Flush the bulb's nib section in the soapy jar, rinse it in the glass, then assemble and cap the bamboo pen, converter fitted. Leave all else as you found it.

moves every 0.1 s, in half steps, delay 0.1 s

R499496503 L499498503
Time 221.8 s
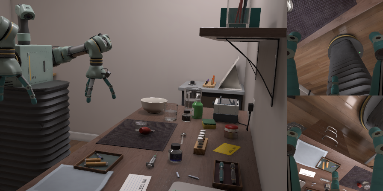C511 R381548492500600500527500596142t500418647i571541647m429541647e315512493 L442560583500600500472500404142t500582647i571459647m429459647e438498654

L498494510500506500500
L499490521502514499500
L501482539503532496500
R497496504 L503476561505550496500
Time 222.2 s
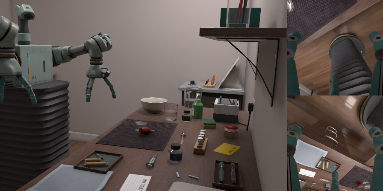C511 R382548492500600500527500596142t500418647i571541647m429541647e315512493 L442559586501600501465501406142t500582647i571459647m429459647e439496656

L505470580506566495500
L506466590507574497500
L507464592507578497500
L507462592509578496500
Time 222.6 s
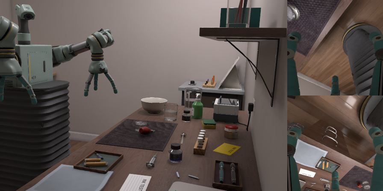C511 R381548492500600500527500596142t500418647i571541647m429541647e315512493 L443553600505600504429506430142t500582647i571459647m429459647e440489669

L507464592509578496500
L507464592511578495500
L505464593512578497500
L505464593513578498500
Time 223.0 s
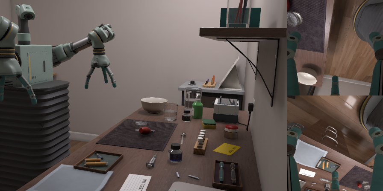C511 R381548492500600500527500596142t500418647i571541647m429541647e315512493 L445547617510599506405512472142t500582647i571459647m429459647e439481684

L507464592515578499500
L507464592515578499500
L506464590515576499500
L505466589515572499500
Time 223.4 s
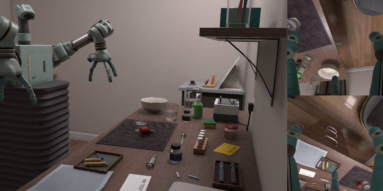C511 R381548492500600500527500596142t500418647i571541647m429541647e315512493 L447541633515599509403513521142t500582647i571459647m429459647e435475698

L504472573513560498500
L505478556510546497500
L502486532506528499500
hold
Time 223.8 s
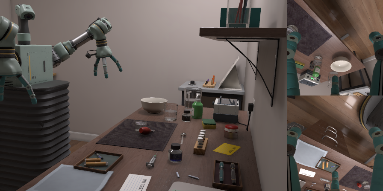C511 R381548492500600500527500596142t500418647i571541647m429541647e315512493 L448537644519598510415511551142t500582647i571459647m429459647e431472708

hold
hold
hold
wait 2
L497496504
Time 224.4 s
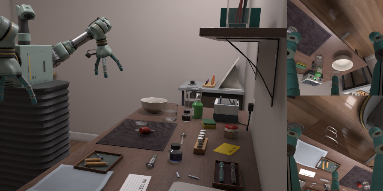C511 R381548492500600500527500596142t500418647i571541647m429541647e315512493 L448537644518598510415510552142t500582647i571459647m429459647e431471708

hold
L496496506
hold
hold
hold
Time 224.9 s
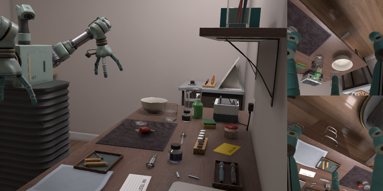C511 R381548492500600500527500596142t500418647i571541647m429541647e315512493 L447537645518598510415511552142t500582647i571459647m429459647e430471709

hold
B502502500
B509508499
B518517499
B528525498
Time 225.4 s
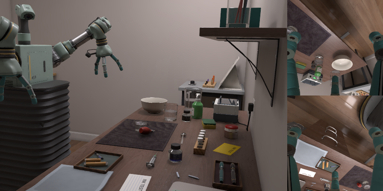C511 R383548492500600500528499596142t500418647i571541647m429541647e319512495 L449536645519598510415511552142t500582647i571459647m429459647e434471710

B536532498
B543538497
L500498500 B548543497
B551546496
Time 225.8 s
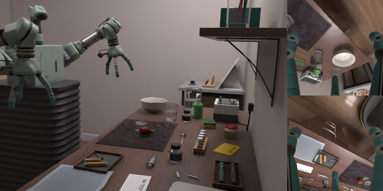C511 R401548501500600500528500596142t500418647i571541647m429541647e338512505 L468537654518598510416510552142t500582647i571459647m429459647e455472719

B552547496
B551547496
B549545497
B545541497
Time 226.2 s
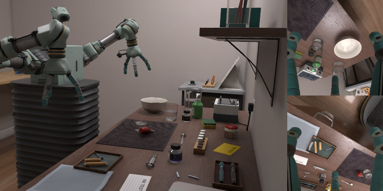C511 R425548513500600500529500596142t500418647i571541647m429541647e361512517 L494537664518598510416510553142t500582647i571459647m429459647e481471730

B539535498
B531528498
B523521499
B514512499
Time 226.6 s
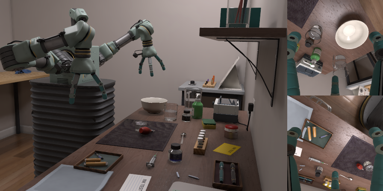C511 R442548522499600500530500596142t500418647i571541647m429541647e376512525 L512537673518598509416510554142t500582647i571459647m429459647e497471737

hold
hold
hold
hold
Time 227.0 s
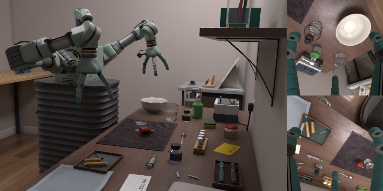C511 R444548522500600500530500595142t500418647i571541647m429541647e378512526 L514536673519598510417511554142t500582647i571459647m429459647e499471738

hold
hold
hold
hold
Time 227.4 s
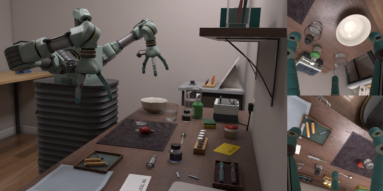C511 R445548522500600500530500595142t500418647i571541647m429541647e378512526 L515537673518598510416510554142t500582647i571459647m429459647e499471738

hold
R503500507501492497500t500507500i494497500m506497500 L502498517t500493500i494503500m506503500
R510504515502482495500t500512500i490494500m510494500 L509498538t500488500i489506500m511506500
R522512527506464488500t500511500i490494500m510494500 L521500572t500489500i490506500m510506500
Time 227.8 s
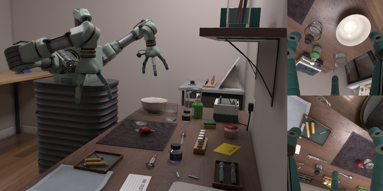C511 R445548523501600501528499596139t500423647i567539647m433539647e378512526 L515537674519598510417511554139t500577647i567461647m433461647e499472740

R532520538507448483500t500509499i491495499m509495499 L529498597t500491500i491506500m509506500
R541526547509434478500t500506500i491495500m509495500 L533498615t500494500i490506500m509506500
R542530551510428475500t500505500i490495500m510495500 L533496615t500495500i490505500m510505500
R545530552509424473500t500505500i490494500m510494500 L526498594t500495500i490505500m510505500
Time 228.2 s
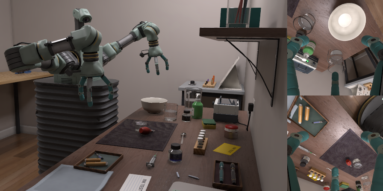C511 R451552529510599507495494600112t500435647i554532647m446532647e378514526 L520537691519598509417511554111t500565647i554469647m446469647e494475757

R544532550509424473500t500507500i490494500m510494500 L516498565t500493500i490506500m510505500
R546532549508426471500t500508500i490494500m510494500 L508498534t500492500i490506500m510506500
R546532549506428471500t500508500i490494500m510494500 Lt500492500i490506500m510506500
R547532551501428466500t500508500i490494500m510494500 Lt500492500i490506500m510506500
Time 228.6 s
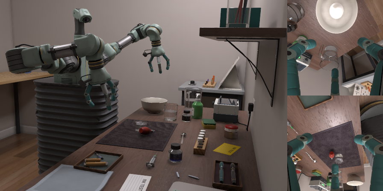C511 R460559539520596520449493586087t500443647i542524647m458524647e379515525 L523537702518598509417511554087t500557647i542476647m458475647e491477764

R545530552499430461500t500509500i491495500m509495500 Lt500491500i490506500m510506500
R545530552498432459500t500509500i495497500m505497500 Lt500492500i489506500m511506500
R545530552497432457500t500511500i497498500m503498500 Lt500489500i489506500m511507500
R545532552495432458500t500501500i498499500m502499500e521500498 Lt500488500i489507500m511507500
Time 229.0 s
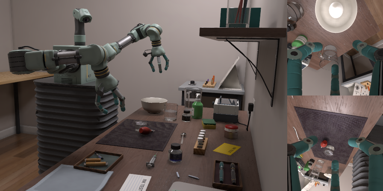C511 R469565548530590530417509556066t500454647i533519647m467519647e381516525 L523537702519598510417511554061t500546647i530483647m470482647e491476764

R545532552494432456500t500510498i485491495m515491495e523496498 Lt500488500i495503500m507504500
R547532551492436455500t500504500i499500500m501500500 Lt500487499i495503499m506503499
R547532551490438452500t500505500 Lt500487499i496502499
R545534552486440449500 Lt500496499i493504498m507504498
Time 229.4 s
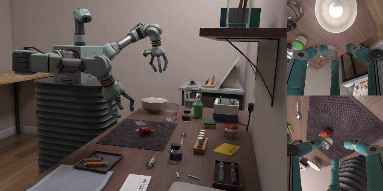C511 R478571557539582541408535517051t500462646i527516646m473516646e386516525 L523536702519598510417511554037t500530647i522488647m479488647e491476764

R544532550485442445500 Lt500486494i478513489m521512489
R545530552484444443500m499500500 Lt500497500i499500500m501501500
R547530551484446443500i501500500 Lt500487495i488507493m512507493
R546532549485448445500 Lt500504503i511494505m489494505
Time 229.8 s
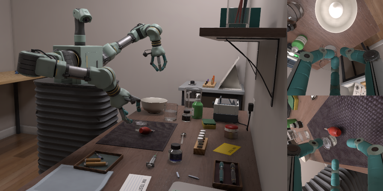C511 R486577566548572550425563481057t500463646i531518647m469518647e391519524 L523537702519598510417511554013t500520644i510494643m490494643e491476764

R542530546484452448500 Lt500503503
R534524537488460457500
R522514527491472469500
R511506514496484482500
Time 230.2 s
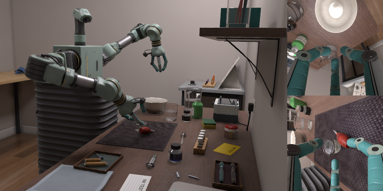C511 R494582574552562559455578458057t500463646i532518647m469518647e398523524 L523537702519598510417510554026t500522647i518490646m482490646e491476764

hold
hold
hold
hold
hold
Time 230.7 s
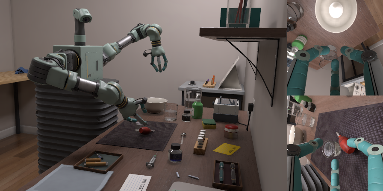C511 R495583575553560560461580455057t500463646i532518647m469518647e399524524 L523537702519598510417511554028t500522647i519489646m481489646e491476764

R496496502
R496494502
hold
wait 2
R503508505
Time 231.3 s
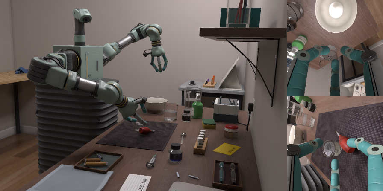C511 R495582575553560560461580455057t500463646i532518647m469518647e399524524 L523537702519598510417511554028t500522647i519489646m481489646e491476764

R507520510
R514540515498498501500
R519552517
R520556519500498500500e546522507
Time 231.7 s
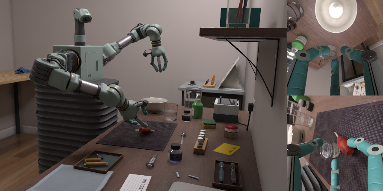C511 R497589577552560561461580454057t500463646i532518647m469518647e403526525 L523537702519598510417511554028t500522647i519489646m481489646e491476764

R518550518
R512538516
R509528514
R504516509
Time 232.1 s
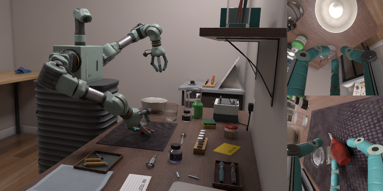C511 R500597580552560561461580454057t500463646i532518647m469518647e409530526 L523537702519598510417511554028t500522647i519489646m481489646e491476764

hold
R500500504
hold
Rt500505500i495497500m505497500
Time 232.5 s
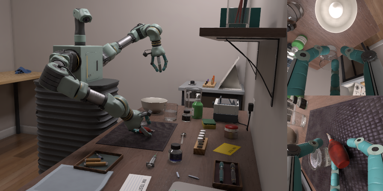C511 R501598581552560561461580454057t500463646i532518647m469518647e409531526 L523537702519598510417511554028t500522647i519489646m481489646e491476764

R498496501
Rt500505500i495497500m505497500
Rt500505500i495497500m505497500
Rt500504500i495497500m505497500
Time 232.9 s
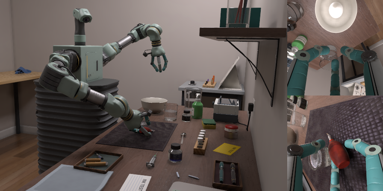C511 R501598581552560561461580454044t500470646i526515647m475515647e409531526 L523537702519598510417511554028t500522647i519489646m481489646e491476764

Rt500504500i495497500m505497500
Rt500504500i499500499m501500499
Rt500504500i500500499m500501499
Rt500504500
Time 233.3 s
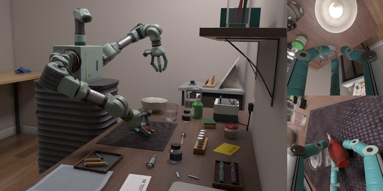C511 R501598581552560561461580454038t500475646i525514647m476514647e409531526 L523537702519598510417511554028t500522647i519489646m481489646e491476764

Rt500504500
Rt500504500
Rt500504500m500500501
Rt500505500
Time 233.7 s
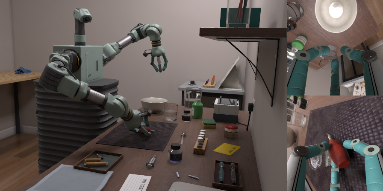C511 R501598581552560561461580454036t500479647i525514647m475515647e409531526 L523537702519598510417511554028t500522647i519489646m481489646e491476764

Rt500502499i496498499m504497499
Rt500504498i492495497m508495497
hold
Rt500505498i492496497m507496497
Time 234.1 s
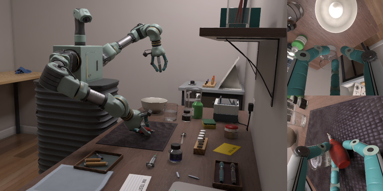C511 R501598581552560561461580454032t500481646i523513646m477513646e409531526 L523537702519598510417511554028t500522647i519489646m481489646e491476764

Ri494497498m506497498
Rt500505498
hold
hold
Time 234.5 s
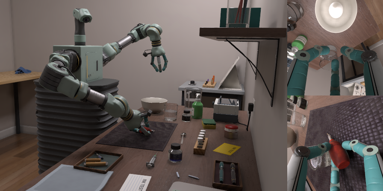C511 R501598581552560561461580454030t500481646i522513646m478513646e409531526 L523537702519598510417511554028t500522647i519489646m481489646e491476764

R498488501
R498474501498500501500
R499450503495500504500i495496498
R500428504489498510500
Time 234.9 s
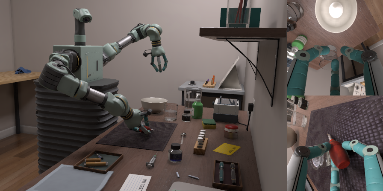C511 R500595581551561560461579454030t500481646i522513646m478513646e409528526 L523537702519598510417511554028t500522647i519489646m481489646e491476764

R500408509478498519500
R497400512467498527500e537398511
R493404523456500537500
R488418535449500542500
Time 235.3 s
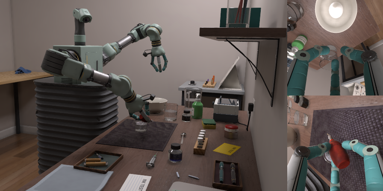C511 R500579582541577549451564441030t500481646i522512646m478513646e414511527 L523537702519598510417510554028t500522647i519489646m481489646e491477764

R484430545443502548500e605378560
R481442553441500548500e620382582
R481452553443502548500e623392598
R482464549449500542500
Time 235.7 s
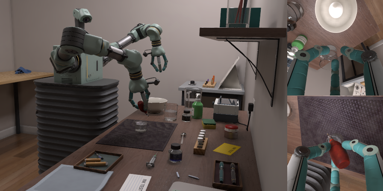C511 R496569590515597518437523426030t500481646i522512646m478513646e433490540 L523537702519598510417510554028t500522647i519489646m481489646e491476764

R486480536464500531500
R490494520478500519500
R495502507491500509500
R496500502
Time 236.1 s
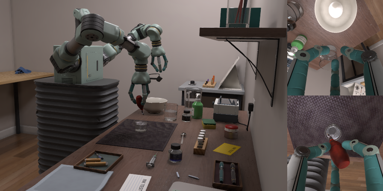C511 R494567594500600500435500424030t500481646i522512646m478513646e444481551 L524537702518598509417511554028t500522647i519489646m481489646e491476764

hold
Rt500505498i495496499m504497499
L498498501
R498500501
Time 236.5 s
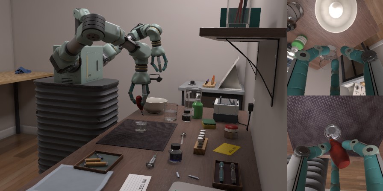C511 R494567594500600500435500424031t500481646i522512646m478513646e444481552 L523537702519598510417511554028t500522647i519489646m481489646e491476764

R496512502
R495526504
R494544505
R495554504
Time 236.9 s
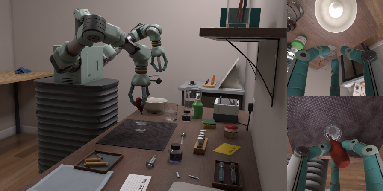C511 R494571594500600500436500424031t500481646i522512646m478513647e445483551 L523537702519598510417511554028t500522647i519489646m481489646e491476764

R496556502
R498550501
R498536501e514540493
R498524501e509536491
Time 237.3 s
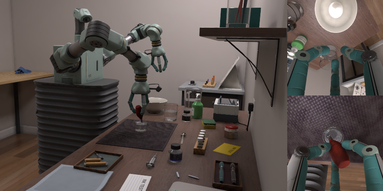C511 R494581595500600500436500423031t500481646i522512646m478513647e449489551 L524537702519598510417511554028t500522647i519489646m481489646e491476764

hold
hold
hold
Rt500508497i491493496m509495497
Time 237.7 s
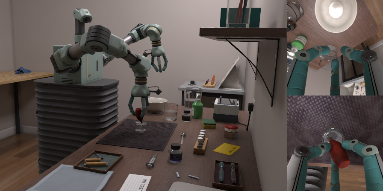C511 R494582595500600500436500424031t500481646i522512646m478513647e449492550 L523537702519598510417511554028t500522647i519489646m481489646e491476764

Rt500517491i479487488m521489489
Rt500527484i468481478m532482479
Rt500528481i467481475m532481476
Rt500525483i471483478m527484481
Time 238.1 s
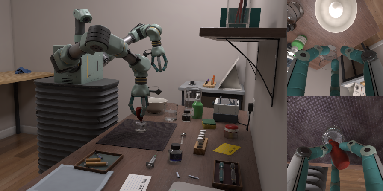C511 R494582595500600500436500424016t500486644i516509643m487508643e449492550 L523537702519598510417511554028t500522647i519489646m481489646e491476764

Rt501520487i478485485m517489489
Rt501516491i482487489m513491493
hold
Rt501517490i482486488m514490492
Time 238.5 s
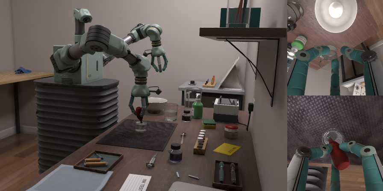C511 R494582595500600500436500424017t500486644i517509644m486509644e449492550 L523537702519598510417511554028t500522647i519489646m481489646e491476764

hold
hold
Rt501512494i488490493m508494496
Rt501508496i492492496m502497499
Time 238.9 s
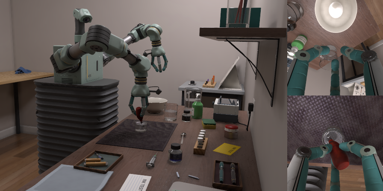C511 R494582595500600500436500424018t500486644i517508644m485508644e449492550 L523537702519598510417511554028t500522647i519489646m481489646e491476764

Rt501505497i496495498m498499500
Rt501504498i498496499m497501501
Rt500503499i499498499m497501501
Rt500502499i500499500m498501501
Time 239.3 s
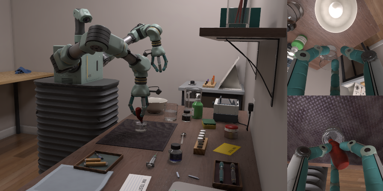C511 R494582595500600500436500424024t500484645i519509645m480510646e449492550 L523537702519598510417511554028t500522647i519489646m481489646e491476764

Rt500501499i501500500m499501500
hold
Rt500502500i498499500m501500500
hold
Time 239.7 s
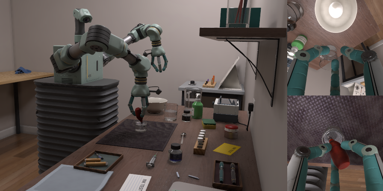C511 R494582595500600500436500424028t500483645i521510646m478512646e449492550 L523537702519598510417511554028t500522647i519489646m481489646e491476764

Rm502499500
hold
hold
Rt500502499i497499499
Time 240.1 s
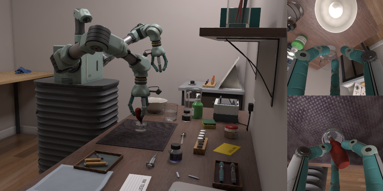C511 R494582595500600500436500424029t500483646i522511646m477512647e449492550 L523537702519598510417511554028t500522647i519489646m481489646e491476764

hold
hold
Rt500507496i490494495m511494495
Rt500516492i479488489m522488489
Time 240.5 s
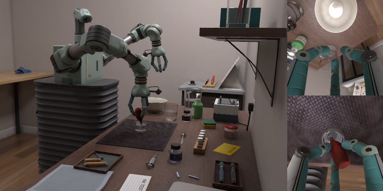C511 R494582595500600500436500424029t500483646i522511646m478512647e449492550 L523537702519598510417511554028t500522647i519489646m481489646e491476764

Rt500523486i469483480m532483480
Rt500523486i469484480m531483480
hold
hold
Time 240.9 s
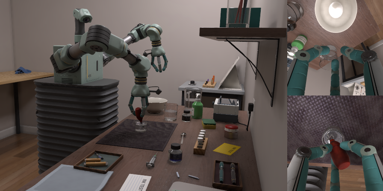C511 R494582595500600500436500424021t500486644i518509645m482510645e449492550 L523537702519598510417511554028t500522647i519489646m481489646e491476764

Ri472486482m527485483
Ri474486483
hold
Rt500518490i478488486m521488487
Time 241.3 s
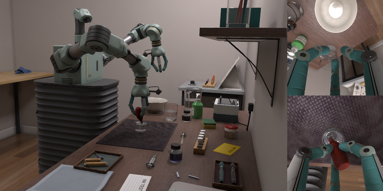C511 R494582595500600500436500424017t500487644i516508644m485509644e449492550 L523537702519598510417511554028t500522647i519489646m481489646e491476764

Rt500516491i479489487m519489488
Rt500513493i482490490m516491491
Rt500508496i489493494m509495495
Rt500505498i493495497m505497498
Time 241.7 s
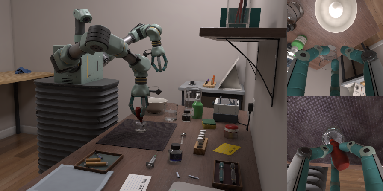C511 R494582595500600500436500424017t500487644i516509644m484509644e449492550 L523537702519598510417511554028t500522647i519489646m481489646e491476764

Rt500503499i496497498m502499499
Rt500502499i498498499m501500500
Rt500501499i499498499m500501500
Rt500501499i499499499m499500500
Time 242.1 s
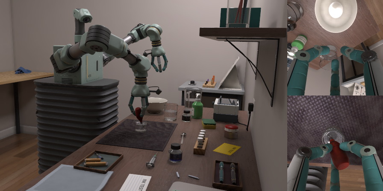C511 R494582595500600500436500424023t500485645i519509645m481511646e449492550 L523537702519598510417511554028t500522647i519489646m481489646e491476764

Rm499500500
Rt500501500i499499500
Rm501500500
hold
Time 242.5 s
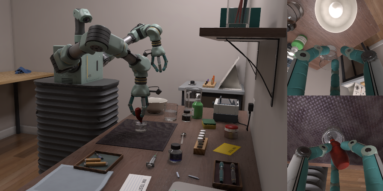C511 R494582595500600500436500424027t500484646i521510646m478511646e449492550 L523537702519598510417511554028t500522647i519489646m481489646e491476764

Ri497499499
hold
Rt500501499
Ri497499499
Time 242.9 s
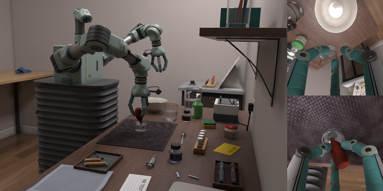C511 R494582595500600500436500424028t500483646i521511646m478512647e449492550 L523537702519598510417511554028t500522647i519489646m481489646e491476764

hold
hold
Rt500504499i494497498m507498498
R498498501t500513494i483491491m519491491
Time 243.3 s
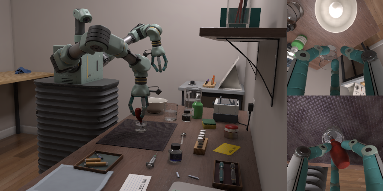C511 R494582595500600500436500424029t500483646i522511646m477512647e449492550 L523537702519598510417511554028t500522647i519489646m481489646e491476764

Rt500522487i471484481m531484481
R499496503t500527482i464481473m536480473
R499496503t500525484i465482475
R499496503t500519489i472486483m528485483
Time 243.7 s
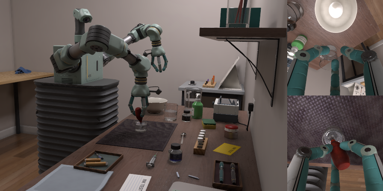C511 R494582595500600500436500424020t500487644i518508644m482510645e449492550 L523537702519598510417511554028t500522647i519489646m481489646e491476764

Rt500516491i477489487m523488487
Rm521488488
hold
hold
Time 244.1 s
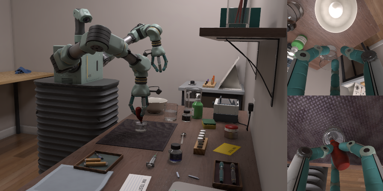C511 R494582595500600500436500424017t500488644i516508644m484509644e449492550 L523537702519598510417511554028t500522647i519489646m481489646e491476764

Rt500512493i482491489m517491490
Rt500507496i488494494m511495495
Rt500504499i492496497m507497498
Rt500502499i495498498m503499499
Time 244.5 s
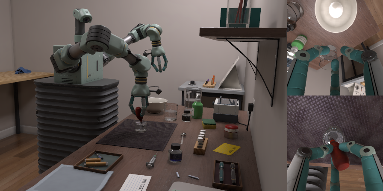C511 R494582595500600500436500424018t500487644i516509644m483509645e449492550 L523537702519598510417511554028t500522647i519489646m481489646e491476764

Rt500501500i497499499m502500500
Rt500501500i498499499m501501500
Rt501500500i499500500m501501500
Ri499500500
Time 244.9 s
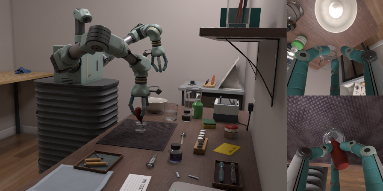C511 R494582595500600500436500424023t500485645i519510645m480511646e449492550 L523537702519598510417511554028t500522647i519489646m481489646e491476764

Rt500499500m501500500
hold
Rm502500499
hold
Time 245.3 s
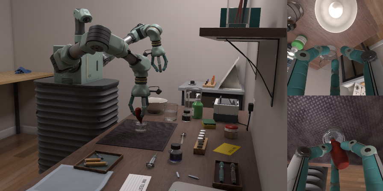C511 R494582595500600500436500424027t500484646i520510646m478512647e449492550 L523537702519598510417511554028t500522647i519489646m481489646e491476764

hold
Ri497500499
hold
hold
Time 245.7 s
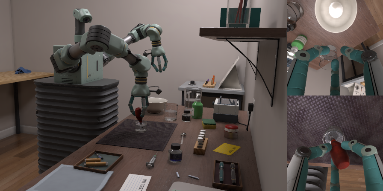C511 R494582595500600500436500424028t500484646i521511646m477512647e449492550 L523537702519598510417511554028t500522647i519489646m481489646e491476764

Rt500507497i489495495m513495495
R500496500t500516492i478488488m524488488
R501496502t500524485i467482477m534482477
R503496501t500521488i470485480m531484480
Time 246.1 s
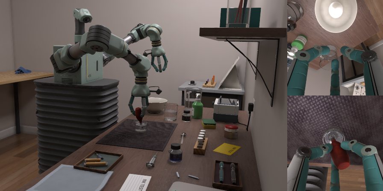C511 R494582595500600500436500424023t500487644i519509645m480511646e449492550 L523537702519598510417511554028t500522647i519489646m481489646e491476764

Rt500516490i474488484m527487484
R502498499t500515491i476489485m525488485
R500498500i477489486m524488486
hold
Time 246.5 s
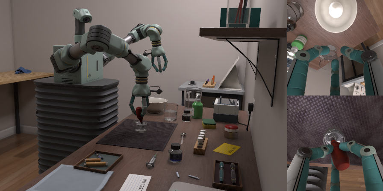C511 R495582595500600500436500424018t500488643i517508644m483510645e450492550 L523537702519598510417511554028t500522647i519489646m481489646e491476764

hold
hold
Rt500509495i485494492m515492492
Rt500505498i490497496m509496496
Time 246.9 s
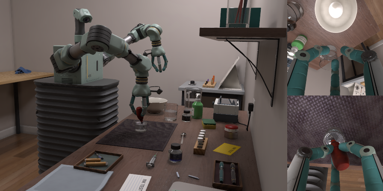C511 R495582595500600500436500424016t500488643i516508644m484509644e450492551 L523537702519598510417511554028t500522647i519489646m481489646e491476764

Rt500502500i493498498m506498498
Rt500501500i496499499m503499499
Rt500499500i497500499m502500499
Rt500499500i498500499m501500499
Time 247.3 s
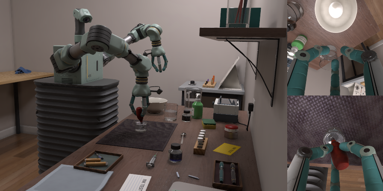C511 R495582595500600500436500424021t500486645i517509645m481511646e450492551 L523537702519598510417511554028t500522647i519489646m481489646e491476764

Rt500499500i498501499
Rt500499501i499501500m501500500
hold
Ri499500500m503499499
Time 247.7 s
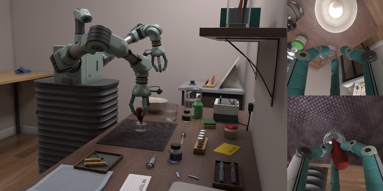C511 R495582595500600500436500424026t500484646i520511646m479512646e450492551 L523537702519598510417511554028t500522647i519489646m481489646e491476764

hold
Rt500500499
hold
hold
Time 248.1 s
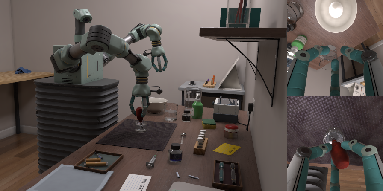C511 R495582595500600500436500424027t500484645i521511646m478512646e450492551 L523537702519598510417511554028t500522647i519489646m481489646e491476764

hold
Rt500502500i494498498m506498498
R498496501t500509496i486493493m515493493
R499496503t500516492i476488487m524487487
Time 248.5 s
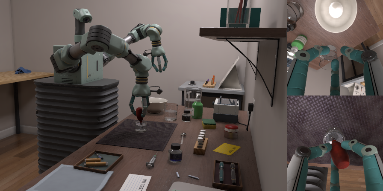C511 R495582595500600500436500424027t500485645i521510646m478511646e450492550 L523537702519598510417511554028t500522647i519489646m481489646e491476764

Rt500518489i473487483m528485483
R499498503t500517490i473488484m527486484
R499494503i475488485
R497476504t500515492i476489486
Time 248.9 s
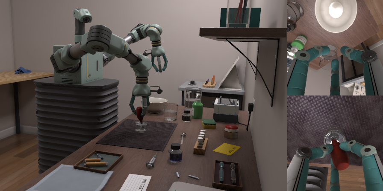C511 R495582596500600500436500424020t500487644i518509644m481509645e450492551 L523537702519598510417511554028t500522647i519489646m481489646e491476764

R497452504t500515492
R496436502
R498436501
R497456499i479490487m523489486
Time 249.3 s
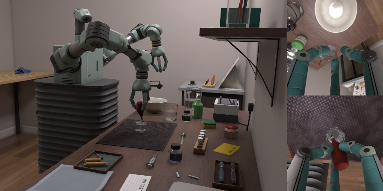C511 R495573596500600500436500424017t500488644i516508644m483508644e447487551 L523537702519598510417511554028t500522647i519489646m481489646e491476764

hold
R497494499
hold
hold
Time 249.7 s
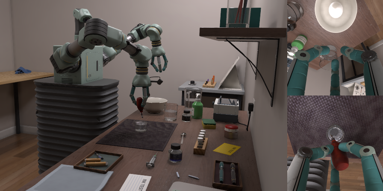C511 R495570596500600500436500424015t500489643i515508643m484508644e446486551 L524537702519598510417511554028t500522647i519489646m481489646e491477764

Rt500511494i483491490m518491490
Rt500506497i489495495m511494494
Rt500502499i493497497m507497497
Rt500501500i496499499m504498499
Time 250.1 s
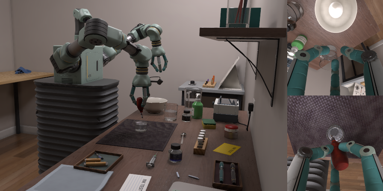C511 R495570596500600500436500424017t500488644i516508644m484508644e447486551 L523537702519598510417511554028t500522647i519489646m481489646e491476764

Rt500499500i498500499m502500499
Rt500499500i499501500m501500499
Rt500499500i500501500m501500499
Rt500499501m501500500
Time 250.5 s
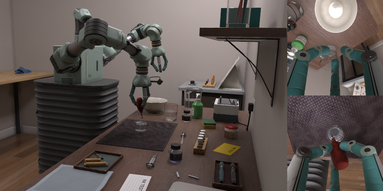C511 R495570596500600500436500424023t500485645i519510645m480510645e447486551 L523537702519598510417511554028t500522647i519489646m481489646e491476764

Rt500499501i499501500m501501500
Rm502500500
hold
hold
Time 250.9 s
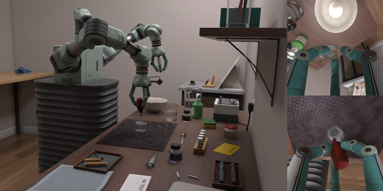C511 R495570596500600500436500424026t500484646i521511646m479511646e447486551 L523537702519598510417511554028t500522647i519489646m481489646e491476764

Rt500504498i492497497m508497497
Rt500509495i486493493m515493493
Rt500514492i479489489m522489488
Rt500516491i475488486m525487485
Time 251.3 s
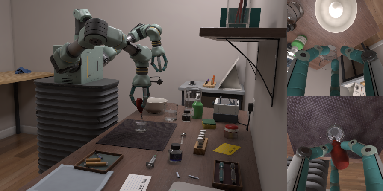C511 R495570596500600500436500424023t500486644i520510645m480510646e447486551 L523537702519598510417511554028t500522647i519489646m481489646e491476764

Rt500517491i474487485m526486484
Ri478490487m522489487
Rm520490488
Rt500513492i480490487
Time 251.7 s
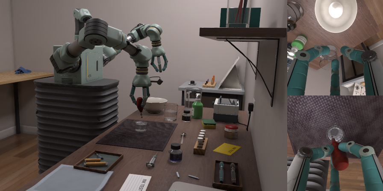C511 R495570596500600500436500424014t500490643i515508644m485507643e447486551 L523537702519598510417511554028t500522647i519489646m481489646e491476764

Ri481489487
hold
R498494501t500508495i487492492m513493493
R498490501t500505497i491495495m509496496
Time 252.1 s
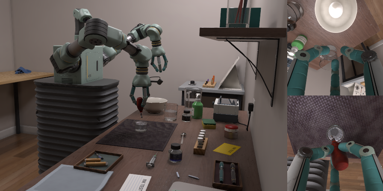C511 R495570596500600500436500424015t500489643i515507644m484507643e447486551 L523537702519598510417511554028t500522647i519489646m481489646e491476764

R498478501t500503499i494497497m506498498
R498464501t500502499i495499498m505499498
R499446503t500501499i495499498m505498498
R502430504t500501499i495499498m506498498
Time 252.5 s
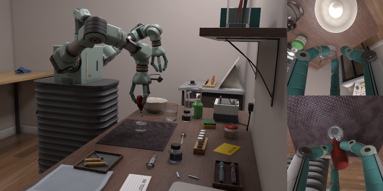C511 R495565596500600500436500424024t500486645i520509645m479510646e445483552 L523537702519598510417511554028t500522647i519489646m481489646e491476764

R513428518i495499498m506498498
R529438542t500501500i495499499m506499498
R550460571502500499500i495499499m505499498
R569480596503500496500t500501500
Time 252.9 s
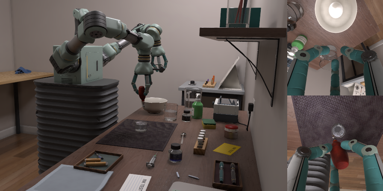C511 R500554602500600500436500424027t500484645i522510646m478511646e448477558 L523537702519598510417511554028t500522647i519489646m481489646e491476764

R579492608505500496500i494499498
R582498614
R582498614505500496500
R580498615505500496500m507498498
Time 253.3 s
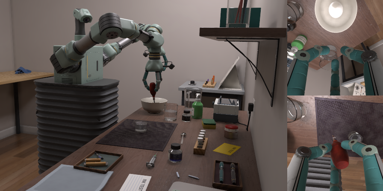C511 R515553622502600502436503424028t500484646i522510646m477511646e462479575 L524537702518598510417510554028t500522647i519489646m481489646e491476764

R582498614505500496500i494499498m506498498
R584496613505500496500i493499498m507498498
R579500608505500496500t500502499
R574504602505500496500i492499497m508497497
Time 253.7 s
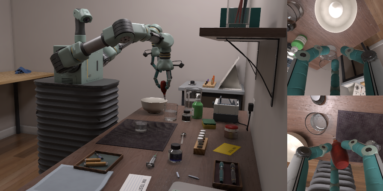C511 R530554643503600505436506424028t500484646i521511646m477511646e474484596 L524537703519598509417511554028t500522647i519489646m481489646e491476764

R559508580
R540510554503500496500
R519508526i493498498
Rt500501500i496499499m506499499
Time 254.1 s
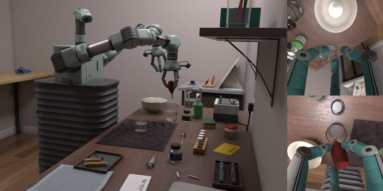C511 R539556655505600506436508424027t500484645i521511646m478511646e478490610 L524537703518598509417511554028t500522647i519489646m481489646e491476764

hold
R497498499m506499498
hold
R497498499499500498500t500500499i494499498
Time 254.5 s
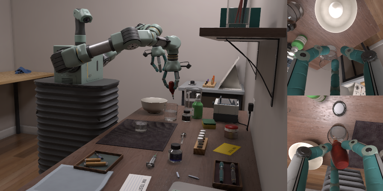C511 R539556655505600507436509424028t500484646i522511646m477511647e478491610 L523537702519598509417511554028t500522647i519489646m481489646e491476764

R498506501
R499520503t500501500
R500540509t500501500i494500498
R503554514
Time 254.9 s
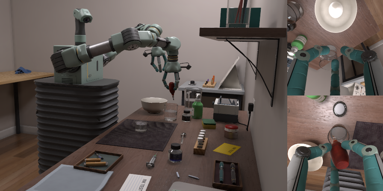C511 R540559656506600506436509424028t500484646i522511646m477511646e479493611 L523537702519598509417511554028t500522647i519489646m481489646e491476764

R503562514
R503566510
R500564504m507499498
R498562501
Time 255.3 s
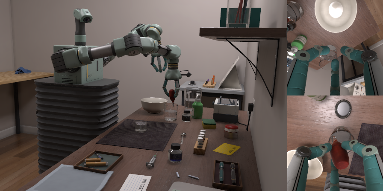C511 R541571658506600506436508424028t500484646i521512646m477511646e481500613 L524537703518598509417511554028t500522647i519489646m481489646e491476764

R496548500i495499498
R497534499
R497518499
Ri494499498
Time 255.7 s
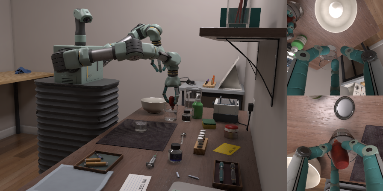C511 R541579659506600506436508424028t500484646i522512646m478512646e482505612 L524537702519598509417511554028t500522647i519489646m481489646e491476764

hold
hold
hold
hold
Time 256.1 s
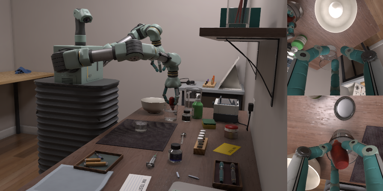C511 R541579659506600506436509424028t500484646i522512646m478512646e483505612 L523537702519598509417511554028t500522647i519489646m481489646e491476764

R494496496
hold
hold
hold
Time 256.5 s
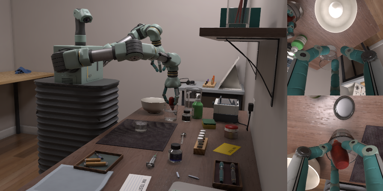C511 R541579658506600506436509424028t500484646i522512646m478512646e482505612 L524537702519598509417511554028t500522647i519489646m481489646e491476764

Rt500502499i492497497m509497497
Rt500509496i483492493m518492493
Rt500516492i474487486m526487486
Rt500518490i473487484m528486483
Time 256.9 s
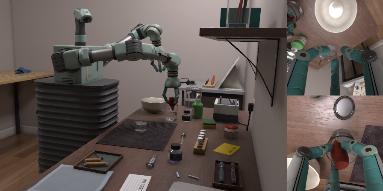C511 R541579658506600506436509424020t500487644i518509645m482509645e482505612 L524537702518598509417511554028t500522647i519489646m481489646e491476764

Rm524488485
Rt500513492i480491487m521490487
Ri480490488m520491488
hold
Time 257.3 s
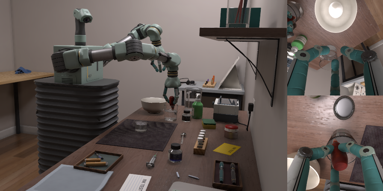C511 R541579658506600506436509424013t500490643i515508643m485508643e482505612 L524537702519598509417511554028t500522647i519489646m481489646e491476764

Ri481490488
hold
hold
Rt500507496i487493493m513494493
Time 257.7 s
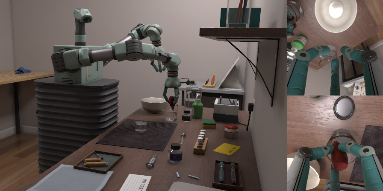C511 R541579658506600506436509424014t500490643i515508643m485508643e482505612 L524537702519598509417511554028t500522647i519489646m481489646e491476764

Rt500503498i492496496m508496496
Rt500501500i495498498m504498498
Rt500499501i498500500m502500500
Rt500499501i499501500m501501500
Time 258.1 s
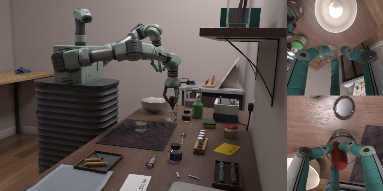C511 R541579658506600506436509424018t500487645i517508644m483508645e482505612 L524537702519598509417511554028t500522647i519489646m481489646e491476764

Rt500499500i500501500m501501500
Rt500499500i500501500m501501500
Rt500498501m501501500
Rt500499500i499501500
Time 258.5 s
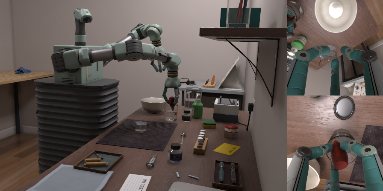C511 R541579658506600506436509424024t500485645i520510645m480510646e482505612 L524537702519598509417511554028t500522647i519489646m481489646e491476764

hold
hold
hold
hold
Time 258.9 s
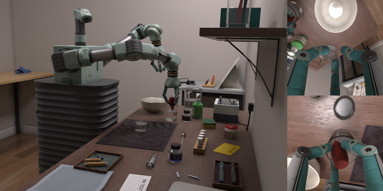C511 R541579658506600506436509424026t500484645i521511646m479511646e482505612 L524537702519598509417511554028t500522647i519489646m481489646e491476764

hold
hold
Rt500503499i492497497m508497497
R499498498t500508497i486494494m514494494
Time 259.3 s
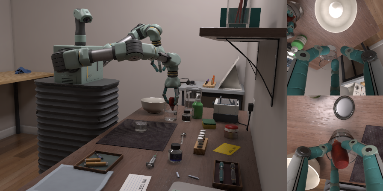C511 R541579658506600506436509424027t500485645i522511646m478511646e482505612 L524537702519598509417511554028t500522647i519489646m481489646e491476764

Rt500513494i480490490m520490490
R499498498t500515492i476488487m524488487
R499498498t500516490i473486484m527486483
Ri474487484m526487484
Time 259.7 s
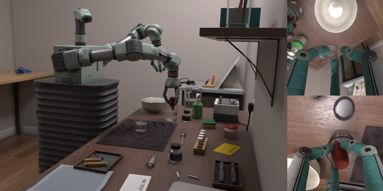C511 R541579658506600506436509424021t500488644i519509645m481509645e483505612 L524537702519598509417511554028t500522647i519489646m481489646e491476764

R499498498i475488485
Rt500515492i475488485
Rt500515492m524488485
Rt500515491i475488484m524488485
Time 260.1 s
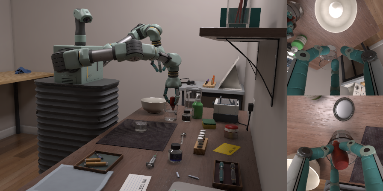C511 R541580658506600506436508424016t500489643i517508644m483508644e483505613 L524537702519598509417511554028t500522647i519489646m481489646e491476764

Rt500515491i475488484m524488485
Rt500516490m524488484
Rt500514492i477490486m522489486
Rt500508496i485493492m515493492
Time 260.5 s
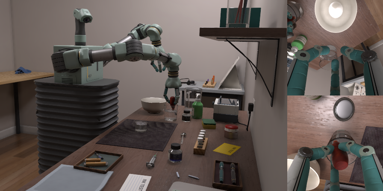C511 R541580658506600506436508424014t500490643i516508644m485507644e483505613 L524537702519598509417511554028t500522647i519489646m481489646e491476764

Rt500504498i490496495m510496496
Rt500501499i493498497m506498498
Rt500499500i496499499m504499499
Rt500499500i498500499m502500499
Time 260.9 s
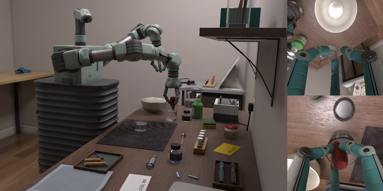C511 R541580658506600506436509424018t500488644i517508645m483508645e483505613 L524537702519598509417511554028t500522647i519489646m481489646e491476764

Rt500499501i499501500m501500500
Rt500499501i499501500m501501500
Rt500499501i499501500m501501500
Rt500499501i499501500m501501500
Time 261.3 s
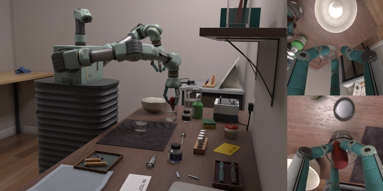C511 R541580658506600506436509424023t500486645i520510646m480510646e483505613 L524537702519598509417511554028t500522647i519489646m481489646e491476764

Rt500499500m502501499
hold
Ri497500499
Rt500499500
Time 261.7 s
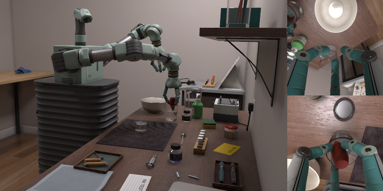C511 R541580658506600506436509424026t500485645i521511646m479511646e483505612 L524537702519598509417511554028t500522647i519489646m481489646e491476764

Ri497500499
hold
hold
hold
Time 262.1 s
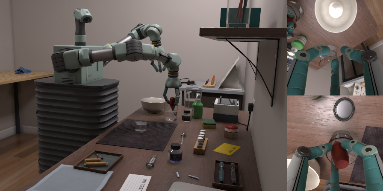C511 R541580658506600506436509424028t500484645i522511646m478511646e483505612 L524537702519598509417511554028t500522647i519489646m481489646e491476764

hold
hold
Rm504499499
hold
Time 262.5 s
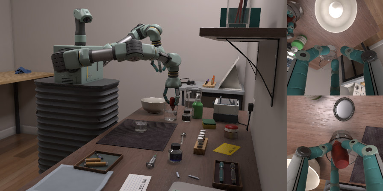C511 R541580658506600506436509424028t500484645i522511647m478511646e483505612 L524537702519598509417511554028t500522647i519489646m481489646e491476764

Rt500508496i485493493m515493493
Rt500518490i473486484m527486484
Rt500525485i464481475m536482475
hold
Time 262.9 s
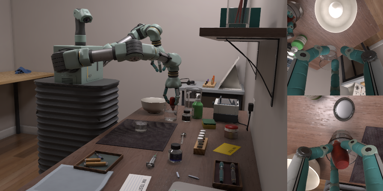C511 R541580658506600506436509424021t500488643i520509645m480509645e483505612 L524537702519598509417511554028t500522647i519489646m481489646e491476764

Rt500521487i467484477m533483477
hold
hold
Ri470486479m529485479
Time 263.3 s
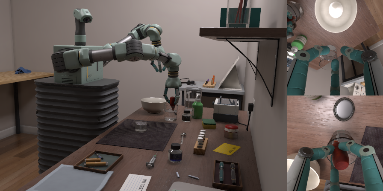C511 R541580658506600506436509424013t500491643i516507644m484507644e483505612 L524537702519598509417511554028t500522647i519489646m481489646e491476764

Rt500513492i477490486m522489486
Rt500507496i485494492m515493492
Rt500503499i492497496m509496496
Rt500500499i495498498m505498498
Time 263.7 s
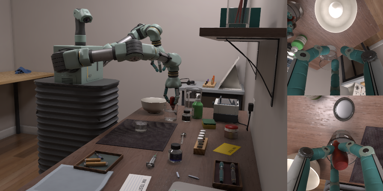C511 R541580658506600506436509424014t500490643i516508644m484507644e483505613 L524537702519598509417511554028t500522647i519489646m481489646e491476764

Rt500499500i497500499m503500498
Rt500498501i498500500m502500499
Ri499501500m501501500
Rt500498501i499501500m501501500
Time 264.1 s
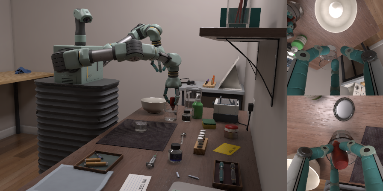C511 R541580658506600506436509424020t500487644i518509645m481509645e483505613 L524537702518598509417511554028t500522647i519489646m481489646e491476764

Ri499501500m501501500
Rt500498500i498501499
Rm502501499
Rt500499500
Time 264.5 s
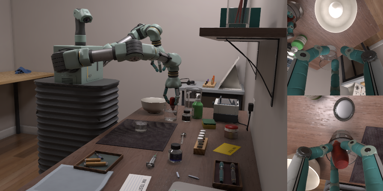C511 R541580658506600506436509424025t500485645i520510646m479510646e483505613 L524537702518598509417511554028t500522647i519489646m481489646e491476764

Rt500499501i497500499
Ri497500499m503500499
Ri497500499
Ri497500499
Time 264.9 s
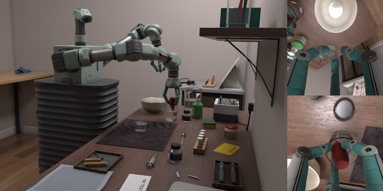C511 R541580658506600506436509424027t500484646i521511646m478511646e483505612 L524537702519598509417511554028t500522647i519489646m481489646e491476764

hold
hold
hold
hold
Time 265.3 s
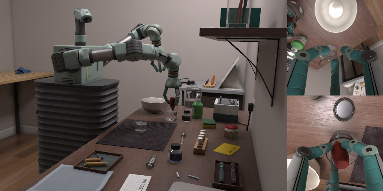C511 R541580658506600506436509424028t500484646i522511646m478511646e483505612 L524537702519598509417511554028t500522647i519489646m481489646e491476764

hold
Rm504500499
Rm505499499
Rt500509496i485493494m515493494
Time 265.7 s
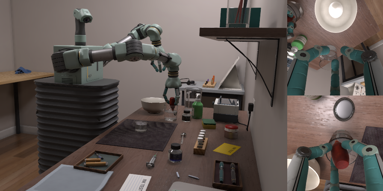C511 R541580658506600506436509424028t500484646i522511646m477511646e483505612 L524537702519598509417511554028t500522647i519489646m481489646e491476764

Rt500519489i472486484m528486484
Rt500526483i463481473m537481473
Rt500523484
Rt500521486i466483475
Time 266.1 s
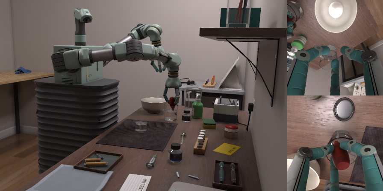C511 R541580658506600506436509424017t500490643i518508644m482508644e483505612 L524537702519598509417511554028t500522647i519489646m481489646e491476764

Rm533484476
Ri469485477
Ri470486478m530485478
hold
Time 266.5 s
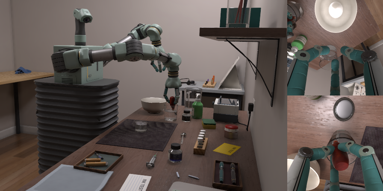C511 R541580658506600506436508424012t500491642i514507643m484507643e483505613 L524537702519598509417511554028t500522647i519489646m481489646e491476764

Ri472485479
hold
Rt500518488i474484480m528486479
Rt500513493i480488487m522489486
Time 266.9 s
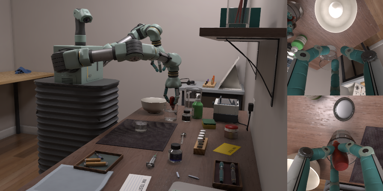C511 R541580658506600506436508424011t500491642i514507643m485507643e483505613 L524537702519598509417511554028t500522647i519489646m481489646e491476764

Rt500507497i487491493m515493492
Rt500502499i494495496m509496496
Rt499500500i497497498m505499498
Rt500499500i499499499m502500499
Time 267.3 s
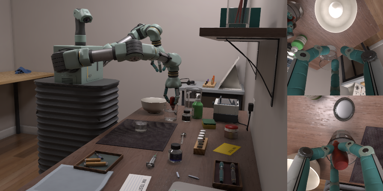C511 R541580658506600506436509424015t500489644i516507644m484507644e483505613 L524537702518598509417511554028t500522647i519489646m481489646e491476764

Rt500497501i501502500m499501500
Rt500497501i502503501m498502501
Rm498502501
Rt500498501i498502500m501502500
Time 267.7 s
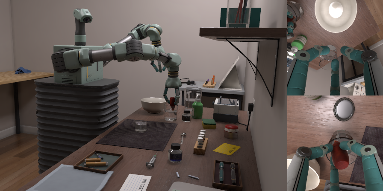C511 R541580658506600506436509424023t500486645i520509645m480509646e483505612 L524537702519598509417511554028t500522647i519489646m481489646e491476764

Rt500500501m503501500
Ri497500499
hold
hold
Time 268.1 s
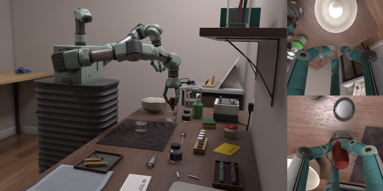C511 R541580658506600506436509424025t500486646i521510646m479511647e483505612 L524537702519598509417511554028t500522647i519489646m481489646e491476764

hold
hold
Ri496500499m504499498
hold
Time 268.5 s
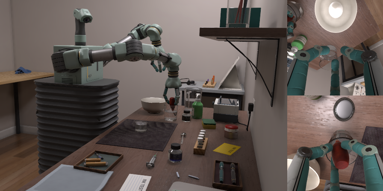C511 R541580658506600506436509424026t500486646i522510646m478511647e483505612 L524537702519598509417511554028t500522647i519489646m481489646e491476764

hold
Rt500499500
hold
hold
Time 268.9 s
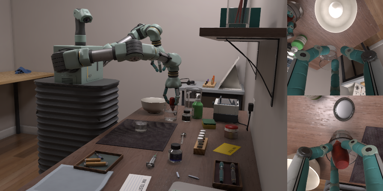C511 R541580658506600506436509424027t500485646i522511646m478511646e483505612 L524537702519598509417511554028t500522647i519489646m481489646e491476764

hold
hold
Rt500507497i487494495m514494495
Rt500517491i474487486m526487486
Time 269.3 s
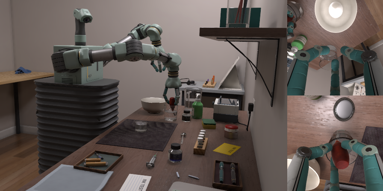C511 R541580658506600506436509424026t500486645i522510646m478510646e483505612 L524537702519598509417511554028t500522647i519489646m481489646e491476764

Rt500525483i463481473m537481473
Rt500520487i468485478m533484478
Ri469486479m531485479
R496492500t500517489i471487481
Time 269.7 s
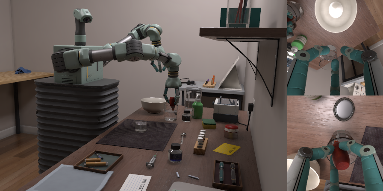C511 R541580658506600506436509424015t500491642i517507644m482507644e483505612 L524537702519598509417511554028t500522647i519489646m481489646e491476764

R496474500t500516490m528487481
R496454500i474487482
R497438499
R497436499
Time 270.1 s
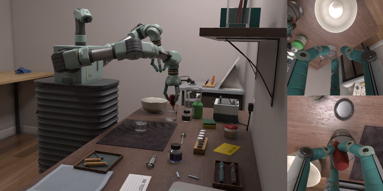C511 R541574658506600506436509424013t500491642i515507643m484507644e482502613 L524537702518598509417511554028t500522647i519489646m481489646e491476764

R496454500
R496476500
hold
hold
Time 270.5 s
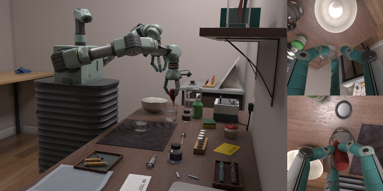C511 R541568658506600506436509424012t500491642i515507643m484507644e481498613 L523537702519598509417511554028t500522647i519489646m481489646e491476764

hold
Rt500510494i482490489m519489488
Rt500505498i489494495m512493494
Rt500502500i494496497m508496496
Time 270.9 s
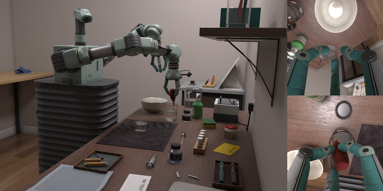C511 R541568658506600506436509424013t500490643i515507644m484507644e481498613 L524537702518598509417511554028t500522647i519489646m481489646e491476764

Rt500500501i496498499m505498498
Rt500498501i500501500m502500499
Rt500498501i500501500m500501500
Ri500501500m500501500
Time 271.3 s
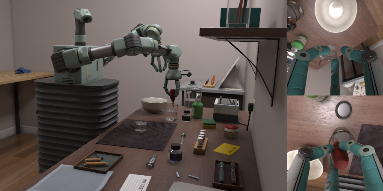C511 R541568658506600506436509424020t500488645i519508645m481508645e481498613 L524537702519598509417511554028t500522647i519489646m481489646e491476764

Rt500499500i500501500m500501500
Rt500498500i498502499m502502499
hold
Rm503501499
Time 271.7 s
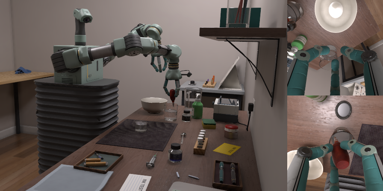C511 R541568658506600506436509424024t500486645i521510646m479510645e481498613 L524537702519598509417511554028t500522647i519489646m481489646e491476764

hold
Rt500505498i490496496m510496496
Rt500514493i479490489m521490489
Rt500521487i468484479m532484479
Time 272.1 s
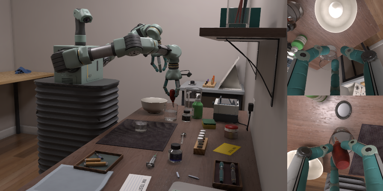C511 R541568658506600506436509424021t500489644i520509645m480509645e481498613 L524537702519598509417511554028t500522647i519489646m481489646e491476764

Rt500522486i466483476m534483476
Rt500519487
Ri472486480m529485479
Ri473485480
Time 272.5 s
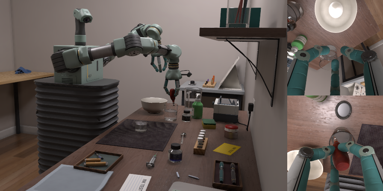C511 R541568658506600506436509424012t500492642i515507643m484507643e481498613 L524537702519598509417511554028t500522647i519489646m481489646e491476764

Rt500518488
hold
hold
R497478499t500513492i479488486m523488485
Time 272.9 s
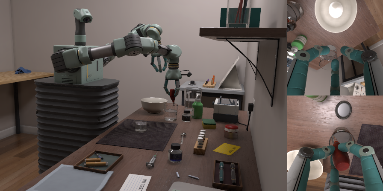C511 R541568658506600506436509424012t500492642i515507643m484507643e481498613 L524537702519598509417511554028t500522647i519489646m481489646e491476764

R497460499t500507496i486492492m516491491
R497444499t500504498i490494495m512494494
R496446500t500502499i492496497m509496496
R495460498t500501499i494498497m507498497
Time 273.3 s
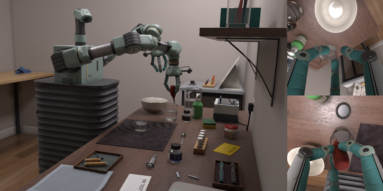C511 R542561658506600506436509424016t500490643i518507645m483507644e480494614 L523537702519598509417511554028t500522647i519489646m481489646e491476764

Rt500500501i495500498m505499498
Rt500499501i496501499m504500499
Rm504500499
Ri495500499
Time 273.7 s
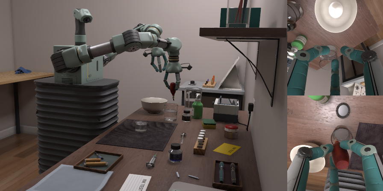C511 R541558658506600506436509424024t500487645i521509646m479509646e480493614 L524537702518598509417511554028t500522647i519489646m481489646e491476764

Rt500500499
hold
R489496492507498497500t499500500m506499498 L497498495496496502500
R481494483516496492500e492490433 L498500492490490507500
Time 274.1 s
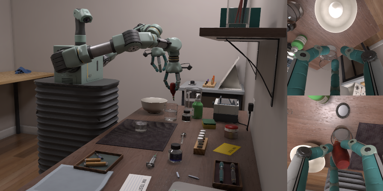C511 R541558658506600507436509424025t500486645i522509646m478509646e479493613 L523537702518598509416511554028t500522647i519489646m481489646e491476764

R466492467530492483500i495500498m505500498e480488372 L498504483480478514500
R456490455542490477500m506499498e465498332 L498506477472470520500
R444488445553486472500i493499498m507499498e451528302 L495510471465460524500
R437486439562484468500t500502499i492498497 L495512467458454529500
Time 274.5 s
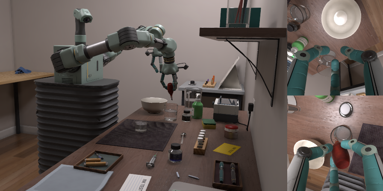C511 R535557652517594530443534425026t500486645i522509646m478509646e474492586 L523538698507600496408508537028t500522647i519489646m481489646e493482766

R429486437567480463500m508498497 L496516464453448532500
R428486435568480462500 L498518463449446533500
R427486433570480462500 L496518464448446534500
R429488432571480463500 L496518464448446534500
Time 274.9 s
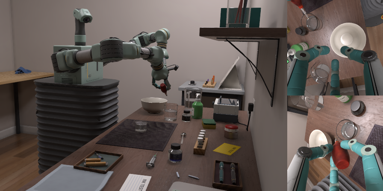C511 R523554642530568567464573442024t500487645i522509646m478509646e457510551 L523542691493594467400494505028t500522647i519489646m481489646e494495773

R429490432571480463500 L494518465449446536500
R433490435567482463500 L495518462452450539500
R441492442561484466500t500501500 L495518462456454546500
R456492455547488473500m507499498 L496520460460464555500e503554510
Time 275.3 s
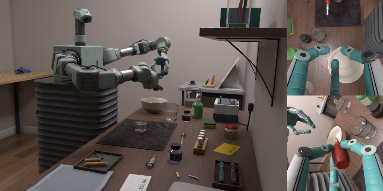C511 R512551631533528590488596475024t500487645i521509646m479509646e435540537 L522545683487577437408468479028t500522647i519489646m481489646e492507780

R471496472533490482500i492499498 L497520461463470562500
R487496486518494491500 L499520461466476568500
R494498496 L497522461466480572500
L494522461466482572500
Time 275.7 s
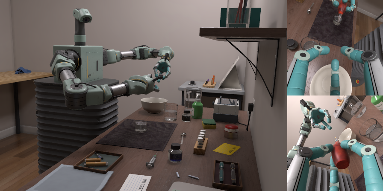C511 R508550627531511595497599489024t500487645i521510646m478509646e429551537 L521548676473553420433430476028t500522647i519489646m481489646e494517779

L494522461466482572500
L494520461466480572500
L493520459467480569500
L492518455469482564500e506568481
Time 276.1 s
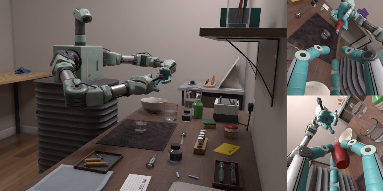C511 R508550627530511595496599489024t500487645i521510646m478509646e429551537 L520551668466520408474404488028t500522647i519489646m481489646e496530777

L487514451474486552500
L484510443483490535500
Rm508499498 L480502441491494518500
L483498451
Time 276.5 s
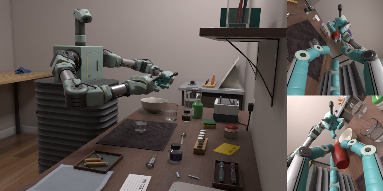C511 R508550627530511595496599489024t500487645i521510646m478510646e429551537 L519553659470501405499400499028t500522647i519489646m481489646e497539772

L486496467
hold
L496498495
hold
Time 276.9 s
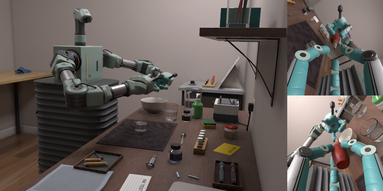C511 R508550627530511595496599489024t500487645i521510646m479510646e429551537 L517553654470500404500400500028t500522647i519489646m481489646e499540770

hold
hold
Rm507498497
hold
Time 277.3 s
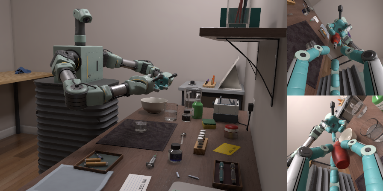C511 R508550627530511595496599489024t500487645i521510646m479510646e429551537 L517553654470500404500400500028t500522647i519489646m481489646e499540770

R499498503 L497496499
Rm507498498
hold
hold
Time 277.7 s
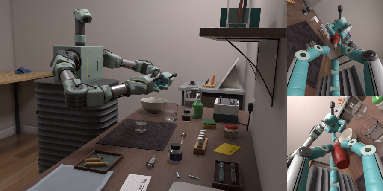C511 R508550627530511595496599489024t500487645i521510646m478510646e429551537 L517553654470500404500400500028t500522647i519489646m481489646e499540770

L494500492498498501500
L489500481
Ri492499497 L483502470496496502500
L483502464496496502500
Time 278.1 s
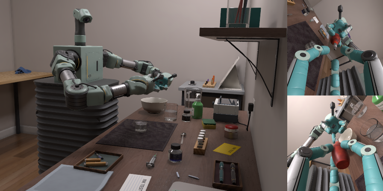C511 R508550627530511595496599489024t500487645i521510646m478510646e429551537 L516554651472499404500400501028t500522647i519489646m481489646e499541769

L484502463
L485498465
L487496469
L489496472
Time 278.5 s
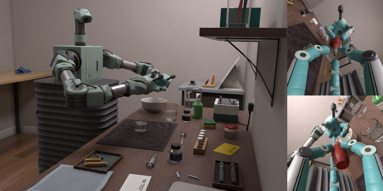C511 R508550627530511595496599489024t500487645i521510646m478510646e429551537 L513554645473498404501400502028t500522647i519489646m481489646e501544765

L493498481
Ri493498498 L496498491
hold
Rm508499498
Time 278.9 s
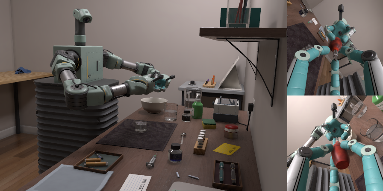C511 R508550627530511595496599489024t500487645i521510646m478510646e429551537 L513554642473498404501400502028t500522647i519489646m481489646e502545763

Lt500495500i497502500m503502500
Lt500494500i496502500m504502500
Lt500494500i496502500
Rm508498497 Lt500494500i496502500m504502500
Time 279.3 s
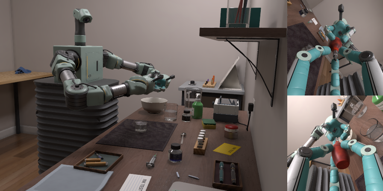C511 R508550627530511595496599489024t500487645i521510646m479510646e429551537 L513554642473498404501400502019t500516647i516491646m484491646e502544763

Lt500494500i496502500m504502500
Lt500494500i496502500m504502500
Lt500494500i496502500m504502500
Lt500494500i496503500m504502500
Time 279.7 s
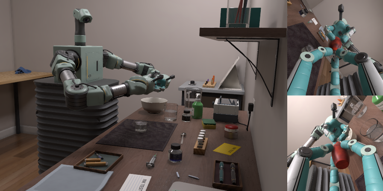C511 R508550627530511595496599489024t500487645i521510646m479510646e429551537 L513554642473498404501400502009t500509647i512493647m488493647e502544764

Lt500500499i498501500m500501500
Lt500489493i486508491m514509491
Lt500478486i474515480m526516480
Ri492498497 Lt500471479i467519470m534519470
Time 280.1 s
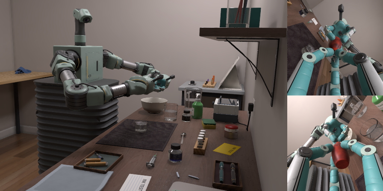C511 R508550627530511595496599489024t500487645i521510646m479510646e429551537 L513554642473498404501400502004t500507646i510495646m489494646e502544763

Lt500473480
Lt500474481
hold
Lt500475482
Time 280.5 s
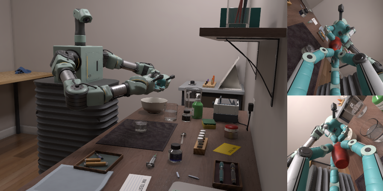C511 R508550627530511595496599489024t500487645i521510646m479510646e429551537 L513554642473498404501400502003t500505645i509495646m489494646e502545763

hold
hold
R498496501t500507497i485494493m515494494
Rt500515491i475488485m524488486
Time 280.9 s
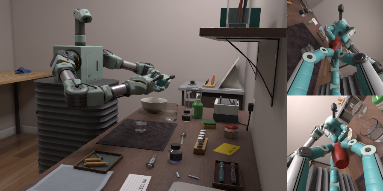C511 R508550627530511595496599489023t500488645i521509646m479510646e429551537 L513554642473498404501400502003t500506645i509495646m489494646e502545763

R499496503t500519488i469485480m530485480
L498498501
R498496501t500514491i475488484m525487484
Ri477488484
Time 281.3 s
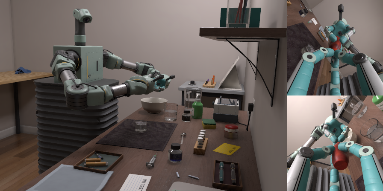C511 R508550628530511595496599489013t500492642i515507644m484507644e430551537 L513554642473498404501400502003t500506645i509495646m489494646e502545763

R496496497
R495496494
R494496487 Li468517471m534518470
R494496483 L499498503
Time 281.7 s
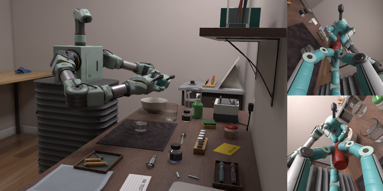C511 R508550627530511595496599489013t500492642i515507644m484507644e429551537 L513554642473497404501400502003t500506645i509495646m489494646e502545763

R492496479
R492496479
R491498482
R493498481
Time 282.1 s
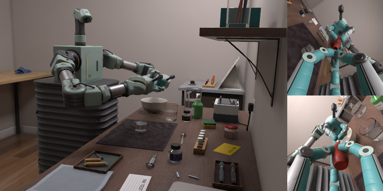C511 R507550624530511595496599489013t500492642i515507644m484507644e427551536 L513554642473498404501400502003t500505645i509495645m490494646e502545763

R490498476i477487484m524486483
R491496471
R488496470 Lt500476483i467516471m534518469
R490496474
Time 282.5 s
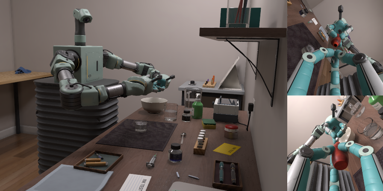C511 R506550619530511595496599489013t500491642i515507644m484507644e424550534 L513554642473498404501400502003t500505645i509495645m490494646e502544763

R492496484
hold
hold
hold
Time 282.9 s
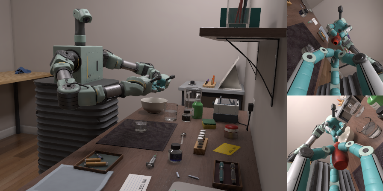C511 R505550616530511595496599489013t500491642i515507644m484507644e422550534 L513554642473498404501400502003t500505645i509495645m490494646e502544763

R496504487498504501500t499512493i480488487m522488486
R491512467495510503500t499507496i486491492m516491491
R485526432489520505500t499504498i490493494m512493493
R480536408484530508500t499502499i493496496m509495495
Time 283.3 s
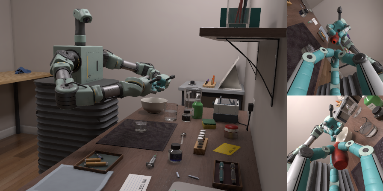C511 R504552611535514592494599487015t500490643i517506644m483506644e417549532 L513554642473498404501400502003t500505645i509495645m490494646e502544763

R475544388480536510500t499501499i494498497m507497496e409458468
R473548380480538510500t499501500i494499498m507498497
R476552381480536510500i493499498m507498498
R477558389480534510500t500501500i493499498m507498498
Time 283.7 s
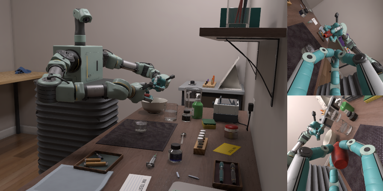C511 R501562590554527580484596478021t500488644i520507646m480507645e400542527 L513554642473498404501400502003t500505645i509495645m490494646e502544763

R483568415484528508500i493499498
R491582444489520505500i494499498m507498497
R501594479t500501500
R509598500i494499498m507499497
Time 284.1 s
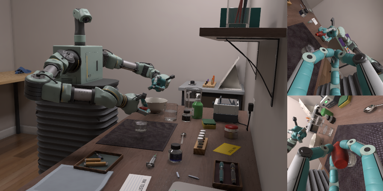C511 R499576577563535569477594473023t500487645i521508646m479508646e393542526 L513554642473498404501400502003t500505645i509495645m490494646e502544763

R511594514498500501500 Lt499477484i467516471m535518469
R511584517
R509566514t500501499i493500497
R504548509i493500498
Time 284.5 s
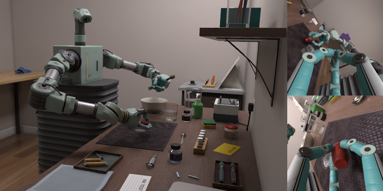C511 R501592579563536569477593473023t500487645i522508646m479508646e397551529 L513554642473498404501400502003t500506645i509495646m490494646e502544763

R502528504
R499514503
hold
Rm507499498
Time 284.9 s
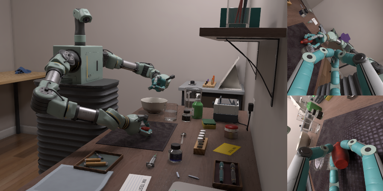C511 R502596580563536569477593473024t500487645i522509646m479508646e398554530 L513554642473498404501400502003t500506645i509495646m490494646e502544763

Lt499477485m535518468
hold
hold
Rt499500500i496499499m504499499
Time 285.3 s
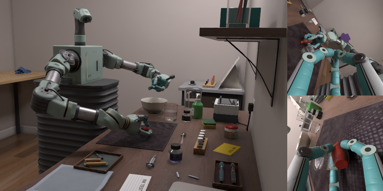C511 R502596580563536569477593472024t500487645i522509646m479509646e398554530 L513554642473498404501400502003t500506646i509495646m490494646e502544763

Ri500499500m500499500
Rt500498500i501501500m499501500
Rt500497500i502502500m499501500
Rt500496500i502502499m498502499 Lt499477484m536518467
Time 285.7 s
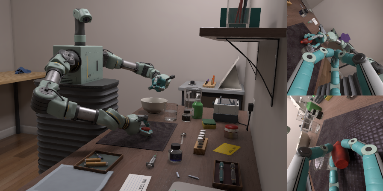C511 R502596580563536569477593472030t500485645i525510647m475509647e398554530 L513554642473498404501400502003t500506646i509495646m490494646e502544763

Rt500488501i505505500m495505500
Rt500482501i510510499m489511499 Lt499477484
Rt500485501i509509500m491509500 Lt499478485i466515471
Rt500491501i503504500m497504500
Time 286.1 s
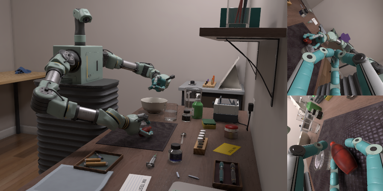C511 R502596580563536569477593472056t500468646i533518646m467518646e398554530 L513554642473498404501400502003t500506646i509494646m490494646e502544763

Ri498500500m502500500
Lt499478485m535517468
Rt500499500
hold
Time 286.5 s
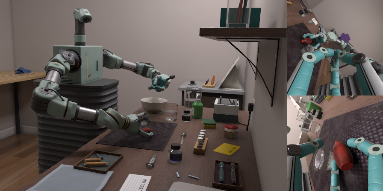C511 R502596580563536569477593472056t500465647i532518646m468518646e398554530 L513554642473498404501400502003t500506646i509494646m490494646e502544763

R498496501
hold
hold
hold
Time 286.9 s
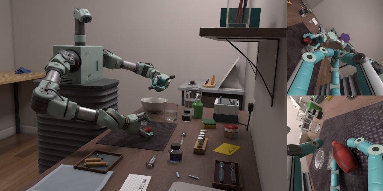C511 R502596579563536569477593472057t500464647i531518646m469518646e398554530 L513554642473498404501400502003t500506646i509494646m490494646e502544763

R499494503
R497490499 Lt499478485i466515470m536517467
R494482496 Lt499478485
R486472489 Lt499478486m535517468
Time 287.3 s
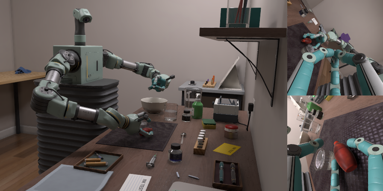C511 R501595579563536569477593472057t500464647i531518646m469518646e397553530 L513554642473498404501400502003t500505646i509494646m490494646e502544763

R481458483 Lt499478486
R479442479 Lt499478486
R479426479 Lt499478486
R481408483 Lt499479485
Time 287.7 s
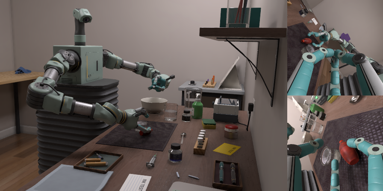C511 R498586576563536569477593472057t500464647i531518646m469518646e393547528 L513554642473498404501400502003t500505646i509494646m490494646e502544763

R485392487e480440485 Lt499479485
R488380490 Lt499479485
R490378494 Lt499479486m536517468
R491392495 Lt499479486
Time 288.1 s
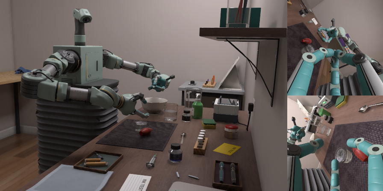C511 R496566573563536569477593472056t500464647i531518646m469518646e389536525 L513554642473498404501400502003t500505645i509494646m490493646e502545763

R493418499 Lt499479486
R496448500 Lt499479486
R498474501 Lt499479486m536517467
Lt499479486
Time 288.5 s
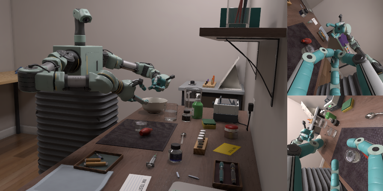C511 R495555573563536569477593472057t500464647i531518646m469518646e388532525 L513554642473498404501400502003t500505645i509494646m490493646e502545763

Lt499479486
Lt499479486
Lt499479486
Lt499479486
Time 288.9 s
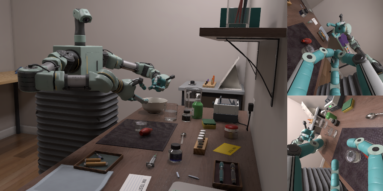C511 R495555573563536569477593472057t500464647i531518646m469518646e388532525 L513554642473498404501400502003t500505645i509494646m490493646e502545763

Lt498480487
R499496503 Lt498480487
Lt498480487
Lt498480487
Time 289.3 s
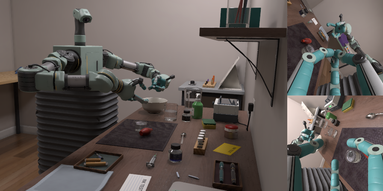C511 R495555573563536569477593472057t500464647i531518646m469518646e388532525 L513554642473498404501400502003t500505646i509494646m490493646e502544763

R499498503 Lt498480487
Lt498480487
Lt498480487
Rt500499500 Lt498480487
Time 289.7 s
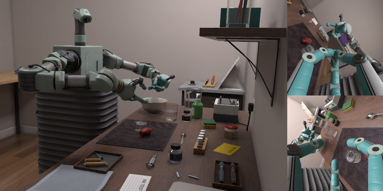C511 R495555573563536569477593472057t500464647i531518646m469518646e388532525 L513554642473498404501400502003t500505646i509494646m490493646e502544763

Rt500493502i506503502m495503502 Lt498480487
Rt500478504i518510504m482511504 Lt498480487
Rt500466502i531518502m469518502 Lt498480487
Rt500464498i532519498m467519498 Lt498480487
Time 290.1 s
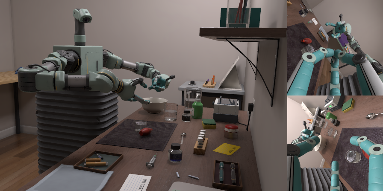C511 R495555573563536569477593472098t500442650i549528651m451528650e388532525 L513554642473498404501400502003t500505646i509494646m490493646e502544763

Ri522513496 Lt498480487
Rt500488497i511506497 Lt498480487
Lt498480487
Lt498480487
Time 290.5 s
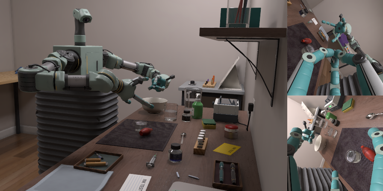C511 R495555573563536569477593472142t500418647i570541647m430541647e388532525 L513554642473498404501400502003t500505646i509494646m490493646e502544763

Lt498480487
Lt498480488 B500499499
Lt498480488 B501497493
Lt498480487m536517466 B503492482
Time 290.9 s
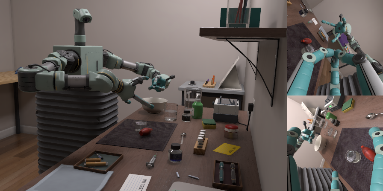C511 R495555572563536569477593472142t500418647i571541647m430541647e387532525 L513554641472498404501400502003t500506646i509494646m490494646e502544762

Lt498480487 B505487469
Lt498480487 B507482457
Lt498480487 B508477447
Lt498480487 B509473438
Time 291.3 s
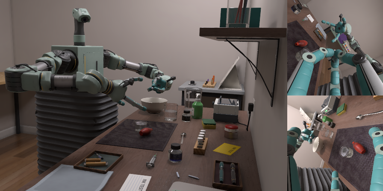C511 R484555555570536561474593475142t500418647i571541647m430541647e372532520 L509554622462498408501400502003t500506646i509494646m490494646e512545743

Lt498480487 B510469430
Lt498480487 B510467424
Lt498480487 B511464419
Lt498480487i465514470 B511463416
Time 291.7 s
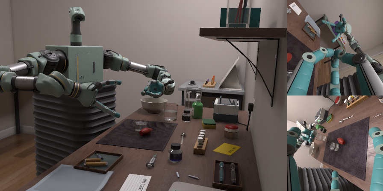C511 R458555526581536546469593481142t500418647i571541647m430541647e340532515 L496554586444498417502400502003t500506646i509494646m490494646e524544705

Lt498480487 B511463415
Lt498480487 B511464416
Lt498480487 B511465419
Lt498480487 B510467424
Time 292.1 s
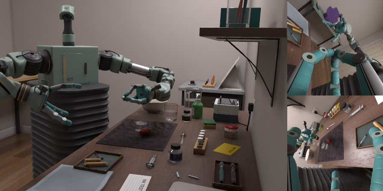C511 R421555501590536525466593489142t500418647i571541647m430541647e305532518 L473554551426498433502400501003t500506646i509494646m490494646e528544659

Lt498481487 B509469430
Lt498481487 B509473438
Lt498481488 B508477447
Lt498481488 B506482458
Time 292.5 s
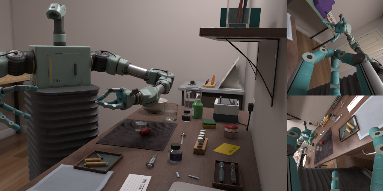C511 R390556488593536509465593495142t500418647i571541647m430541647e279532525 L449554527415498447502400501003t500506646i509494646m490494646e524544625

Lt498481488 B505487469
Lt498481488 B503492481
Lt498481488
Lt498481488
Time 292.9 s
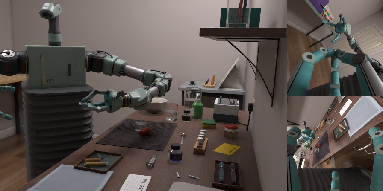C511 R379555485593536503464593498142t500418647i571541647m430541647e270532529 L441554520412498453502400501003t500506646i509494646m490494646e521545613

Lt498481488
Lt498481488
Lt498481488
Lt498481488
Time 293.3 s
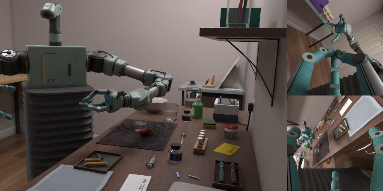C511 R379555485593536503464593497142t500418647i571541647m430541647e270532529 L441554521412498453502400501003t500506646i509494646m490494646e521545613

Lt498481488
Lt498481488
Lt498481488
Lt498481488
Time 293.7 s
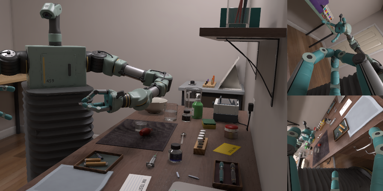C511 R379555485593536503464593497142t500418647i571541647m430541647e270532529 L441554521412498453502400501003t500506646i509494646m490494646e521544613

Lt498481488
Lt498481488
R504498503501502502500t500506500i495497500m505497500 Lt498481488
R512498507505506506500t500513500i490494500m510494500 L504498505t498481488
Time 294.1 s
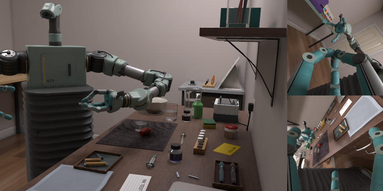C511 R379555485593536503464593498142t500419647i569540647m431540647e270532529 L441554521412498453502400501003t500506646i509494646m490494646e521544613

R524500513511512514500t500512500i490495500m510494500 L513496509t498481488m537517466
R540504518518520523500t500509499i491495499m509495499 L531496518t498481488
R550506520521526530500t500506500i491495500m509495500 L546496527t498482489
R561506524526530534500t500505500i491494500m510494500 L563496534499502498500t498482489
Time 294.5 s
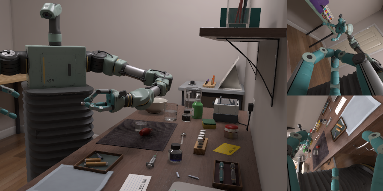C511 R385557487588547498453588510115t500434646i556533647m444532647e273531526 L446554523412498453502400501003t500506646i509494646m490494646e522544617

R566506526530534539500t500505500i490494500m510494500e565478437 L577496540t498482489
R572508525533538542500t500507500i490494500m510494500 L589494546501504497500t498481488
R579510526536542547500t500508500i490494500m509495500 L598496550t498481488e514474556
R585510528538546551500t500508500i496498500m504498500 L601494553501504497500t498482489
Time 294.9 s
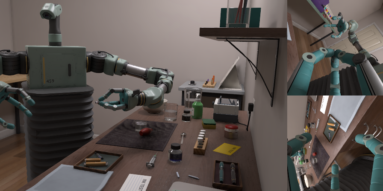C511 R397560491572568492439569538091t500442647i544526647m456525647e287527514 L460553531411499454501400500003t500506646i509494646m490494646e524540626

R590510530537550553500t500508500i496498500m503498500 L586496545t498482489
R591512532532554553500t500508500 L563496534t498482489
R592514533523560551500t500499500i495497499m505497499 L532496520t498482489
R590514534515564548500t500501500i499499500m501499500 Lt498482489
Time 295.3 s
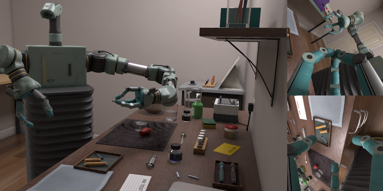C511 R413563496543590489439538569080t500450647i540523647m459523647e317518500 L474553537411500455500400500003t500506646i509494646m490494646e525538633

R590514534507568548500t500503500i498499500m502499500 Lt498482489
R589514532506568548500t500508499i494497499m506497499 Lt498482489
R591516532504568549500t500501500i501500500m500501500 Lt498482489
R591520532503564547500t500500501i503502500m497501500 Lt498482489
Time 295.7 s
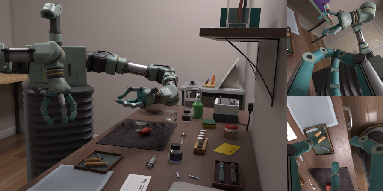C511 R428566501508598483465519592071t500454646i537521646m463521646e354508500 L474553537411500455500400500003t500506646i509494646m490494646e526538633

R585532528502556541500t500499500 Lt498482489
R574544520502546532500i502501500m498501500 Lt498482489
R551550509502530519500 Lt498482489
R532548502503516510500 Lt498482489
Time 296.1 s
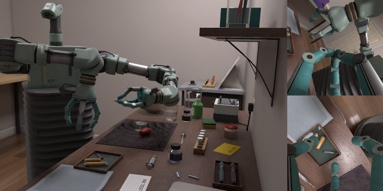C511 R442573505481597486491512599078t500453646i540523646m460523646e383508510 L474553537411500455500400500003t500506646i509494646m490494646e526538633

R513530498499504503500 Lt498482489
Lt498482489
R498500501 Lt498482489
Lt498482489
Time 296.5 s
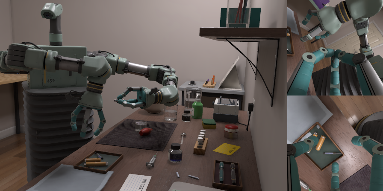C511 R444577505479597486492513599078t500453646i541523646m460523646e386511511 L474553537411500455500400500003t500506646i509494646m490494646e526538633

Lt498482489
Lt498482489
Lt498482489
R496498500 Lt498482489
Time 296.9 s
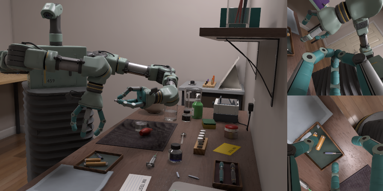C511 R444578505479597486492513599078t500453646i541523646m460523646e386511511 L474553537411500455500400500003t500506646i509494646m490494646e526538633

R493498499 L496498500t498482489
Lt498482489
Lt498482489
Lt498482489
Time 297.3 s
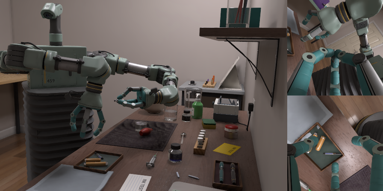C511 R443578505480597486492513599078t500453646i541523646m460523646e385511511 L474553537411500455500400500003t500506646i509494646m490494646e525538633

Lt498482489
Lt498482489
R499502498 Lt498482489
R503514488 Lt498482489
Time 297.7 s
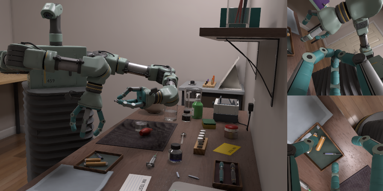C511 R443578505480597486492513599078t500453646i541523646m460523646e385511511 L474553537411500455500400500003t500506646i509494646m490494646e525538633

R507530477 Lt498482489
R510544466 Lt498482489m537517465
R513552463 Lt498482489
R514554460 Lt498482489
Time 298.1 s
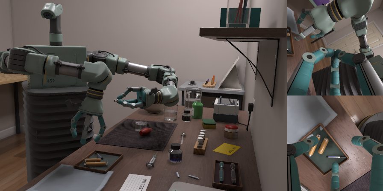C511 R446585500479597486492512599078t500453646i541523646m460523646e388516512 L474553537411500455500400500003t500506646i509494646m490494646e525538633

R509552464500502500500 Lt498482489
R506546475 Lt498482489
R503536483 Lt498483489
R501526488 Lt498483489
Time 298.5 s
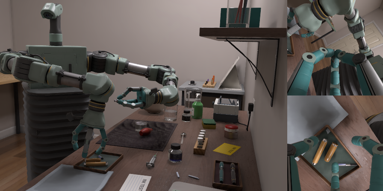C511 R447594494479597487493512599078t500453646i541523646m460523646e391523514 L474553537411500455500400500003t500506646i509494646m490494646e525538633

R499516489 Lt498483489i465513470
R497510490 Lt498482489
R498504487 Lt498483489
R498500487 Lt498483489
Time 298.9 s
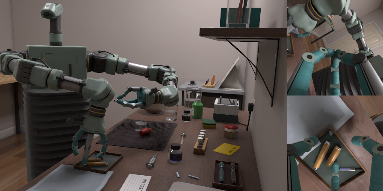C511 R448597492479597487493512599078t500453646i541523646m460523646e392525515 L474553537411500455500400500003t500506646i509494646m490494646e525538633

R499492489 Lt498483489
R496480497 Lt498483490
R494472512 Lt498483490
R492472530 Lt497483490
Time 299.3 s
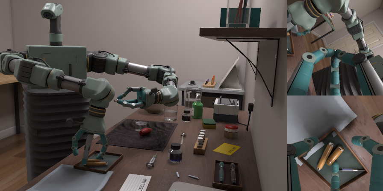C511 R448595491479597487493512599078t500453646i541523646m460523646e392524515 L474553537411500455500400500003t500506646i509494646m490494646e525538633

R490482552 Lt497483489
R488490566 Lt497483489
R487496573 Lt497483489
R487500573 Lt497483490
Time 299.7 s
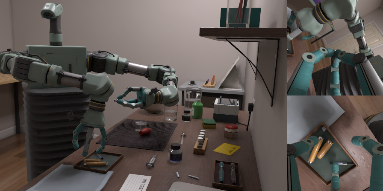C511 R446593501479597486493513599078t500453646i541523646m460523646e389521512 L474553537411500455500400500003t500506646i509494646m490494646e525538633

R488506563 Lt497483490
R491514542 Lt497483490
R494518521 Lt497483490
R497518508 Lt497483490
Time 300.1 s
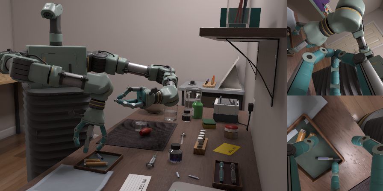C511 R445595510479597486493512599078t500453646i541523646m460523646e388522512 L474553537411500455500400500003t500506646i509494646m490494646e525538633

R496512502 Lt497483490
R496504497 Lt497483490
R494498492 Lt497483490
R493498490 Lt497483490m537516465
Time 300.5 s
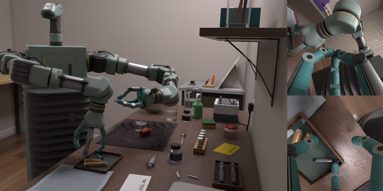C511 R445597509479597487493512599078t500453646i541523646m460523646e388524512 L474553537411500455500400500003t500506646i509494646m490494646e525538633

R491498486 Lt497483490
R493498486 Lt497483490
R492496484 Lt497483490
R493496486 Lt497483490
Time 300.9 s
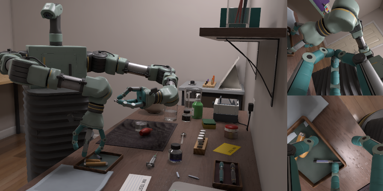C511 R444597507479597487493512599078t500453646i541523646m460523646e387524511 L474553537411500455500400500003t500506646i509494646m490494645e525538633

R493496486 Lt497483490
R493498486 Lt497483490
R492498488 Lt497483490
R493496490 Lt497483490
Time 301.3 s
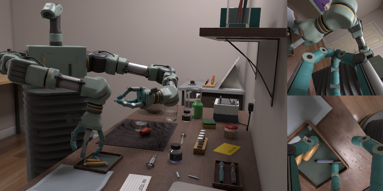C511 R443597504479597487493512599078t500453646i541523646m460523646e386523511 L474553537411500455500400500003t500506646i509494646m490494645e525538633

R496490495t500507496i493496495m506496495 Lt497483490
R497480499t500511491i490494489m510494489 Lt497483490
R500470504501506497500t500512488i488493487m512493487 Lt497483490
R505462506501520493500t500512490i490494491m510494491 Lt497483490
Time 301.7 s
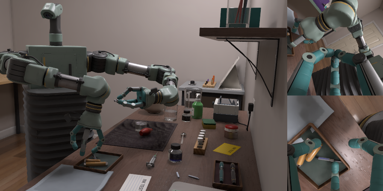C511 R443594503479597487494512599054t500464638i530517637m470517636e386522510 L474553537411500455500400500003t500506646i509494646m490494645e525538633

R513460505501542488500t500508495i490495496m510494496 Lt497483490
R522464505500568482500i491495499m509495499 Lt497483490
R528470507502588477500t500503500i490495500m510495500 Lt497483490
R531472509503598474500t500504500i496497500m504498500e492532497 Lt497483490
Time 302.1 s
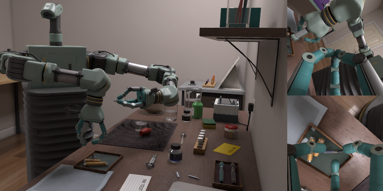C511 R447588504485599494530510595032t500472633i519511633m481511633e385521510 L474553537411500455500400500003t500506646i509494646m490494645e525538633

R529474508503594474500t500506500i496498500m504498500 Lt497483490
R524478508502584477500t500506500 Lt497483490
R516482506501562484500t500505500i498499500 Lt497483490
R509488505500536491500t500505500m501499500 Lt497483490
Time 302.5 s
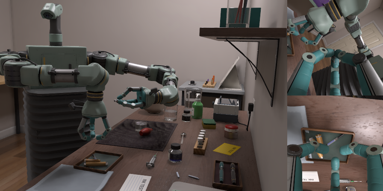C511 R453585506498600500575501566022t500479633i515509633m485509633e383526509 L474553537411500455500400500003t500506646i509494646m490494645e526538633

Rt500501499i498498499m502498499 Lt497483490
Rt500503497i494496496m506496496 Lt497483490
Rt500501500i501500500m499500500 Lt497483490
Rt500501501i502501501m498501501 Lt497483490
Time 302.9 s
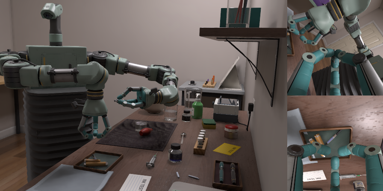C511 R453584506499600500579501562014t500483631i512507631m488507631e383526509 L474553537411500455500400500003t500506646i509494646m490494645e526538633

R497504499500502500500 Lt497483490
R499514498500508500500 Lt497483490
R502530495500518500500 Lt497483490
R503546492499528498500 Lt497483490
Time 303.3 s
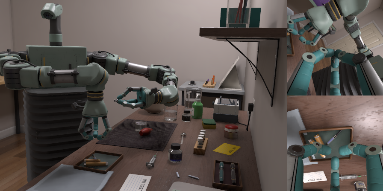C511 R454587505499600500581501558018t500483633i515508632m485508632e383528509 L474553537411500455500400500003t500506646i509494646m490494645e526538633

R504556489499532498500 Lt497483490
R504558489499530498500 Lt497483490
R503552492500522500500 Lt497483490
R501544497500512500500 Lt497483490
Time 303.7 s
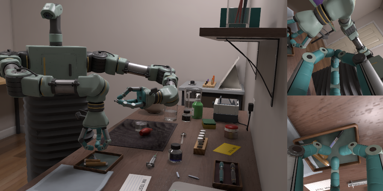C511 R455597503500600500591500542018t500483633i515508632m485508632e384536511 L474553537411500455500400500003t500506646i509494646m490494645e526538633

R498536501500506500500 Lt497483490
R498526501 Lt497483490
R496520500 Lt497483490
R496514500 Lt497483490
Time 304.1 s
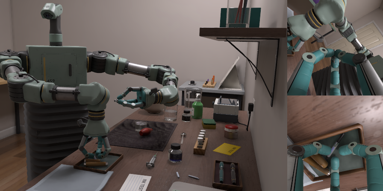C511 R455603503499600500592500540018t500483633i515508632m485508632e385540512 L474553537411500455500400500003t500506646i509494646m490494645e526538633

R496508502 Lt497483490
R498502501 Lt497483490
Lt497483490
Lt497483490
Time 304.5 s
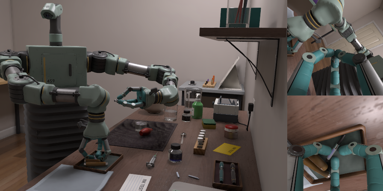C511 R455604503499600500592501540018t500483632i515508632m485508632e385540512 L474553537411500455500400500003t500506646i509494646m490494645e526538633

R496500502 Lt497483490
Rt500505500i496498500m504498500 Lt497483490
Lt497483490
Rt500505500i496498500m504498500 Lt497483490
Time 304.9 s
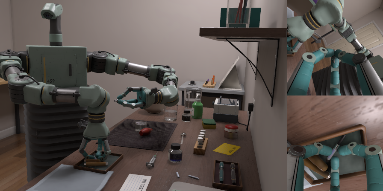C511 R455604503499600500592501540012t500487633i512507632m488507632e385540512 L474553537411500455500400500003t500506646i509494646m490494645e526538633

Rt500499500i496498500m504498500 Lt497483490
Ri496497500m504497500 Lt497484490
Ri496497500m504497500 Lt497484490
Ri496497500m504497500 Lt497483490
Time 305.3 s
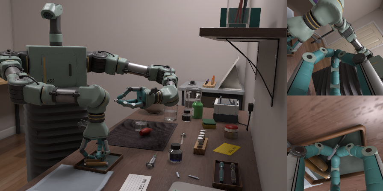C511 R455604503500600500592500540007t500485633i508505633m492505633e385540512 L474553537411500455500400500003t500506646i509494646m490494645e526538633

Ri495497500m504497500 Lt497484490
Rt500502499i498499498m502499498 Lt497484490
Rt500504498i496497496m504497496 Lt497484490
Lt497484490
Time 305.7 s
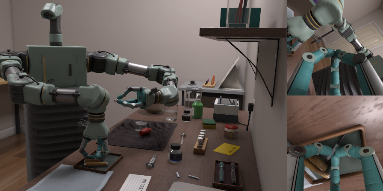C511 R455604503500600500592500540005t500485633i507504633m493504633e385540512 L474553537411500455500400500003t500506646i509494646m490494645e526538633

Rt500505498i495497497m505497497 Lt497484490
Lt497484490
Lt497484490
Lt497484490
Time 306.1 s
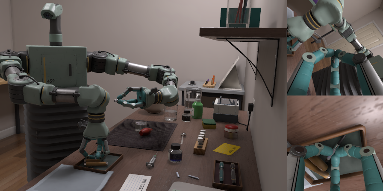C511 R455604503500600500592500540004t500486633i507504633m493505633e385540512 L474553537411500455500400500003t500506646i509494646m490494645e525538633

Lt497484490
R498498501 L495496498t497484491
R498494501 L487496495t497484491
R498486501 L472496489t497484490
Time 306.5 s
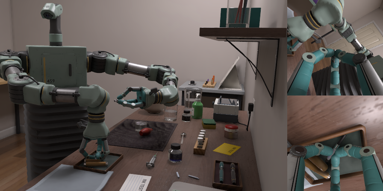C511 R455604503499600500592501540004t500486633i507504633m493505633e385540512 L473553537411500455500400500003t500506646i509494646m490494645e525538633

R496474502 L453496481t497484490
R496456502500498500500 L437496471t497484490
R496436502500496500500t500505497i494496495m506496495 L428496466t497484490e493506454
R494422505500488500500 L433496468t497484490
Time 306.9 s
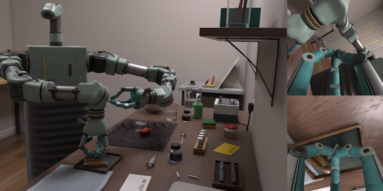C511 R455598503499600500591501541004t500487633i507504633m493505633e385536511 L464553532411500455500400500003t500506646i509494646m490494645e525539627

R486416511500474500500i493495494m507495494 L447496477t497484491
R477422518500454500500t500506496i492495493m508495493 L467498487t497484491
R471428523500438500500 L482498495t497484491
R467434527500426500500t500507495i490494492m509494492 Lt497484490
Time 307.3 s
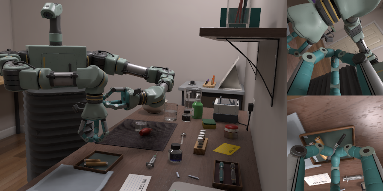C511 R452584505500600499579501561004t500487633i507504633m493505633e381526508 L457553529411500455500400500003t500506646i509494646m490494645e524540623

R465438528502422499500t500508495i490494491m510493491 Lt497484490
R463438529502422499500 Lt497484490
R465438528500422500500 Lt497484490
R465438528501422502500 Lt497484491
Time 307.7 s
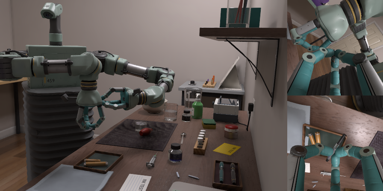C511 R446573510500600500541500591004t500487633i507504633m493505633e375517505 L457553529411500455500400500003t500506646i509494646m490494645e524540623

R465438528501420502500 Lt497484491
R465438528501420502500e476456496 Lt497484491
R465438528500420500500e477456498 Lt497484490
R467442529500424500500 Lt497484490
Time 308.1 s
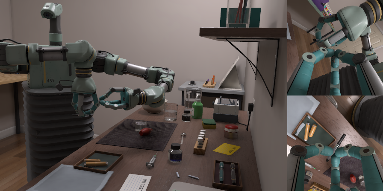C511 R440563515500600500493500600004t500487633i507504633m493505633e371508504 L457553529411500455500400500003t500506646i509494646m490494645e524540623

R474446528500432500500 Lt497484490
R489456528500446500500 Lt497484490
R505470524501464502500 Lt497484491
R517484521503482501500 Lt497484491
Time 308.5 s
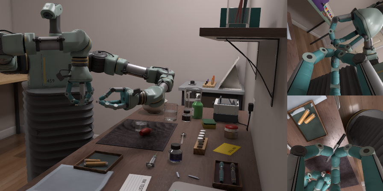C511 R438555520500600499458501591004t500487633i507504633m493505633e369500505 L457553529411500455500400500003t500506646i509494646m490494645e524540623

R519494515 Lt497484491
R514498511500498500500 Lt497484490
Lt497484490
R501498502499500498500 Lt497484490
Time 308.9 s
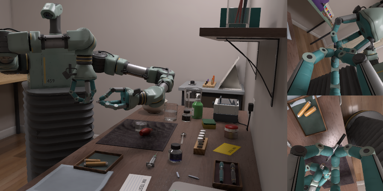C511 R441554522499600500455500589004t500487633i507504633m493505633e372500507 L457553529411500455500400500003t500506646i509494646m490494645e524540623

Lt497484491
Lt497484491
Lt497484491
R497498504500502500500 Lt497484490
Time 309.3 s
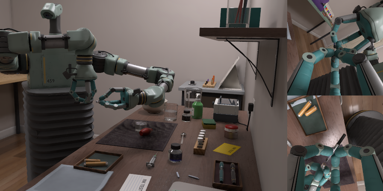C511 R441554522500600500455500589004t500487633i507504633m493505633e372500507 L457553529411500455500400500003t500506646i509494646m490494645e524540623

R500498504500508500500 Lt497484490
R502498508498518501500 Lt497484490
R505498511498526501500 Lt497484490
R507498514498532501500 Lt497484491
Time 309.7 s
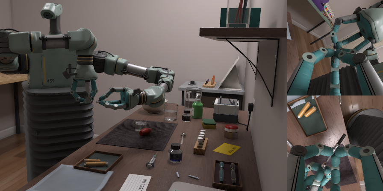C511 R442554523499600499463500593004t500487633i507504633m493505633e373500507 L457553529411500455500400500003t500506646i509494646m490494645e524540623

R507498514498532501500 Lt497484491
R506498513498526501500 Lt497484491
R504498509500516500500 Lt497484490
R503498507 Lt497484490
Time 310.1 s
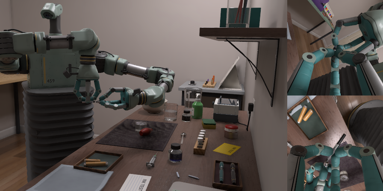C511 R443554525499600499479501598004t500487633i507504633m493505633e376501508 L457553529411500455500400500003t500506646i509494646m490494645e524540623

R502498504 Lt497484490i465512470
R501498502500498500500 Lt497484490
R500498500500494500500 Lt497484491
R498498501500490500500 Lt497484491
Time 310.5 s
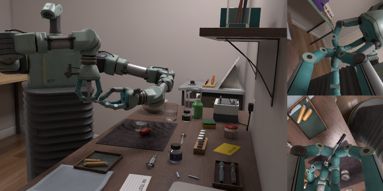C511 R444555525499600499479501598004t500487633i507504633m493505633e377501508 L457553529411500455500400500003t500506646i509494646m490494645e524540623

R498498501500488500500 Lt497484491
R497498499500486500500 Lt497484490
R499498498500486500500 Lt497484490
R499498498500484500500 Lt497484490
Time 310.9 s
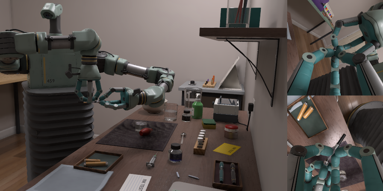C511 R444555525499600499471500596004t500487633i507504633m493505633e377500508 L457553529411500455500400500003t500506646i509494646m490494645e524540623

R499498498500484500500 Lt497484490
R499496498500484500500 Lt497484490
R499496498500484500500 Lt497484491
R499496498500486500500 Lt497484491
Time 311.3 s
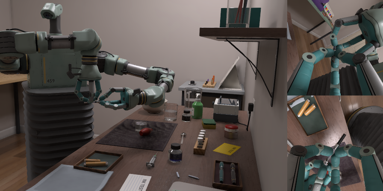C511 R445555525498600499462500592004t500487633i507504633m493505633e377500509 L457553529411500455500400500003t500506646i509494646m490494645e524540623

R500498500 Lt497484491
R500498500500494500500 Lt497484490
R501498502 Lt497484490
Lt497484490
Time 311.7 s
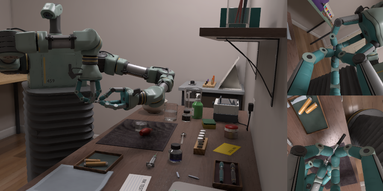C511 R445555524498600499457500590004t500487633i507504633m493505633e377499509 L457553529411500455500400500003t500506646i509494646m490494645e524540623

Lt497484490
Lt497484490
Lt497484490
Lt497484491
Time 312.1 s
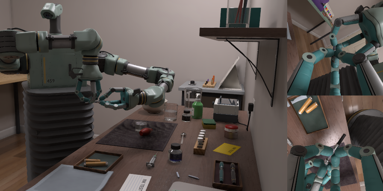C511 R445555524498600499457500590004t500487633i507504633m493505633e378499509 L457553529411500455500400500003t500506646i509494646m490494645e524540623

Lt497484491
Rt500512492i485491486m515490486 Lt497484490
Rt500516488i479488479m520487479 Lt497484490
Ri480487479m520487479 Lt497484490
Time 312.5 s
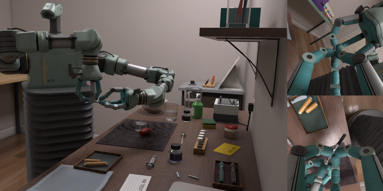C511 R445555524498600499457500590002t500487632i505505632m495505632e378499509 L457553529411500455500400500003t500506646i509494646m490494645e524540623

R499498503t500516488 Lt497484490
Lt497484490
R502496504 Lt497484490
R504496505 Lt497484491
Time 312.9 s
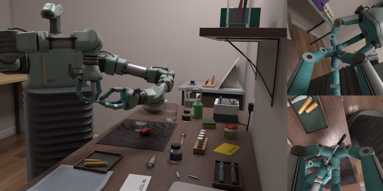C511 R446555525498600499457500590002t500487632i505505632m495505632e378499509 L457553529411500455500400500003t500506646i509494645m490494645e524540623

R508496507 Lt497484491
R509498509 Lt497484491
R509498509 Lt497484491
R508496507 Lt497484491
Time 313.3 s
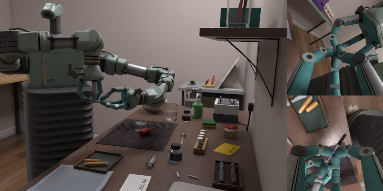C511 R447555525498600499458500591002t500487632i506505632m495505632e379499510 L458553529411500455500400500003t500506646i509494645m490494645e524540624

Lt497484491i465512471
Ri480487479 Lt497484491m537515466
Lt496484491
Lt496484491
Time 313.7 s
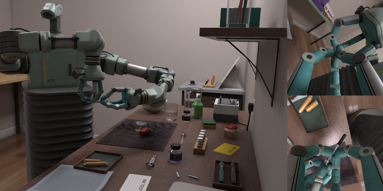C511 R447555525498600499458500591002t500487632i506505632m495505632e379499510 L458553529411500455500400500003t500506646i509494645m490494645e524540624

Lt496484491
R503496505 Lt496484491
R500496504 Lt496484491
R495496503 Lt496484491
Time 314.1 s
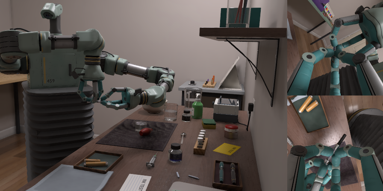C511 R447555525498600499458500591002t500487632i506505632m495505632e379499510 L458553529411500455500400500003t500506646i509494645m490494645e524540624

R488496499 Lt496484491
R488496497 Lt496484491
R488496497 Lt496484491
R490496498 Lt496484490
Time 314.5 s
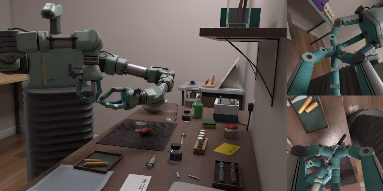C511 R445555525498600499457500590002t500487632i505505632m495505632e378499509 L457553529411500455500400500003t500506646i509494645m490494645e524540623

Lt496484490
Lt496484490
R496498500 Lt496484491
Lt496484491
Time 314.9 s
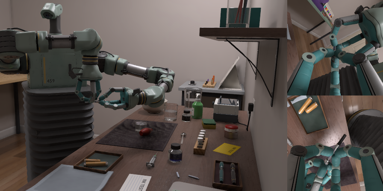C511 R445555525498600499457500590002t500487632i505505632m495505632e377499509 L457553529411500455500400500003t500506646i509494645m490494645e524540623

Lt496484491
Lt496484490
R498498501 Lt496484490
Rt500515489i482488481m517488481 Lt496484490
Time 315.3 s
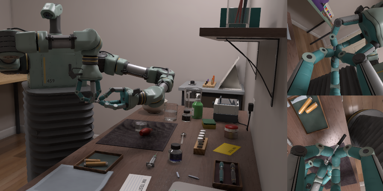C511 R445555524498600499457500590002t500487632i505505632m495505632e377499509 L457553529411500455500400500003t500506646i509494645m490494645e524540623

R499498503t500506494i493494490m507494490 Lt496484491
Rt500495500i507503498m492502498 Lt496484491
Rt500491501i513506501m486506501 Lt496484491
R498496501t500490502i512506502m486506502 Lt496484491
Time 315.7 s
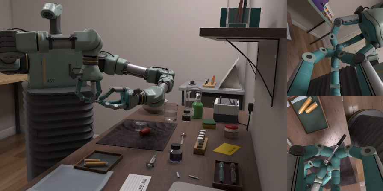C511 R445555525498600499457500590012t500483632i511507631m489507630e378499509 L457553529411500455500400500003t500506646i509494645m490494645e524540623

Rt500494501 Lt496484491
Rt500498500m497502500 Lt496484491
Rm499500500 Lt496484490m537515467
Rt500501500i501500500 Lt496484490
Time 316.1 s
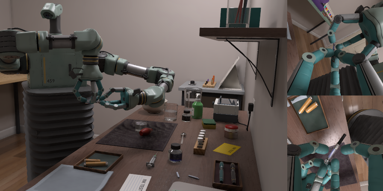C511 R445555525498600499457500590028t500477632i518511633m481511632e378499509 L457553529411500455500400500003t500506646i509494645m490494645e524540623

Lt496484490
R496494502 Lt496484491
R494484501 Lt496484491
R488472499 Lt496484491
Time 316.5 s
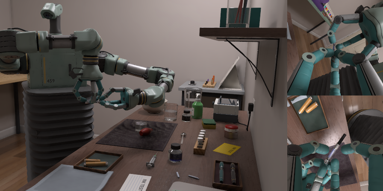C511 R445554525498600499457500590028t500478633i519511633m481511632e378499509 L457553529411500455500400500003t500506646i509494645m490494645e524540623

R479460493 Lt496484490
R461458483 Lt496484490
R434468470 Lt496484490
R420482463 Lt496484491
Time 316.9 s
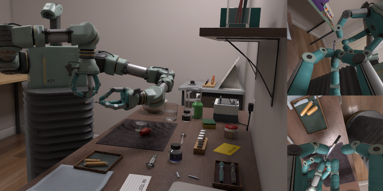C511 R440548522498600499457500590028t500478633i519511633m481511632e372494508 L457553529411500455500400500003t500506646i509494645m490494645e524540623

R420490463 Lt496484491
R440494473 Lt496484490
R467496487 Lt496484490
Lt496484490
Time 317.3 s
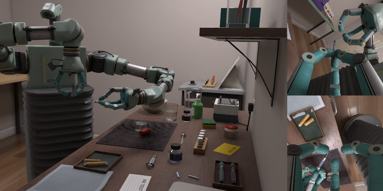C511 R428547516499600499457500590028t500478633i519511633m481511632e360494504 L457553529411500455500400500003t500506646i509494645m490494645e524540623

Lt496484490
Lt496484490
Lt496484490
Rt500498502i502501502m499501502 Lt496484490
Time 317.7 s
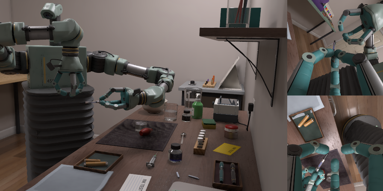C511 R428547516498600499457500590028t500478633i519511633m481511632e360494504 L457553529411500455500400500003t500506646i509494645m490494645e524540623

Rt500487510i511507510m489507510 Lt496484491
Rt500468516i530517516m470518517 Lt496484491
Rt500454512i541524512m459524513 Lt496484490
Rt500459504i537521504m464521504 Lt496484490
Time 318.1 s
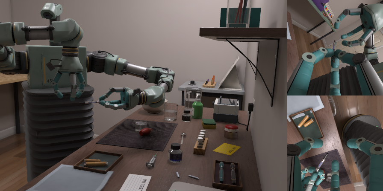C511 R428547516498600499457500590092t500446649i546527649m453527649e360494504 L457553529411500455500400500003t500506646i509494645m490494645e524540623

Rt500472497i525514497m476514497 Lt496484490
Rt500486497i512507497 Lt496484490
Lt496484490
Lt496484490
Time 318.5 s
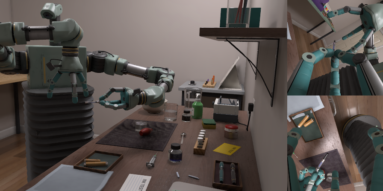C511 R428547516498600499457500590142t500418646i571541647m430540647e360494504 L457553529411500455500400500003t500506646i509494645m490494645e524540623

Lt496484490
R498496496500502500500t500510501i494497500m506497500 Lt496484490
R504494485500504500500t500514500i490494500m511494500 Lt496484490
R511490468499508498500t500512500i490494500m510494500 Lt496484490
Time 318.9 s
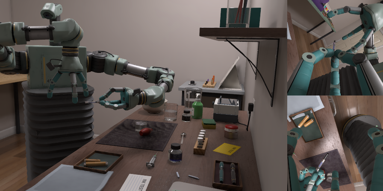C511 R429546515498600499458500591132t500427647i565537647m436537647e360493505 L457553529411500455500400500003t500506646i509494645m490494645e524540623

R519486444499514498500t500507500i491495500m509494500 Lt496484490
R528484424499518498500t500505500i490495500m510494500 Lt496484490
R533486413502520499500t500504500i490495500m510494500 Lt496484490
R538500417501522497500t500505500i491495500m510495500 Lt496484490
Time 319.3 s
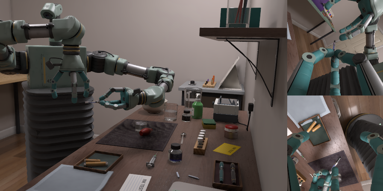C511 R434544503499600500467500594108t500436647i553531647m448530647e364492506 L457553529411500455500400500003t500506646i509494645m490494645e524540623

R544528434499522498500t500507500i491494500m510495500 Lt496484490
R551562453497524499500t500508500i491494500m510494500 Lt496484490
R559594471499524498500t500508500i490494500m510494500e570576506 Lt496484490
R561612484499522498500t500508500i490494500m510494500e571592508 Lt496484490
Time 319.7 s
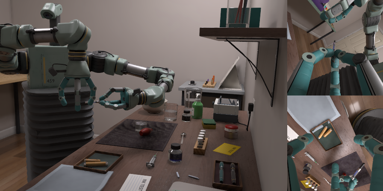C511 R443553493499600500481500598084t500445647i542524647m460523647e374499508 L457553529411500455500400500003t500506646i509494645m490494645e524540623

R556618488499518498500t500509500i490494500m510494500 Lt496484490
R547608491499512498500t500508500i489494500m511494500 Lt496484490
R534582492499508498500t500511500i489494500m511494500 Lt496484490
R521554497t500512500i489494500m511494500 Lt496484490
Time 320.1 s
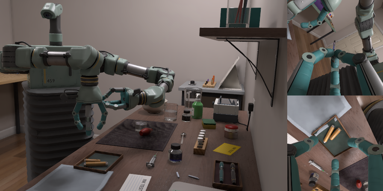C511 R453574491499600501490499599058t500456647i529517647m472516647e384514510 L457553529411500455500400500003t500506646i509494645m490494645e524540623

R508524498t500513500i490494500m505497500 Lt496484490
Rt500513500i495497500m505497500 Lt496484490
R496498502t500513500i496498500 Lt496484490
Rt500505498i492495497m509495497 Lt496484491
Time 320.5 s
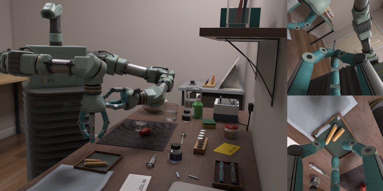C511 R454577491500600500491500600034t500473647i521512647m479512647e386516511 L457553529411500455500400500003t500506646i509494645m490494645e524540623

Rt500502499i499499499m501499499 Lt496484491
R498502501t500503500m499500500 Lt496484491
R501516497t500503501i503502501 Lt496484490
R508534494 Lt496484490
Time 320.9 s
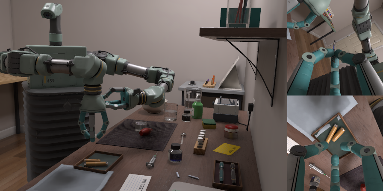C511 R454578491500600500491500600029t500477647i519511646m481511646e386517511 L457553529411500455500400500003t500506646i509494645m490494645e524540623

R514554489500498500500 Lt496484490
R516564488 Lt496484490
R512566488 Lt496484490
R505556493 Lt496484491
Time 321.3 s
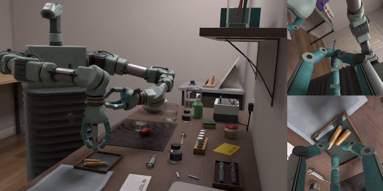C511 R457589488499600501490499599029t500477647i519511646m481511646e392524514 L457553529411500455500400500003t500506646i509494645m490494645e524540623

R501544497497498499500 Lt496484491
R496532502 Lt496484491
R496522502 Lt496484490m537515468
R495516504 Lt496484490
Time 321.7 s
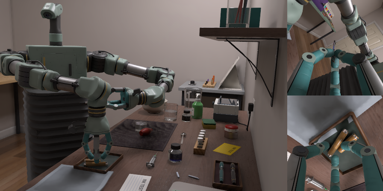C511 R458596488500600500489500599029t500477647i519511646m481511646e393528515 L457553529411500455500400500003t500506646i509494645m490494645e524540623

R496514506 Lt496484490
R496512511 Lt496484490
R496512511 Lt496484490
R495512509 Lt496484490
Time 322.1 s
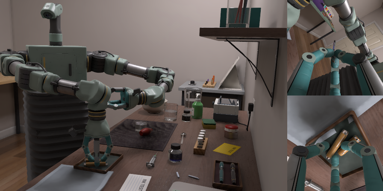C511 R458599489500600500489500599029t500477647i519511646m481511646e393530515 L457553529411500455500400500003t500506646i509494645m490494645e524540623

R495510507 Lt496484490
R495508507 Lt496484490
R495504504 Lt496484490
Lt496484490
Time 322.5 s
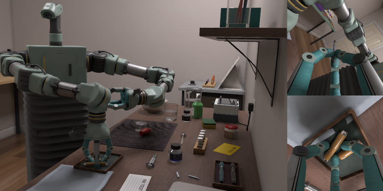C511 R458601489500600499489501599029t500477647i519511646m481511646e392531515 L457553529411500455500400500003t500506646i509494645m490494645e524540623

Rt500503500i498499500m502499500 Lt496484490
Rt500505500i496498500m504498500 Lt496484490
Rt500505500 Lt496484490
Rt500505500i496498500m504498500 Lt496484490i465511471
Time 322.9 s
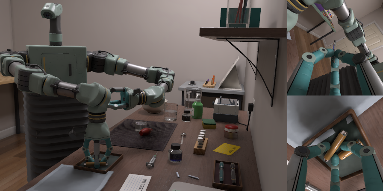C511 R458601489500600499489501599023t500481647i517510647m483510647e392531515 L457553529411500455500400500003t500506646i509494645m490494645e524540623

Rt500501500i496497500m504498500 Lt496484490
Ri496497500m504497500 Lt496484491
Ri495497500m505497500 Lt496484491
Ri495497499m505497499 Lt496484491
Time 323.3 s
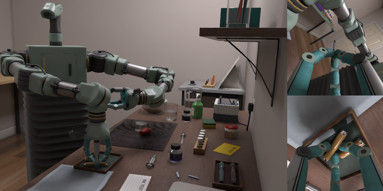C511 R458600489500600499489501599018t500480647i513508647m487508647e392531515 L457553529411500455500400500003t500506646i509494645m490494645e524540623

Ri495496499m505497499 Lt496484490
Ri495496499m505496499 Lt496484490
Ri495496499 Lt496484490
Ri495496499m505496499 Lt496484490
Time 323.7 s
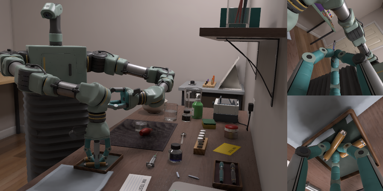C511 R458600490500600499489501599014t500480648i510507647m490507647e392531515 L457553529411500455500400500003t500506646i509494645m490494645e524540623

Ri495496499m505496499 Lt496484490
Ri495496499m505496499 Lt496484490
Rt500505498i497497498m503497498 Lt496484491
Rt500509496i493495495m507495495 Lt496484491
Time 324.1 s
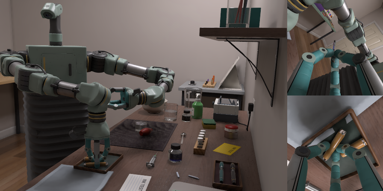C511 R458600490500600500489500599011t500479648i507506648m493506648e392531515 L457553529411500455500400500003t500506646i509494645m490494645e524540623

Rt500512495i489492493m510493493 Lt496484490
Rt500512495i489492493m511492493 Lt496484490
Rm510492493 Lt496484490
Lt496484490
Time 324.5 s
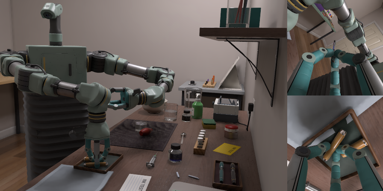C511 R458601489500600499489501599008t500480647i506506647m494506646e392531515 L457553529411500455500400500003t500506646i509494645m490494645e524540623

Lt496484490
Lt496484490
Lt496484490
Lt496484490
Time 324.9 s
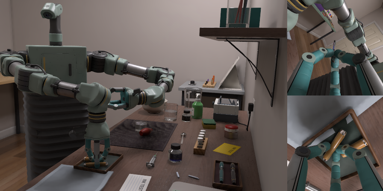C511 R458601489500600499489501599008t500480647i506506647m494506646e392531515 L457553529411500455500400500003t500506646i509494645m490493645e524540623

Lt496484490
R496498502 Lt496484490
R496494502 Lt496484490
R496484502 Lt496484490
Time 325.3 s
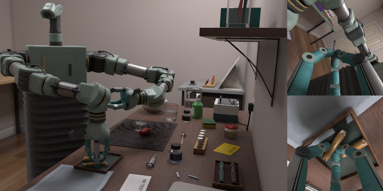C511 R458600489500600499489501599008t500480647i506506647m494506646e392531515 L457553529411500455500400500003t500506646i509494645m490493645e524540623

R495470503 Lt496484490
R493446503 Lt496484490
R490424507 Lt496484490
R474410515500494500500 Lt496484490
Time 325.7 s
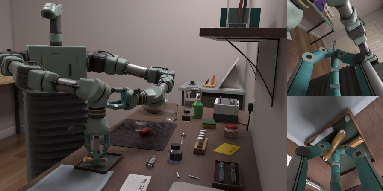C511 R457593490500600499489501599008t500480647i506506646m494505646e391526513 L457553529411500455500400500003t500506646i509494645m490493645e524540623

R453406527501490502500 Lt496484490
R428408539501484502500 Lt496484490
R413410549501480502500 Lt496484490
R404412553501476502500 Lt496484490
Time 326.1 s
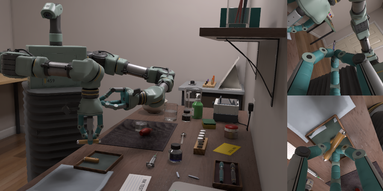C511 R447577496499600499481501598008t500480647i506506646m494505646e377514506 L457553529411500455500400500003t500506646i509494645m490493645e524540623

R400414555501476502500 Lt496484490
R400414555501476502500 Lt496484490
R401414557501476502500e415450486 Lt496484490m537514468
R411418554501478502500 Lt496484490
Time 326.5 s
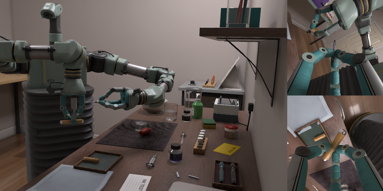C511 R430562505499600498466501594008t500480647i506506646m494505646e360504502 L457553529411500455500400500003t500506646i509494645m490493645e524540623

R424428550501480502500 Lt496484491
R456448541502486504500 Lt496484491m537515468
R487468533501490502500 Lt496484491
R510486524 Lt496484490
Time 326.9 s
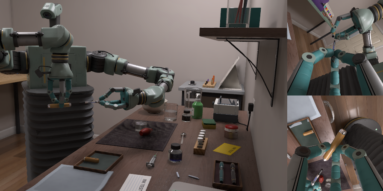C511 R420551513498600498457501590008t500480647i506506646m494505646e352497502 L457553529411500455500400500003t500506646i509494645m490493645e524540623

R517494516 Lt496484490
Lt496484490
Lt496484490
Lt496484490
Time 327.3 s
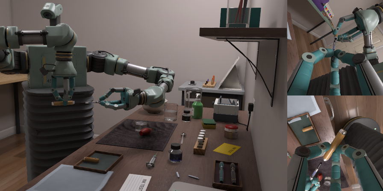C511 R423551515498600499456500590008t500480647i506506646m494505646e355497502 L457553529411500455500400500003t500506646i509494645m490493645e524540623

Lt496484490
R498498501 Lt496484490
Lt496484490
Lt496484490
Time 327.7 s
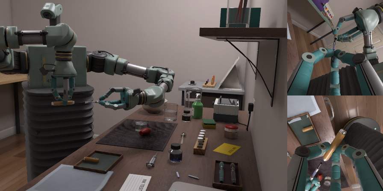C511 R423551515498600499456500590008t500480647i506506646m494505646e355497502 L457553529411500455500400500003t500506646i509494645m490493645e524540623

R499498503 Lt496484490
R504498505501500502500 Lt496484490
R512498507499500503500 Lt496484490
R518498509498500505500 Lt496484491i464511471
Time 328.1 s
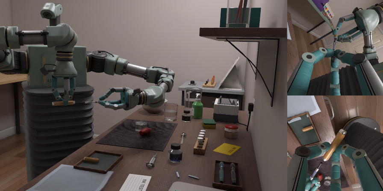C511 R424551515497600499456500590008t500480647i506506646m494505646e356497503 L457553529411500455500400500003t500506646i509494645m490493645e524540623

R521498512 Lt496484491
R519498511 Lt496484490
R519498511498500501500 Lt496484490
R524498513 Lt496484490
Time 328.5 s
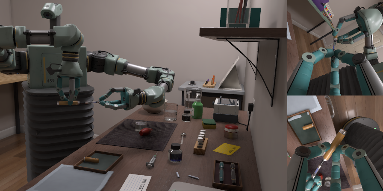C511 R428551517495600498456500590008t500480647i506506646m494505646e362496504 L457553529411500455500400500003t500506646i509494645m490493645e524540623

R530500516 Lt496484490
R536498520 Lt496484490
R537500522 Lt496484491
R539498521 Lt496484491
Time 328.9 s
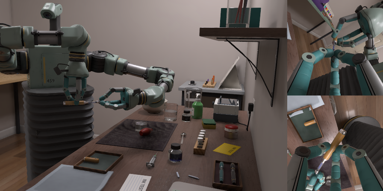C511 R434551520494600497456500590008t500480647i506506646m494505646e369495506 L457553529411500455500400500003t500506646i509494645m490493645e524540623

R534498519 Lt496484490
R527498514 Lt496484490
R516498510 Lt496484490
R507498505 Lt496484490
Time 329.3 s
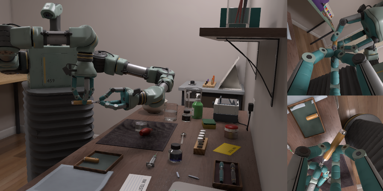C511 R440552523495600497456500590008t500480647i506506646m494505646e374495509 L457553529411500455500400500003t500506646i509494645m490493645e524540623

Lt496484490
Lt496484490
Lt496484490
Lt496484490
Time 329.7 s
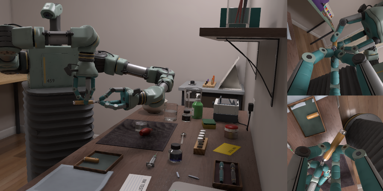C511 R440552523495600497456500590008t500480647i506506646m494505646e375496509 L457553529411500455500400500003t500505646i509494645m490493645e524540623

Lt496484490
Lt496484490
R498498501 Lt496484490
Lt496484490
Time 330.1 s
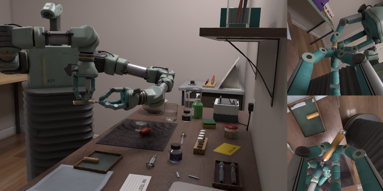C511 R440552523495600497456500590008t500480647i506506646m494505646e375496509 L457553529411500455500400500003t500505646i509494645m490493645e524540623

R499498503 Lt496484490
Lt496484490
Lt496484490
Lt496484490
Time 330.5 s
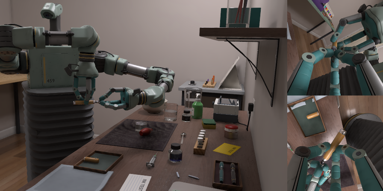C511 R441552523495600497456500590008t500480647i506506646m494505646e375496509 L457553529411500455500400500003t500505646i509494645m490493645e524540623

Lt496484490
Lt496484490
Lt496484490
Lt496484490
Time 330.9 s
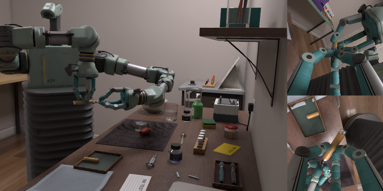C511 R441552523495600497456500590008t500480647i506506646m494505646e375496509 L457553529411500455500400500003t500505646i509494645m490493645e524540623

R499498503 Lt496484490
R502498504 Lt496484490
R504500505 Lt496484490
R504500505 Lt496484490
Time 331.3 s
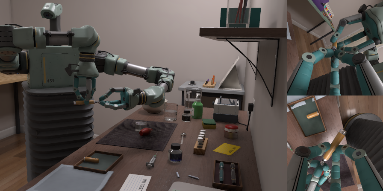C511 R441552524495600497456500590008t500480647i506506646m494505646e376496509 L457553529411500455500400500003t500505646i509494645m490493645e524540623

R504498505 Lt496484490
R504498505 Lt496484490
R504496505 Lt496484490
Lt496484490
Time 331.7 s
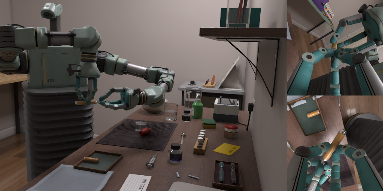C511 R443552524495600497456500590008t500480647i506505646m494505646e377496510 L457553529411500455500400500003t500505646i509494645m490493645e524540623

R502498504 Lt496485490
R502498504 Lt496485490
Lt496485491
Lt496484491
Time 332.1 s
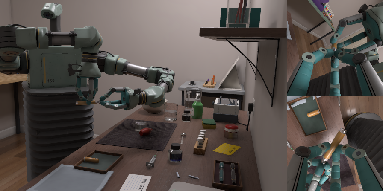C511 R443552524495600497457500590008t500481647i506505646m494505646e377496510 L457553529411500455500400500003t500506646i509494645m490493645e524540623

Lt496484491
Lt496484491
Lt496484491
R496496502 Lt496484490
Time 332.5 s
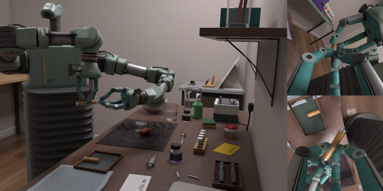C511 R443552524495600497457500590007t500481647i506505646m495505646e377496510 L457553529411500455500400500003t500506646i509494645m490493645e524540623

Lt496484490
Lt496484490
R496496502 Lt496484491
Lt496484491
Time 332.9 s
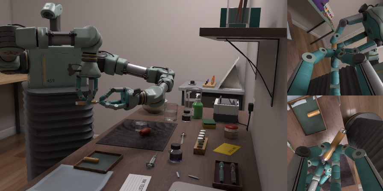C511 R443552524495600497456500590007t500481647i506505646m494505646e377496510 L457553529411500455500400500003t500505646i509494645m490493645e524540623

R498498501 Lt496484490
Lt496484490
R498500501 Lt496484490
Lt496484490
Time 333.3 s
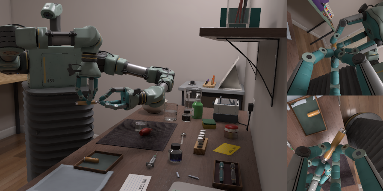C511 R443552524495600497456500590007t500481647i506505646m494505646e377496510 L457553529411500455500400500003t500505646i509494645m490493645e524540623

Lt496484490
R497498504 Lt496484490
Lt496485490
R497496504 Lt496485490
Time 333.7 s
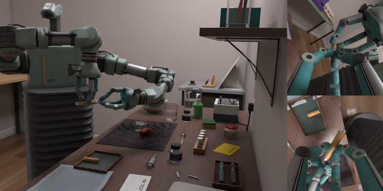C511 R443552524495600497456500590007t500481647i506505646m494505646e377496510 L457553529411500455500400500003t500505646i509494645m490493645e524540623

Lt496485491
R498494501 Lt496484491
Lt496484491
R497498499 Lt496484491
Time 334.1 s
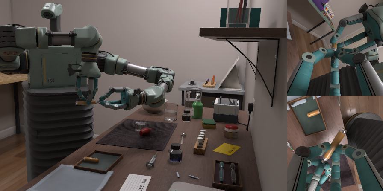C511 R443552524495600497456500590007t500481647i506505646m494505646e377496510 L457553529411500455500400500003t500506646i509494645m490493645e524540623

Lt496484490
R498500501 Lt496484490
Lt496484490
R499498503 Lt496484491
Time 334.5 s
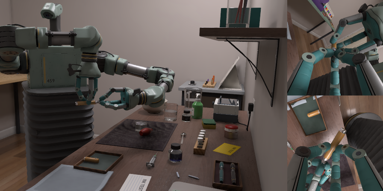C511 R443552524495600497456500590007t500481647i506505646m494505646e377496510 L457553529411500455500400500003t500506646i509494645m490493645e524540623

R500498504 Lt496484491
Lt496484490
R502496504 Lt496484490m537514468
Lt496484490
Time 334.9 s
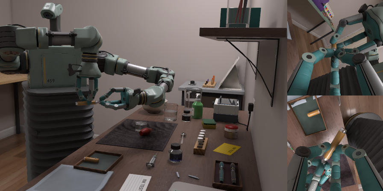C511 R443552524495600497456500590007t500481647i506505646m495505646e377496510 L457553529411500455500400500003t500505646i509494645m490493645e524540623

Lt496485490
R499498503 Lt496485490
Lt496485491
Lt496485491
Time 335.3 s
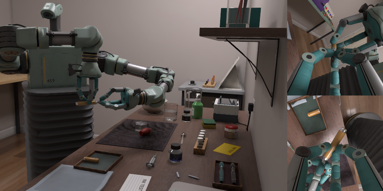C511 R443552524495600497456500590007t500481647i506505646m495505646e378496510 L457553529411500455500400500003t500505646i509494645m490493645e524540623

R496498502 Lt496485491
R491498500 Lt496485491
R486498498 Lt496485491
R482496495 Lt496485491
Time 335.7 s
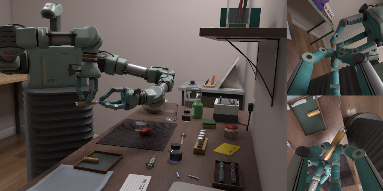C511 R443552524495600497456500590007t500481647i506505646m494505646e377496510 L457553529411500455500400500003t500506646i509494645m490493645e524540623

R484496494 Lt496485491
Lt496485491
R493498499 Lt496485491
Lt496485491
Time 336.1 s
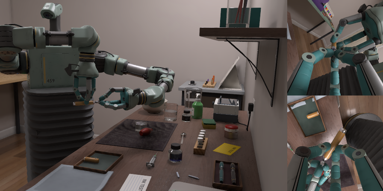C511 R441552523495600497456500590007t500481647i506505646m494505646e375496509 L457553529411500455500400500003t500506646i509494645m490493645e524540623

Lt496485491
Lt496485491
Lt496485491m537515468
R499498503 Lt496485491
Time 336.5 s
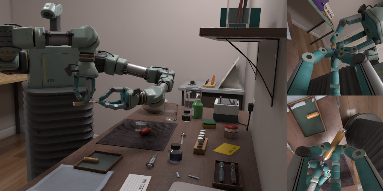C511 R441552523495600497456500590007t500481647i506505646m494505646e375496509 L457553529411500455500400500003t500506646i509494645m490493645e524540623

R501496502 Lt496485491
R502496504 Lt496485491
R501496502 Lt496485491
Lt496485491
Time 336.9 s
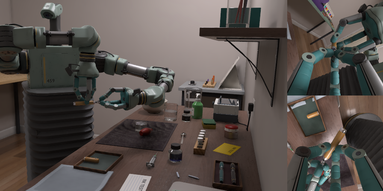C511 R441552524495600497456500590007t500481647i506505646m494505646e376495509 L457553529411500455500400500003t500506646i509494645m490493645e524540623

Lt496485491
Lt496485491
Lt496485491
Lt496485491
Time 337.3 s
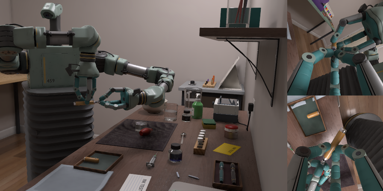C511 R441552523495600497456500590007t500481647i506505646m494505646e376495509 L457553529411500455500400500003t500506646i509494645m490493645e524540623

R499498503 Lt496485491
Lt496485491
R502498504 Lt496485491
R502496504 Lt496485491
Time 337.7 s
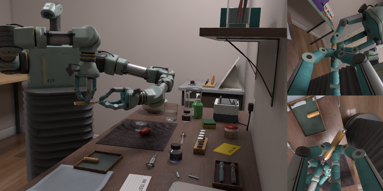C511 R442552524495600497456500590007t500481647i506505646m494505646e376495509 L457553529411500455500400500003t500506646i509494645m490493645e524540623

R502496504 Lt496485491
Lt496485491
Lt496485491
Lt496485491i464512470
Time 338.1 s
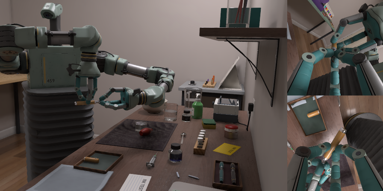C511 R442552524495600497456500590007t500481647i506505646m494505646e377495510 L457553529411500455500400500003t500506646i509494645m490493645e524540623

Lt496485491
Lt496485491
Lt496485491
R499498503 Lt496485491
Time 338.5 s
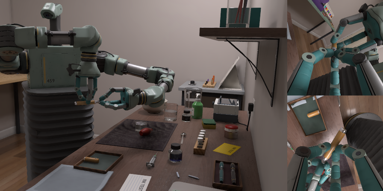C511 R442552524495600497456500590007t500481647i506505646m494505646e377495510 L457553529411500455500400500003t500506646i509494645m490493645e524540623

Lt496485491
R502498504 Lt496485491
R502498504 Lt496485491
R502498504 Lt496485491
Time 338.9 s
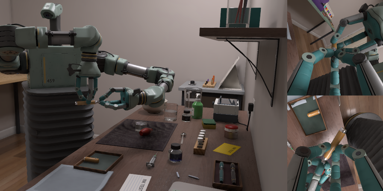C511 R443552524495600497456500590007t500481647i506505646m495505646e377495510 L457553529411500455500400500003t500506646i509494645m490493645e524540623

Lt496485491
Lt496485491
Lt496485491
Lt496485491
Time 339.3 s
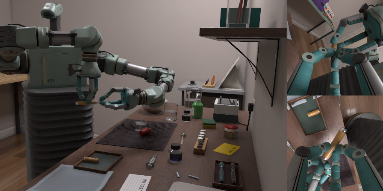C511 R443552524495600497456500590007t500481647i506505646m495505646e377495510 L457553529411500455500400500003t500506646i509494645m490493645e524540623

Lt496485491
R499496503499500503500 Lt496485491
R499496503497500504500 Lt496485491
R502496504 Lt496485491
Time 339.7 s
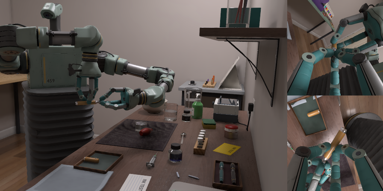C511 R443552524493600497456500590007t500481647i506505646m495505646e378495511 L457553529411500455500400500003t500506646i509494645m490493645e524540623

Lt496485491
Lt496485491
Lt496485491
Lt496485491
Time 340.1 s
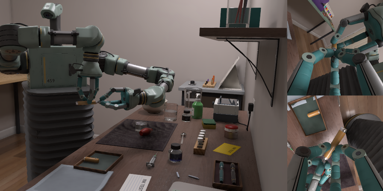C511 R443552524493600496456500590007t500481647i506505646m495505646e379495511 L457553529411500455500400500003t500506646i509494645m490493645e524540623

Lt496485491
Lt496485491
Rt500508497i493495495m506495496 Lt496485491
Rt500506497i495496496m504496497 Lt496485491
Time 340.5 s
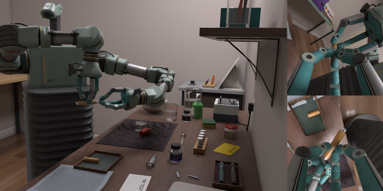C511 R444552524493600496456500590007t500481647i506505646m495505646e379495511 L457553529411500455500400500003t500506646i509494645m490493645e524540623

Rt500506498i496496497m503497498 Lt496485491
Rt500503498i501500498m497500499 Lt496485491
Rt500498499i509505500m489505500 Lt496485491
R496498500t500496500i513507501m486507501 Lt496485491
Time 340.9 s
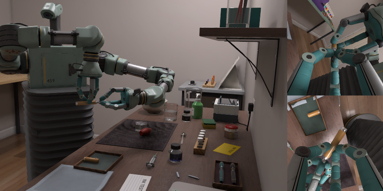C511 R444552525493600496456500590011t500481646i509506645m492506645e379495511 L457553529411500455500400500003t500506646i509494645m490493645e524540623

R496498500t500495500i512506501m486506501 Lt496485491
Rt500497500m493503501 Lt496485491
Rt500499500i503501500 Lt496485491
Lt496485491
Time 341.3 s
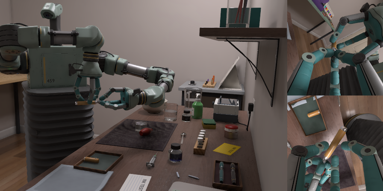C511 R443552524493600496456500590032t500476646i520512646m479512646e379495511 L457553529411500455500400500003t500506646i509494645m490493645e524540623

Lt496485491
Lt496485491
Lt496485491
R497496499 Lt496485491
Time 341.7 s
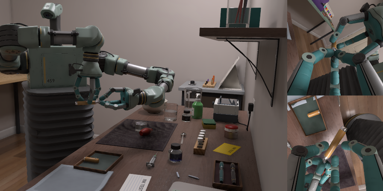C511 R443552524493600496456500590032t500476647i520512646m479512647e379495511 L457553529411500455500400500003t500506646i509494645m490493645e524540623

Lt496485491
R499498498 Lt496485491
Lt496485491
R498498501 Lt496485491
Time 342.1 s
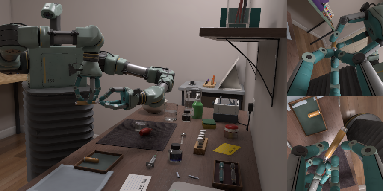C511 R444552524493600496456500590032t500476647i520512646m479512647e379495511 L457553529411500455500400500003t500506646i509494645m490493645e524540623

Lt496485491
Lt496485491
Lt496485491
Lt496485491
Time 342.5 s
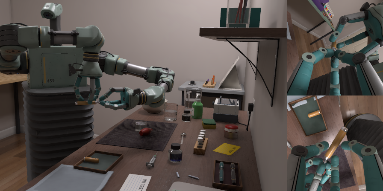C511 R444552524493600496456500590032t500476647i520512646m479512647e379495511 L457553529411500455500400500003t500506646i509494645m490493645e524540623

Ri499500500m501500500 Lt496485491
R496500500503500496500t500504499i495497498m505497498 Lt496485491
R495502498504500494500t500502500i499500500m501500500 Lt496485491
R492504497505500493500t500503499i496498499m504498499 Lt496485491
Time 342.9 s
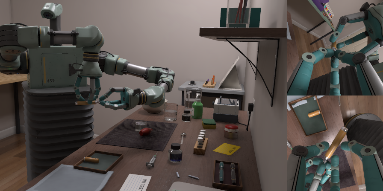C511 R444552524494600497456500590026t500479646i518510646m482510646e378495510 L457553529411500455500400500003t500506646i509494645m490493645e524540623

R492502497503502492500t500500501i501500501m500500501 Lt496485491
R493502499503502492500t500501500i499499500m501499500 Lt496485491
R493502499i500500501m500500501 Lt496485491
R496500500503500496500t500502499i498499499m503499499 Lt496485491
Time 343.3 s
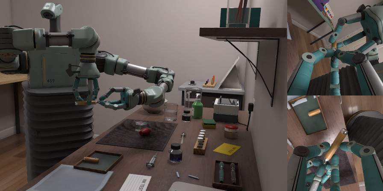C511 R443553523499600499457500590025t500480646i517510646m483510646e375498508 L457553529411500455500400500003t500506646i509494645m490493645e524540623

Rt500501500i500500501m500500501 Lt496485491
Lt496485491
Rt500499500m500499500 Lt496485491
Rt500503499i495497498m506497498 Lt496485491
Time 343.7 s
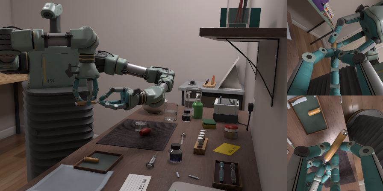C511 R443553523499600500457500590024t500480646i517510647m483510647e374498508 L457553529411500455500400500003t500506646i509494645m490493645e524540623

Rt500507497i490495495m510494495 Lt496485491
Rt500509496i489494494m511494494 Lt496485491
Rt500508497i493495496m507495496 Lt496485491
Ri495495497m505495497 Lt496485491
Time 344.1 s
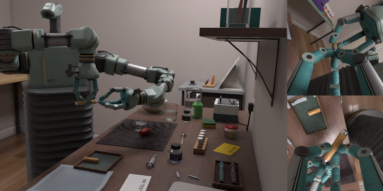C511 R443553523499600500457500590013t500482645i509508643m491508643e374498508 L457553529411500455500400500003t500506646i509494645m490493645e524540623

Lt496485491
Ri497496498 Lt496485491
R496498502 Lt496485491
R495498504 Lt496485491
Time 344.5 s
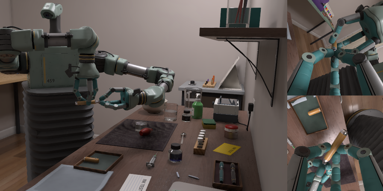C511 R443553523499600500457500590012t500482646i509508643m492508643e374498508 L457553529411500455500400500003t500506646i509494645m490493645e524540623

Lt496485491
R495498504 Lt496485491
Lt496485491
Lt496485491
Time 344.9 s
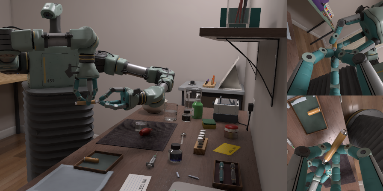C511 R443553524499600500457500590012t500482646i509508643m492508643e374498508 L457553529411500455500400500003t500506646i509494645m490493645e524540623

Lt496485491
R496496502 Lt496485491
Lt496485491
Lt496485491
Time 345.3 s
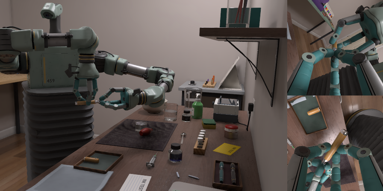C511 R442553524499600500457500590012t500482646i509508643m492507643e374498508 L457553529411500455500400500003t500506646i509494645m490493645e524540623

R496498502t500511495i493493496m507493496 Lt496485491
Rt500516492i488490491m512490491 Lt496485491
Rm512490491 Lt496485491
R496498500t500517492i488491492m512490492 Lt496485491
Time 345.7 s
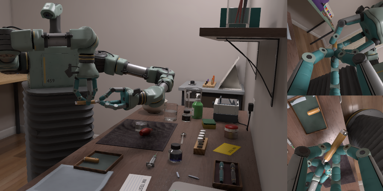C511 R442553524499600500457500590008t500482646i506506642m494506642e374498508 L457553529411500455500400500003t500506646i509494645m490493645e524540623

Ri489491493 Lt496485491
R496498500 Lt496485491
Lt496485491
Lt496485491
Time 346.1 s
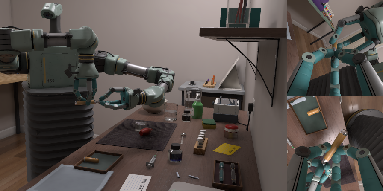C511 R442553524499600500457500590008t500482646i506507642m494507643e374498508 L457553529411500455500400500003t500506646i509494645m490493645e524540623

Lt496485491
Lt496485491
Lt496485491
R498498501 Lt496485491
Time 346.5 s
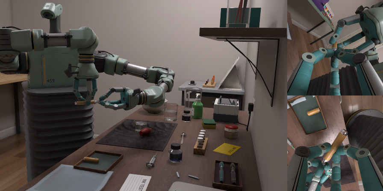C511 R442553524499600500457500590008t500482646i506507642m494507643e374498508 L457553529411500455500400500003t500506646i509494645m490493645e524540623

Lt496485491
Lt496485491m537515467
Lt496485491
Lt496485491
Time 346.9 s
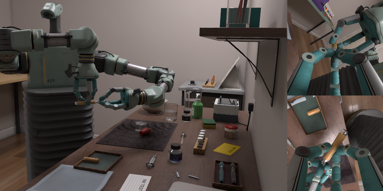C511 R442553524499600500457500590008t500482646i506507642m494507643e374498508 L457553529411500455500400500003t500506646i509494645m490493645e524540623

Lt496485491
Lt496485491
R498498501 Lt496485491
R501498502 Lt496485491
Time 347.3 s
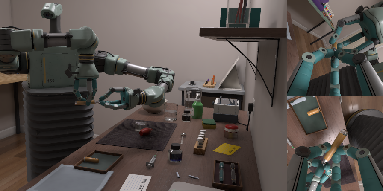C511 R442553524499600500457500590008t500482646i506507642m494507643e374498508 L457553529411500455500400500003t500506646i509494645m490493645e524540623

R502498504 Lt496485491
R502498504 Lt496485491
R503498505 Lt496485491
R504498505 Lt496485491
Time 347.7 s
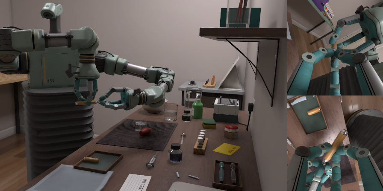C511 R443553524499600500457500590008t500482646i506507643m495507643e375498508 L457553529411500455500400500003t500506646i509494645m490493645e524540623

Lt496485491
Lt496485491
Lt496485491
Lt496485491
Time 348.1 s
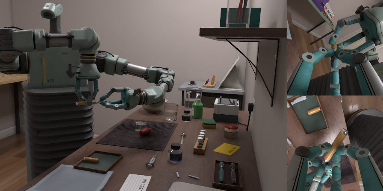C511 R444553524499600500457500590008t500482646i506506643m495507642e375498508 L457553529411500455500400500003t500506646i509494645m490493645e524540624

Lt496485491
Lt496485491
Lt496485491
R496496502 Lt496485491
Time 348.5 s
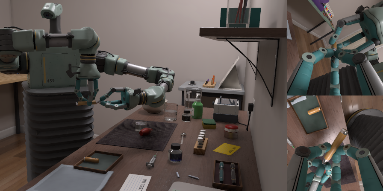C511 R444553524499600500457500590008t500482646i506506643m495507642e375498508 L457553529411500455500400500003t500506646i509494645m490493645e524540624

Lt496485491
Lt496485491
R496496502 Lt496485491
Lt496485491
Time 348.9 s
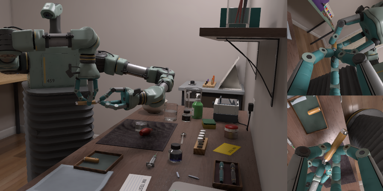C511 R443553524499600500457500590008t500482646i506507643m495507643e375498508 L457553529411500455500400500003t500506646i509494645m490493645e524540623

Lt496485491
Lt496485491
Lt496485491
Lt496485491
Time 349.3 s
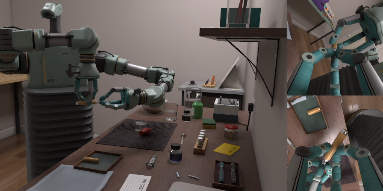C511 R443553524499600500457500590008t500482646i506507643m495507643e375498508 L457553529411500455500400500003t500506646i509494645m490493645e524540623

Rt500523488i482487486m517487486 Lt496485491
Rt500528483i477484479m522483479 Lt496485491
R499498503m523483479 Lt496485491
R502498504t500529483i476483479m523483479 Lt496485491
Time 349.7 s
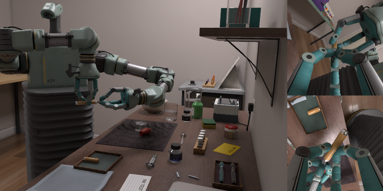C511 R443553524499600500457500590007t500483646i506506642m495506642e375498508 L457553529411500455500400500003t500506646i509494645m490493645e524540623

R504496505 Lt496485491
R507496505 Lt496485491
R508496507 Lt496485491
R508496507 Lt496485491
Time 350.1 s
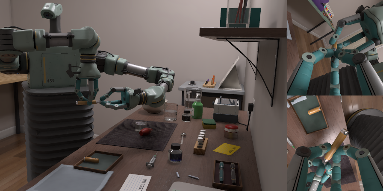C511 R444553524499600500458500591007t500483646i506506642m496506642e376498509 L458553529411500455500400500003t500506646i509494645m490493645e524540624

R508496507 Lt496485491
R505496506 Lt496485491
Rm522483479 Lt496485491
Lt496485491
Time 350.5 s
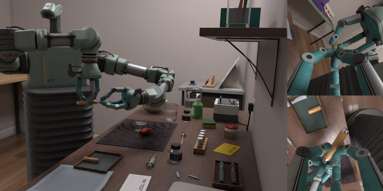C511 R445553525499600500458500591006t500483646i506506642m496506642e377498509 L458553529411500455500400500003t500506646i509494645m490493645e524540624

Lt496485491
Lt496485491
Rt500526485i478485482m519485483 Lt496485491
R499496503t500524486i480486484m517486485 Lt496485491
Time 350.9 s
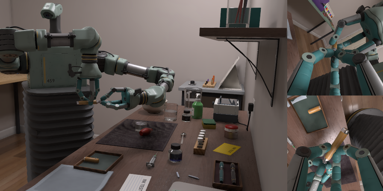C511 R445553525499600500458500591007t500483646i506506642m496506642e377498509 L458553529411500455500400500003t500506646i509494645m490493645e524540624

R496498502t500523487i482487486m516487486 Lt496485491
R494498501t500522488i483488487m515487487 Lt496485491
R494498501m514488488 Lt496485491
Rt500521489i484488488m514488489 Lt496485491
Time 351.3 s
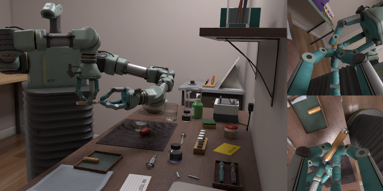C511 R444553524499600500457500590007t500482646i506506642m496506642e376498509 L457553529411500455500400500003t500506646i509494645m490493645e524540624

Ri485488489 Lt496485491
Rt500520489m513488489 Lt496485491
Ri485489489 Lt496485491
Lt496485491
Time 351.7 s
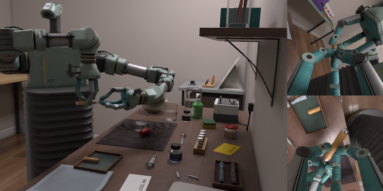C511 R444553524499600500457500590007t500482646i506506643m496507642e376498508 L457553529411500455500400500003t500506646i509494645m490493645e524540623

L493498499503500501500t496485491
L493498499512500506500t496485491
Ri486489489 L493498499520500508500t496485491
Rt500520490m513489490 L493496499524502513500t496485491
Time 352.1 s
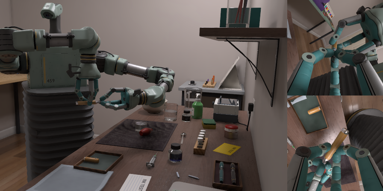C511 R444553524499600500457500590007t500482646i506506643m496507642e376498508 L457553529411500455502400495003t500506646i509494645m490493645e524539623

L495496498526502512500t496485491
L495496498526500512500t496485491
L495496498522500509500t496485491
L494498501514500506500t496485491
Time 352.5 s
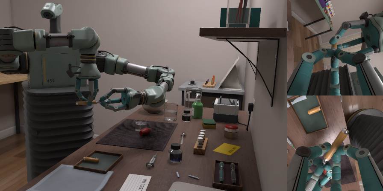C511 R444553524499600500457500590007t500482647i506506643m496507642e376498508 L457553529411501455510403479003t500506646i509494645m490493645e524538623

Lt496485491
Lt496485491
Lt496485491
Lt496485491
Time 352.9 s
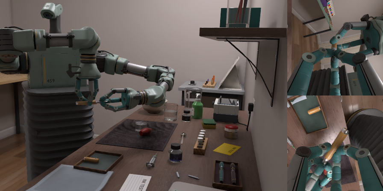C511 R444553524499600500457500590007t500482647i506506643m496507642e376498508 L457553529410501455511403477003t500506646i509494645m490493645e524538623

L493496499503500501500t496485491
L495496498512500506500t496485491
L495496498518500509500t496485491
L495496498524500513500t496485491
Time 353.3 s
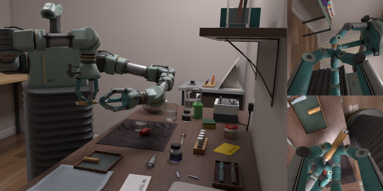C511 R444553524499600500457500590007t500482647i506506643m496506642e376498508 L457553529410501455513405471003t500506646i509494645m490493645e524537622

L493496499526500512500t496485491
L493498499526500512500t496485491
L496498500522500509500t496485491e500490491
L498498501514500506500t496485491
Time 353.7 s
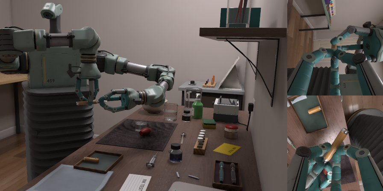C511 R444553524499600500457500590007t500482647i506506643m496507642e376498509 L457553528410501456520412457003t500506646i509494645m490493645e524536622

Lt496485491
Lt496485491
L498496501t496485491
Lt496485491
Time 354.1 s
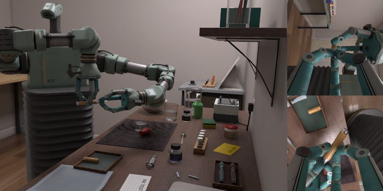C511 R444553524499600500457500590007t500482647i506506643m496507642e376498509 L457553528410501456521413455003t500506646i509494645m490493645e525535621

Rt500512494i491493494m508493494 Lt496485491
R496498500t500502499i498499499m502499499 Lt496485491
Rt500499500i501501500m499501500 Lt496485491
Rt500498500i502501500m498501500 Lt496485491
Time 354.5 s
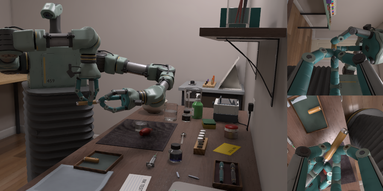C511 R444553524499600500457500590011t500480647i507508643m494508643e376498508 L457553528410501456521413455003t500506646i509494645m490493645e525535621

Rt500497500i503501500m497501500 Lt496485491
Rt500496500i506502501m493503501 Lt496485491
Rt500496499i508503502m491503502 Lt496485491
Rt500499500i508503503m491503503 Lt496485491
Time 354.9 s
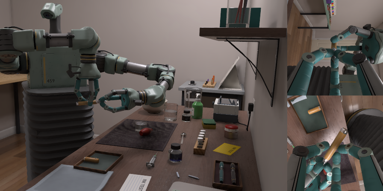C511 R444553524499600500457500590021t500476647i513510644m488510644e376498508 L457553528410501456521413455003t500506646i509494645m490493645e525535621

Ri506502502m493501502 Lt496485491
Rt500501500i504501501 Lt496485491
Rm497500501 Lt496485491
R498498501i502500501 Lt496485491
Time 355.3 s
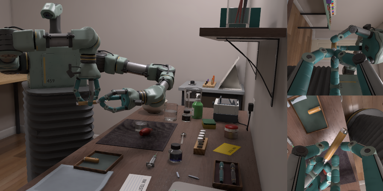C511 R444553524499600500457500590029t500477647i519511646m481511646e376498508 L457553528410501456521413455003t500506646i509494645m490493645e525535621

Lt496485491
R499498498 Lt496485491
R497494499 Lt496485491
R495486498 Lt496485491
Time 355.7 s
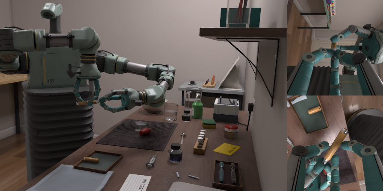C511 R444553524499600500457500590030t500477647i520512647m481511646e376498508 L457553528410501456521413455003t500506646i509494645m490493645e525535621

R488474499 Lt496485491
R482462495502502499500 Lt496485491
R476458492510510497500t500505500i495497500m504498500 Lt496485491
R471468485528526498500 Lt496485491
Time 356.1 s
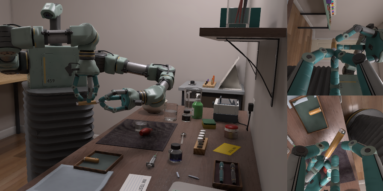C511 R442548523500600502458498591028t500478647i519511647m481511647e373495508 L457553528410501456521413455003t500506646i509494645m490493645e525535621

R465482479547542495500t500505500i495497500m504498500 Lt496485491
R462496476560552495500t500505500i495497500m504497500e443578461 Lt496485491
R460502473566558495500t500505500i495497500m504497500 Lt496485491
R459504475568560494500t500505500i495497500m504497500 Lt496485491
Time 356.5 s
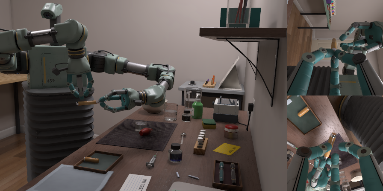C511 R436546520508594533485469594015t500485647i513507647m486508647e363506502 L457553528410501456521413455003t500506646i509494645m490493645e525536621

R461504474568560494500t500505500i495497500m505498500 Lt496485491
R461506479568560494500t500505500i495497499m505498500 Lt496485491
R464510482568560494500t500505500i494497499m505498500 Lt496485491
R472514487568560494500t500505500i495497500m505497500 Lt496485491
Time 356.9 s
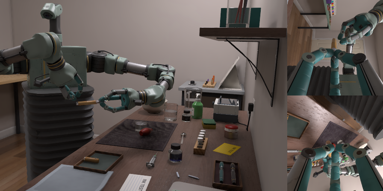C511 R430547517529573562516432572003t500491647i507504647m491505647e348525498 L457553528410501456521413455003t500506646i509494645m490493645e525536622

R478518491568560494500t500505500i496498500m505497500 Lt496485491
R482520495569560495500t500504498i495497497m505497497 Lt496485491
R485520496569560495500t500506497i493496496m507496496 Lt496485491
R486520498568560494500m507496496 Lt496485491
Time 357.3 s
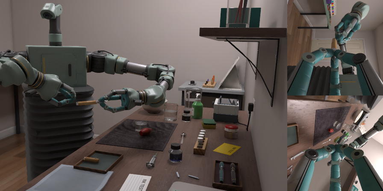C511 R428550515557543570533410528000t500493647i506504647m493504647e333547501 L457553528410501456521413455003t500506646i509494645m490493645e525536622

R485520501568562494500 Lt496485491
R485520501568562494500 Lt496485491
R486518503566558495500 Lt496485491
R489516501556548495500 Lt496485491
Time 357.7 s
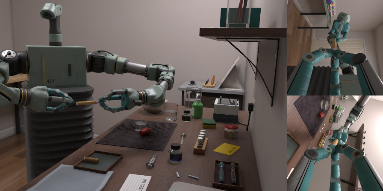C511 R426553514582513555530408477000t500493647i506504648m493504647e318567512 L457553528410501456521413455003t500506646i509494645m490493645e525536622

R492510502540534496500 Lt496485491
R496504502522520496500m506496497 Lt496485491
Rt500505498 Lt496485491
Lt496485491
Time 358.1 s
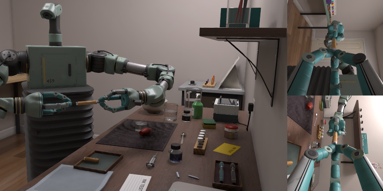C511 R426554514590502543523413455000t500493647i506504648m493504648e312574518 L457553528410501456521413455003t500506646i509494645m490493645e525536621

Lt496485491
Lt496485491
Lt496485491
Lt496485491
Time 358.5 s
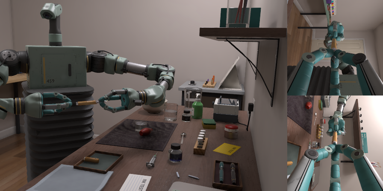C511 R426554514590502543523413455000t500493647i506504648m493504648e312574518 L457553528410501456521413455003t500506646i509494645m490493645e525536621

R501498502t500504497i494497496 Lt496485491
Lt496485491
Ri494497497 Lt496485491
Ri494497497 Lt496485491
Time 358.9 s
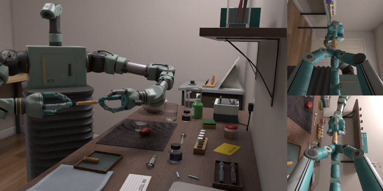C511 R426554514590502543523413455000t500493647i506504647m493504648e312574518 L457553528410501456521413455003t500506646i509494645m490493645e525536621

Lt496485491m537516467
Lt496485491
Lt496483490i463513467m538517464
R502498504 Lt496482489i462514465m540518462
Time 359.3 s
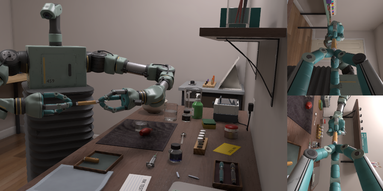C511 R426554514590502543523413455000t500492647i506504647m493504648e312574518 L457553528410501456521413455003t500506646i509494645m490493645e525536621

R507498505m505496497 Lt496481488
R513498509 Lt496481488i461514464
R520498513 Lt496481488
R521496512 Lt496481488
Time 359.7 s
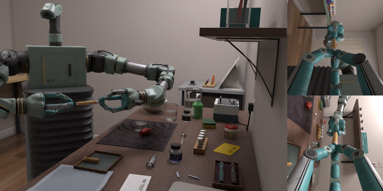C511 R428554515590502543523413455000t500492647i506504647m493504648e314574518 L457553528410501456521413455003t500506646i509494645m490493645e525536621

R519496511 Lt496481488
R515494508 Lt496481488
R514496511e520504499 Lt496481488
R518496514m505497497e523504498 Lt496481488
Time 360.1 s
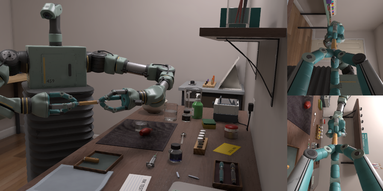C511 R431554516591502542523413455000t500492647i506503647m494503647e316575517 L457553528410501456521413455003t500505646i509494645m490493645e525535622

R523498515e526506499 Lt496482488
R527498518500498500500t500507497i491496495m507495496e527506496 Lt496482489
R527498520t500509496i490495494m508495495e530506497 Lt496482489i462514465
R525498519i488494494m510494495 Lt500471477i466521467m535521467
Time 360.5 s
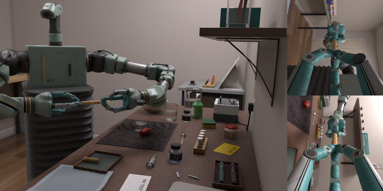C511 R434554517591502542523413456000t500492647i506503647m494503646e318575517 L459553529411502455521413455003t500505645i509494645m490493645e525535623

R522498518t500511495i487493493m511494494
Ri486493492m512493494
R507498505t500512494i485491491m514492492 Lt500478482i467517469m532519469
R489498496t500513494i484491490m515491491 Lm532519469
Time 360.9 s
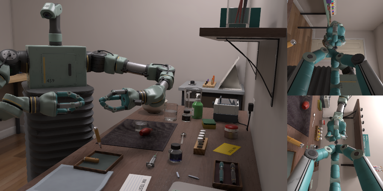C511 R437554519590502543523413456000t500493647i506503647m494503647e321576517 L457553528410501456521413455000t500500642i508497644m492495644e524535621

R479498493t500514493i483490489m516491490 Lt500504505i499499503m500500503
R471496490t500514492i482489487m517490488
R467496487t500515491i481489486m518490487 Li497500501m502501501
R470496488t500516491i480488486m519489487 Li493502499m506503499
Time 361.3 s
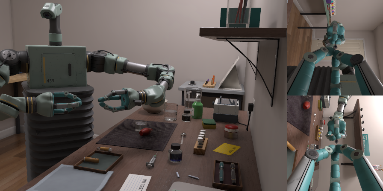C511 R433554517590502543523413456000t500494647i505504647m494503647e318575517 L457553528410501456521413455002t500503647i511496648m489495648e525535621

R475498490t500511494i485491490m514492491 Lt500498498i492502496m507503496
R484498494t500504498i494497497m505497497 Lt500497498i492503496m508503496
Rt500503498m505498497 Li492502496
Ri494497496
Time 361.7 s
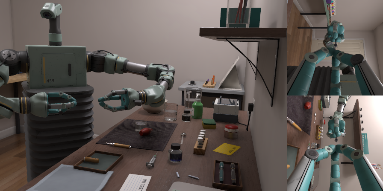C511 R430554516590502543523413456000t500493647i506504648m493504647e315575518 L457553528410501456521413455000t500503646i510497648m491496647e524535621

Rm505497497
Ri494497496 Lt500498499m506502497
Li493502497
L499500503506498499500t500501499i495500497m504501497
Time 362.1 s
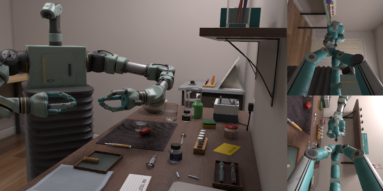C511 R430554516590502543523413456000t500493647i506504647m493504647e315575518 L457553528410501456521413455000t500503646i510496648m491496647e524535621

L503502505519496498500t500510501i503496499m497497499
Ri494496497 L506508508539490494500t500519500i510492499m490493499
L511512513561486493500t500519501i512491500m488492500
L511518514578482491500i509494500
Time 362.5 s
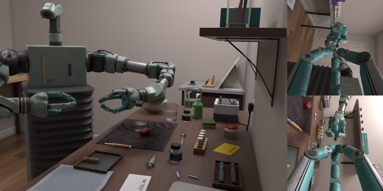C511 R430554516590502543523413456000t500493647i506504648m493504647e315575518 L458555529413513453522424439023t500520646i517490647m483490646e526529623

L514520515587480491500
L514520515590476489500m499499500e492384479
Ri495497496 L514520515590474488500t500499500i500501500
L514520515585466488500t500499500i500501500e479388470
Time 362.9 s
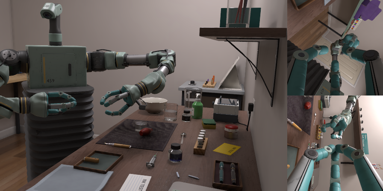C511 R430554516590502543523413456000t500493647i506504648m493504647e315575518 L461560532421543457529464411033t500524647i521487647m479487647e525510622

L514522515582458485500e476404474
L514522515576450483500e474418473
L514522515575446481500e469422464
L512522516573442480500e463424456
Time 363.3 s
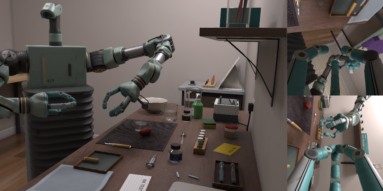C511 R430554516590502543523413456000t500493647i507504647m494504647e315575518 L465566535438569464553503415032t500524647i521488647m479487647e520495617

Rm504497497 L511524514571440481500e460434446
L511524514565436478500e458442445
L513524514558430474500e460454444
L511524514550426469500e458460445
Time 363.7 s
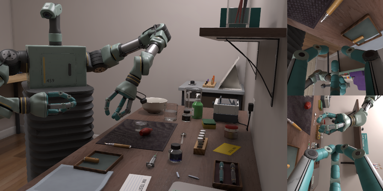C511 R430554516590502543523413456000t500493647i506504647m493504647e315575518 L468571537460589476582523447032t500524647i521488647m479487647e513483609

L511524514544424467500e460472441
L511524514542424467500e462488436
L511524514539424466500e465500432
L510522511533434471500e472512438
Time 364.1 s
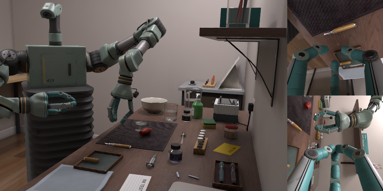C511 R430554516590502543523413456000t500493647i506504647m493504647e315575518 L471576540488599490599512496032t500524647i521488647m479487647e507480598

Rt500503498 L508516507524450477500e480518450
L504508505515470486500e491518469
L503504505e497512484
hold
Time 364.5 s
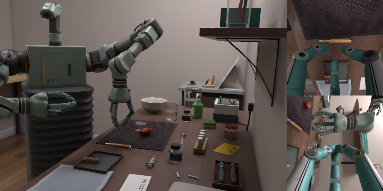C511 R430554516590502543523413456000t500493647i506504647m493504647e315574518 L472578541500600500598500520032t500524647i521488647m479487647e504482592

hold
Rt500504498
hold
hold
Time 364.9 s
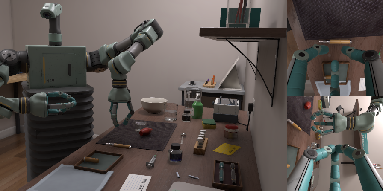C511 R430554516590502543523413456000t500493647i506504647m493504647e315575518 L472579541500600500598500520032t500524647i521488647m479487647e504482592

hold
L501498502
L502498504
hold
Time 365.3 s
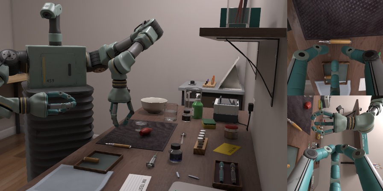C511 R430554516590502543523413456000t500493647i506504647m493504647e315575518 L473579541500600500598500520032t500524647i521488647m479487647e504482592

hold
hold
L498512501e507522492
L497530499e514542487
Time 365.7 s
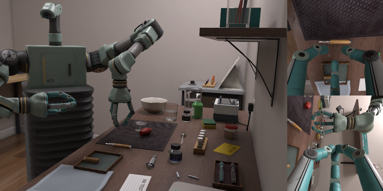C511 R430554516590502543523413456000t500493647i506504647m493504647e315574518 L473579541500600500598500520032t500524647i521488647m479487647e505482592

L497556499e523568484
Rm504498498 L497568499500502500500e524584482
L497574499e523586482
L497568499e514572482
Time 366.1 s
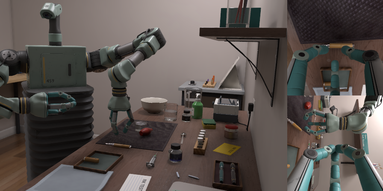C511 R430554516590502543523413456000t500493647i506504647m493504647e315575518 L472591541500600501598500519032t500524647i521488647m479487647e509496589

L498556501e506552484
L498542501e506546490
L498528501e506538495
L497520499e508538498
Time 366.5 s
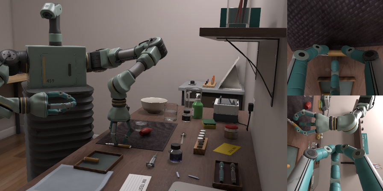C511 R430554516590502543523413456000t500493647i506504647m493504647e315574518 L472599541500600500598500519032t500524647i521488647m479487647e510504588

L497512495e502524495
L495506489e494512487
L496502487
L493504486
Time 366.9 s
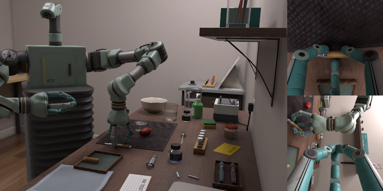C511 R430554516590502543523413456000t500493647i506504647m493504647e315575518 L471601539500600500598500519032t500523647i521489646m479487647e510507586

L494506487t500501500i499499500
L495508489
hold
Lt500496500i496499501m503502500
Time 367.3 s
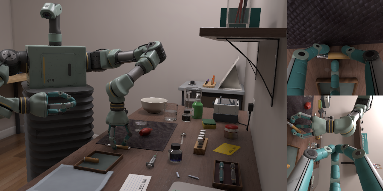C511 R430554516590502543523413456000t500493647i506504647m493504647e315575518 L471602537500600501598500519033t500524647i523491646m479487647e509507584

Rm505498498 Lt500495500m504503500
Lt500495500m504503500
Lt500495500i495499501m504503500
Lt500495500m504502500
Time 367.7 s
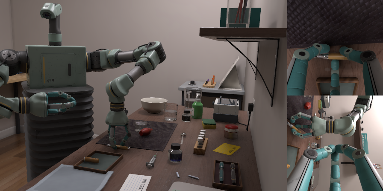C511 R429554516590502543523413456000t500493647i506504647m493504647e315575518 L470601537500600501598500519025t500518647i522492646m483490647e509507584

Lt500495500i494499501m505502500
L502508499t500501500m501500500
hold
Lt500501500i493499500
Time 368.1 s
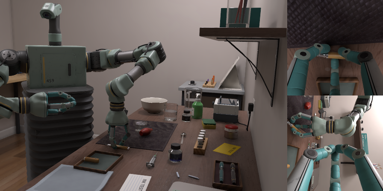C511 R429554516590502543523413456000t500493647i506504647m493504647e315575518 L470601537500600501598500519023t500517647i522492647m485490647e509507584

hold
Li493499500
Li493499500
hold
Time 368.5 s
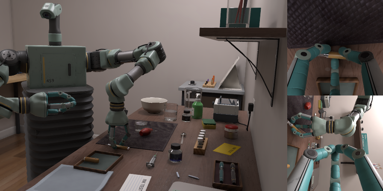C511 R429554516590502543523413456000t500493647i506504647m493504647e315575518 L470601537500600501598500519022t500517647i520493647m484490647e509507584

hold
Lt500496498i494499498m505504497
Lt500490496i487503495m512507494
Lt500486493i482507491m517510490
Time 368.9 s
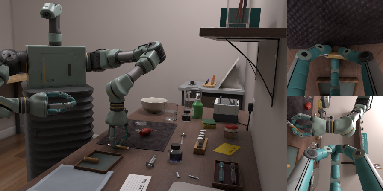C511 R430554516590502543523413456000t500493647i506504647m493504647e316575518 L470602537500600501598500519016t500515646i516494645m486491646e509508584

Lt500487494m517511490
Li491502496m517513489
Li495497499m515514490
Lt500491495i495496500m515515490
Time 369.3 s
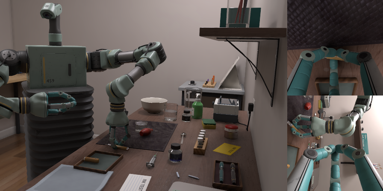C511 R430554516590502543523413456000t500493647i506504647m493504647e315575518 L471602537500600500598500519009t500511645i510500641m487489646e509508584

hold
Li495495499m514517489
hold
Lt500493497i497498500m511513493
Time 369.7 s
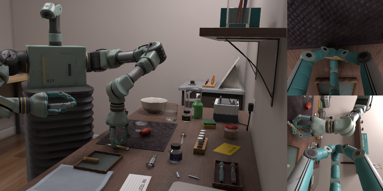C511 R430554516590502543523413456000t500493647i506504647m493504647e315575518 L471602537500600500598500519009t500511644i509500642m487490646e509508584

Lt500498499i499499500m504504498
L499502503t500501500i501500500m500499500
Lt500502500i502499500m499499500
Lt500503500i503498501m498499500
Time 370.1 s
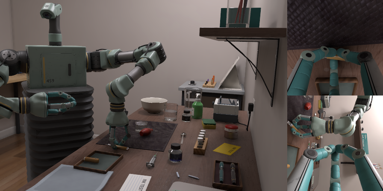C511 R430554516590502543523413456000t500493647i506504647m493504647e315575518 L471602537500600500598500519012t500513645i510500642m486488646e509508584

Rm504497497 Lt500504500i504497501m496498500
Lt500508501i507492503m494499501
Lt500509501i509490504m492499501
Rm504498498 Lt500506501i509489504m492499501
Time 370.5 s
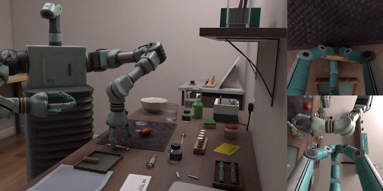C511 R430554516590502543523413456000t500493647i506504647m493504646e315575518 L471602537500600500598500519023t500521645i516494644m483488645e509508584

Lt500504502i509490504m492499502
Lt500503501i506494503m495500501
L499502503t500499500i498501500m503502499
L499502503t500495498i492506497m509505497
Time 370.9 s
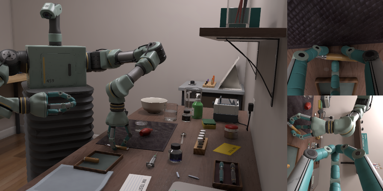C511 R430554516590502543523413456000t500493647i506504647m493504647e315575518 L471602536500600500598500519032t500523646i519487646m478488646e509508584

L498502501t500492497i490508496m512506496
Li492506496
L496498497t500504502i507496503m496497503
L496498495t500506503i509493504m494496503
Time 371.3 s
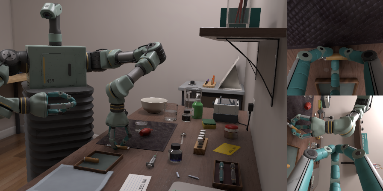C511 R430554516590502543523413456000t500493647i506504647m493504647e315575518 L471602536500600500598500519019t500519645i514493644m484491645e508508584

L497500493t500507503i509492504m494496503
L497504493i506495502m494496502
Li504496502
L499508498m496497502
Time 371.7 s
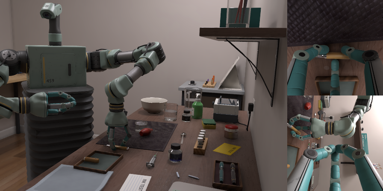C511 R430554516590502543523413456000t500493647i506504647m493504647e315575518 L470602535500600500598500519032t500524647i521489647m480488646e508508583

hold
Rm505498498 Lt500502501
Li501496501
Lm496498502
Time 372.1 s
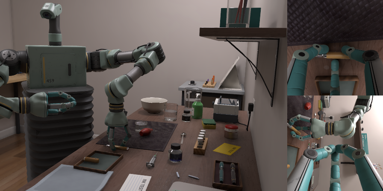C511 R430554516590502543523413456000t500493647i506504647m493504647e315575518 L470602535500600500598500519032t500524647i522489647m480488647e507508583

Li500496502
Lt500501501
L499504503
L501502502t500496500i496500501m502501501
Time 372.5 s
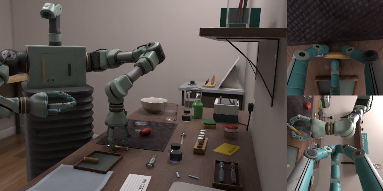C511 R430554516590502543523413456000t500493647i506504647m493504647e315575518 L470602535500600500598500519032t500524647i522489647m480488647e507508583

Lt500494500i494502500m505503500
Lt500493499i493503499m506503499
Lt500493499i493503499m506504499
L500502504t500494499i494503499m505503499
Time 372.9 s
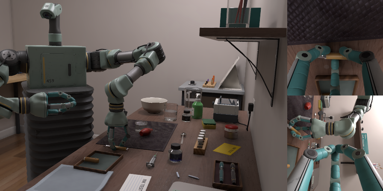C511 R430554516590502543523413456000t500493647i506504647m493504647e315575518 L470602534500600500598500518021t500517647i516491647m484490647e508508583

Lt500500499i495503500m501501500
Lt500501500i494503500
Li494502499
Li493503499
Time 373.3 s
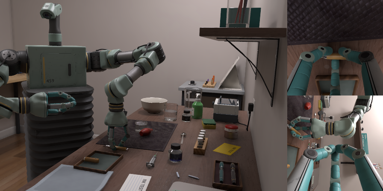C511 R429554516590502543523413456000t500493647i506504647m493504647e315575518 L470602535500600500598500519018t500517647i513494648m483491648e508508583

Li493503499m502500499
Li493503499
Li493503499
Lt500498499i496501498m504502498
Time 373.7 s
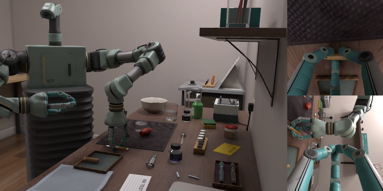C511 R429554516590502543523413456000t500493647i506504647m493504647e315575518 L470602535500600500598500519016t500517647i510496648m482490648e508508583

Lt500495497i492503495m509504496
Lt500492496i488505493m513507494
Lt500492497i487505493m514507494
hold
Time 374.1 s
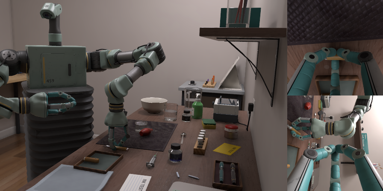C511 R430554516590502543523413456000t500493647i506504647m493504647e315575518 L470602535500600500598500519009t500512644i507500645m483491647e508508583

hold
Lt500496498
hold
hold
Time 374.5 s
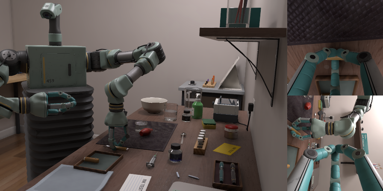C511 R430554516590502543523413456000t500493647i506504647m493504647e315575518 L470602535500600500598500519009t500511645i507500645m483491647e508508583

L502498504
L502492504
L502486504
L499476503
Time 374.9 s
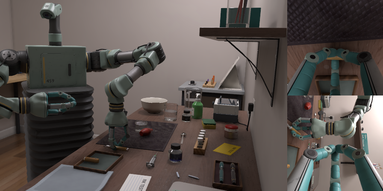C511 R430554516590502543523413456000t500493647i506504647m493504647e315575518 L470601535500600500598500519009t500511645i507500645m484491647e508507583

L499462503
L499450503
L501450502
L499458503
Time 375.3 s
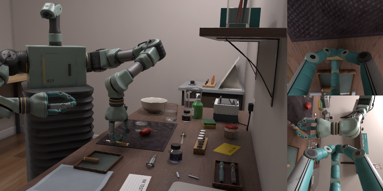C511 R430554516590502543523413456000t500493647i506504647m493504647e315575518 L470594535500600500598500519009t500511645i507500645m484491647e508503585

L498474501
hold
hold
hold
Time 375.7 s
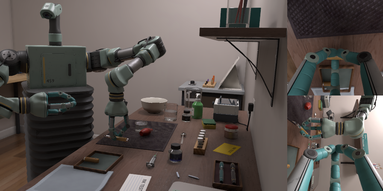C511 R430554516590502543523413456000t500493647i506504647m493504647e315575518 L470591535500600500598500519009t500511645i507500645m484491647e508501586

hold
L499484503
L499470503500504500500
L498452501498514501500
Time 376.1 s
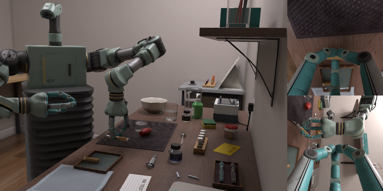C511 R430554516590502543523413456000t500493647i506504647m493504647e315575518 L470589535500600500598500518009t500511645i507500645m484491647e508500586

L494446501498526501500
L492446497498544501500
L487452495500560500500
L486458494500570500500
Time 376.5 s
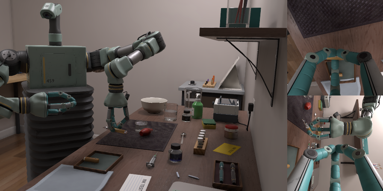C511 R430554516590502543523413456000t500493647i506504647m493504647e315575518 L469580534500600499600500495009t500511645i507500645m484491647e507494588

L483460493500574500500
L485462492498574501500
Rm504498497 L486462494498576501500e484474494
R499498503503500501500t500499499i500499499m500500499 L487462495498576501500
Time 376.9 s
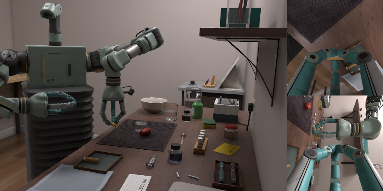C511 R430554516590502543523413456000t500493647i506504647m493504647e315575518 L466574532499600499587501451009t500511645i507500645m484491647e505490587

R501496502505500502500t500490500i509504500m491505500 L486460494498576501500i490501495
R501496502512500506500t500484500i514508500m486508500 L486462494498574501500
R504496503517500507500 L486462494500574500500
R504496503520500510500 L486462494497574499500
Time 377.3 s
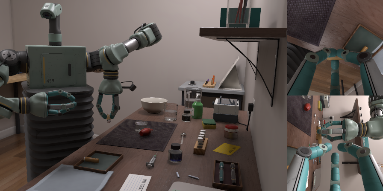C511 R430554516590502543525417450026t500479646i517510646m482510646e315574517 L463567531498600499556500417009t500511645i507500645m484491647e502485587

R504498503522498509500t500498500i503502500 L484460494497576499500
R502496504523498511500m499500500 L484460494498576501500
R502498504525498510500 L486462494498576501500
R504496503523500511500m501500500 L486462494498574501500
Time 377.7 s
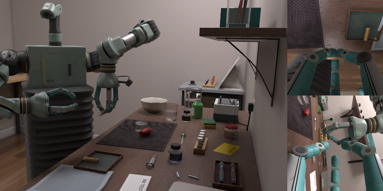C511 R430553516590501544531427439032t500476646i520512647m479512646e316574517 L461561529498600499512499401009t500511645i507500645m484491647e500482586

R504496503522500509500t500501500i499499500m501499500 L486462494497574499500
R504494503522500509500 L486462494497574499500
R502496504520498510500 L484464494497572499500
R501496502517500507500 L479468493498560501500
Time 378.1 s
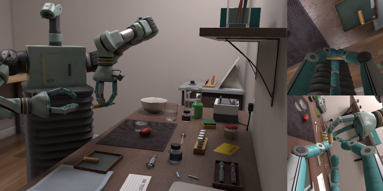C511 R431553516590500545535438430030t500477646i519511646m480511646e316573516 L458554528498600499467498406009t500511645i507500645m484491647e498479586

R501498502512500506500 L476474492498546501500
R501498502 L478484491498526501500
L483492493
L489498496
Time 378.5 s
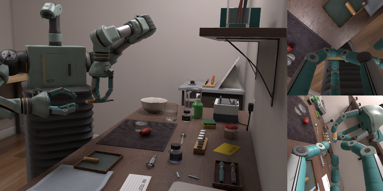C511 R431553516590500545537443427029t500477646i519511646m480511646e316573516 L454551526497600498448497415009t500511645i507500645m484491647e495478584

L496498500500500500500
hold
hold
hold
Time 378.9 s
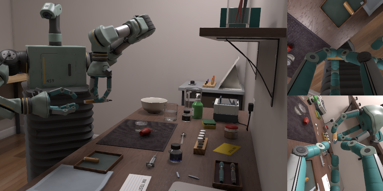C511 R431553516590500545537443427029t500477646i519511646m480511646e316573516 L454551526497600499448497415009t500511645i507500645m484491647e495478584

hold
R508496507
R515496513
R527496520500502500500
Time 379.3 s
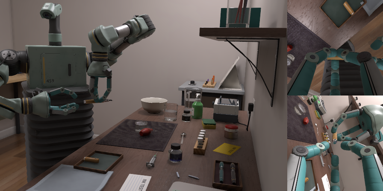C511 R432553516589500545537443427029t500477646i519511646m480511646e317573516 L454551526497600498448497415009t500511645i507500645m484491647e495478584

R534496524
R540496527
R541498525498502501500t500504500i497499500m503499500
R542498522t500503499i496498499m504498499
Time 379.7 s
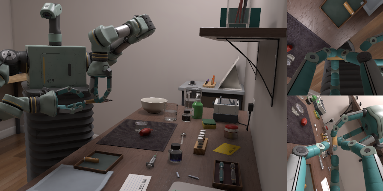C511 R439553520590500544536443426028t500478646i519511647m481511646e322573515 L454551526497600498448497415009t500511645i507500645m484491647e495478584

R539498521t500502500i498499500m502499500
R530498516t500503499i495497498m505498498
R520498513t500508497i490494495m510494495
Rt500501499i498499499m502499499 L499498503
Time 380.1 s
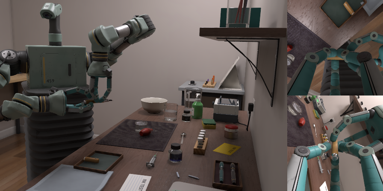C511 R445553523590501543536442426015t500484645i513507644m487508644e326574514 L454551526497600498448497415009t500511645i507500645m484491647e495478584

Rt500497501i504502502m497502502
Rt500496502i506504503m495503503 Lm512508493
Rt500501502i500500502m499500502
Rt500503501m503498501
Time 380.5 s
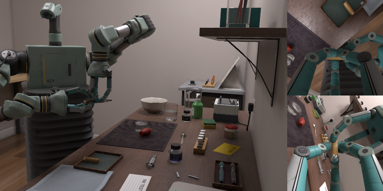C511 R445553523590501543536442426021t500481647i516509646m484509646e327574514 L454551526497600498448497415008t500511644i507500645m484491647e495478584

Rt500505500i496498500
Rt500506500i495497500m505497500
Rt500505500m505497500
Rt500500499i495497500m501500500 Li490502495
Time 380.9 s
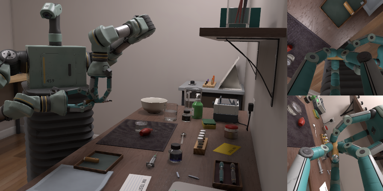C511 R445553523590501543536442426012t500486648i511507647m487507648e327574514 L454551526497600498448497415008t500511644i507500645m484491647e495478584

Rt500504498i496498498m505497497
Rt500510495i490494493m512493492
Rt500515492i485491489m518489488
Rt500515492i483490489m519488488 Li490501495
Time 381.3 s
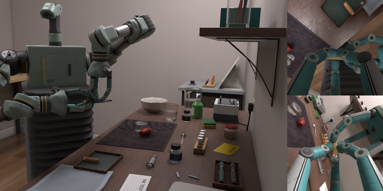C511 R445553523590501543536442426009t500487646i510506646m489507647e327574514 L454551526497600498448497415008t500511645i507501645m484491647e495478584

R501496502i484491490
Lm513506494
hold
hold
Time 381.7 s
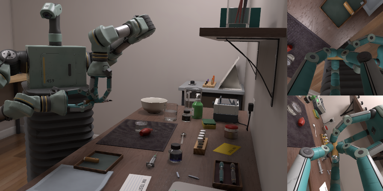C511 R445553523590501543536442426009t500487646i509506646m489507647e327573514 L454551526497600498448497415008t500511645i507501645m484491647e495478584

Lt500497499i492501496m511506495
Lt500503500i501496499m505503497
Lt500509501i510490501m499499499
Lt500511502i513489502m496498500
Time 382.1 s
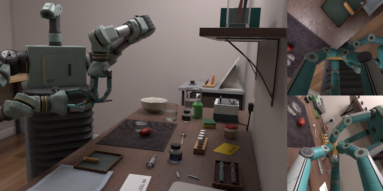C511 R445553523590501543536442426009t500488646i509506646m489507647e327573514 L454551526497600498448497415013t500515645i509498645m483491646e495478584

Lt500510502i513488502m496497500
hold
Rm517488489 Lt500506501i502498500m499499500
Lt500505501
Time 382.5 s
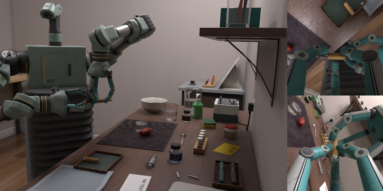C511 R445553523590501543536442426009t500487646i509506646m489507647e327573514 L454551526497600498448497415031t500522646i521487646m480488646e495478584

Lt500504502
L500498504
hold
L501498506t500503501
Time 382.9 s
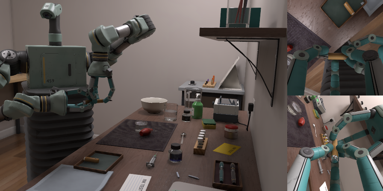C511 R445553523590501543536442426009t500487646i509506646m488506647e327573514 L454551526497600498448497415032t500524647i520488646m480488646e495478584

L503498507
L506496508
L506490508t500501500
L507476505t500499500
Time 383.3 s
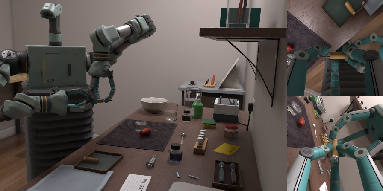C511 R445553523590501543536442426009t500487646i509506646m488507647e327573514 L455551527497600498448497415033t500526647i520488646m480488646e496478585

R496498500 L507464505t500497499
R488498497497500499500 L506458504
R467498487492500497500e480508510 L504466503
R443498474485500492500e461506512 L503478501
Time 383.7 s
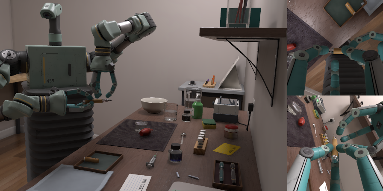C511 R443553522590501543535441427009t500487646i509506646m488507647e325574515 L456545527497600498448497415031t500524647i520488646m480488646e495475587

R418498460479498488500i485491490m517487488e443502514 L499498494500498500500t500501500i501499500m499499500
R403498451473498486500e432494515 L492516479502496499500
R394498447471498485500 L482540458501490497500
R392498448471498485500 L473562431501484497500t500501500m499500500
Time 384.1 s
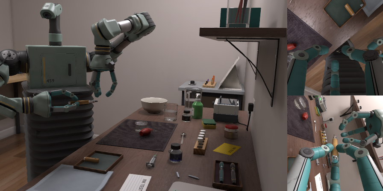C511 R427553514590501544531428438009t500487646i509505646m488507647e313573517 L455547524497600499450498414033t500524647i521487646m479487647e493476583

R392498448472498484500 L466580412501478497500
R398496450473498486500 L465588404501476497500
R413496458476498487500 L471592408501478497500
R437496471480498492500 L483596424499482498500
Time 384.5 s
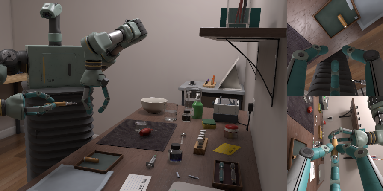C511 R409553504590500544524417451009t500487646i509505646m488507647e302570520 L449562507499600500462500408034t500525647i521487646m478488647e483487567

R464498484488498494500 L496588446499486498500
R484496494 L508570470
L510544488
L506520499
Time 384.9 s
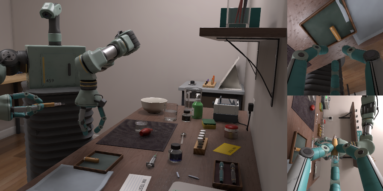C511 R404553502589500545523414455009t500487646i509505646m488507647e299568521 L449576499500600501468501405034t500525647i521487646m478488647e479497561

hold
hold
hold
hold
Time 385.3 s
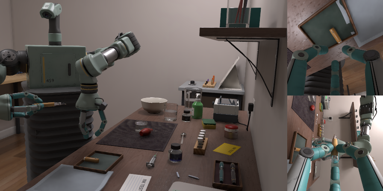C511 R403553502589500545523414455009t500487646i509505646m488507647e299568521 L449577499500600500468500405034t500525647i521487646m478488647e479498560

R504498503 L502496504
hold
L502496504
R502496504t499515493i486491491m517486488
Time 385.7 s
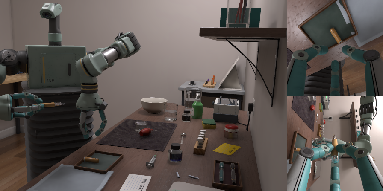C511 R404553502589500545523414455009t500487646i509505646m488507647e299568521 L450577499500600500468500405034t500525647i521487646m478488647e479498561

hold
hold
L504512503
L507528501500498500500
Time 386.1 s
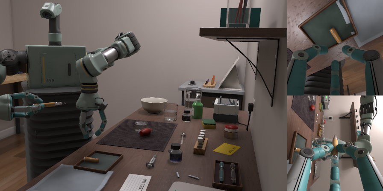C511 R404553502589500545523414455009t500487647i509505646m488506647e299568521 L450577499500600500468500405034t500525647i521487646m478488647e479498561

L513552498
L513566496500498500500
L515572495500498500500
L513570498
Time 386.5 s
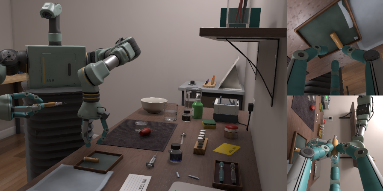C511 R404553502589500545523414455009t500487647i509505646m488506647e299568521 L452588498500600500469500405034t500525647i521487646m478488647e479505559

L509558500498498501500
L504546503
Rt499515492i487492492 L501532502
L502524504
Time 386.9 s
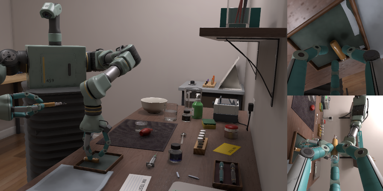C511 R404553502589500545523414455009t500487647i509505646m488506647e299568521 L453598498500600500470500405034t500525647i521487646m478488647e480512558

L501516502
L502512504
hold
L499502503
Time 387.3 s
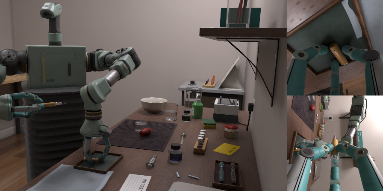C511 R404553502589500545523414455009t500487647i509505646m488506647e299568521 L453600498500600500470500405034t500525647i521487646m478488646e480514558

Rt499515492 Lt500496500i497502500m503502500
Rt499515492 Lt500495500m504502500
Rt499515492 Lt500495500i497503500
Rt499515492 Lt500495500i496503500m504502500
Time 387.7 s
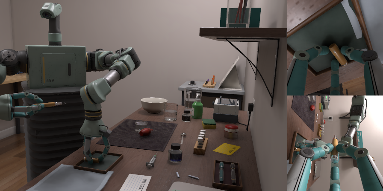C511 R404553502589500545523414455009t500487647i509505646m488506647e299568521 L453600497500600500470500405027t500521647i519489646m481489646e479514558

Rt499515492 Lt500495500m504503500
Rt499515492 Lt500500499i501500500m504503500
Rt499516492 Lt500500499i501500500m505503500
Rt499516492i488492492 L503502505m505503500
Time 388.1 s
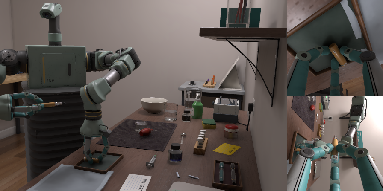C511 R404553502589500545523414455009t500487647i509505646m488506647e299568521 L453600497500600500470500405025t500521647i518490647m484491647e479514558

Rt499516492 Lm505503500
Rt499515492 Lt500496498i496503498m504503497
Rt499516492 Lt500491496i489506495m509506494
Rt499516492 Lt500486494i484509492m514509491
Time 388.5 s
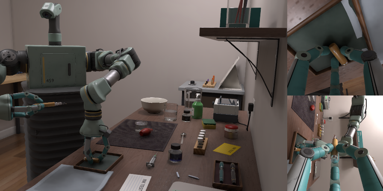C511 R404553502589500545523414455009t500487647i509505646m488506647e299568521 L453601497499600500470500405019t500520646i515491645m488492646e479514558

Rt499516492 Lt500486494i488508493
Rt499516492 Lt500486494i495508496m507509495
Rt499516492i488492493 Lt500487495i494507496m508508495
Rt499516491
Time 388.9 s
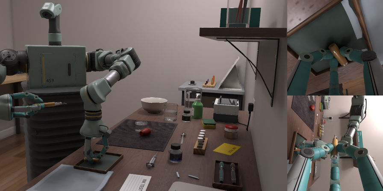C511 R404553502589500545523414455009t500487647i509505646m488506647e299568521 L453601497500600500470500405011t500520646i508492642m494493643e480514558

Rt499516491
Rt499516491
Rt499515491
Rt499515492 L502496504
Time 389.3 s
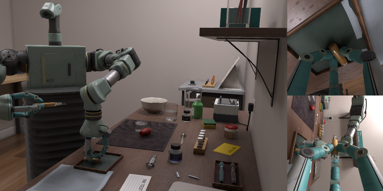C511 R404553502589500545523414455009t500488646i510505646m488506647e299568521 L453601497500600500470499405010t500520646i507493642m494493643e480514558

Rt499515492 L502492504e491494495
Rt499515492 L502480504
R502496504t499515492 L500462504
R510496506t499515492 L501438506500498500500
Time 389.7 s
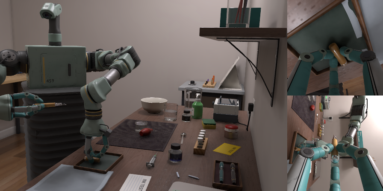C511 R404553502589500545523414455009t500488646i510505646m488506647e299569521 L453598498500600500470500405010t500519646i507493642m495493643e479511558

R522496514t499515492 L504420513500494500500
R546498527t499515492 L517410534500484500500
R565496537t498515492 L532408558500472500500
R582496545t498515492e558526492 L546410582500460500500
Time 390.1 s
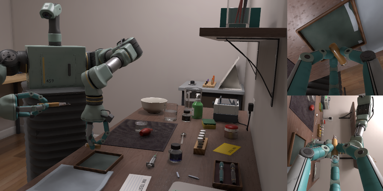C511 R411553505589500545523414455009t500488646i510505646m488506647e303570520 L455583502500600500478500402010t500519646i507493642m495493643e484500563

R590496548t498515492 L554414598500452500500
R592498549t498515492 L556416606501450502500
R592498549t498515492 L557418608503448501500
R590498548t498515492 L558416605503448501500
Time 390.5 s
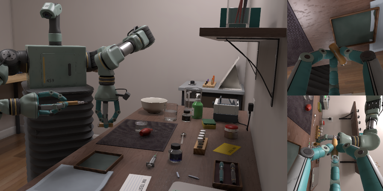C511 R427553513589500545523414455009t500488646i510505646m488506647e315574518 L465569520500600499508499400010t500519646i508493642m495493643e497487580

R584496546t498515492 L557418604502448499500
R567496537t498515492 L549424596502452499500
R546498527t498515492 L536434583502458499500
R522498514t498515492 L512450552502470499500
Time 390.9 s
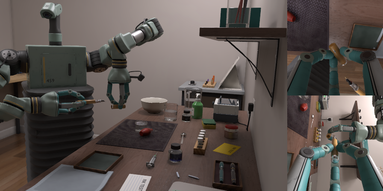C511 R440553520589500545523414455009t500488646i510505646m488506647e325576516 L474555537500600499537499407010t500519646i508493642m495493643e506479598

Rt498515492 L492468524502482499500
Rt498515492 L479486502
R497498499t498515492 L479494494
Rt498515492 L487498495
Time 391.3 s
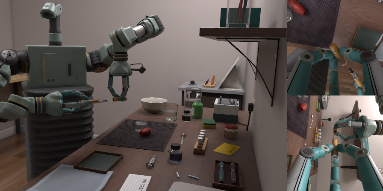C511 R441553521589500545523414455009t500488646i510505646m488506647e326576516 L472551539500600500545500411010t500519646i508493642m495493643e505476600

Rt498515492
Rt498515492
Rt498515492
Rt498515492
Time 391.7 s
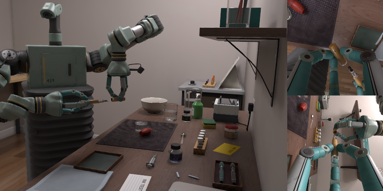C511 R441553521589500545523414455009t500488646i510505646m488506647e326576516 L472551539500600500545500411010t500519646i508493642m495493643e505476599

Rt498515492
Rt498515492
Rt498515492 L498498501
R496496502t498515492
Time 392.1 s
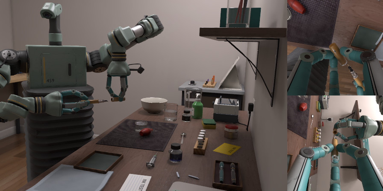C511 R441553521589500545523414455009t500488646i510505646m488506647e326576516 L472551539500600500545500411010t500519646i508493642m495493643e505476599

Rt498515492
Rt498515492 L498498501
R499498503t498515492
Rt498515492
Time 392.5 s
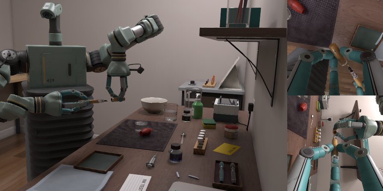C511 R441553521589500545523414455009t500488646i510505646m488506647e325576516 L472552539500600500545500411010t500519646i508493642m495493643e505476599

Rt498515492i488493493
Rt498515492 L498498501498500501500
Rt498515492 L495498498499498503500
Rt498515492 L494500496
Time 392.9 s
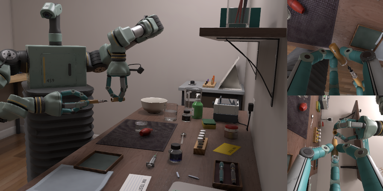C511 R441553521589500545523414455009t500488646i510506646m488506647e325576516 L472552539500600500545500411010t500519646i508493642m495493643e505477599

Rt498515492 L490500494499496503500
Rt498515492 L488500493499496503500
Rt498515492 L482500491
Rt498515492 L480500492498498501500
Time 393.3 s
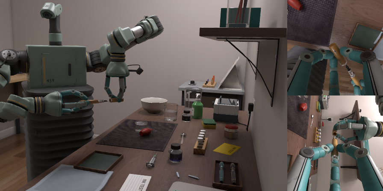C511 R441553521589500545523414455009t500488646i510506646m488506647e325576516 L470552537498600500547501412010t500519646i508493642m495493643e505477597

Rt498515492i489492493 L478498491
Rt498515492 L480496492
Rt498515492 L481496494
Rt498515492 L487498495
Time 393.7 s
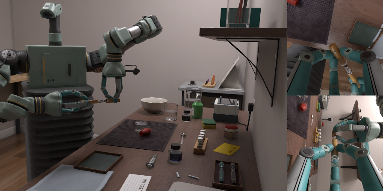C511 R441553521589500545523414455009t500488646i510505646m488506647e325576516 L466552535498600499547500412010t500519646i508493642m495493643e503477595

Rt498515492
Rt498515492
Rt498515492
Rt498515492
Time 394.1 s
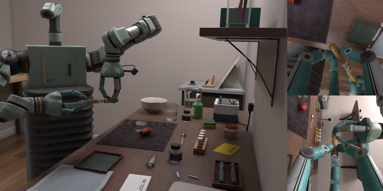C511 R441553521589500545523414455009t500488646i510505646m488506647e325576516 L465552535498600499547500412010t500519646i508493642m495493643e502477594

Rt498515492
Rt498515492 L498496501
Rt498515492 L496496500
R499498503496500497500t498515492 L493496499
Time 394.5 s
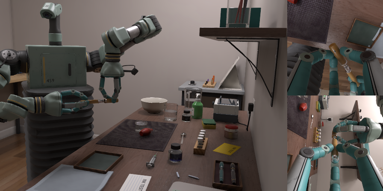C511 R441553521589500545523414455009t500488646i510505646m488506647e325576516 L465552534498600499547500412010t500519646i508493642m495493643e502477594

R499498503491500495500t498515492 L491498500
R499498503488500493500t498515492 L489498496
R500496500485500492500t498515492 L487498495
R501496502482500491500t498515492 L484498494
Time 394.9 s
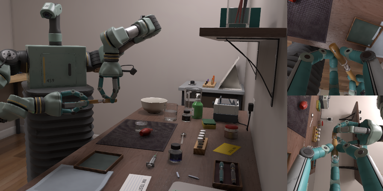C511 R441553521589500545520410461009t500488646i510505646m488506647e325576517 L463552534498600499547500412010t500519646i508493642m495493643e501477592

R498496501480500492500t498515492i488493493 L484498494
R499498503477500489500t498515492 L487498495
R499498503476500487500t498515492 L490496498
R501498502472500484500t498515492
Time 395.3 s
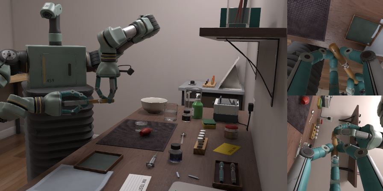C511 R441553520589500545514405473009t500488646i510506646m488506647e326577517 L461552532498600499547500412010t500519646i508493642m495493643e500477591

R501498502470498484500t498515492 L496496500
R498498501468498484500t498515492
R499498503468498484500t498515492 L496498500
R499496503468500484500t498515492
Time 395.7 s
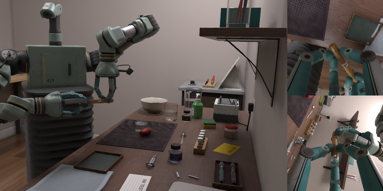C511 R441553520589500546504400492009t500488646i510506646m488506647e327577517 L460552532498600499547500412010t500519646i508493642m495493643e500477590

R499496503467500483500t498515492 L496498502
R499496503470500484500t498515492
R501498502473500486500t498515492 L496498502
R501498502480500490500t498515492 L498498501
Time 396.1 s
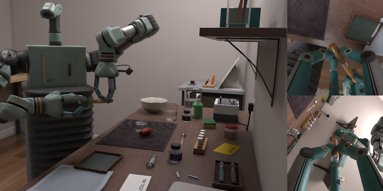C511 R441553520589500546494401511009t500488646i510506646m488506647e327578518 L460552532498600499547500412010t500519646i508493642m495493643e499477590

Rt498515492
Rt498515492
Rt498515492
Rt498515492
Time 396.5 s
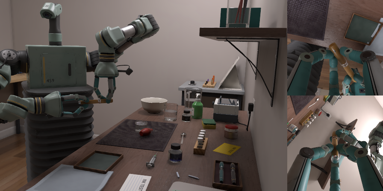C511 R441553520589500546492402516009t500488646i510506646m488506647e327578518 L460552532498600499547500412010t500519646i508493642m495493643e499477590

Rt498515492
Rt498515492
Rt498515492
Rt498515492
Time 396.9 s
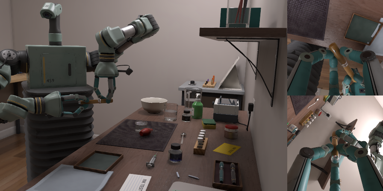C511 R441553520589500546492402515009t500488646i510506646m488506647e327578518 L460552532498600499547500412010t500519646i508493642m495493643e499477590

Rt498515492
Rt498515492
Rt498515492i489492493
Rt498515492
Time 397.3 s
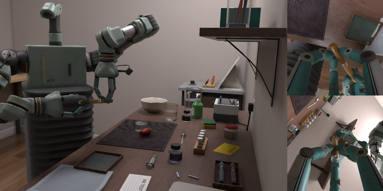C511 R441553520589500546492402515009t500488646i510506646m488506647e327578518 L460552532498600499547500412010t500519646i508493642m495493643e499477590

Rt498515492
Rt498515492 Lt500488494
Rt498515492 Lt500492496i499503499m501504498
Rt498515492 Lt500500498i507499502m492499501
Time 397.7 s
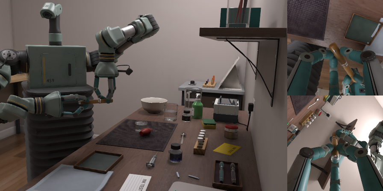C511 R441553520589500546492402515009t500488646i510505646m488506647e327578518 L460552532498600499547500412010t500520646i508493643m495493643e499477590

Rt498515492 Lt500505500i513495504m485495503
Rt498515492 Lt500505501i514495504m484495504
R500496504t498515492
Rt498515492 Li504498501m495498501
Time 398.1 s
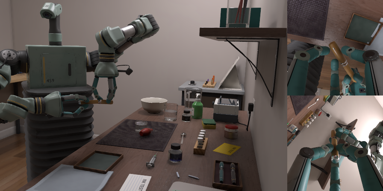C511 R441553520589500546492402515009t500488646i510505646m488506647e327578518 L460552532498600499547500412033t500525647i521488647m479488647e499477590

Rt498515492
Rt498515492
Rt498515492
Rt498515492i488493493 L500498500
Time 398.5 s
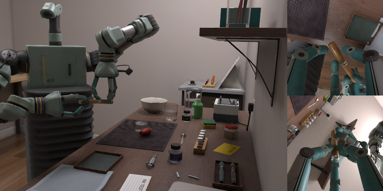C511 R441553521589500546492402515009t500488646i510505646m488506647e327578518 L460552532498600499547500412035t500525647i522487647m478487647e499477590

Rt498515492
Rt498515492 L500496500m501500500
Rt498515492 L504488505
Rt498515492 L508478507t500495500i496502500m504502500
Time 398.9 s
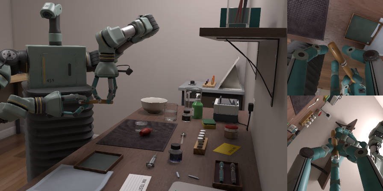C511 R441553521589500546492402515009t500488646i510506646m488506647e327578518 L460552532498600499547500412034t500525647i522487647m478487647e499477590

Rt498515492 L515466513495500504500t500494500i495503500m504503500
Rt498515492 L520464515490504512500t500494500i495503500m505503500
Rt498515492 L528472517472510529500t500494500i495503500m505503500e568532580
Rt498515492 L536490518456516548500t500494500i495503500m505503500e599576612
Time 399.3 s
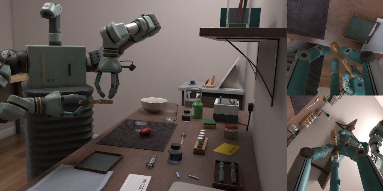C511 R441553521589500546492402515009t500488646i510506646m488506647e327578518 L463546533491599493545497411022t500518647i517491647m483490647e505477597

Rt498515492 L543504519445520560500t500494500i495503500m505503500
Rt498515492 L542510518440524565500t500494500i495503500m505503500
Rt498515492 L536514516438524565500t500494500i495503500m505503500
Rt498515492 L529520515439524567500t500494499i495503499m505503499
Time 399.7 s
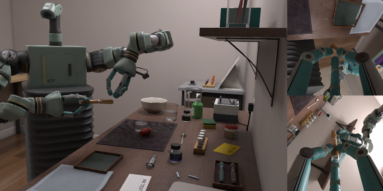C511 R441553521589500546492402516009t500488646i510506646m488506647e327578517 L469547535453580464536481409008t500510647i511494647m489494647e523499622

Rt498515493 L524526513438522565500t500494499i494503499m505503499
Rt498515493 L520530508440522565500i495503500m505503500
Rt498515492 L517530507441520562500i495503500
Rt498515492 L512530506443520561500t500497499i496503498m503502498
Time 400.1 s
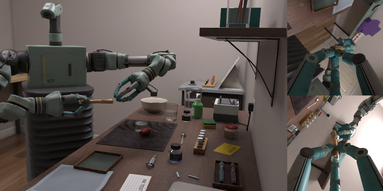C511 R441553521589500546492402516009t500487647i510506646m488506647e327578517 L473551537422539451535463414000t500507647i507496648m493496648e527524636

Rt498515492 L510526506447518555500t500494497i494504496m506504496
Rt498515492 L506522504454516547500i494504496
Rt498515492 L504512503468510531500
Rt498515492 L498506501
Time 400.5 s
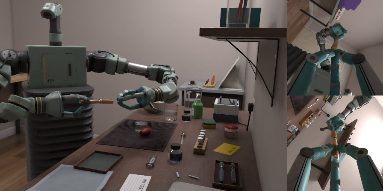C511 R441553521589500546492402516009t500488647i510506646m488506647e327578517 L475555537412500453541451423000t500506647i507496647m493496647e525541634

Rt498515492
Rt498515492
R498498501t498515492
Rt498515492
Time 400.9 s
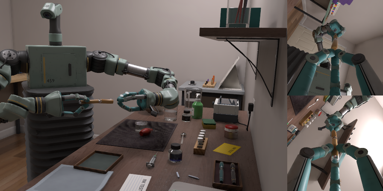C511 R441553521589500546492402516009t500488647i510506646m488506647e327578517 L475555537411497454541450424000t500506647i507496647m493496647e525542634

Rt498515492i489492493 Li495503497
Rt498515492
Rt498515492 L494496501m505503497
Rt498515492
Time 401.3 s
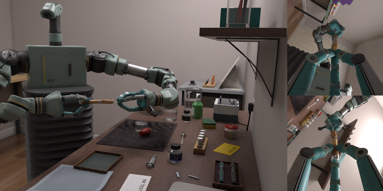C511 R441553521589500546492402516009t500488647i510505646m488506647e327578517 L474555537411497454541450424000t500506647i507496647m493496647e525542634

Rt498515492
Rt498515492 Lt500495498
Rt498515492 Li495503497
Rt498515492
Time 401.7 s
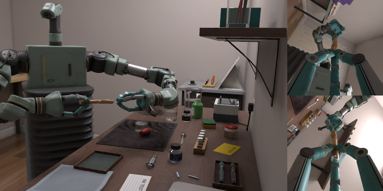C511 R441553521589500546492402516009t500488647i510505646m488506647e327578517 L474555537411497454541450424000t500506647i507496647m493496647e525542634

Rt498515492 L496498500t500496497m505503497
Rt498515492 L488498499i495503497
Rt498515492 L482498495
Rt498515492 L477498493e499500485
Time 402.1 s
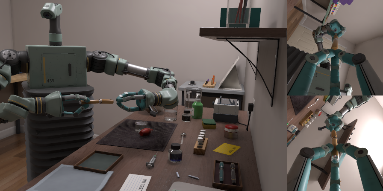C511 R441553521589500546492402516009t500488647i510505646m488506647e327578517 L473555537411497454541450424000t500506647i507496647m493496647e525542633

Rt498515492 L476498492e499500485
Rt498515492 L479496493e499500485
Rt498515492 L485494492500500500500i495502497e498502483
Rt498515492 L488490494t500494497i493504496m507504496
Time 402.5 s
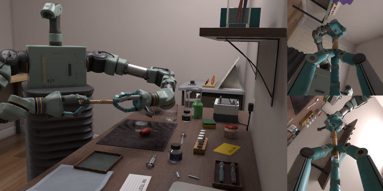C511 R441553520589500546492402516009t500488647i510505646m488506647e327578517 L470555535411497454541450424000t500507647i507496647m493496647e525542632

Rt498515492i488493493 L491490495t500479487i476514480m524514481
Rt498515492 Lt500468475i463521461m537521462
Rt498515492 Lt500464469i460524452m540524453
Rt498515492 Lt500465470
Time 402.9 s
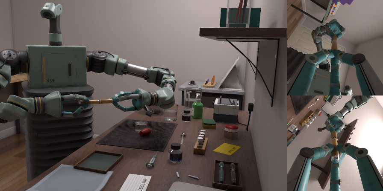C511 R441553520589500546492402516009t500488647i510506646m488507647e327578517 L469554535411497454541450424000t500504645i505496646m495496646e525541631

Rt498515492
Rt498515492
R503496505t499513493i491494494m514487490
R512498510t499510495i494496497m511489493
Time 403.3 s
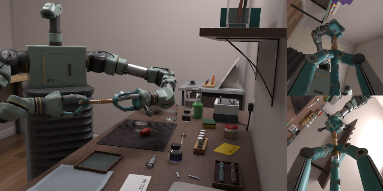C511 R441553520589500546492402516009t500488646i510506646m488506647e327578517 L469554535411497454541450424000t500504645i505496646m495496645e525541631

R523498515t499508496i496497498m509491494
R533498522t499507497i497498498m508492495e539510503
R541498525t499506497i497498499m507494496e544510503
R544498527
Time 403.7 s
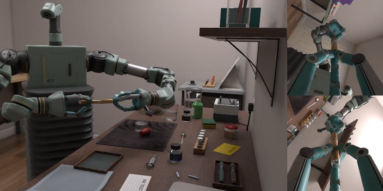C511 R445554523589500546492402516010t500488646i512507647m488504646e331579518 L470554535411497454541450424000t500504645i505496646m495496645e525541631

R542498526t500504498m507498497 Li460524453
R535498523i494495497m507501498
R529498519t500503499
R528498517t500502499m506502498
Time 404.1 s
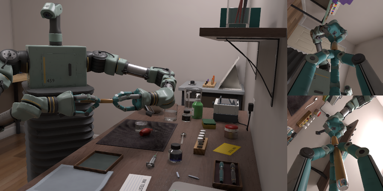C511 R452554526589500546492402516010t500489645i514507648m489504646e337580518 L470554535411497454541450424000t500504645i505496646m495496645e525541631

R528498517t500502500m505501499
R532498520m505502499
R533498522i491495496m504502500
R529496519t500503499
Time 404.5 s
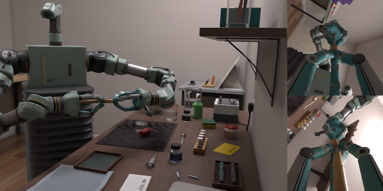C511 R456554528589500546492402516012t500487647i515507648m489506646e341580518 L470554535411497454541450424000t500504645i505496645m495496645e525541631

R527496520
R531498523t500504498i492496496m505498498
R531498523
R529496524 Li461524454
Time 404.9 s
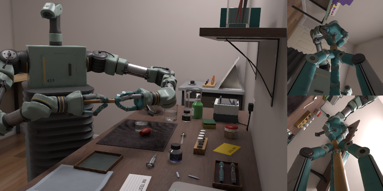C511 R459554529589501546492402516013t500487647i515507648m489506647e343580518 L472554535412498453542450424000t500504645i505496645m495497645e525541632

R523496520
R514496515 Lm539523455
R503496512
R491496504
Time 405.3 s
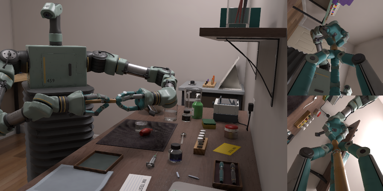C511 R459554529589501546492402516013t500487647i515507648m489506647e343579518 L472554536412498453542450424000t500504645i505496645m495497645e525541632

R485496501
R481496498
R483496497
R488496497
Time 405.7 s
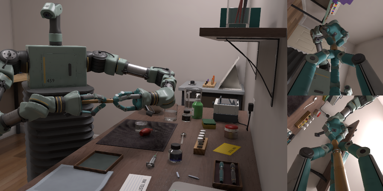C511 R456554528589500546492402516013t500487647i515507648m489506647e340579518 L469554535411497454541450424000t500504645i505496645m495496645e525541631

hold
hold
hold
hold
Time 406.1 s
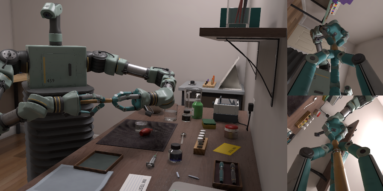C511 R455554528589500546492402516013t500487647i515508648m489506647e339579518 L469554535411497454541450424000t500504645i505496646m495496645e525541631

hold
R496496500 Lt500468474i463522459m537522460
Lt500473480i468519468m532519469
R496496500 Lt500479485i474516477m526515477
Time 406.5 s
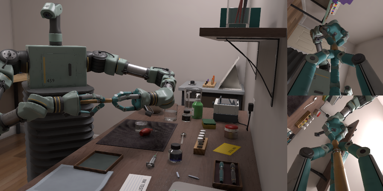C511 R455554528589500546492402515013t500487647i515508648m489506647e339579518 L469554535411497454541450424000t500504645i505496646m495496645e525541631

Lt500485490i480511485m519511485
Lt500491494i488507492m512506492
Lt500498498i496502498m504501498
Lt500499499i498500499m502500499
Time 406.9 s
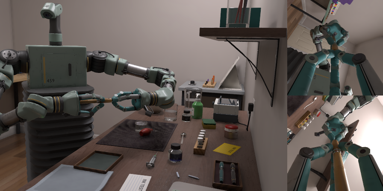C511 R455554528589500546492402515013t500487647i515508648m489506647e339579518 L469554535411497454541450424000t500506646i506495646m494495646e525541631

Lt500502499i500499499m500499499
Lt500510500i507495500m493495500
Lt500517501i513492501m487492501
Lt500516501i514492501m487492501
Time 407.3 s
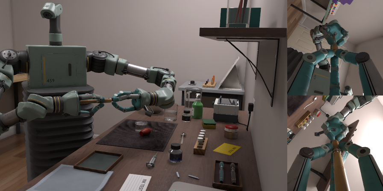C511 R455554528589500546492402516013t500487647i515508648m489506647e339579518 L469554535411497454541450424015t500516646i512491646m488491646e525541631

Lt500509501i509495501m491495501
Li504499500m496499500
Lt500499500
Li500501500m500501500
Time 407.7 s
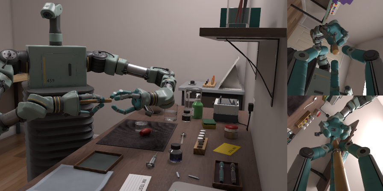C511 R455554528589500546492402516013t500487647i515508648m489506647e339579518 L469554535411497454541450424033t500525647i521487647m479487647e525541631

L499498503
Li499501500m501501500
L501498502
Lt500499500i499501500m501501500
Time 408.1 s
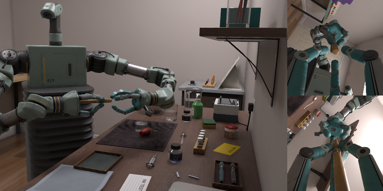C511 R455554528589500546492402516013t500487647i515508648m489506647e339579518 L469554535411497454541450424031t500523647i520488647m480488647e525541631

L498496501
L496496500
L488496497
L478496491
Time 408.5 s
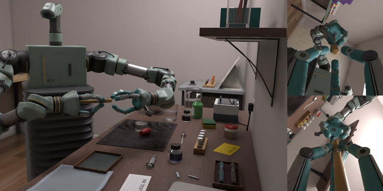C511 R455554528589500546492402515013t500487647i515508648m489506647e339579518 L469554535411497454541450424030t500523647i519488647m480488647e525541631

L466496485
L463496483t500498500i498502500m502501500
L466496485t500498499i496503498m504502498
L475496490t500499500i499501500m501501500
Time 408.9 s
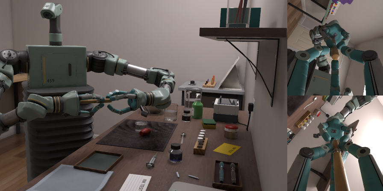C511 R455554528589500546492402515013t500487647i515508648m489506647e339579518 L463554532411497454541450424026t500521646i518490647m482489646e524543628

Lt500497499i496503498m504503498
Lt500492497i489506495m510506495
Lt500500501i500500501m499500501
L498498501t500501501i500500501m500500501
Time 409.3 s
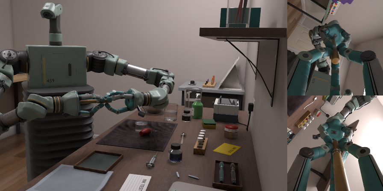C511 R455554528589500546492402516013t500487647i515508648m488506647e339579518 L462554531411497454541450424016t500516645i513493645m486492645e524543627

Lt500498499i495503498m506503498
Lt500488495i486508492m515508492
Lt500486494i484509490m518510490
Lt500491496i486507492m515509491
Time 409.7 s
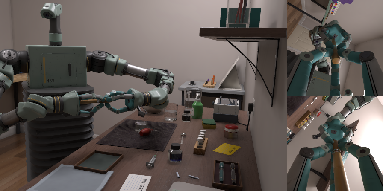C511 R455554528589500546492402516013t500487647i515508648m488506647e339579518 L462554531411497454541450424012t500514644i511494644m487492645e524543627

Lt500495498i491504495m511506494
hold
hold
R488498497t500506497i492494496m508497496
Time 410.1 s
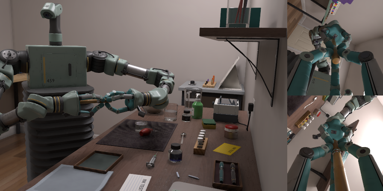C511 R455554528589500546492402516013t500487647i515508648m488506647e339579518 L462554531411497454541450424012t500514645i511494644m487492645e524543627

R479496493t500509496i488492494m511495494
R467496487m512495494 Lt500494497i490505495m511507494
R460496482 Lt500492495i488506493m513508492
R456496477i487493493 Lt500490495i488507493m514510491
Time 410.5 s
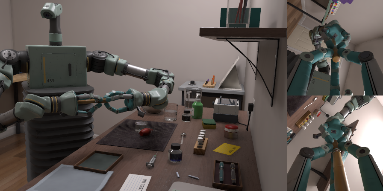C511 R451554526589500546492402515012t500487647i515507648m489506647e336579518 L461554531411497454541450424012t500515645i509494644m487492645e524543627

R454496478 Lt500489494m515511490
R454496478
R458496482 Lt500494498i491504495m510505495
R464496484 Lt500494498i491504495
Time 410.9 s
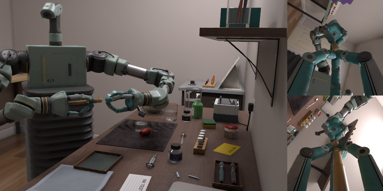C511 R444553522589500546492402515012t500487647i515507648m489506647e330578518 L462554531411497454541450424000t500509642i505498641m493497641e524543627

R472496487 Lt500504504i504497505m496497505
R480496492 Lt500502504i503497505m497497505
Li502498504m499499504
Lt500497501i498501501m503501501
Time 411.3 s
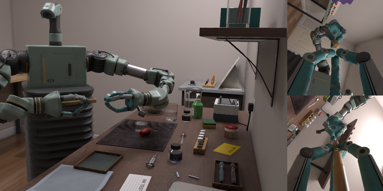C511 R440553520589500546492402516012t500487647i515507648m489506647e326578518 L462554531411497454541450424005t500511647i508495646m491495647e524543627

Lt500495500i496502500m505503500
Lt500495500i496503500m505503500
Lt500507500i507496500m494496500
L495496498501502497500t500514499i513493499m488493499
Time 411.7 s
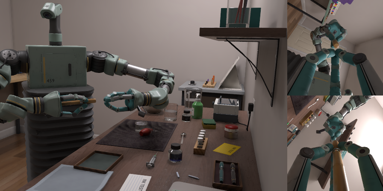C511 R440553520589500546492402515012t500487647i515507648m489506647e326578518 L462554531411497454541450424002t500509647i508496647m492496648e524543627

L492494497501504497500m488493499
L488492494502506495500
L486492494502508495500
L484490490504508494500
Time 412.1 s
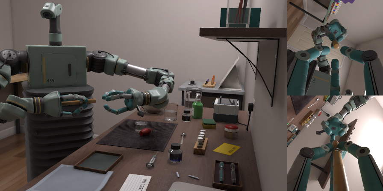C511 R440553520589500546492402515012t500487647i515507648m489506647e327578518 L461553530410500457538450422028t500522646i519489646m481489647e524542625

L484492490504508494500
L485490492504508494500
L485492492502508495500
L482490491502508495500
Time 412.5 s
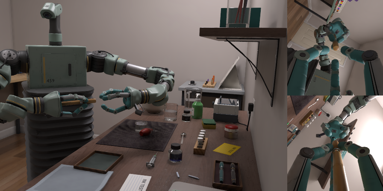C511 R440553520589500546492402515012t500487647i515507648m489506647e327578518 L458552528408504461532450419029t500522646i520489646m481489647e523540620

L477494489502506495500
Ri485494493m510496495 L470496488
L463498487
L458500487500502500500
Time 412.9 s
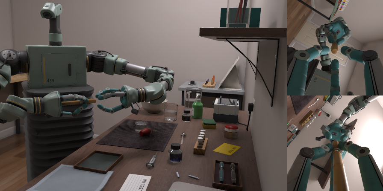C511 R440553520589500546492402515012t500487647i515507648m489506647e327578518 L453552526407506464528450418029t500522646i520489646m481489647e523539616

L459500489t500499500i499500500m502501499
L467500492t500495498i493504497m508504497
L479500494t500499500i499500500m502501500
Lt500495498i493504497m507504497
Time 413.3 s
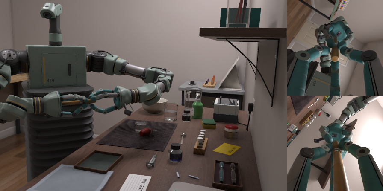C511 R440553520589500546492402515012t500487647i515507648m489506647e326578518 L448552524407506465528450418021t500519645i516491645m485491645e521540612

L496498500t500501501i500500501m500500501
Lt500495498i493504497m507504497
L498496501t500493497i491505496m509506495
Lt500488495i486508492m515509491
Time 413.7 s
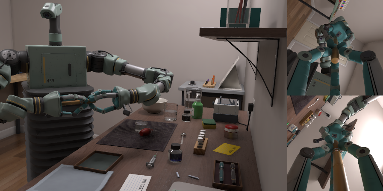C511 R440553520589500546492402515012t500487647i515507648m489506647e326578518 L447553524407506465528450418013t500516644i512493644m488493644e521541612

Lt500492497i489506494m512507494
Lm511507494
Li489506494m511507493
Lt500492496m512507493
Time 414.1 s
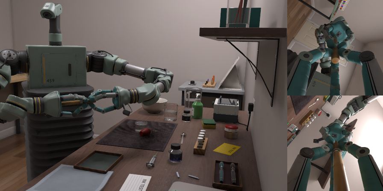C511 R440553520589500546492402515012t500488647i515508648m489506647e327578518 L447552524407506465528450418012t500515645i512493644m489493644e521540612

hold
Li488506493m512508492
Lt500491496i488507493m513508492
Li487507493
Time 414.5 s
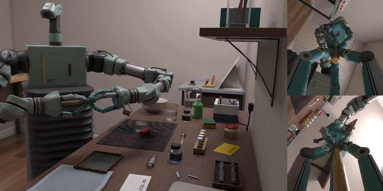C511 R440553520589500546492402515012t500488647i515508648m489506647e327578518 L447552524407506465528450418012t500515644i512493644m489493644e521540612

Lt500491495
Li487507492
Ri486492492m511497494
L501496502
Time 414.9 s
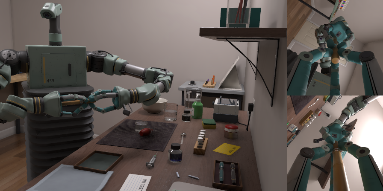C511 R440553520589500546492402515012t500488647i515508648m489506647e327578518 L447552524407506465528450418011t500515644i512493644m489493644e521540612

hold
hold
hold
Rt500505498i491495496m506498497
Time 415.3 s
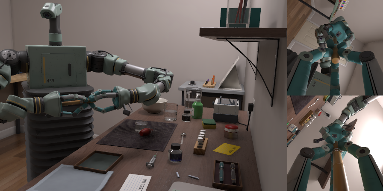C511 R440553520589500546492402515012t500488647i515507648m489506646e327578518 L447552524407506465528450418011t500515644i512494644m489493644e521540612

Rt500501500i498499500m501500500
Rt500499500i501501500m499500500
Rt500498500i502501500m498501500 L499498503
Rt500497499i503502499m497502499
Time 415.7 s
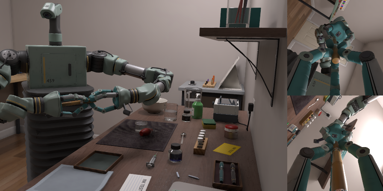C511 R440553520589500546492402515016t500486647i516508649m487507647e327578518 L448552524407506465528450418011t500515644i511494644m489493644e521540612

Rt500494499i504503499m495503499
Ri502502499m496503500 Lt500492496i489505494m512508493
Lt500495498i493503497m508505495
Ri499500499
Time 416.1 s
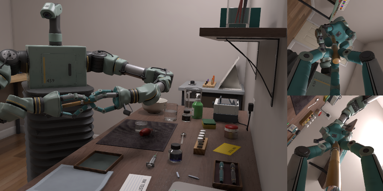C511 R440553520589500546492402515025t500480646i519510647m483510646e326578518 L448552524407506465528450418012t500515644i511494644m488493644e521540612

Lm509505495
Lt500494497
R497496504
hold
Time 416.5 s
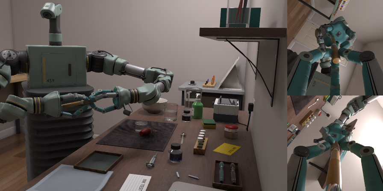C511 R440553520589500546492402515025t500480646i518510647m483510646e326578518 L448552524407506465528450418012t500516645i511494644m488493644e521540612

R495496503
R489498501
R479498497500502500500
R466500494501504497500
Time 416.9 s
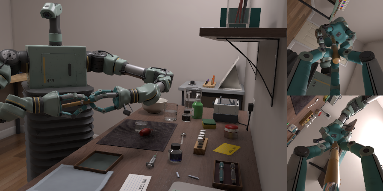C511 R438553520589500546492402516025t500480646i518510647m483510646e325578518 L448552524407506465528450418012t500515645i511494644m488493644e521540612

R455500489502510495500
R450500489503512492500
R448502485503516492500
R454500487504514494500t500501500i498499500m501499500
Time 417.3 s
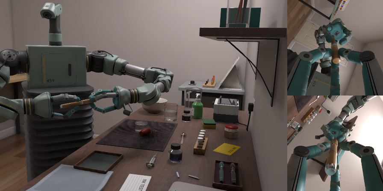C511 R430554518592496540490402515025t500480646i518510647m483510646e316580522 L447552524407506465528450418012t500515645i511494644m488493644e521540612

R466500490502510495500t500505498i493496497m506496497
R479498494503504496500t500501499i498499499m502499499
R490498498t500506498i493496497m507496497
R496498500t500509496i489494494m511494494
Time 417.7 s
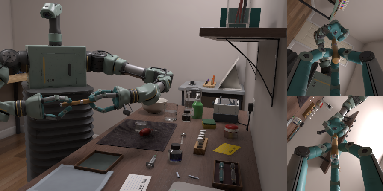C511 R426554516593493535488402514017t500483645i514508645m487508645e312581525 L447552524407506465528450418012t500515645i512493644m488493644e521540612

Rt500512495i486492492m514492492
Rm511494494
Rt500507497i493495496m506496497
Rt500506498i494496497m505497498 Lt500493497i492504496m510505495
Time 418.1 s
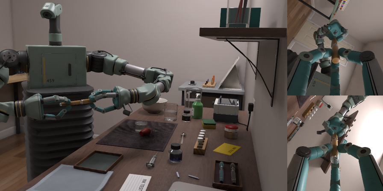C511 R426554516593493536488402513010t500485644i511506644m490506643e312581525 L447552524407506465528450418012t500515645i512493644m488493644e521540612

hold
Rm506496497 Lt500492496i491505495m510505494
Lm511506494
hold
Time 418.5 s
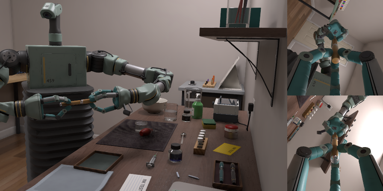C511 R426554516593493536488402513011t500485645i511507644m490506644e312581525 L447552524407506465528450418012t500515644i512493644m488493644e521540612

Lm512506493
Lt500492496i490506494m512507493
hold
Lt500491496i489506494
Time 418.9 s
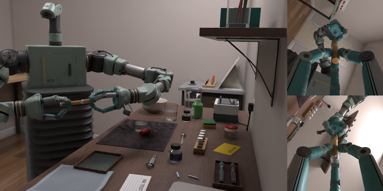C511 R426554516593493536488402513011t500485645i511507644m490506644e312581525 L447552524407506465528450418012t500515644i511493644m489493644e521540612

R501498502
Lt500491495m513507492
Lt500490495i488507493
R499496503 Lm514508492
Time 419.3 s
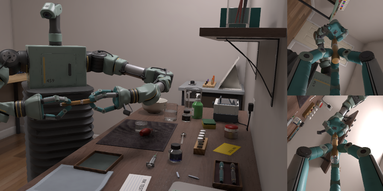C511 R426554516593493536488402513011t500485645i511507644m490506644e312581525 L448552524407506465528450418012t500515644i511493644m489493644e521540612

hold
hold
hold
R496498502
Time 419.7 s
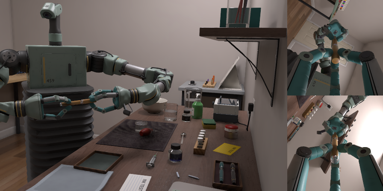C511 R426554516593493536488402513011t500485645i511507644m490506644e312581525 L448552524407506465528450418011t500515644i511493644m489493644e521540612

R494498501
R493498499
hold
Rt500507496i493494496m506495496
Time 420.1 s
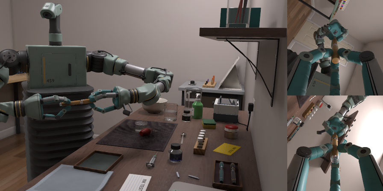C511 R425554515593493536488402513011t500485645i511507644m490506644e311581525 L447552524407506465528450418012t500515644i511493644m489493645e521540612

Rt500509496i491493495m508494495
Rt500510495i490493494m510493494
Ri489493493m510492493
Rt500511494i489492493m511492493 Lt500492496i490506494m512507493
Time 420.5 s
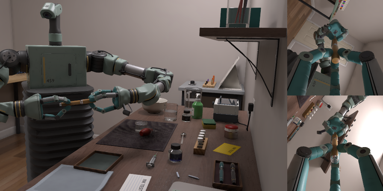C511 R425554515593493536488402513010t500485645i511506644m490506644e311581525 L447552524407506465528450418012t500515644i511493644m489493645e521540612

Ri488492493 Lt500496498i496502498m505503497
Lt500501500i501500500m499500500
Lt500502500i501499500m498499500
Rt500508496i493495496m507494496 Lt500503500i502499500m498499500
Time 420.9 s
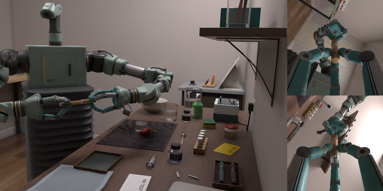C511 R425554515593493536488402513010t500485645i511506644m490506644e311581525 L447552524407506465528450418015t500517645i513492645m487492645e521540612

Rt500507496i494495496m506495496 Lt500504500i503498500m497498500
Lt500506501i506496501m493496501
Lt500506501i507496501m493496501
Lt500505501i505497501m494497501
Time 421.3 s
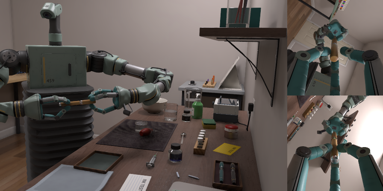C511 R425554515593493536488402513010t500485645i511506644m490505644e311581525 L448552524407506465528450418028t500523645i519489645m481489646e521540612

Lt500503501i503498501
Li502499501
hold
hold
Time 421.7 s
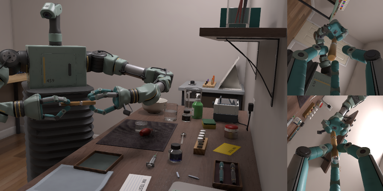C511 R425554515593493536488402513010t500485645i511506644m490505644e311581525 L448552524407506465528450418035t500526646i522487646m478487646e521540612

hold
hold
L504496503
L512496506
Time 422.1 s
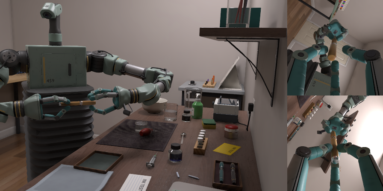C511 R425554515593493536488402513010t500485645i511506644m490505644e311581525 L448552524407506465528450418035t500526646i522487646m478487646e521540612

L534494515
L556492524
R504498509500498504500 L580490532
R515502517503496512500 L592490538e513480540
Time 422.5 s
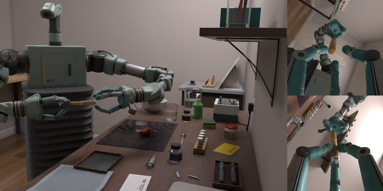C511 R425554515593494536488402513010t500485645i511506644m490505644e311581525 L456552527407506465528450418035t500526646i522487646m478487646e523539617

R532506533510490526500 L599488539
R550512549517486539500 L601488540
R565514560518482551500 L599488539
R572518565521478557500 L593488537
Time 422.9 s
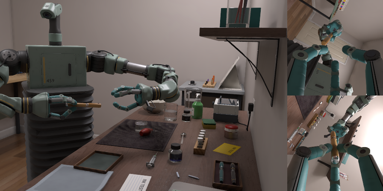C511 R433557523590510543508400505010t500485645i511506644m490505644e317574517 L475550534407506465528450418035t500526646i522487646m478487646e525536625

R575518568522478558500e603442441 L575490530
R574520571523478560500e619446451 L553492521
R576520570523478560500 L528494511
R575520568523478560500 L510496506
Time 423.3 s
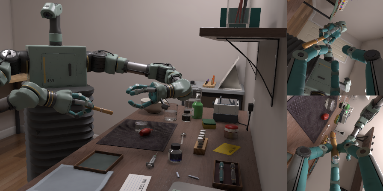C511 R447562536574533558544410496010t500485645i511506644m490505644e336564508 L486549538407506465528450418035t500526646i522487646m478487646e525535627

R575520568522478558500
R574520571522478558500
R574522571522476558500
R575524568521478557500
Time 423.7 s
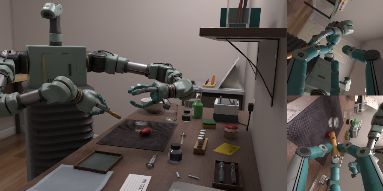C511 R460566548550547573574433493010t500485645i511506644m490505644e362554506 L486549538407506465528450418035t500526646i522487646m478487646e525535627

R564538558519482549500
R550556547514486538500
R527574529510492524500
R513582514
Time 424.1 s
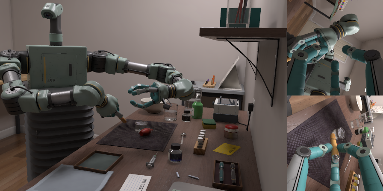C511 R470576558529550582589456496010t500485645i511506644m490505644e382551514 L487549538407506465528450418035t500526646i522487646m478487646e525535627

R502574504
R498558501
R496536502
R496520502
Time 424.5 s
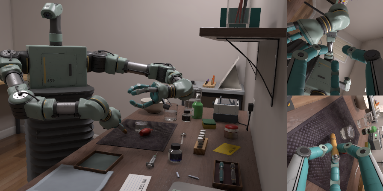C511 R470588558528550582590457496010t500485645i511506644m490505644e383556517 L486549538407506465528450418035t500526646i522487646m478487646e525535627

hold
R498502501500498500500
R498498501
hold
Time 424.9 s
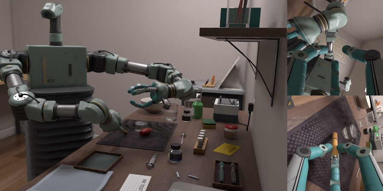C511 R470589558527550582590457496010t500485645i511506644m490505644e384556517 L486549538407506465528450418035t500526646i522487646m478487646e525535627

hold
hold
hold
hold
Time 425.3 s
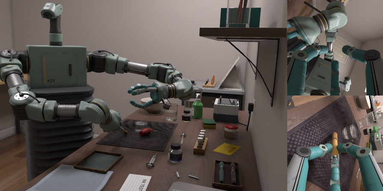C511 R470589558527550582590457496010t500485645i511506644m490505644e384556517 L486549538407506465528450418035t500526646i522487646m478487646e525535627

R496496500 L496496500
hold
hold
hold
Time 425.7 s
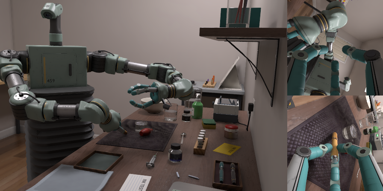C511 R470589558527550582590457496010t500485645i511506644m490505644e383556517 L486549538407506465528450418035t500526646i522487646m478487646e525535627

R496502500
R496510495t500505498i497496498m504496497
R494518492t500503499i499497499m502497499
R494524487t500502500i500498500m500498500
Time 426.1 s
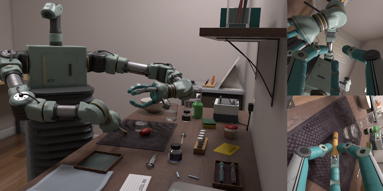C511 R470591557527550582590457496011t500484645i511506644m490505644e383557517 L486549538407506465528450418035t500526646i522487646m478487646e525535627

R494528487t500502499i501499500m499499500
R495530489i501500501m499500500
R494526492t500502499i501501501
R495522494i499501500m502499499
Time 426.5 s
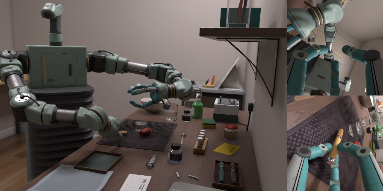C511 R469596555527550582590457496014t500484645i513506645m487506645e384559518 L486549538407506465528450418035t500526646i522487646m478487646e525535627

R496516495
R497512499
hold
Rm502500500
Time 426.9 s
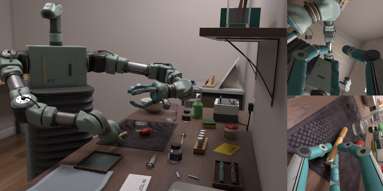C511 R469599554527550582590457496014t500484645i513507645m487506645e384560519 L486549538407506465528450418035t500526646i522487646m478487646e525535627

Rm502500499
Rm503499499
hold
Rt500501500m502499499
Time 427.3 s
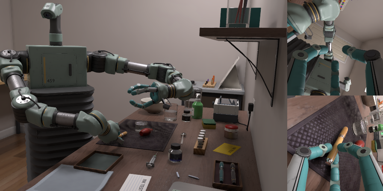C511 R469599554527550582590457496014t500484645i513507645m487506645e384560519 L486549538407506465528450418035t500526646i522487646m478487646e525535627

Ri499500500m501500500
Rt500499500i501500500m499501500
Rt500498500i502501500m498501500
Rt500496500i503502500m497502500
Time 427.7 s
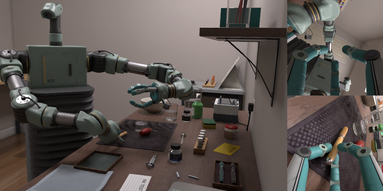C511 R469599554527550582590457496016t500483646i513507645m486507645e384560519 L486549538407506465528450418035t500526646i522487646m478487646e525535627

Rt500495500i504503500m496502500
Rt500495501i506504501m495503501
Rm495503501
Rt500498501i504502501
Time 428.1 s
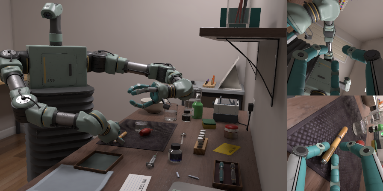C511 R469599554527550582590457496028t500477646i519511646m481510646e384560519 L486549538407506465528450418035t500526646i522487646m478487646e525535627

Rt500498500m498502500
Ri501501500m499501500
R496496502i501501500
hold
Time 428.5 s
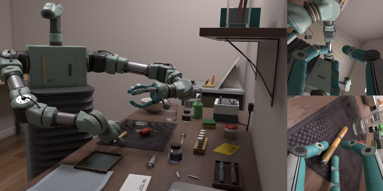C511 R469599554527550582590457496032t500475646i521512646m479512646e384560519 L486549538407506465528450418035t500526646i522487646m478487646e525535627

R496494502
hold
hold
R498494501
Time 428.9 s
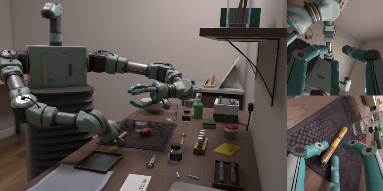C511 R469599554527550582590457496033t500475646i521512646m479512646e384560519 L486549538407506465528450418035t500526646i522487646m478487646e525535627

R497490499
R496482500
R495470498
R493456495
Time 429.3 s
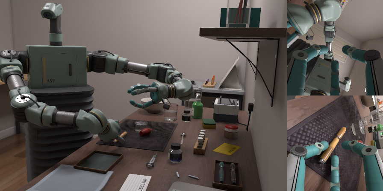C511 R469597554527550582590457496033t500475646i521512646m479512646e383558518 L486549538407506465528450418035t500526646i522487646m478487646e525535627

R491434486
R490416478
R488400470
R487396469
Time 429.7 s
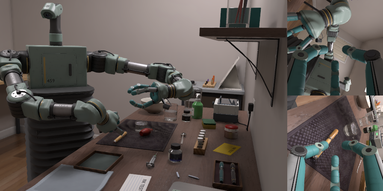C511 R468584550527550582590457496033t500475646i521512646m479512646e382551514 L486549538407506465528450418035t500526646i522487646m478487646e525535627

R487412473
R489436483
R493466490
hold
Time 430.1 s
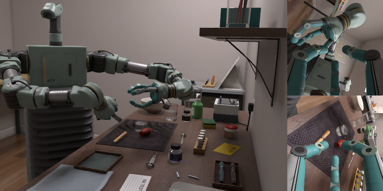C511 R466571546527550582590457496033t500475646i521512646m479512646e380544510 L486549538407506465528450418035t500526646i522487646m478487646e525535627

hold
hold
hold
hold
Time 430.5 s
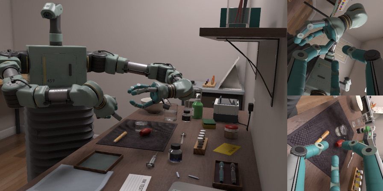C511 R466571546527550582590457496033t500475646i521512646m479512646e381544510 L486549538407506465528450418035t500526646i522487646m478487646e525535627

hold
hold
hold
hold
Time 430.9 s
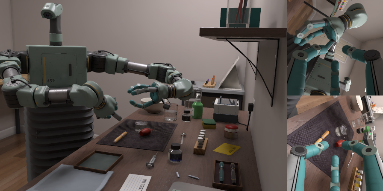C511 R466571546527550582590457496033t500475646i521512646m479512646e381544510 L486549538407506465528450418035t500526646i522487646m478487646e525535627

hold
hold
hold
hold
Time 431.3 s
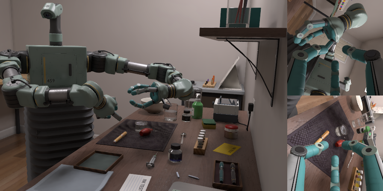C511 R466571546527550582590457496033t500475646i521512646m479512646e381544510 L486549538407506465528450418035t500526646i522487646m478487646e525535627

hold
hold
hold
hold
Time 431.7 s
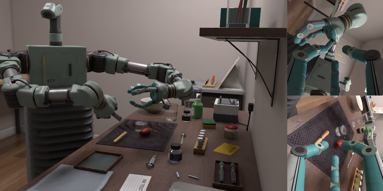C511 R466571546527550582590457496033t500475646i521512646m479512646e381544510 L486549538407506465528450418035t500526646i522487646m478487646e525535627

done
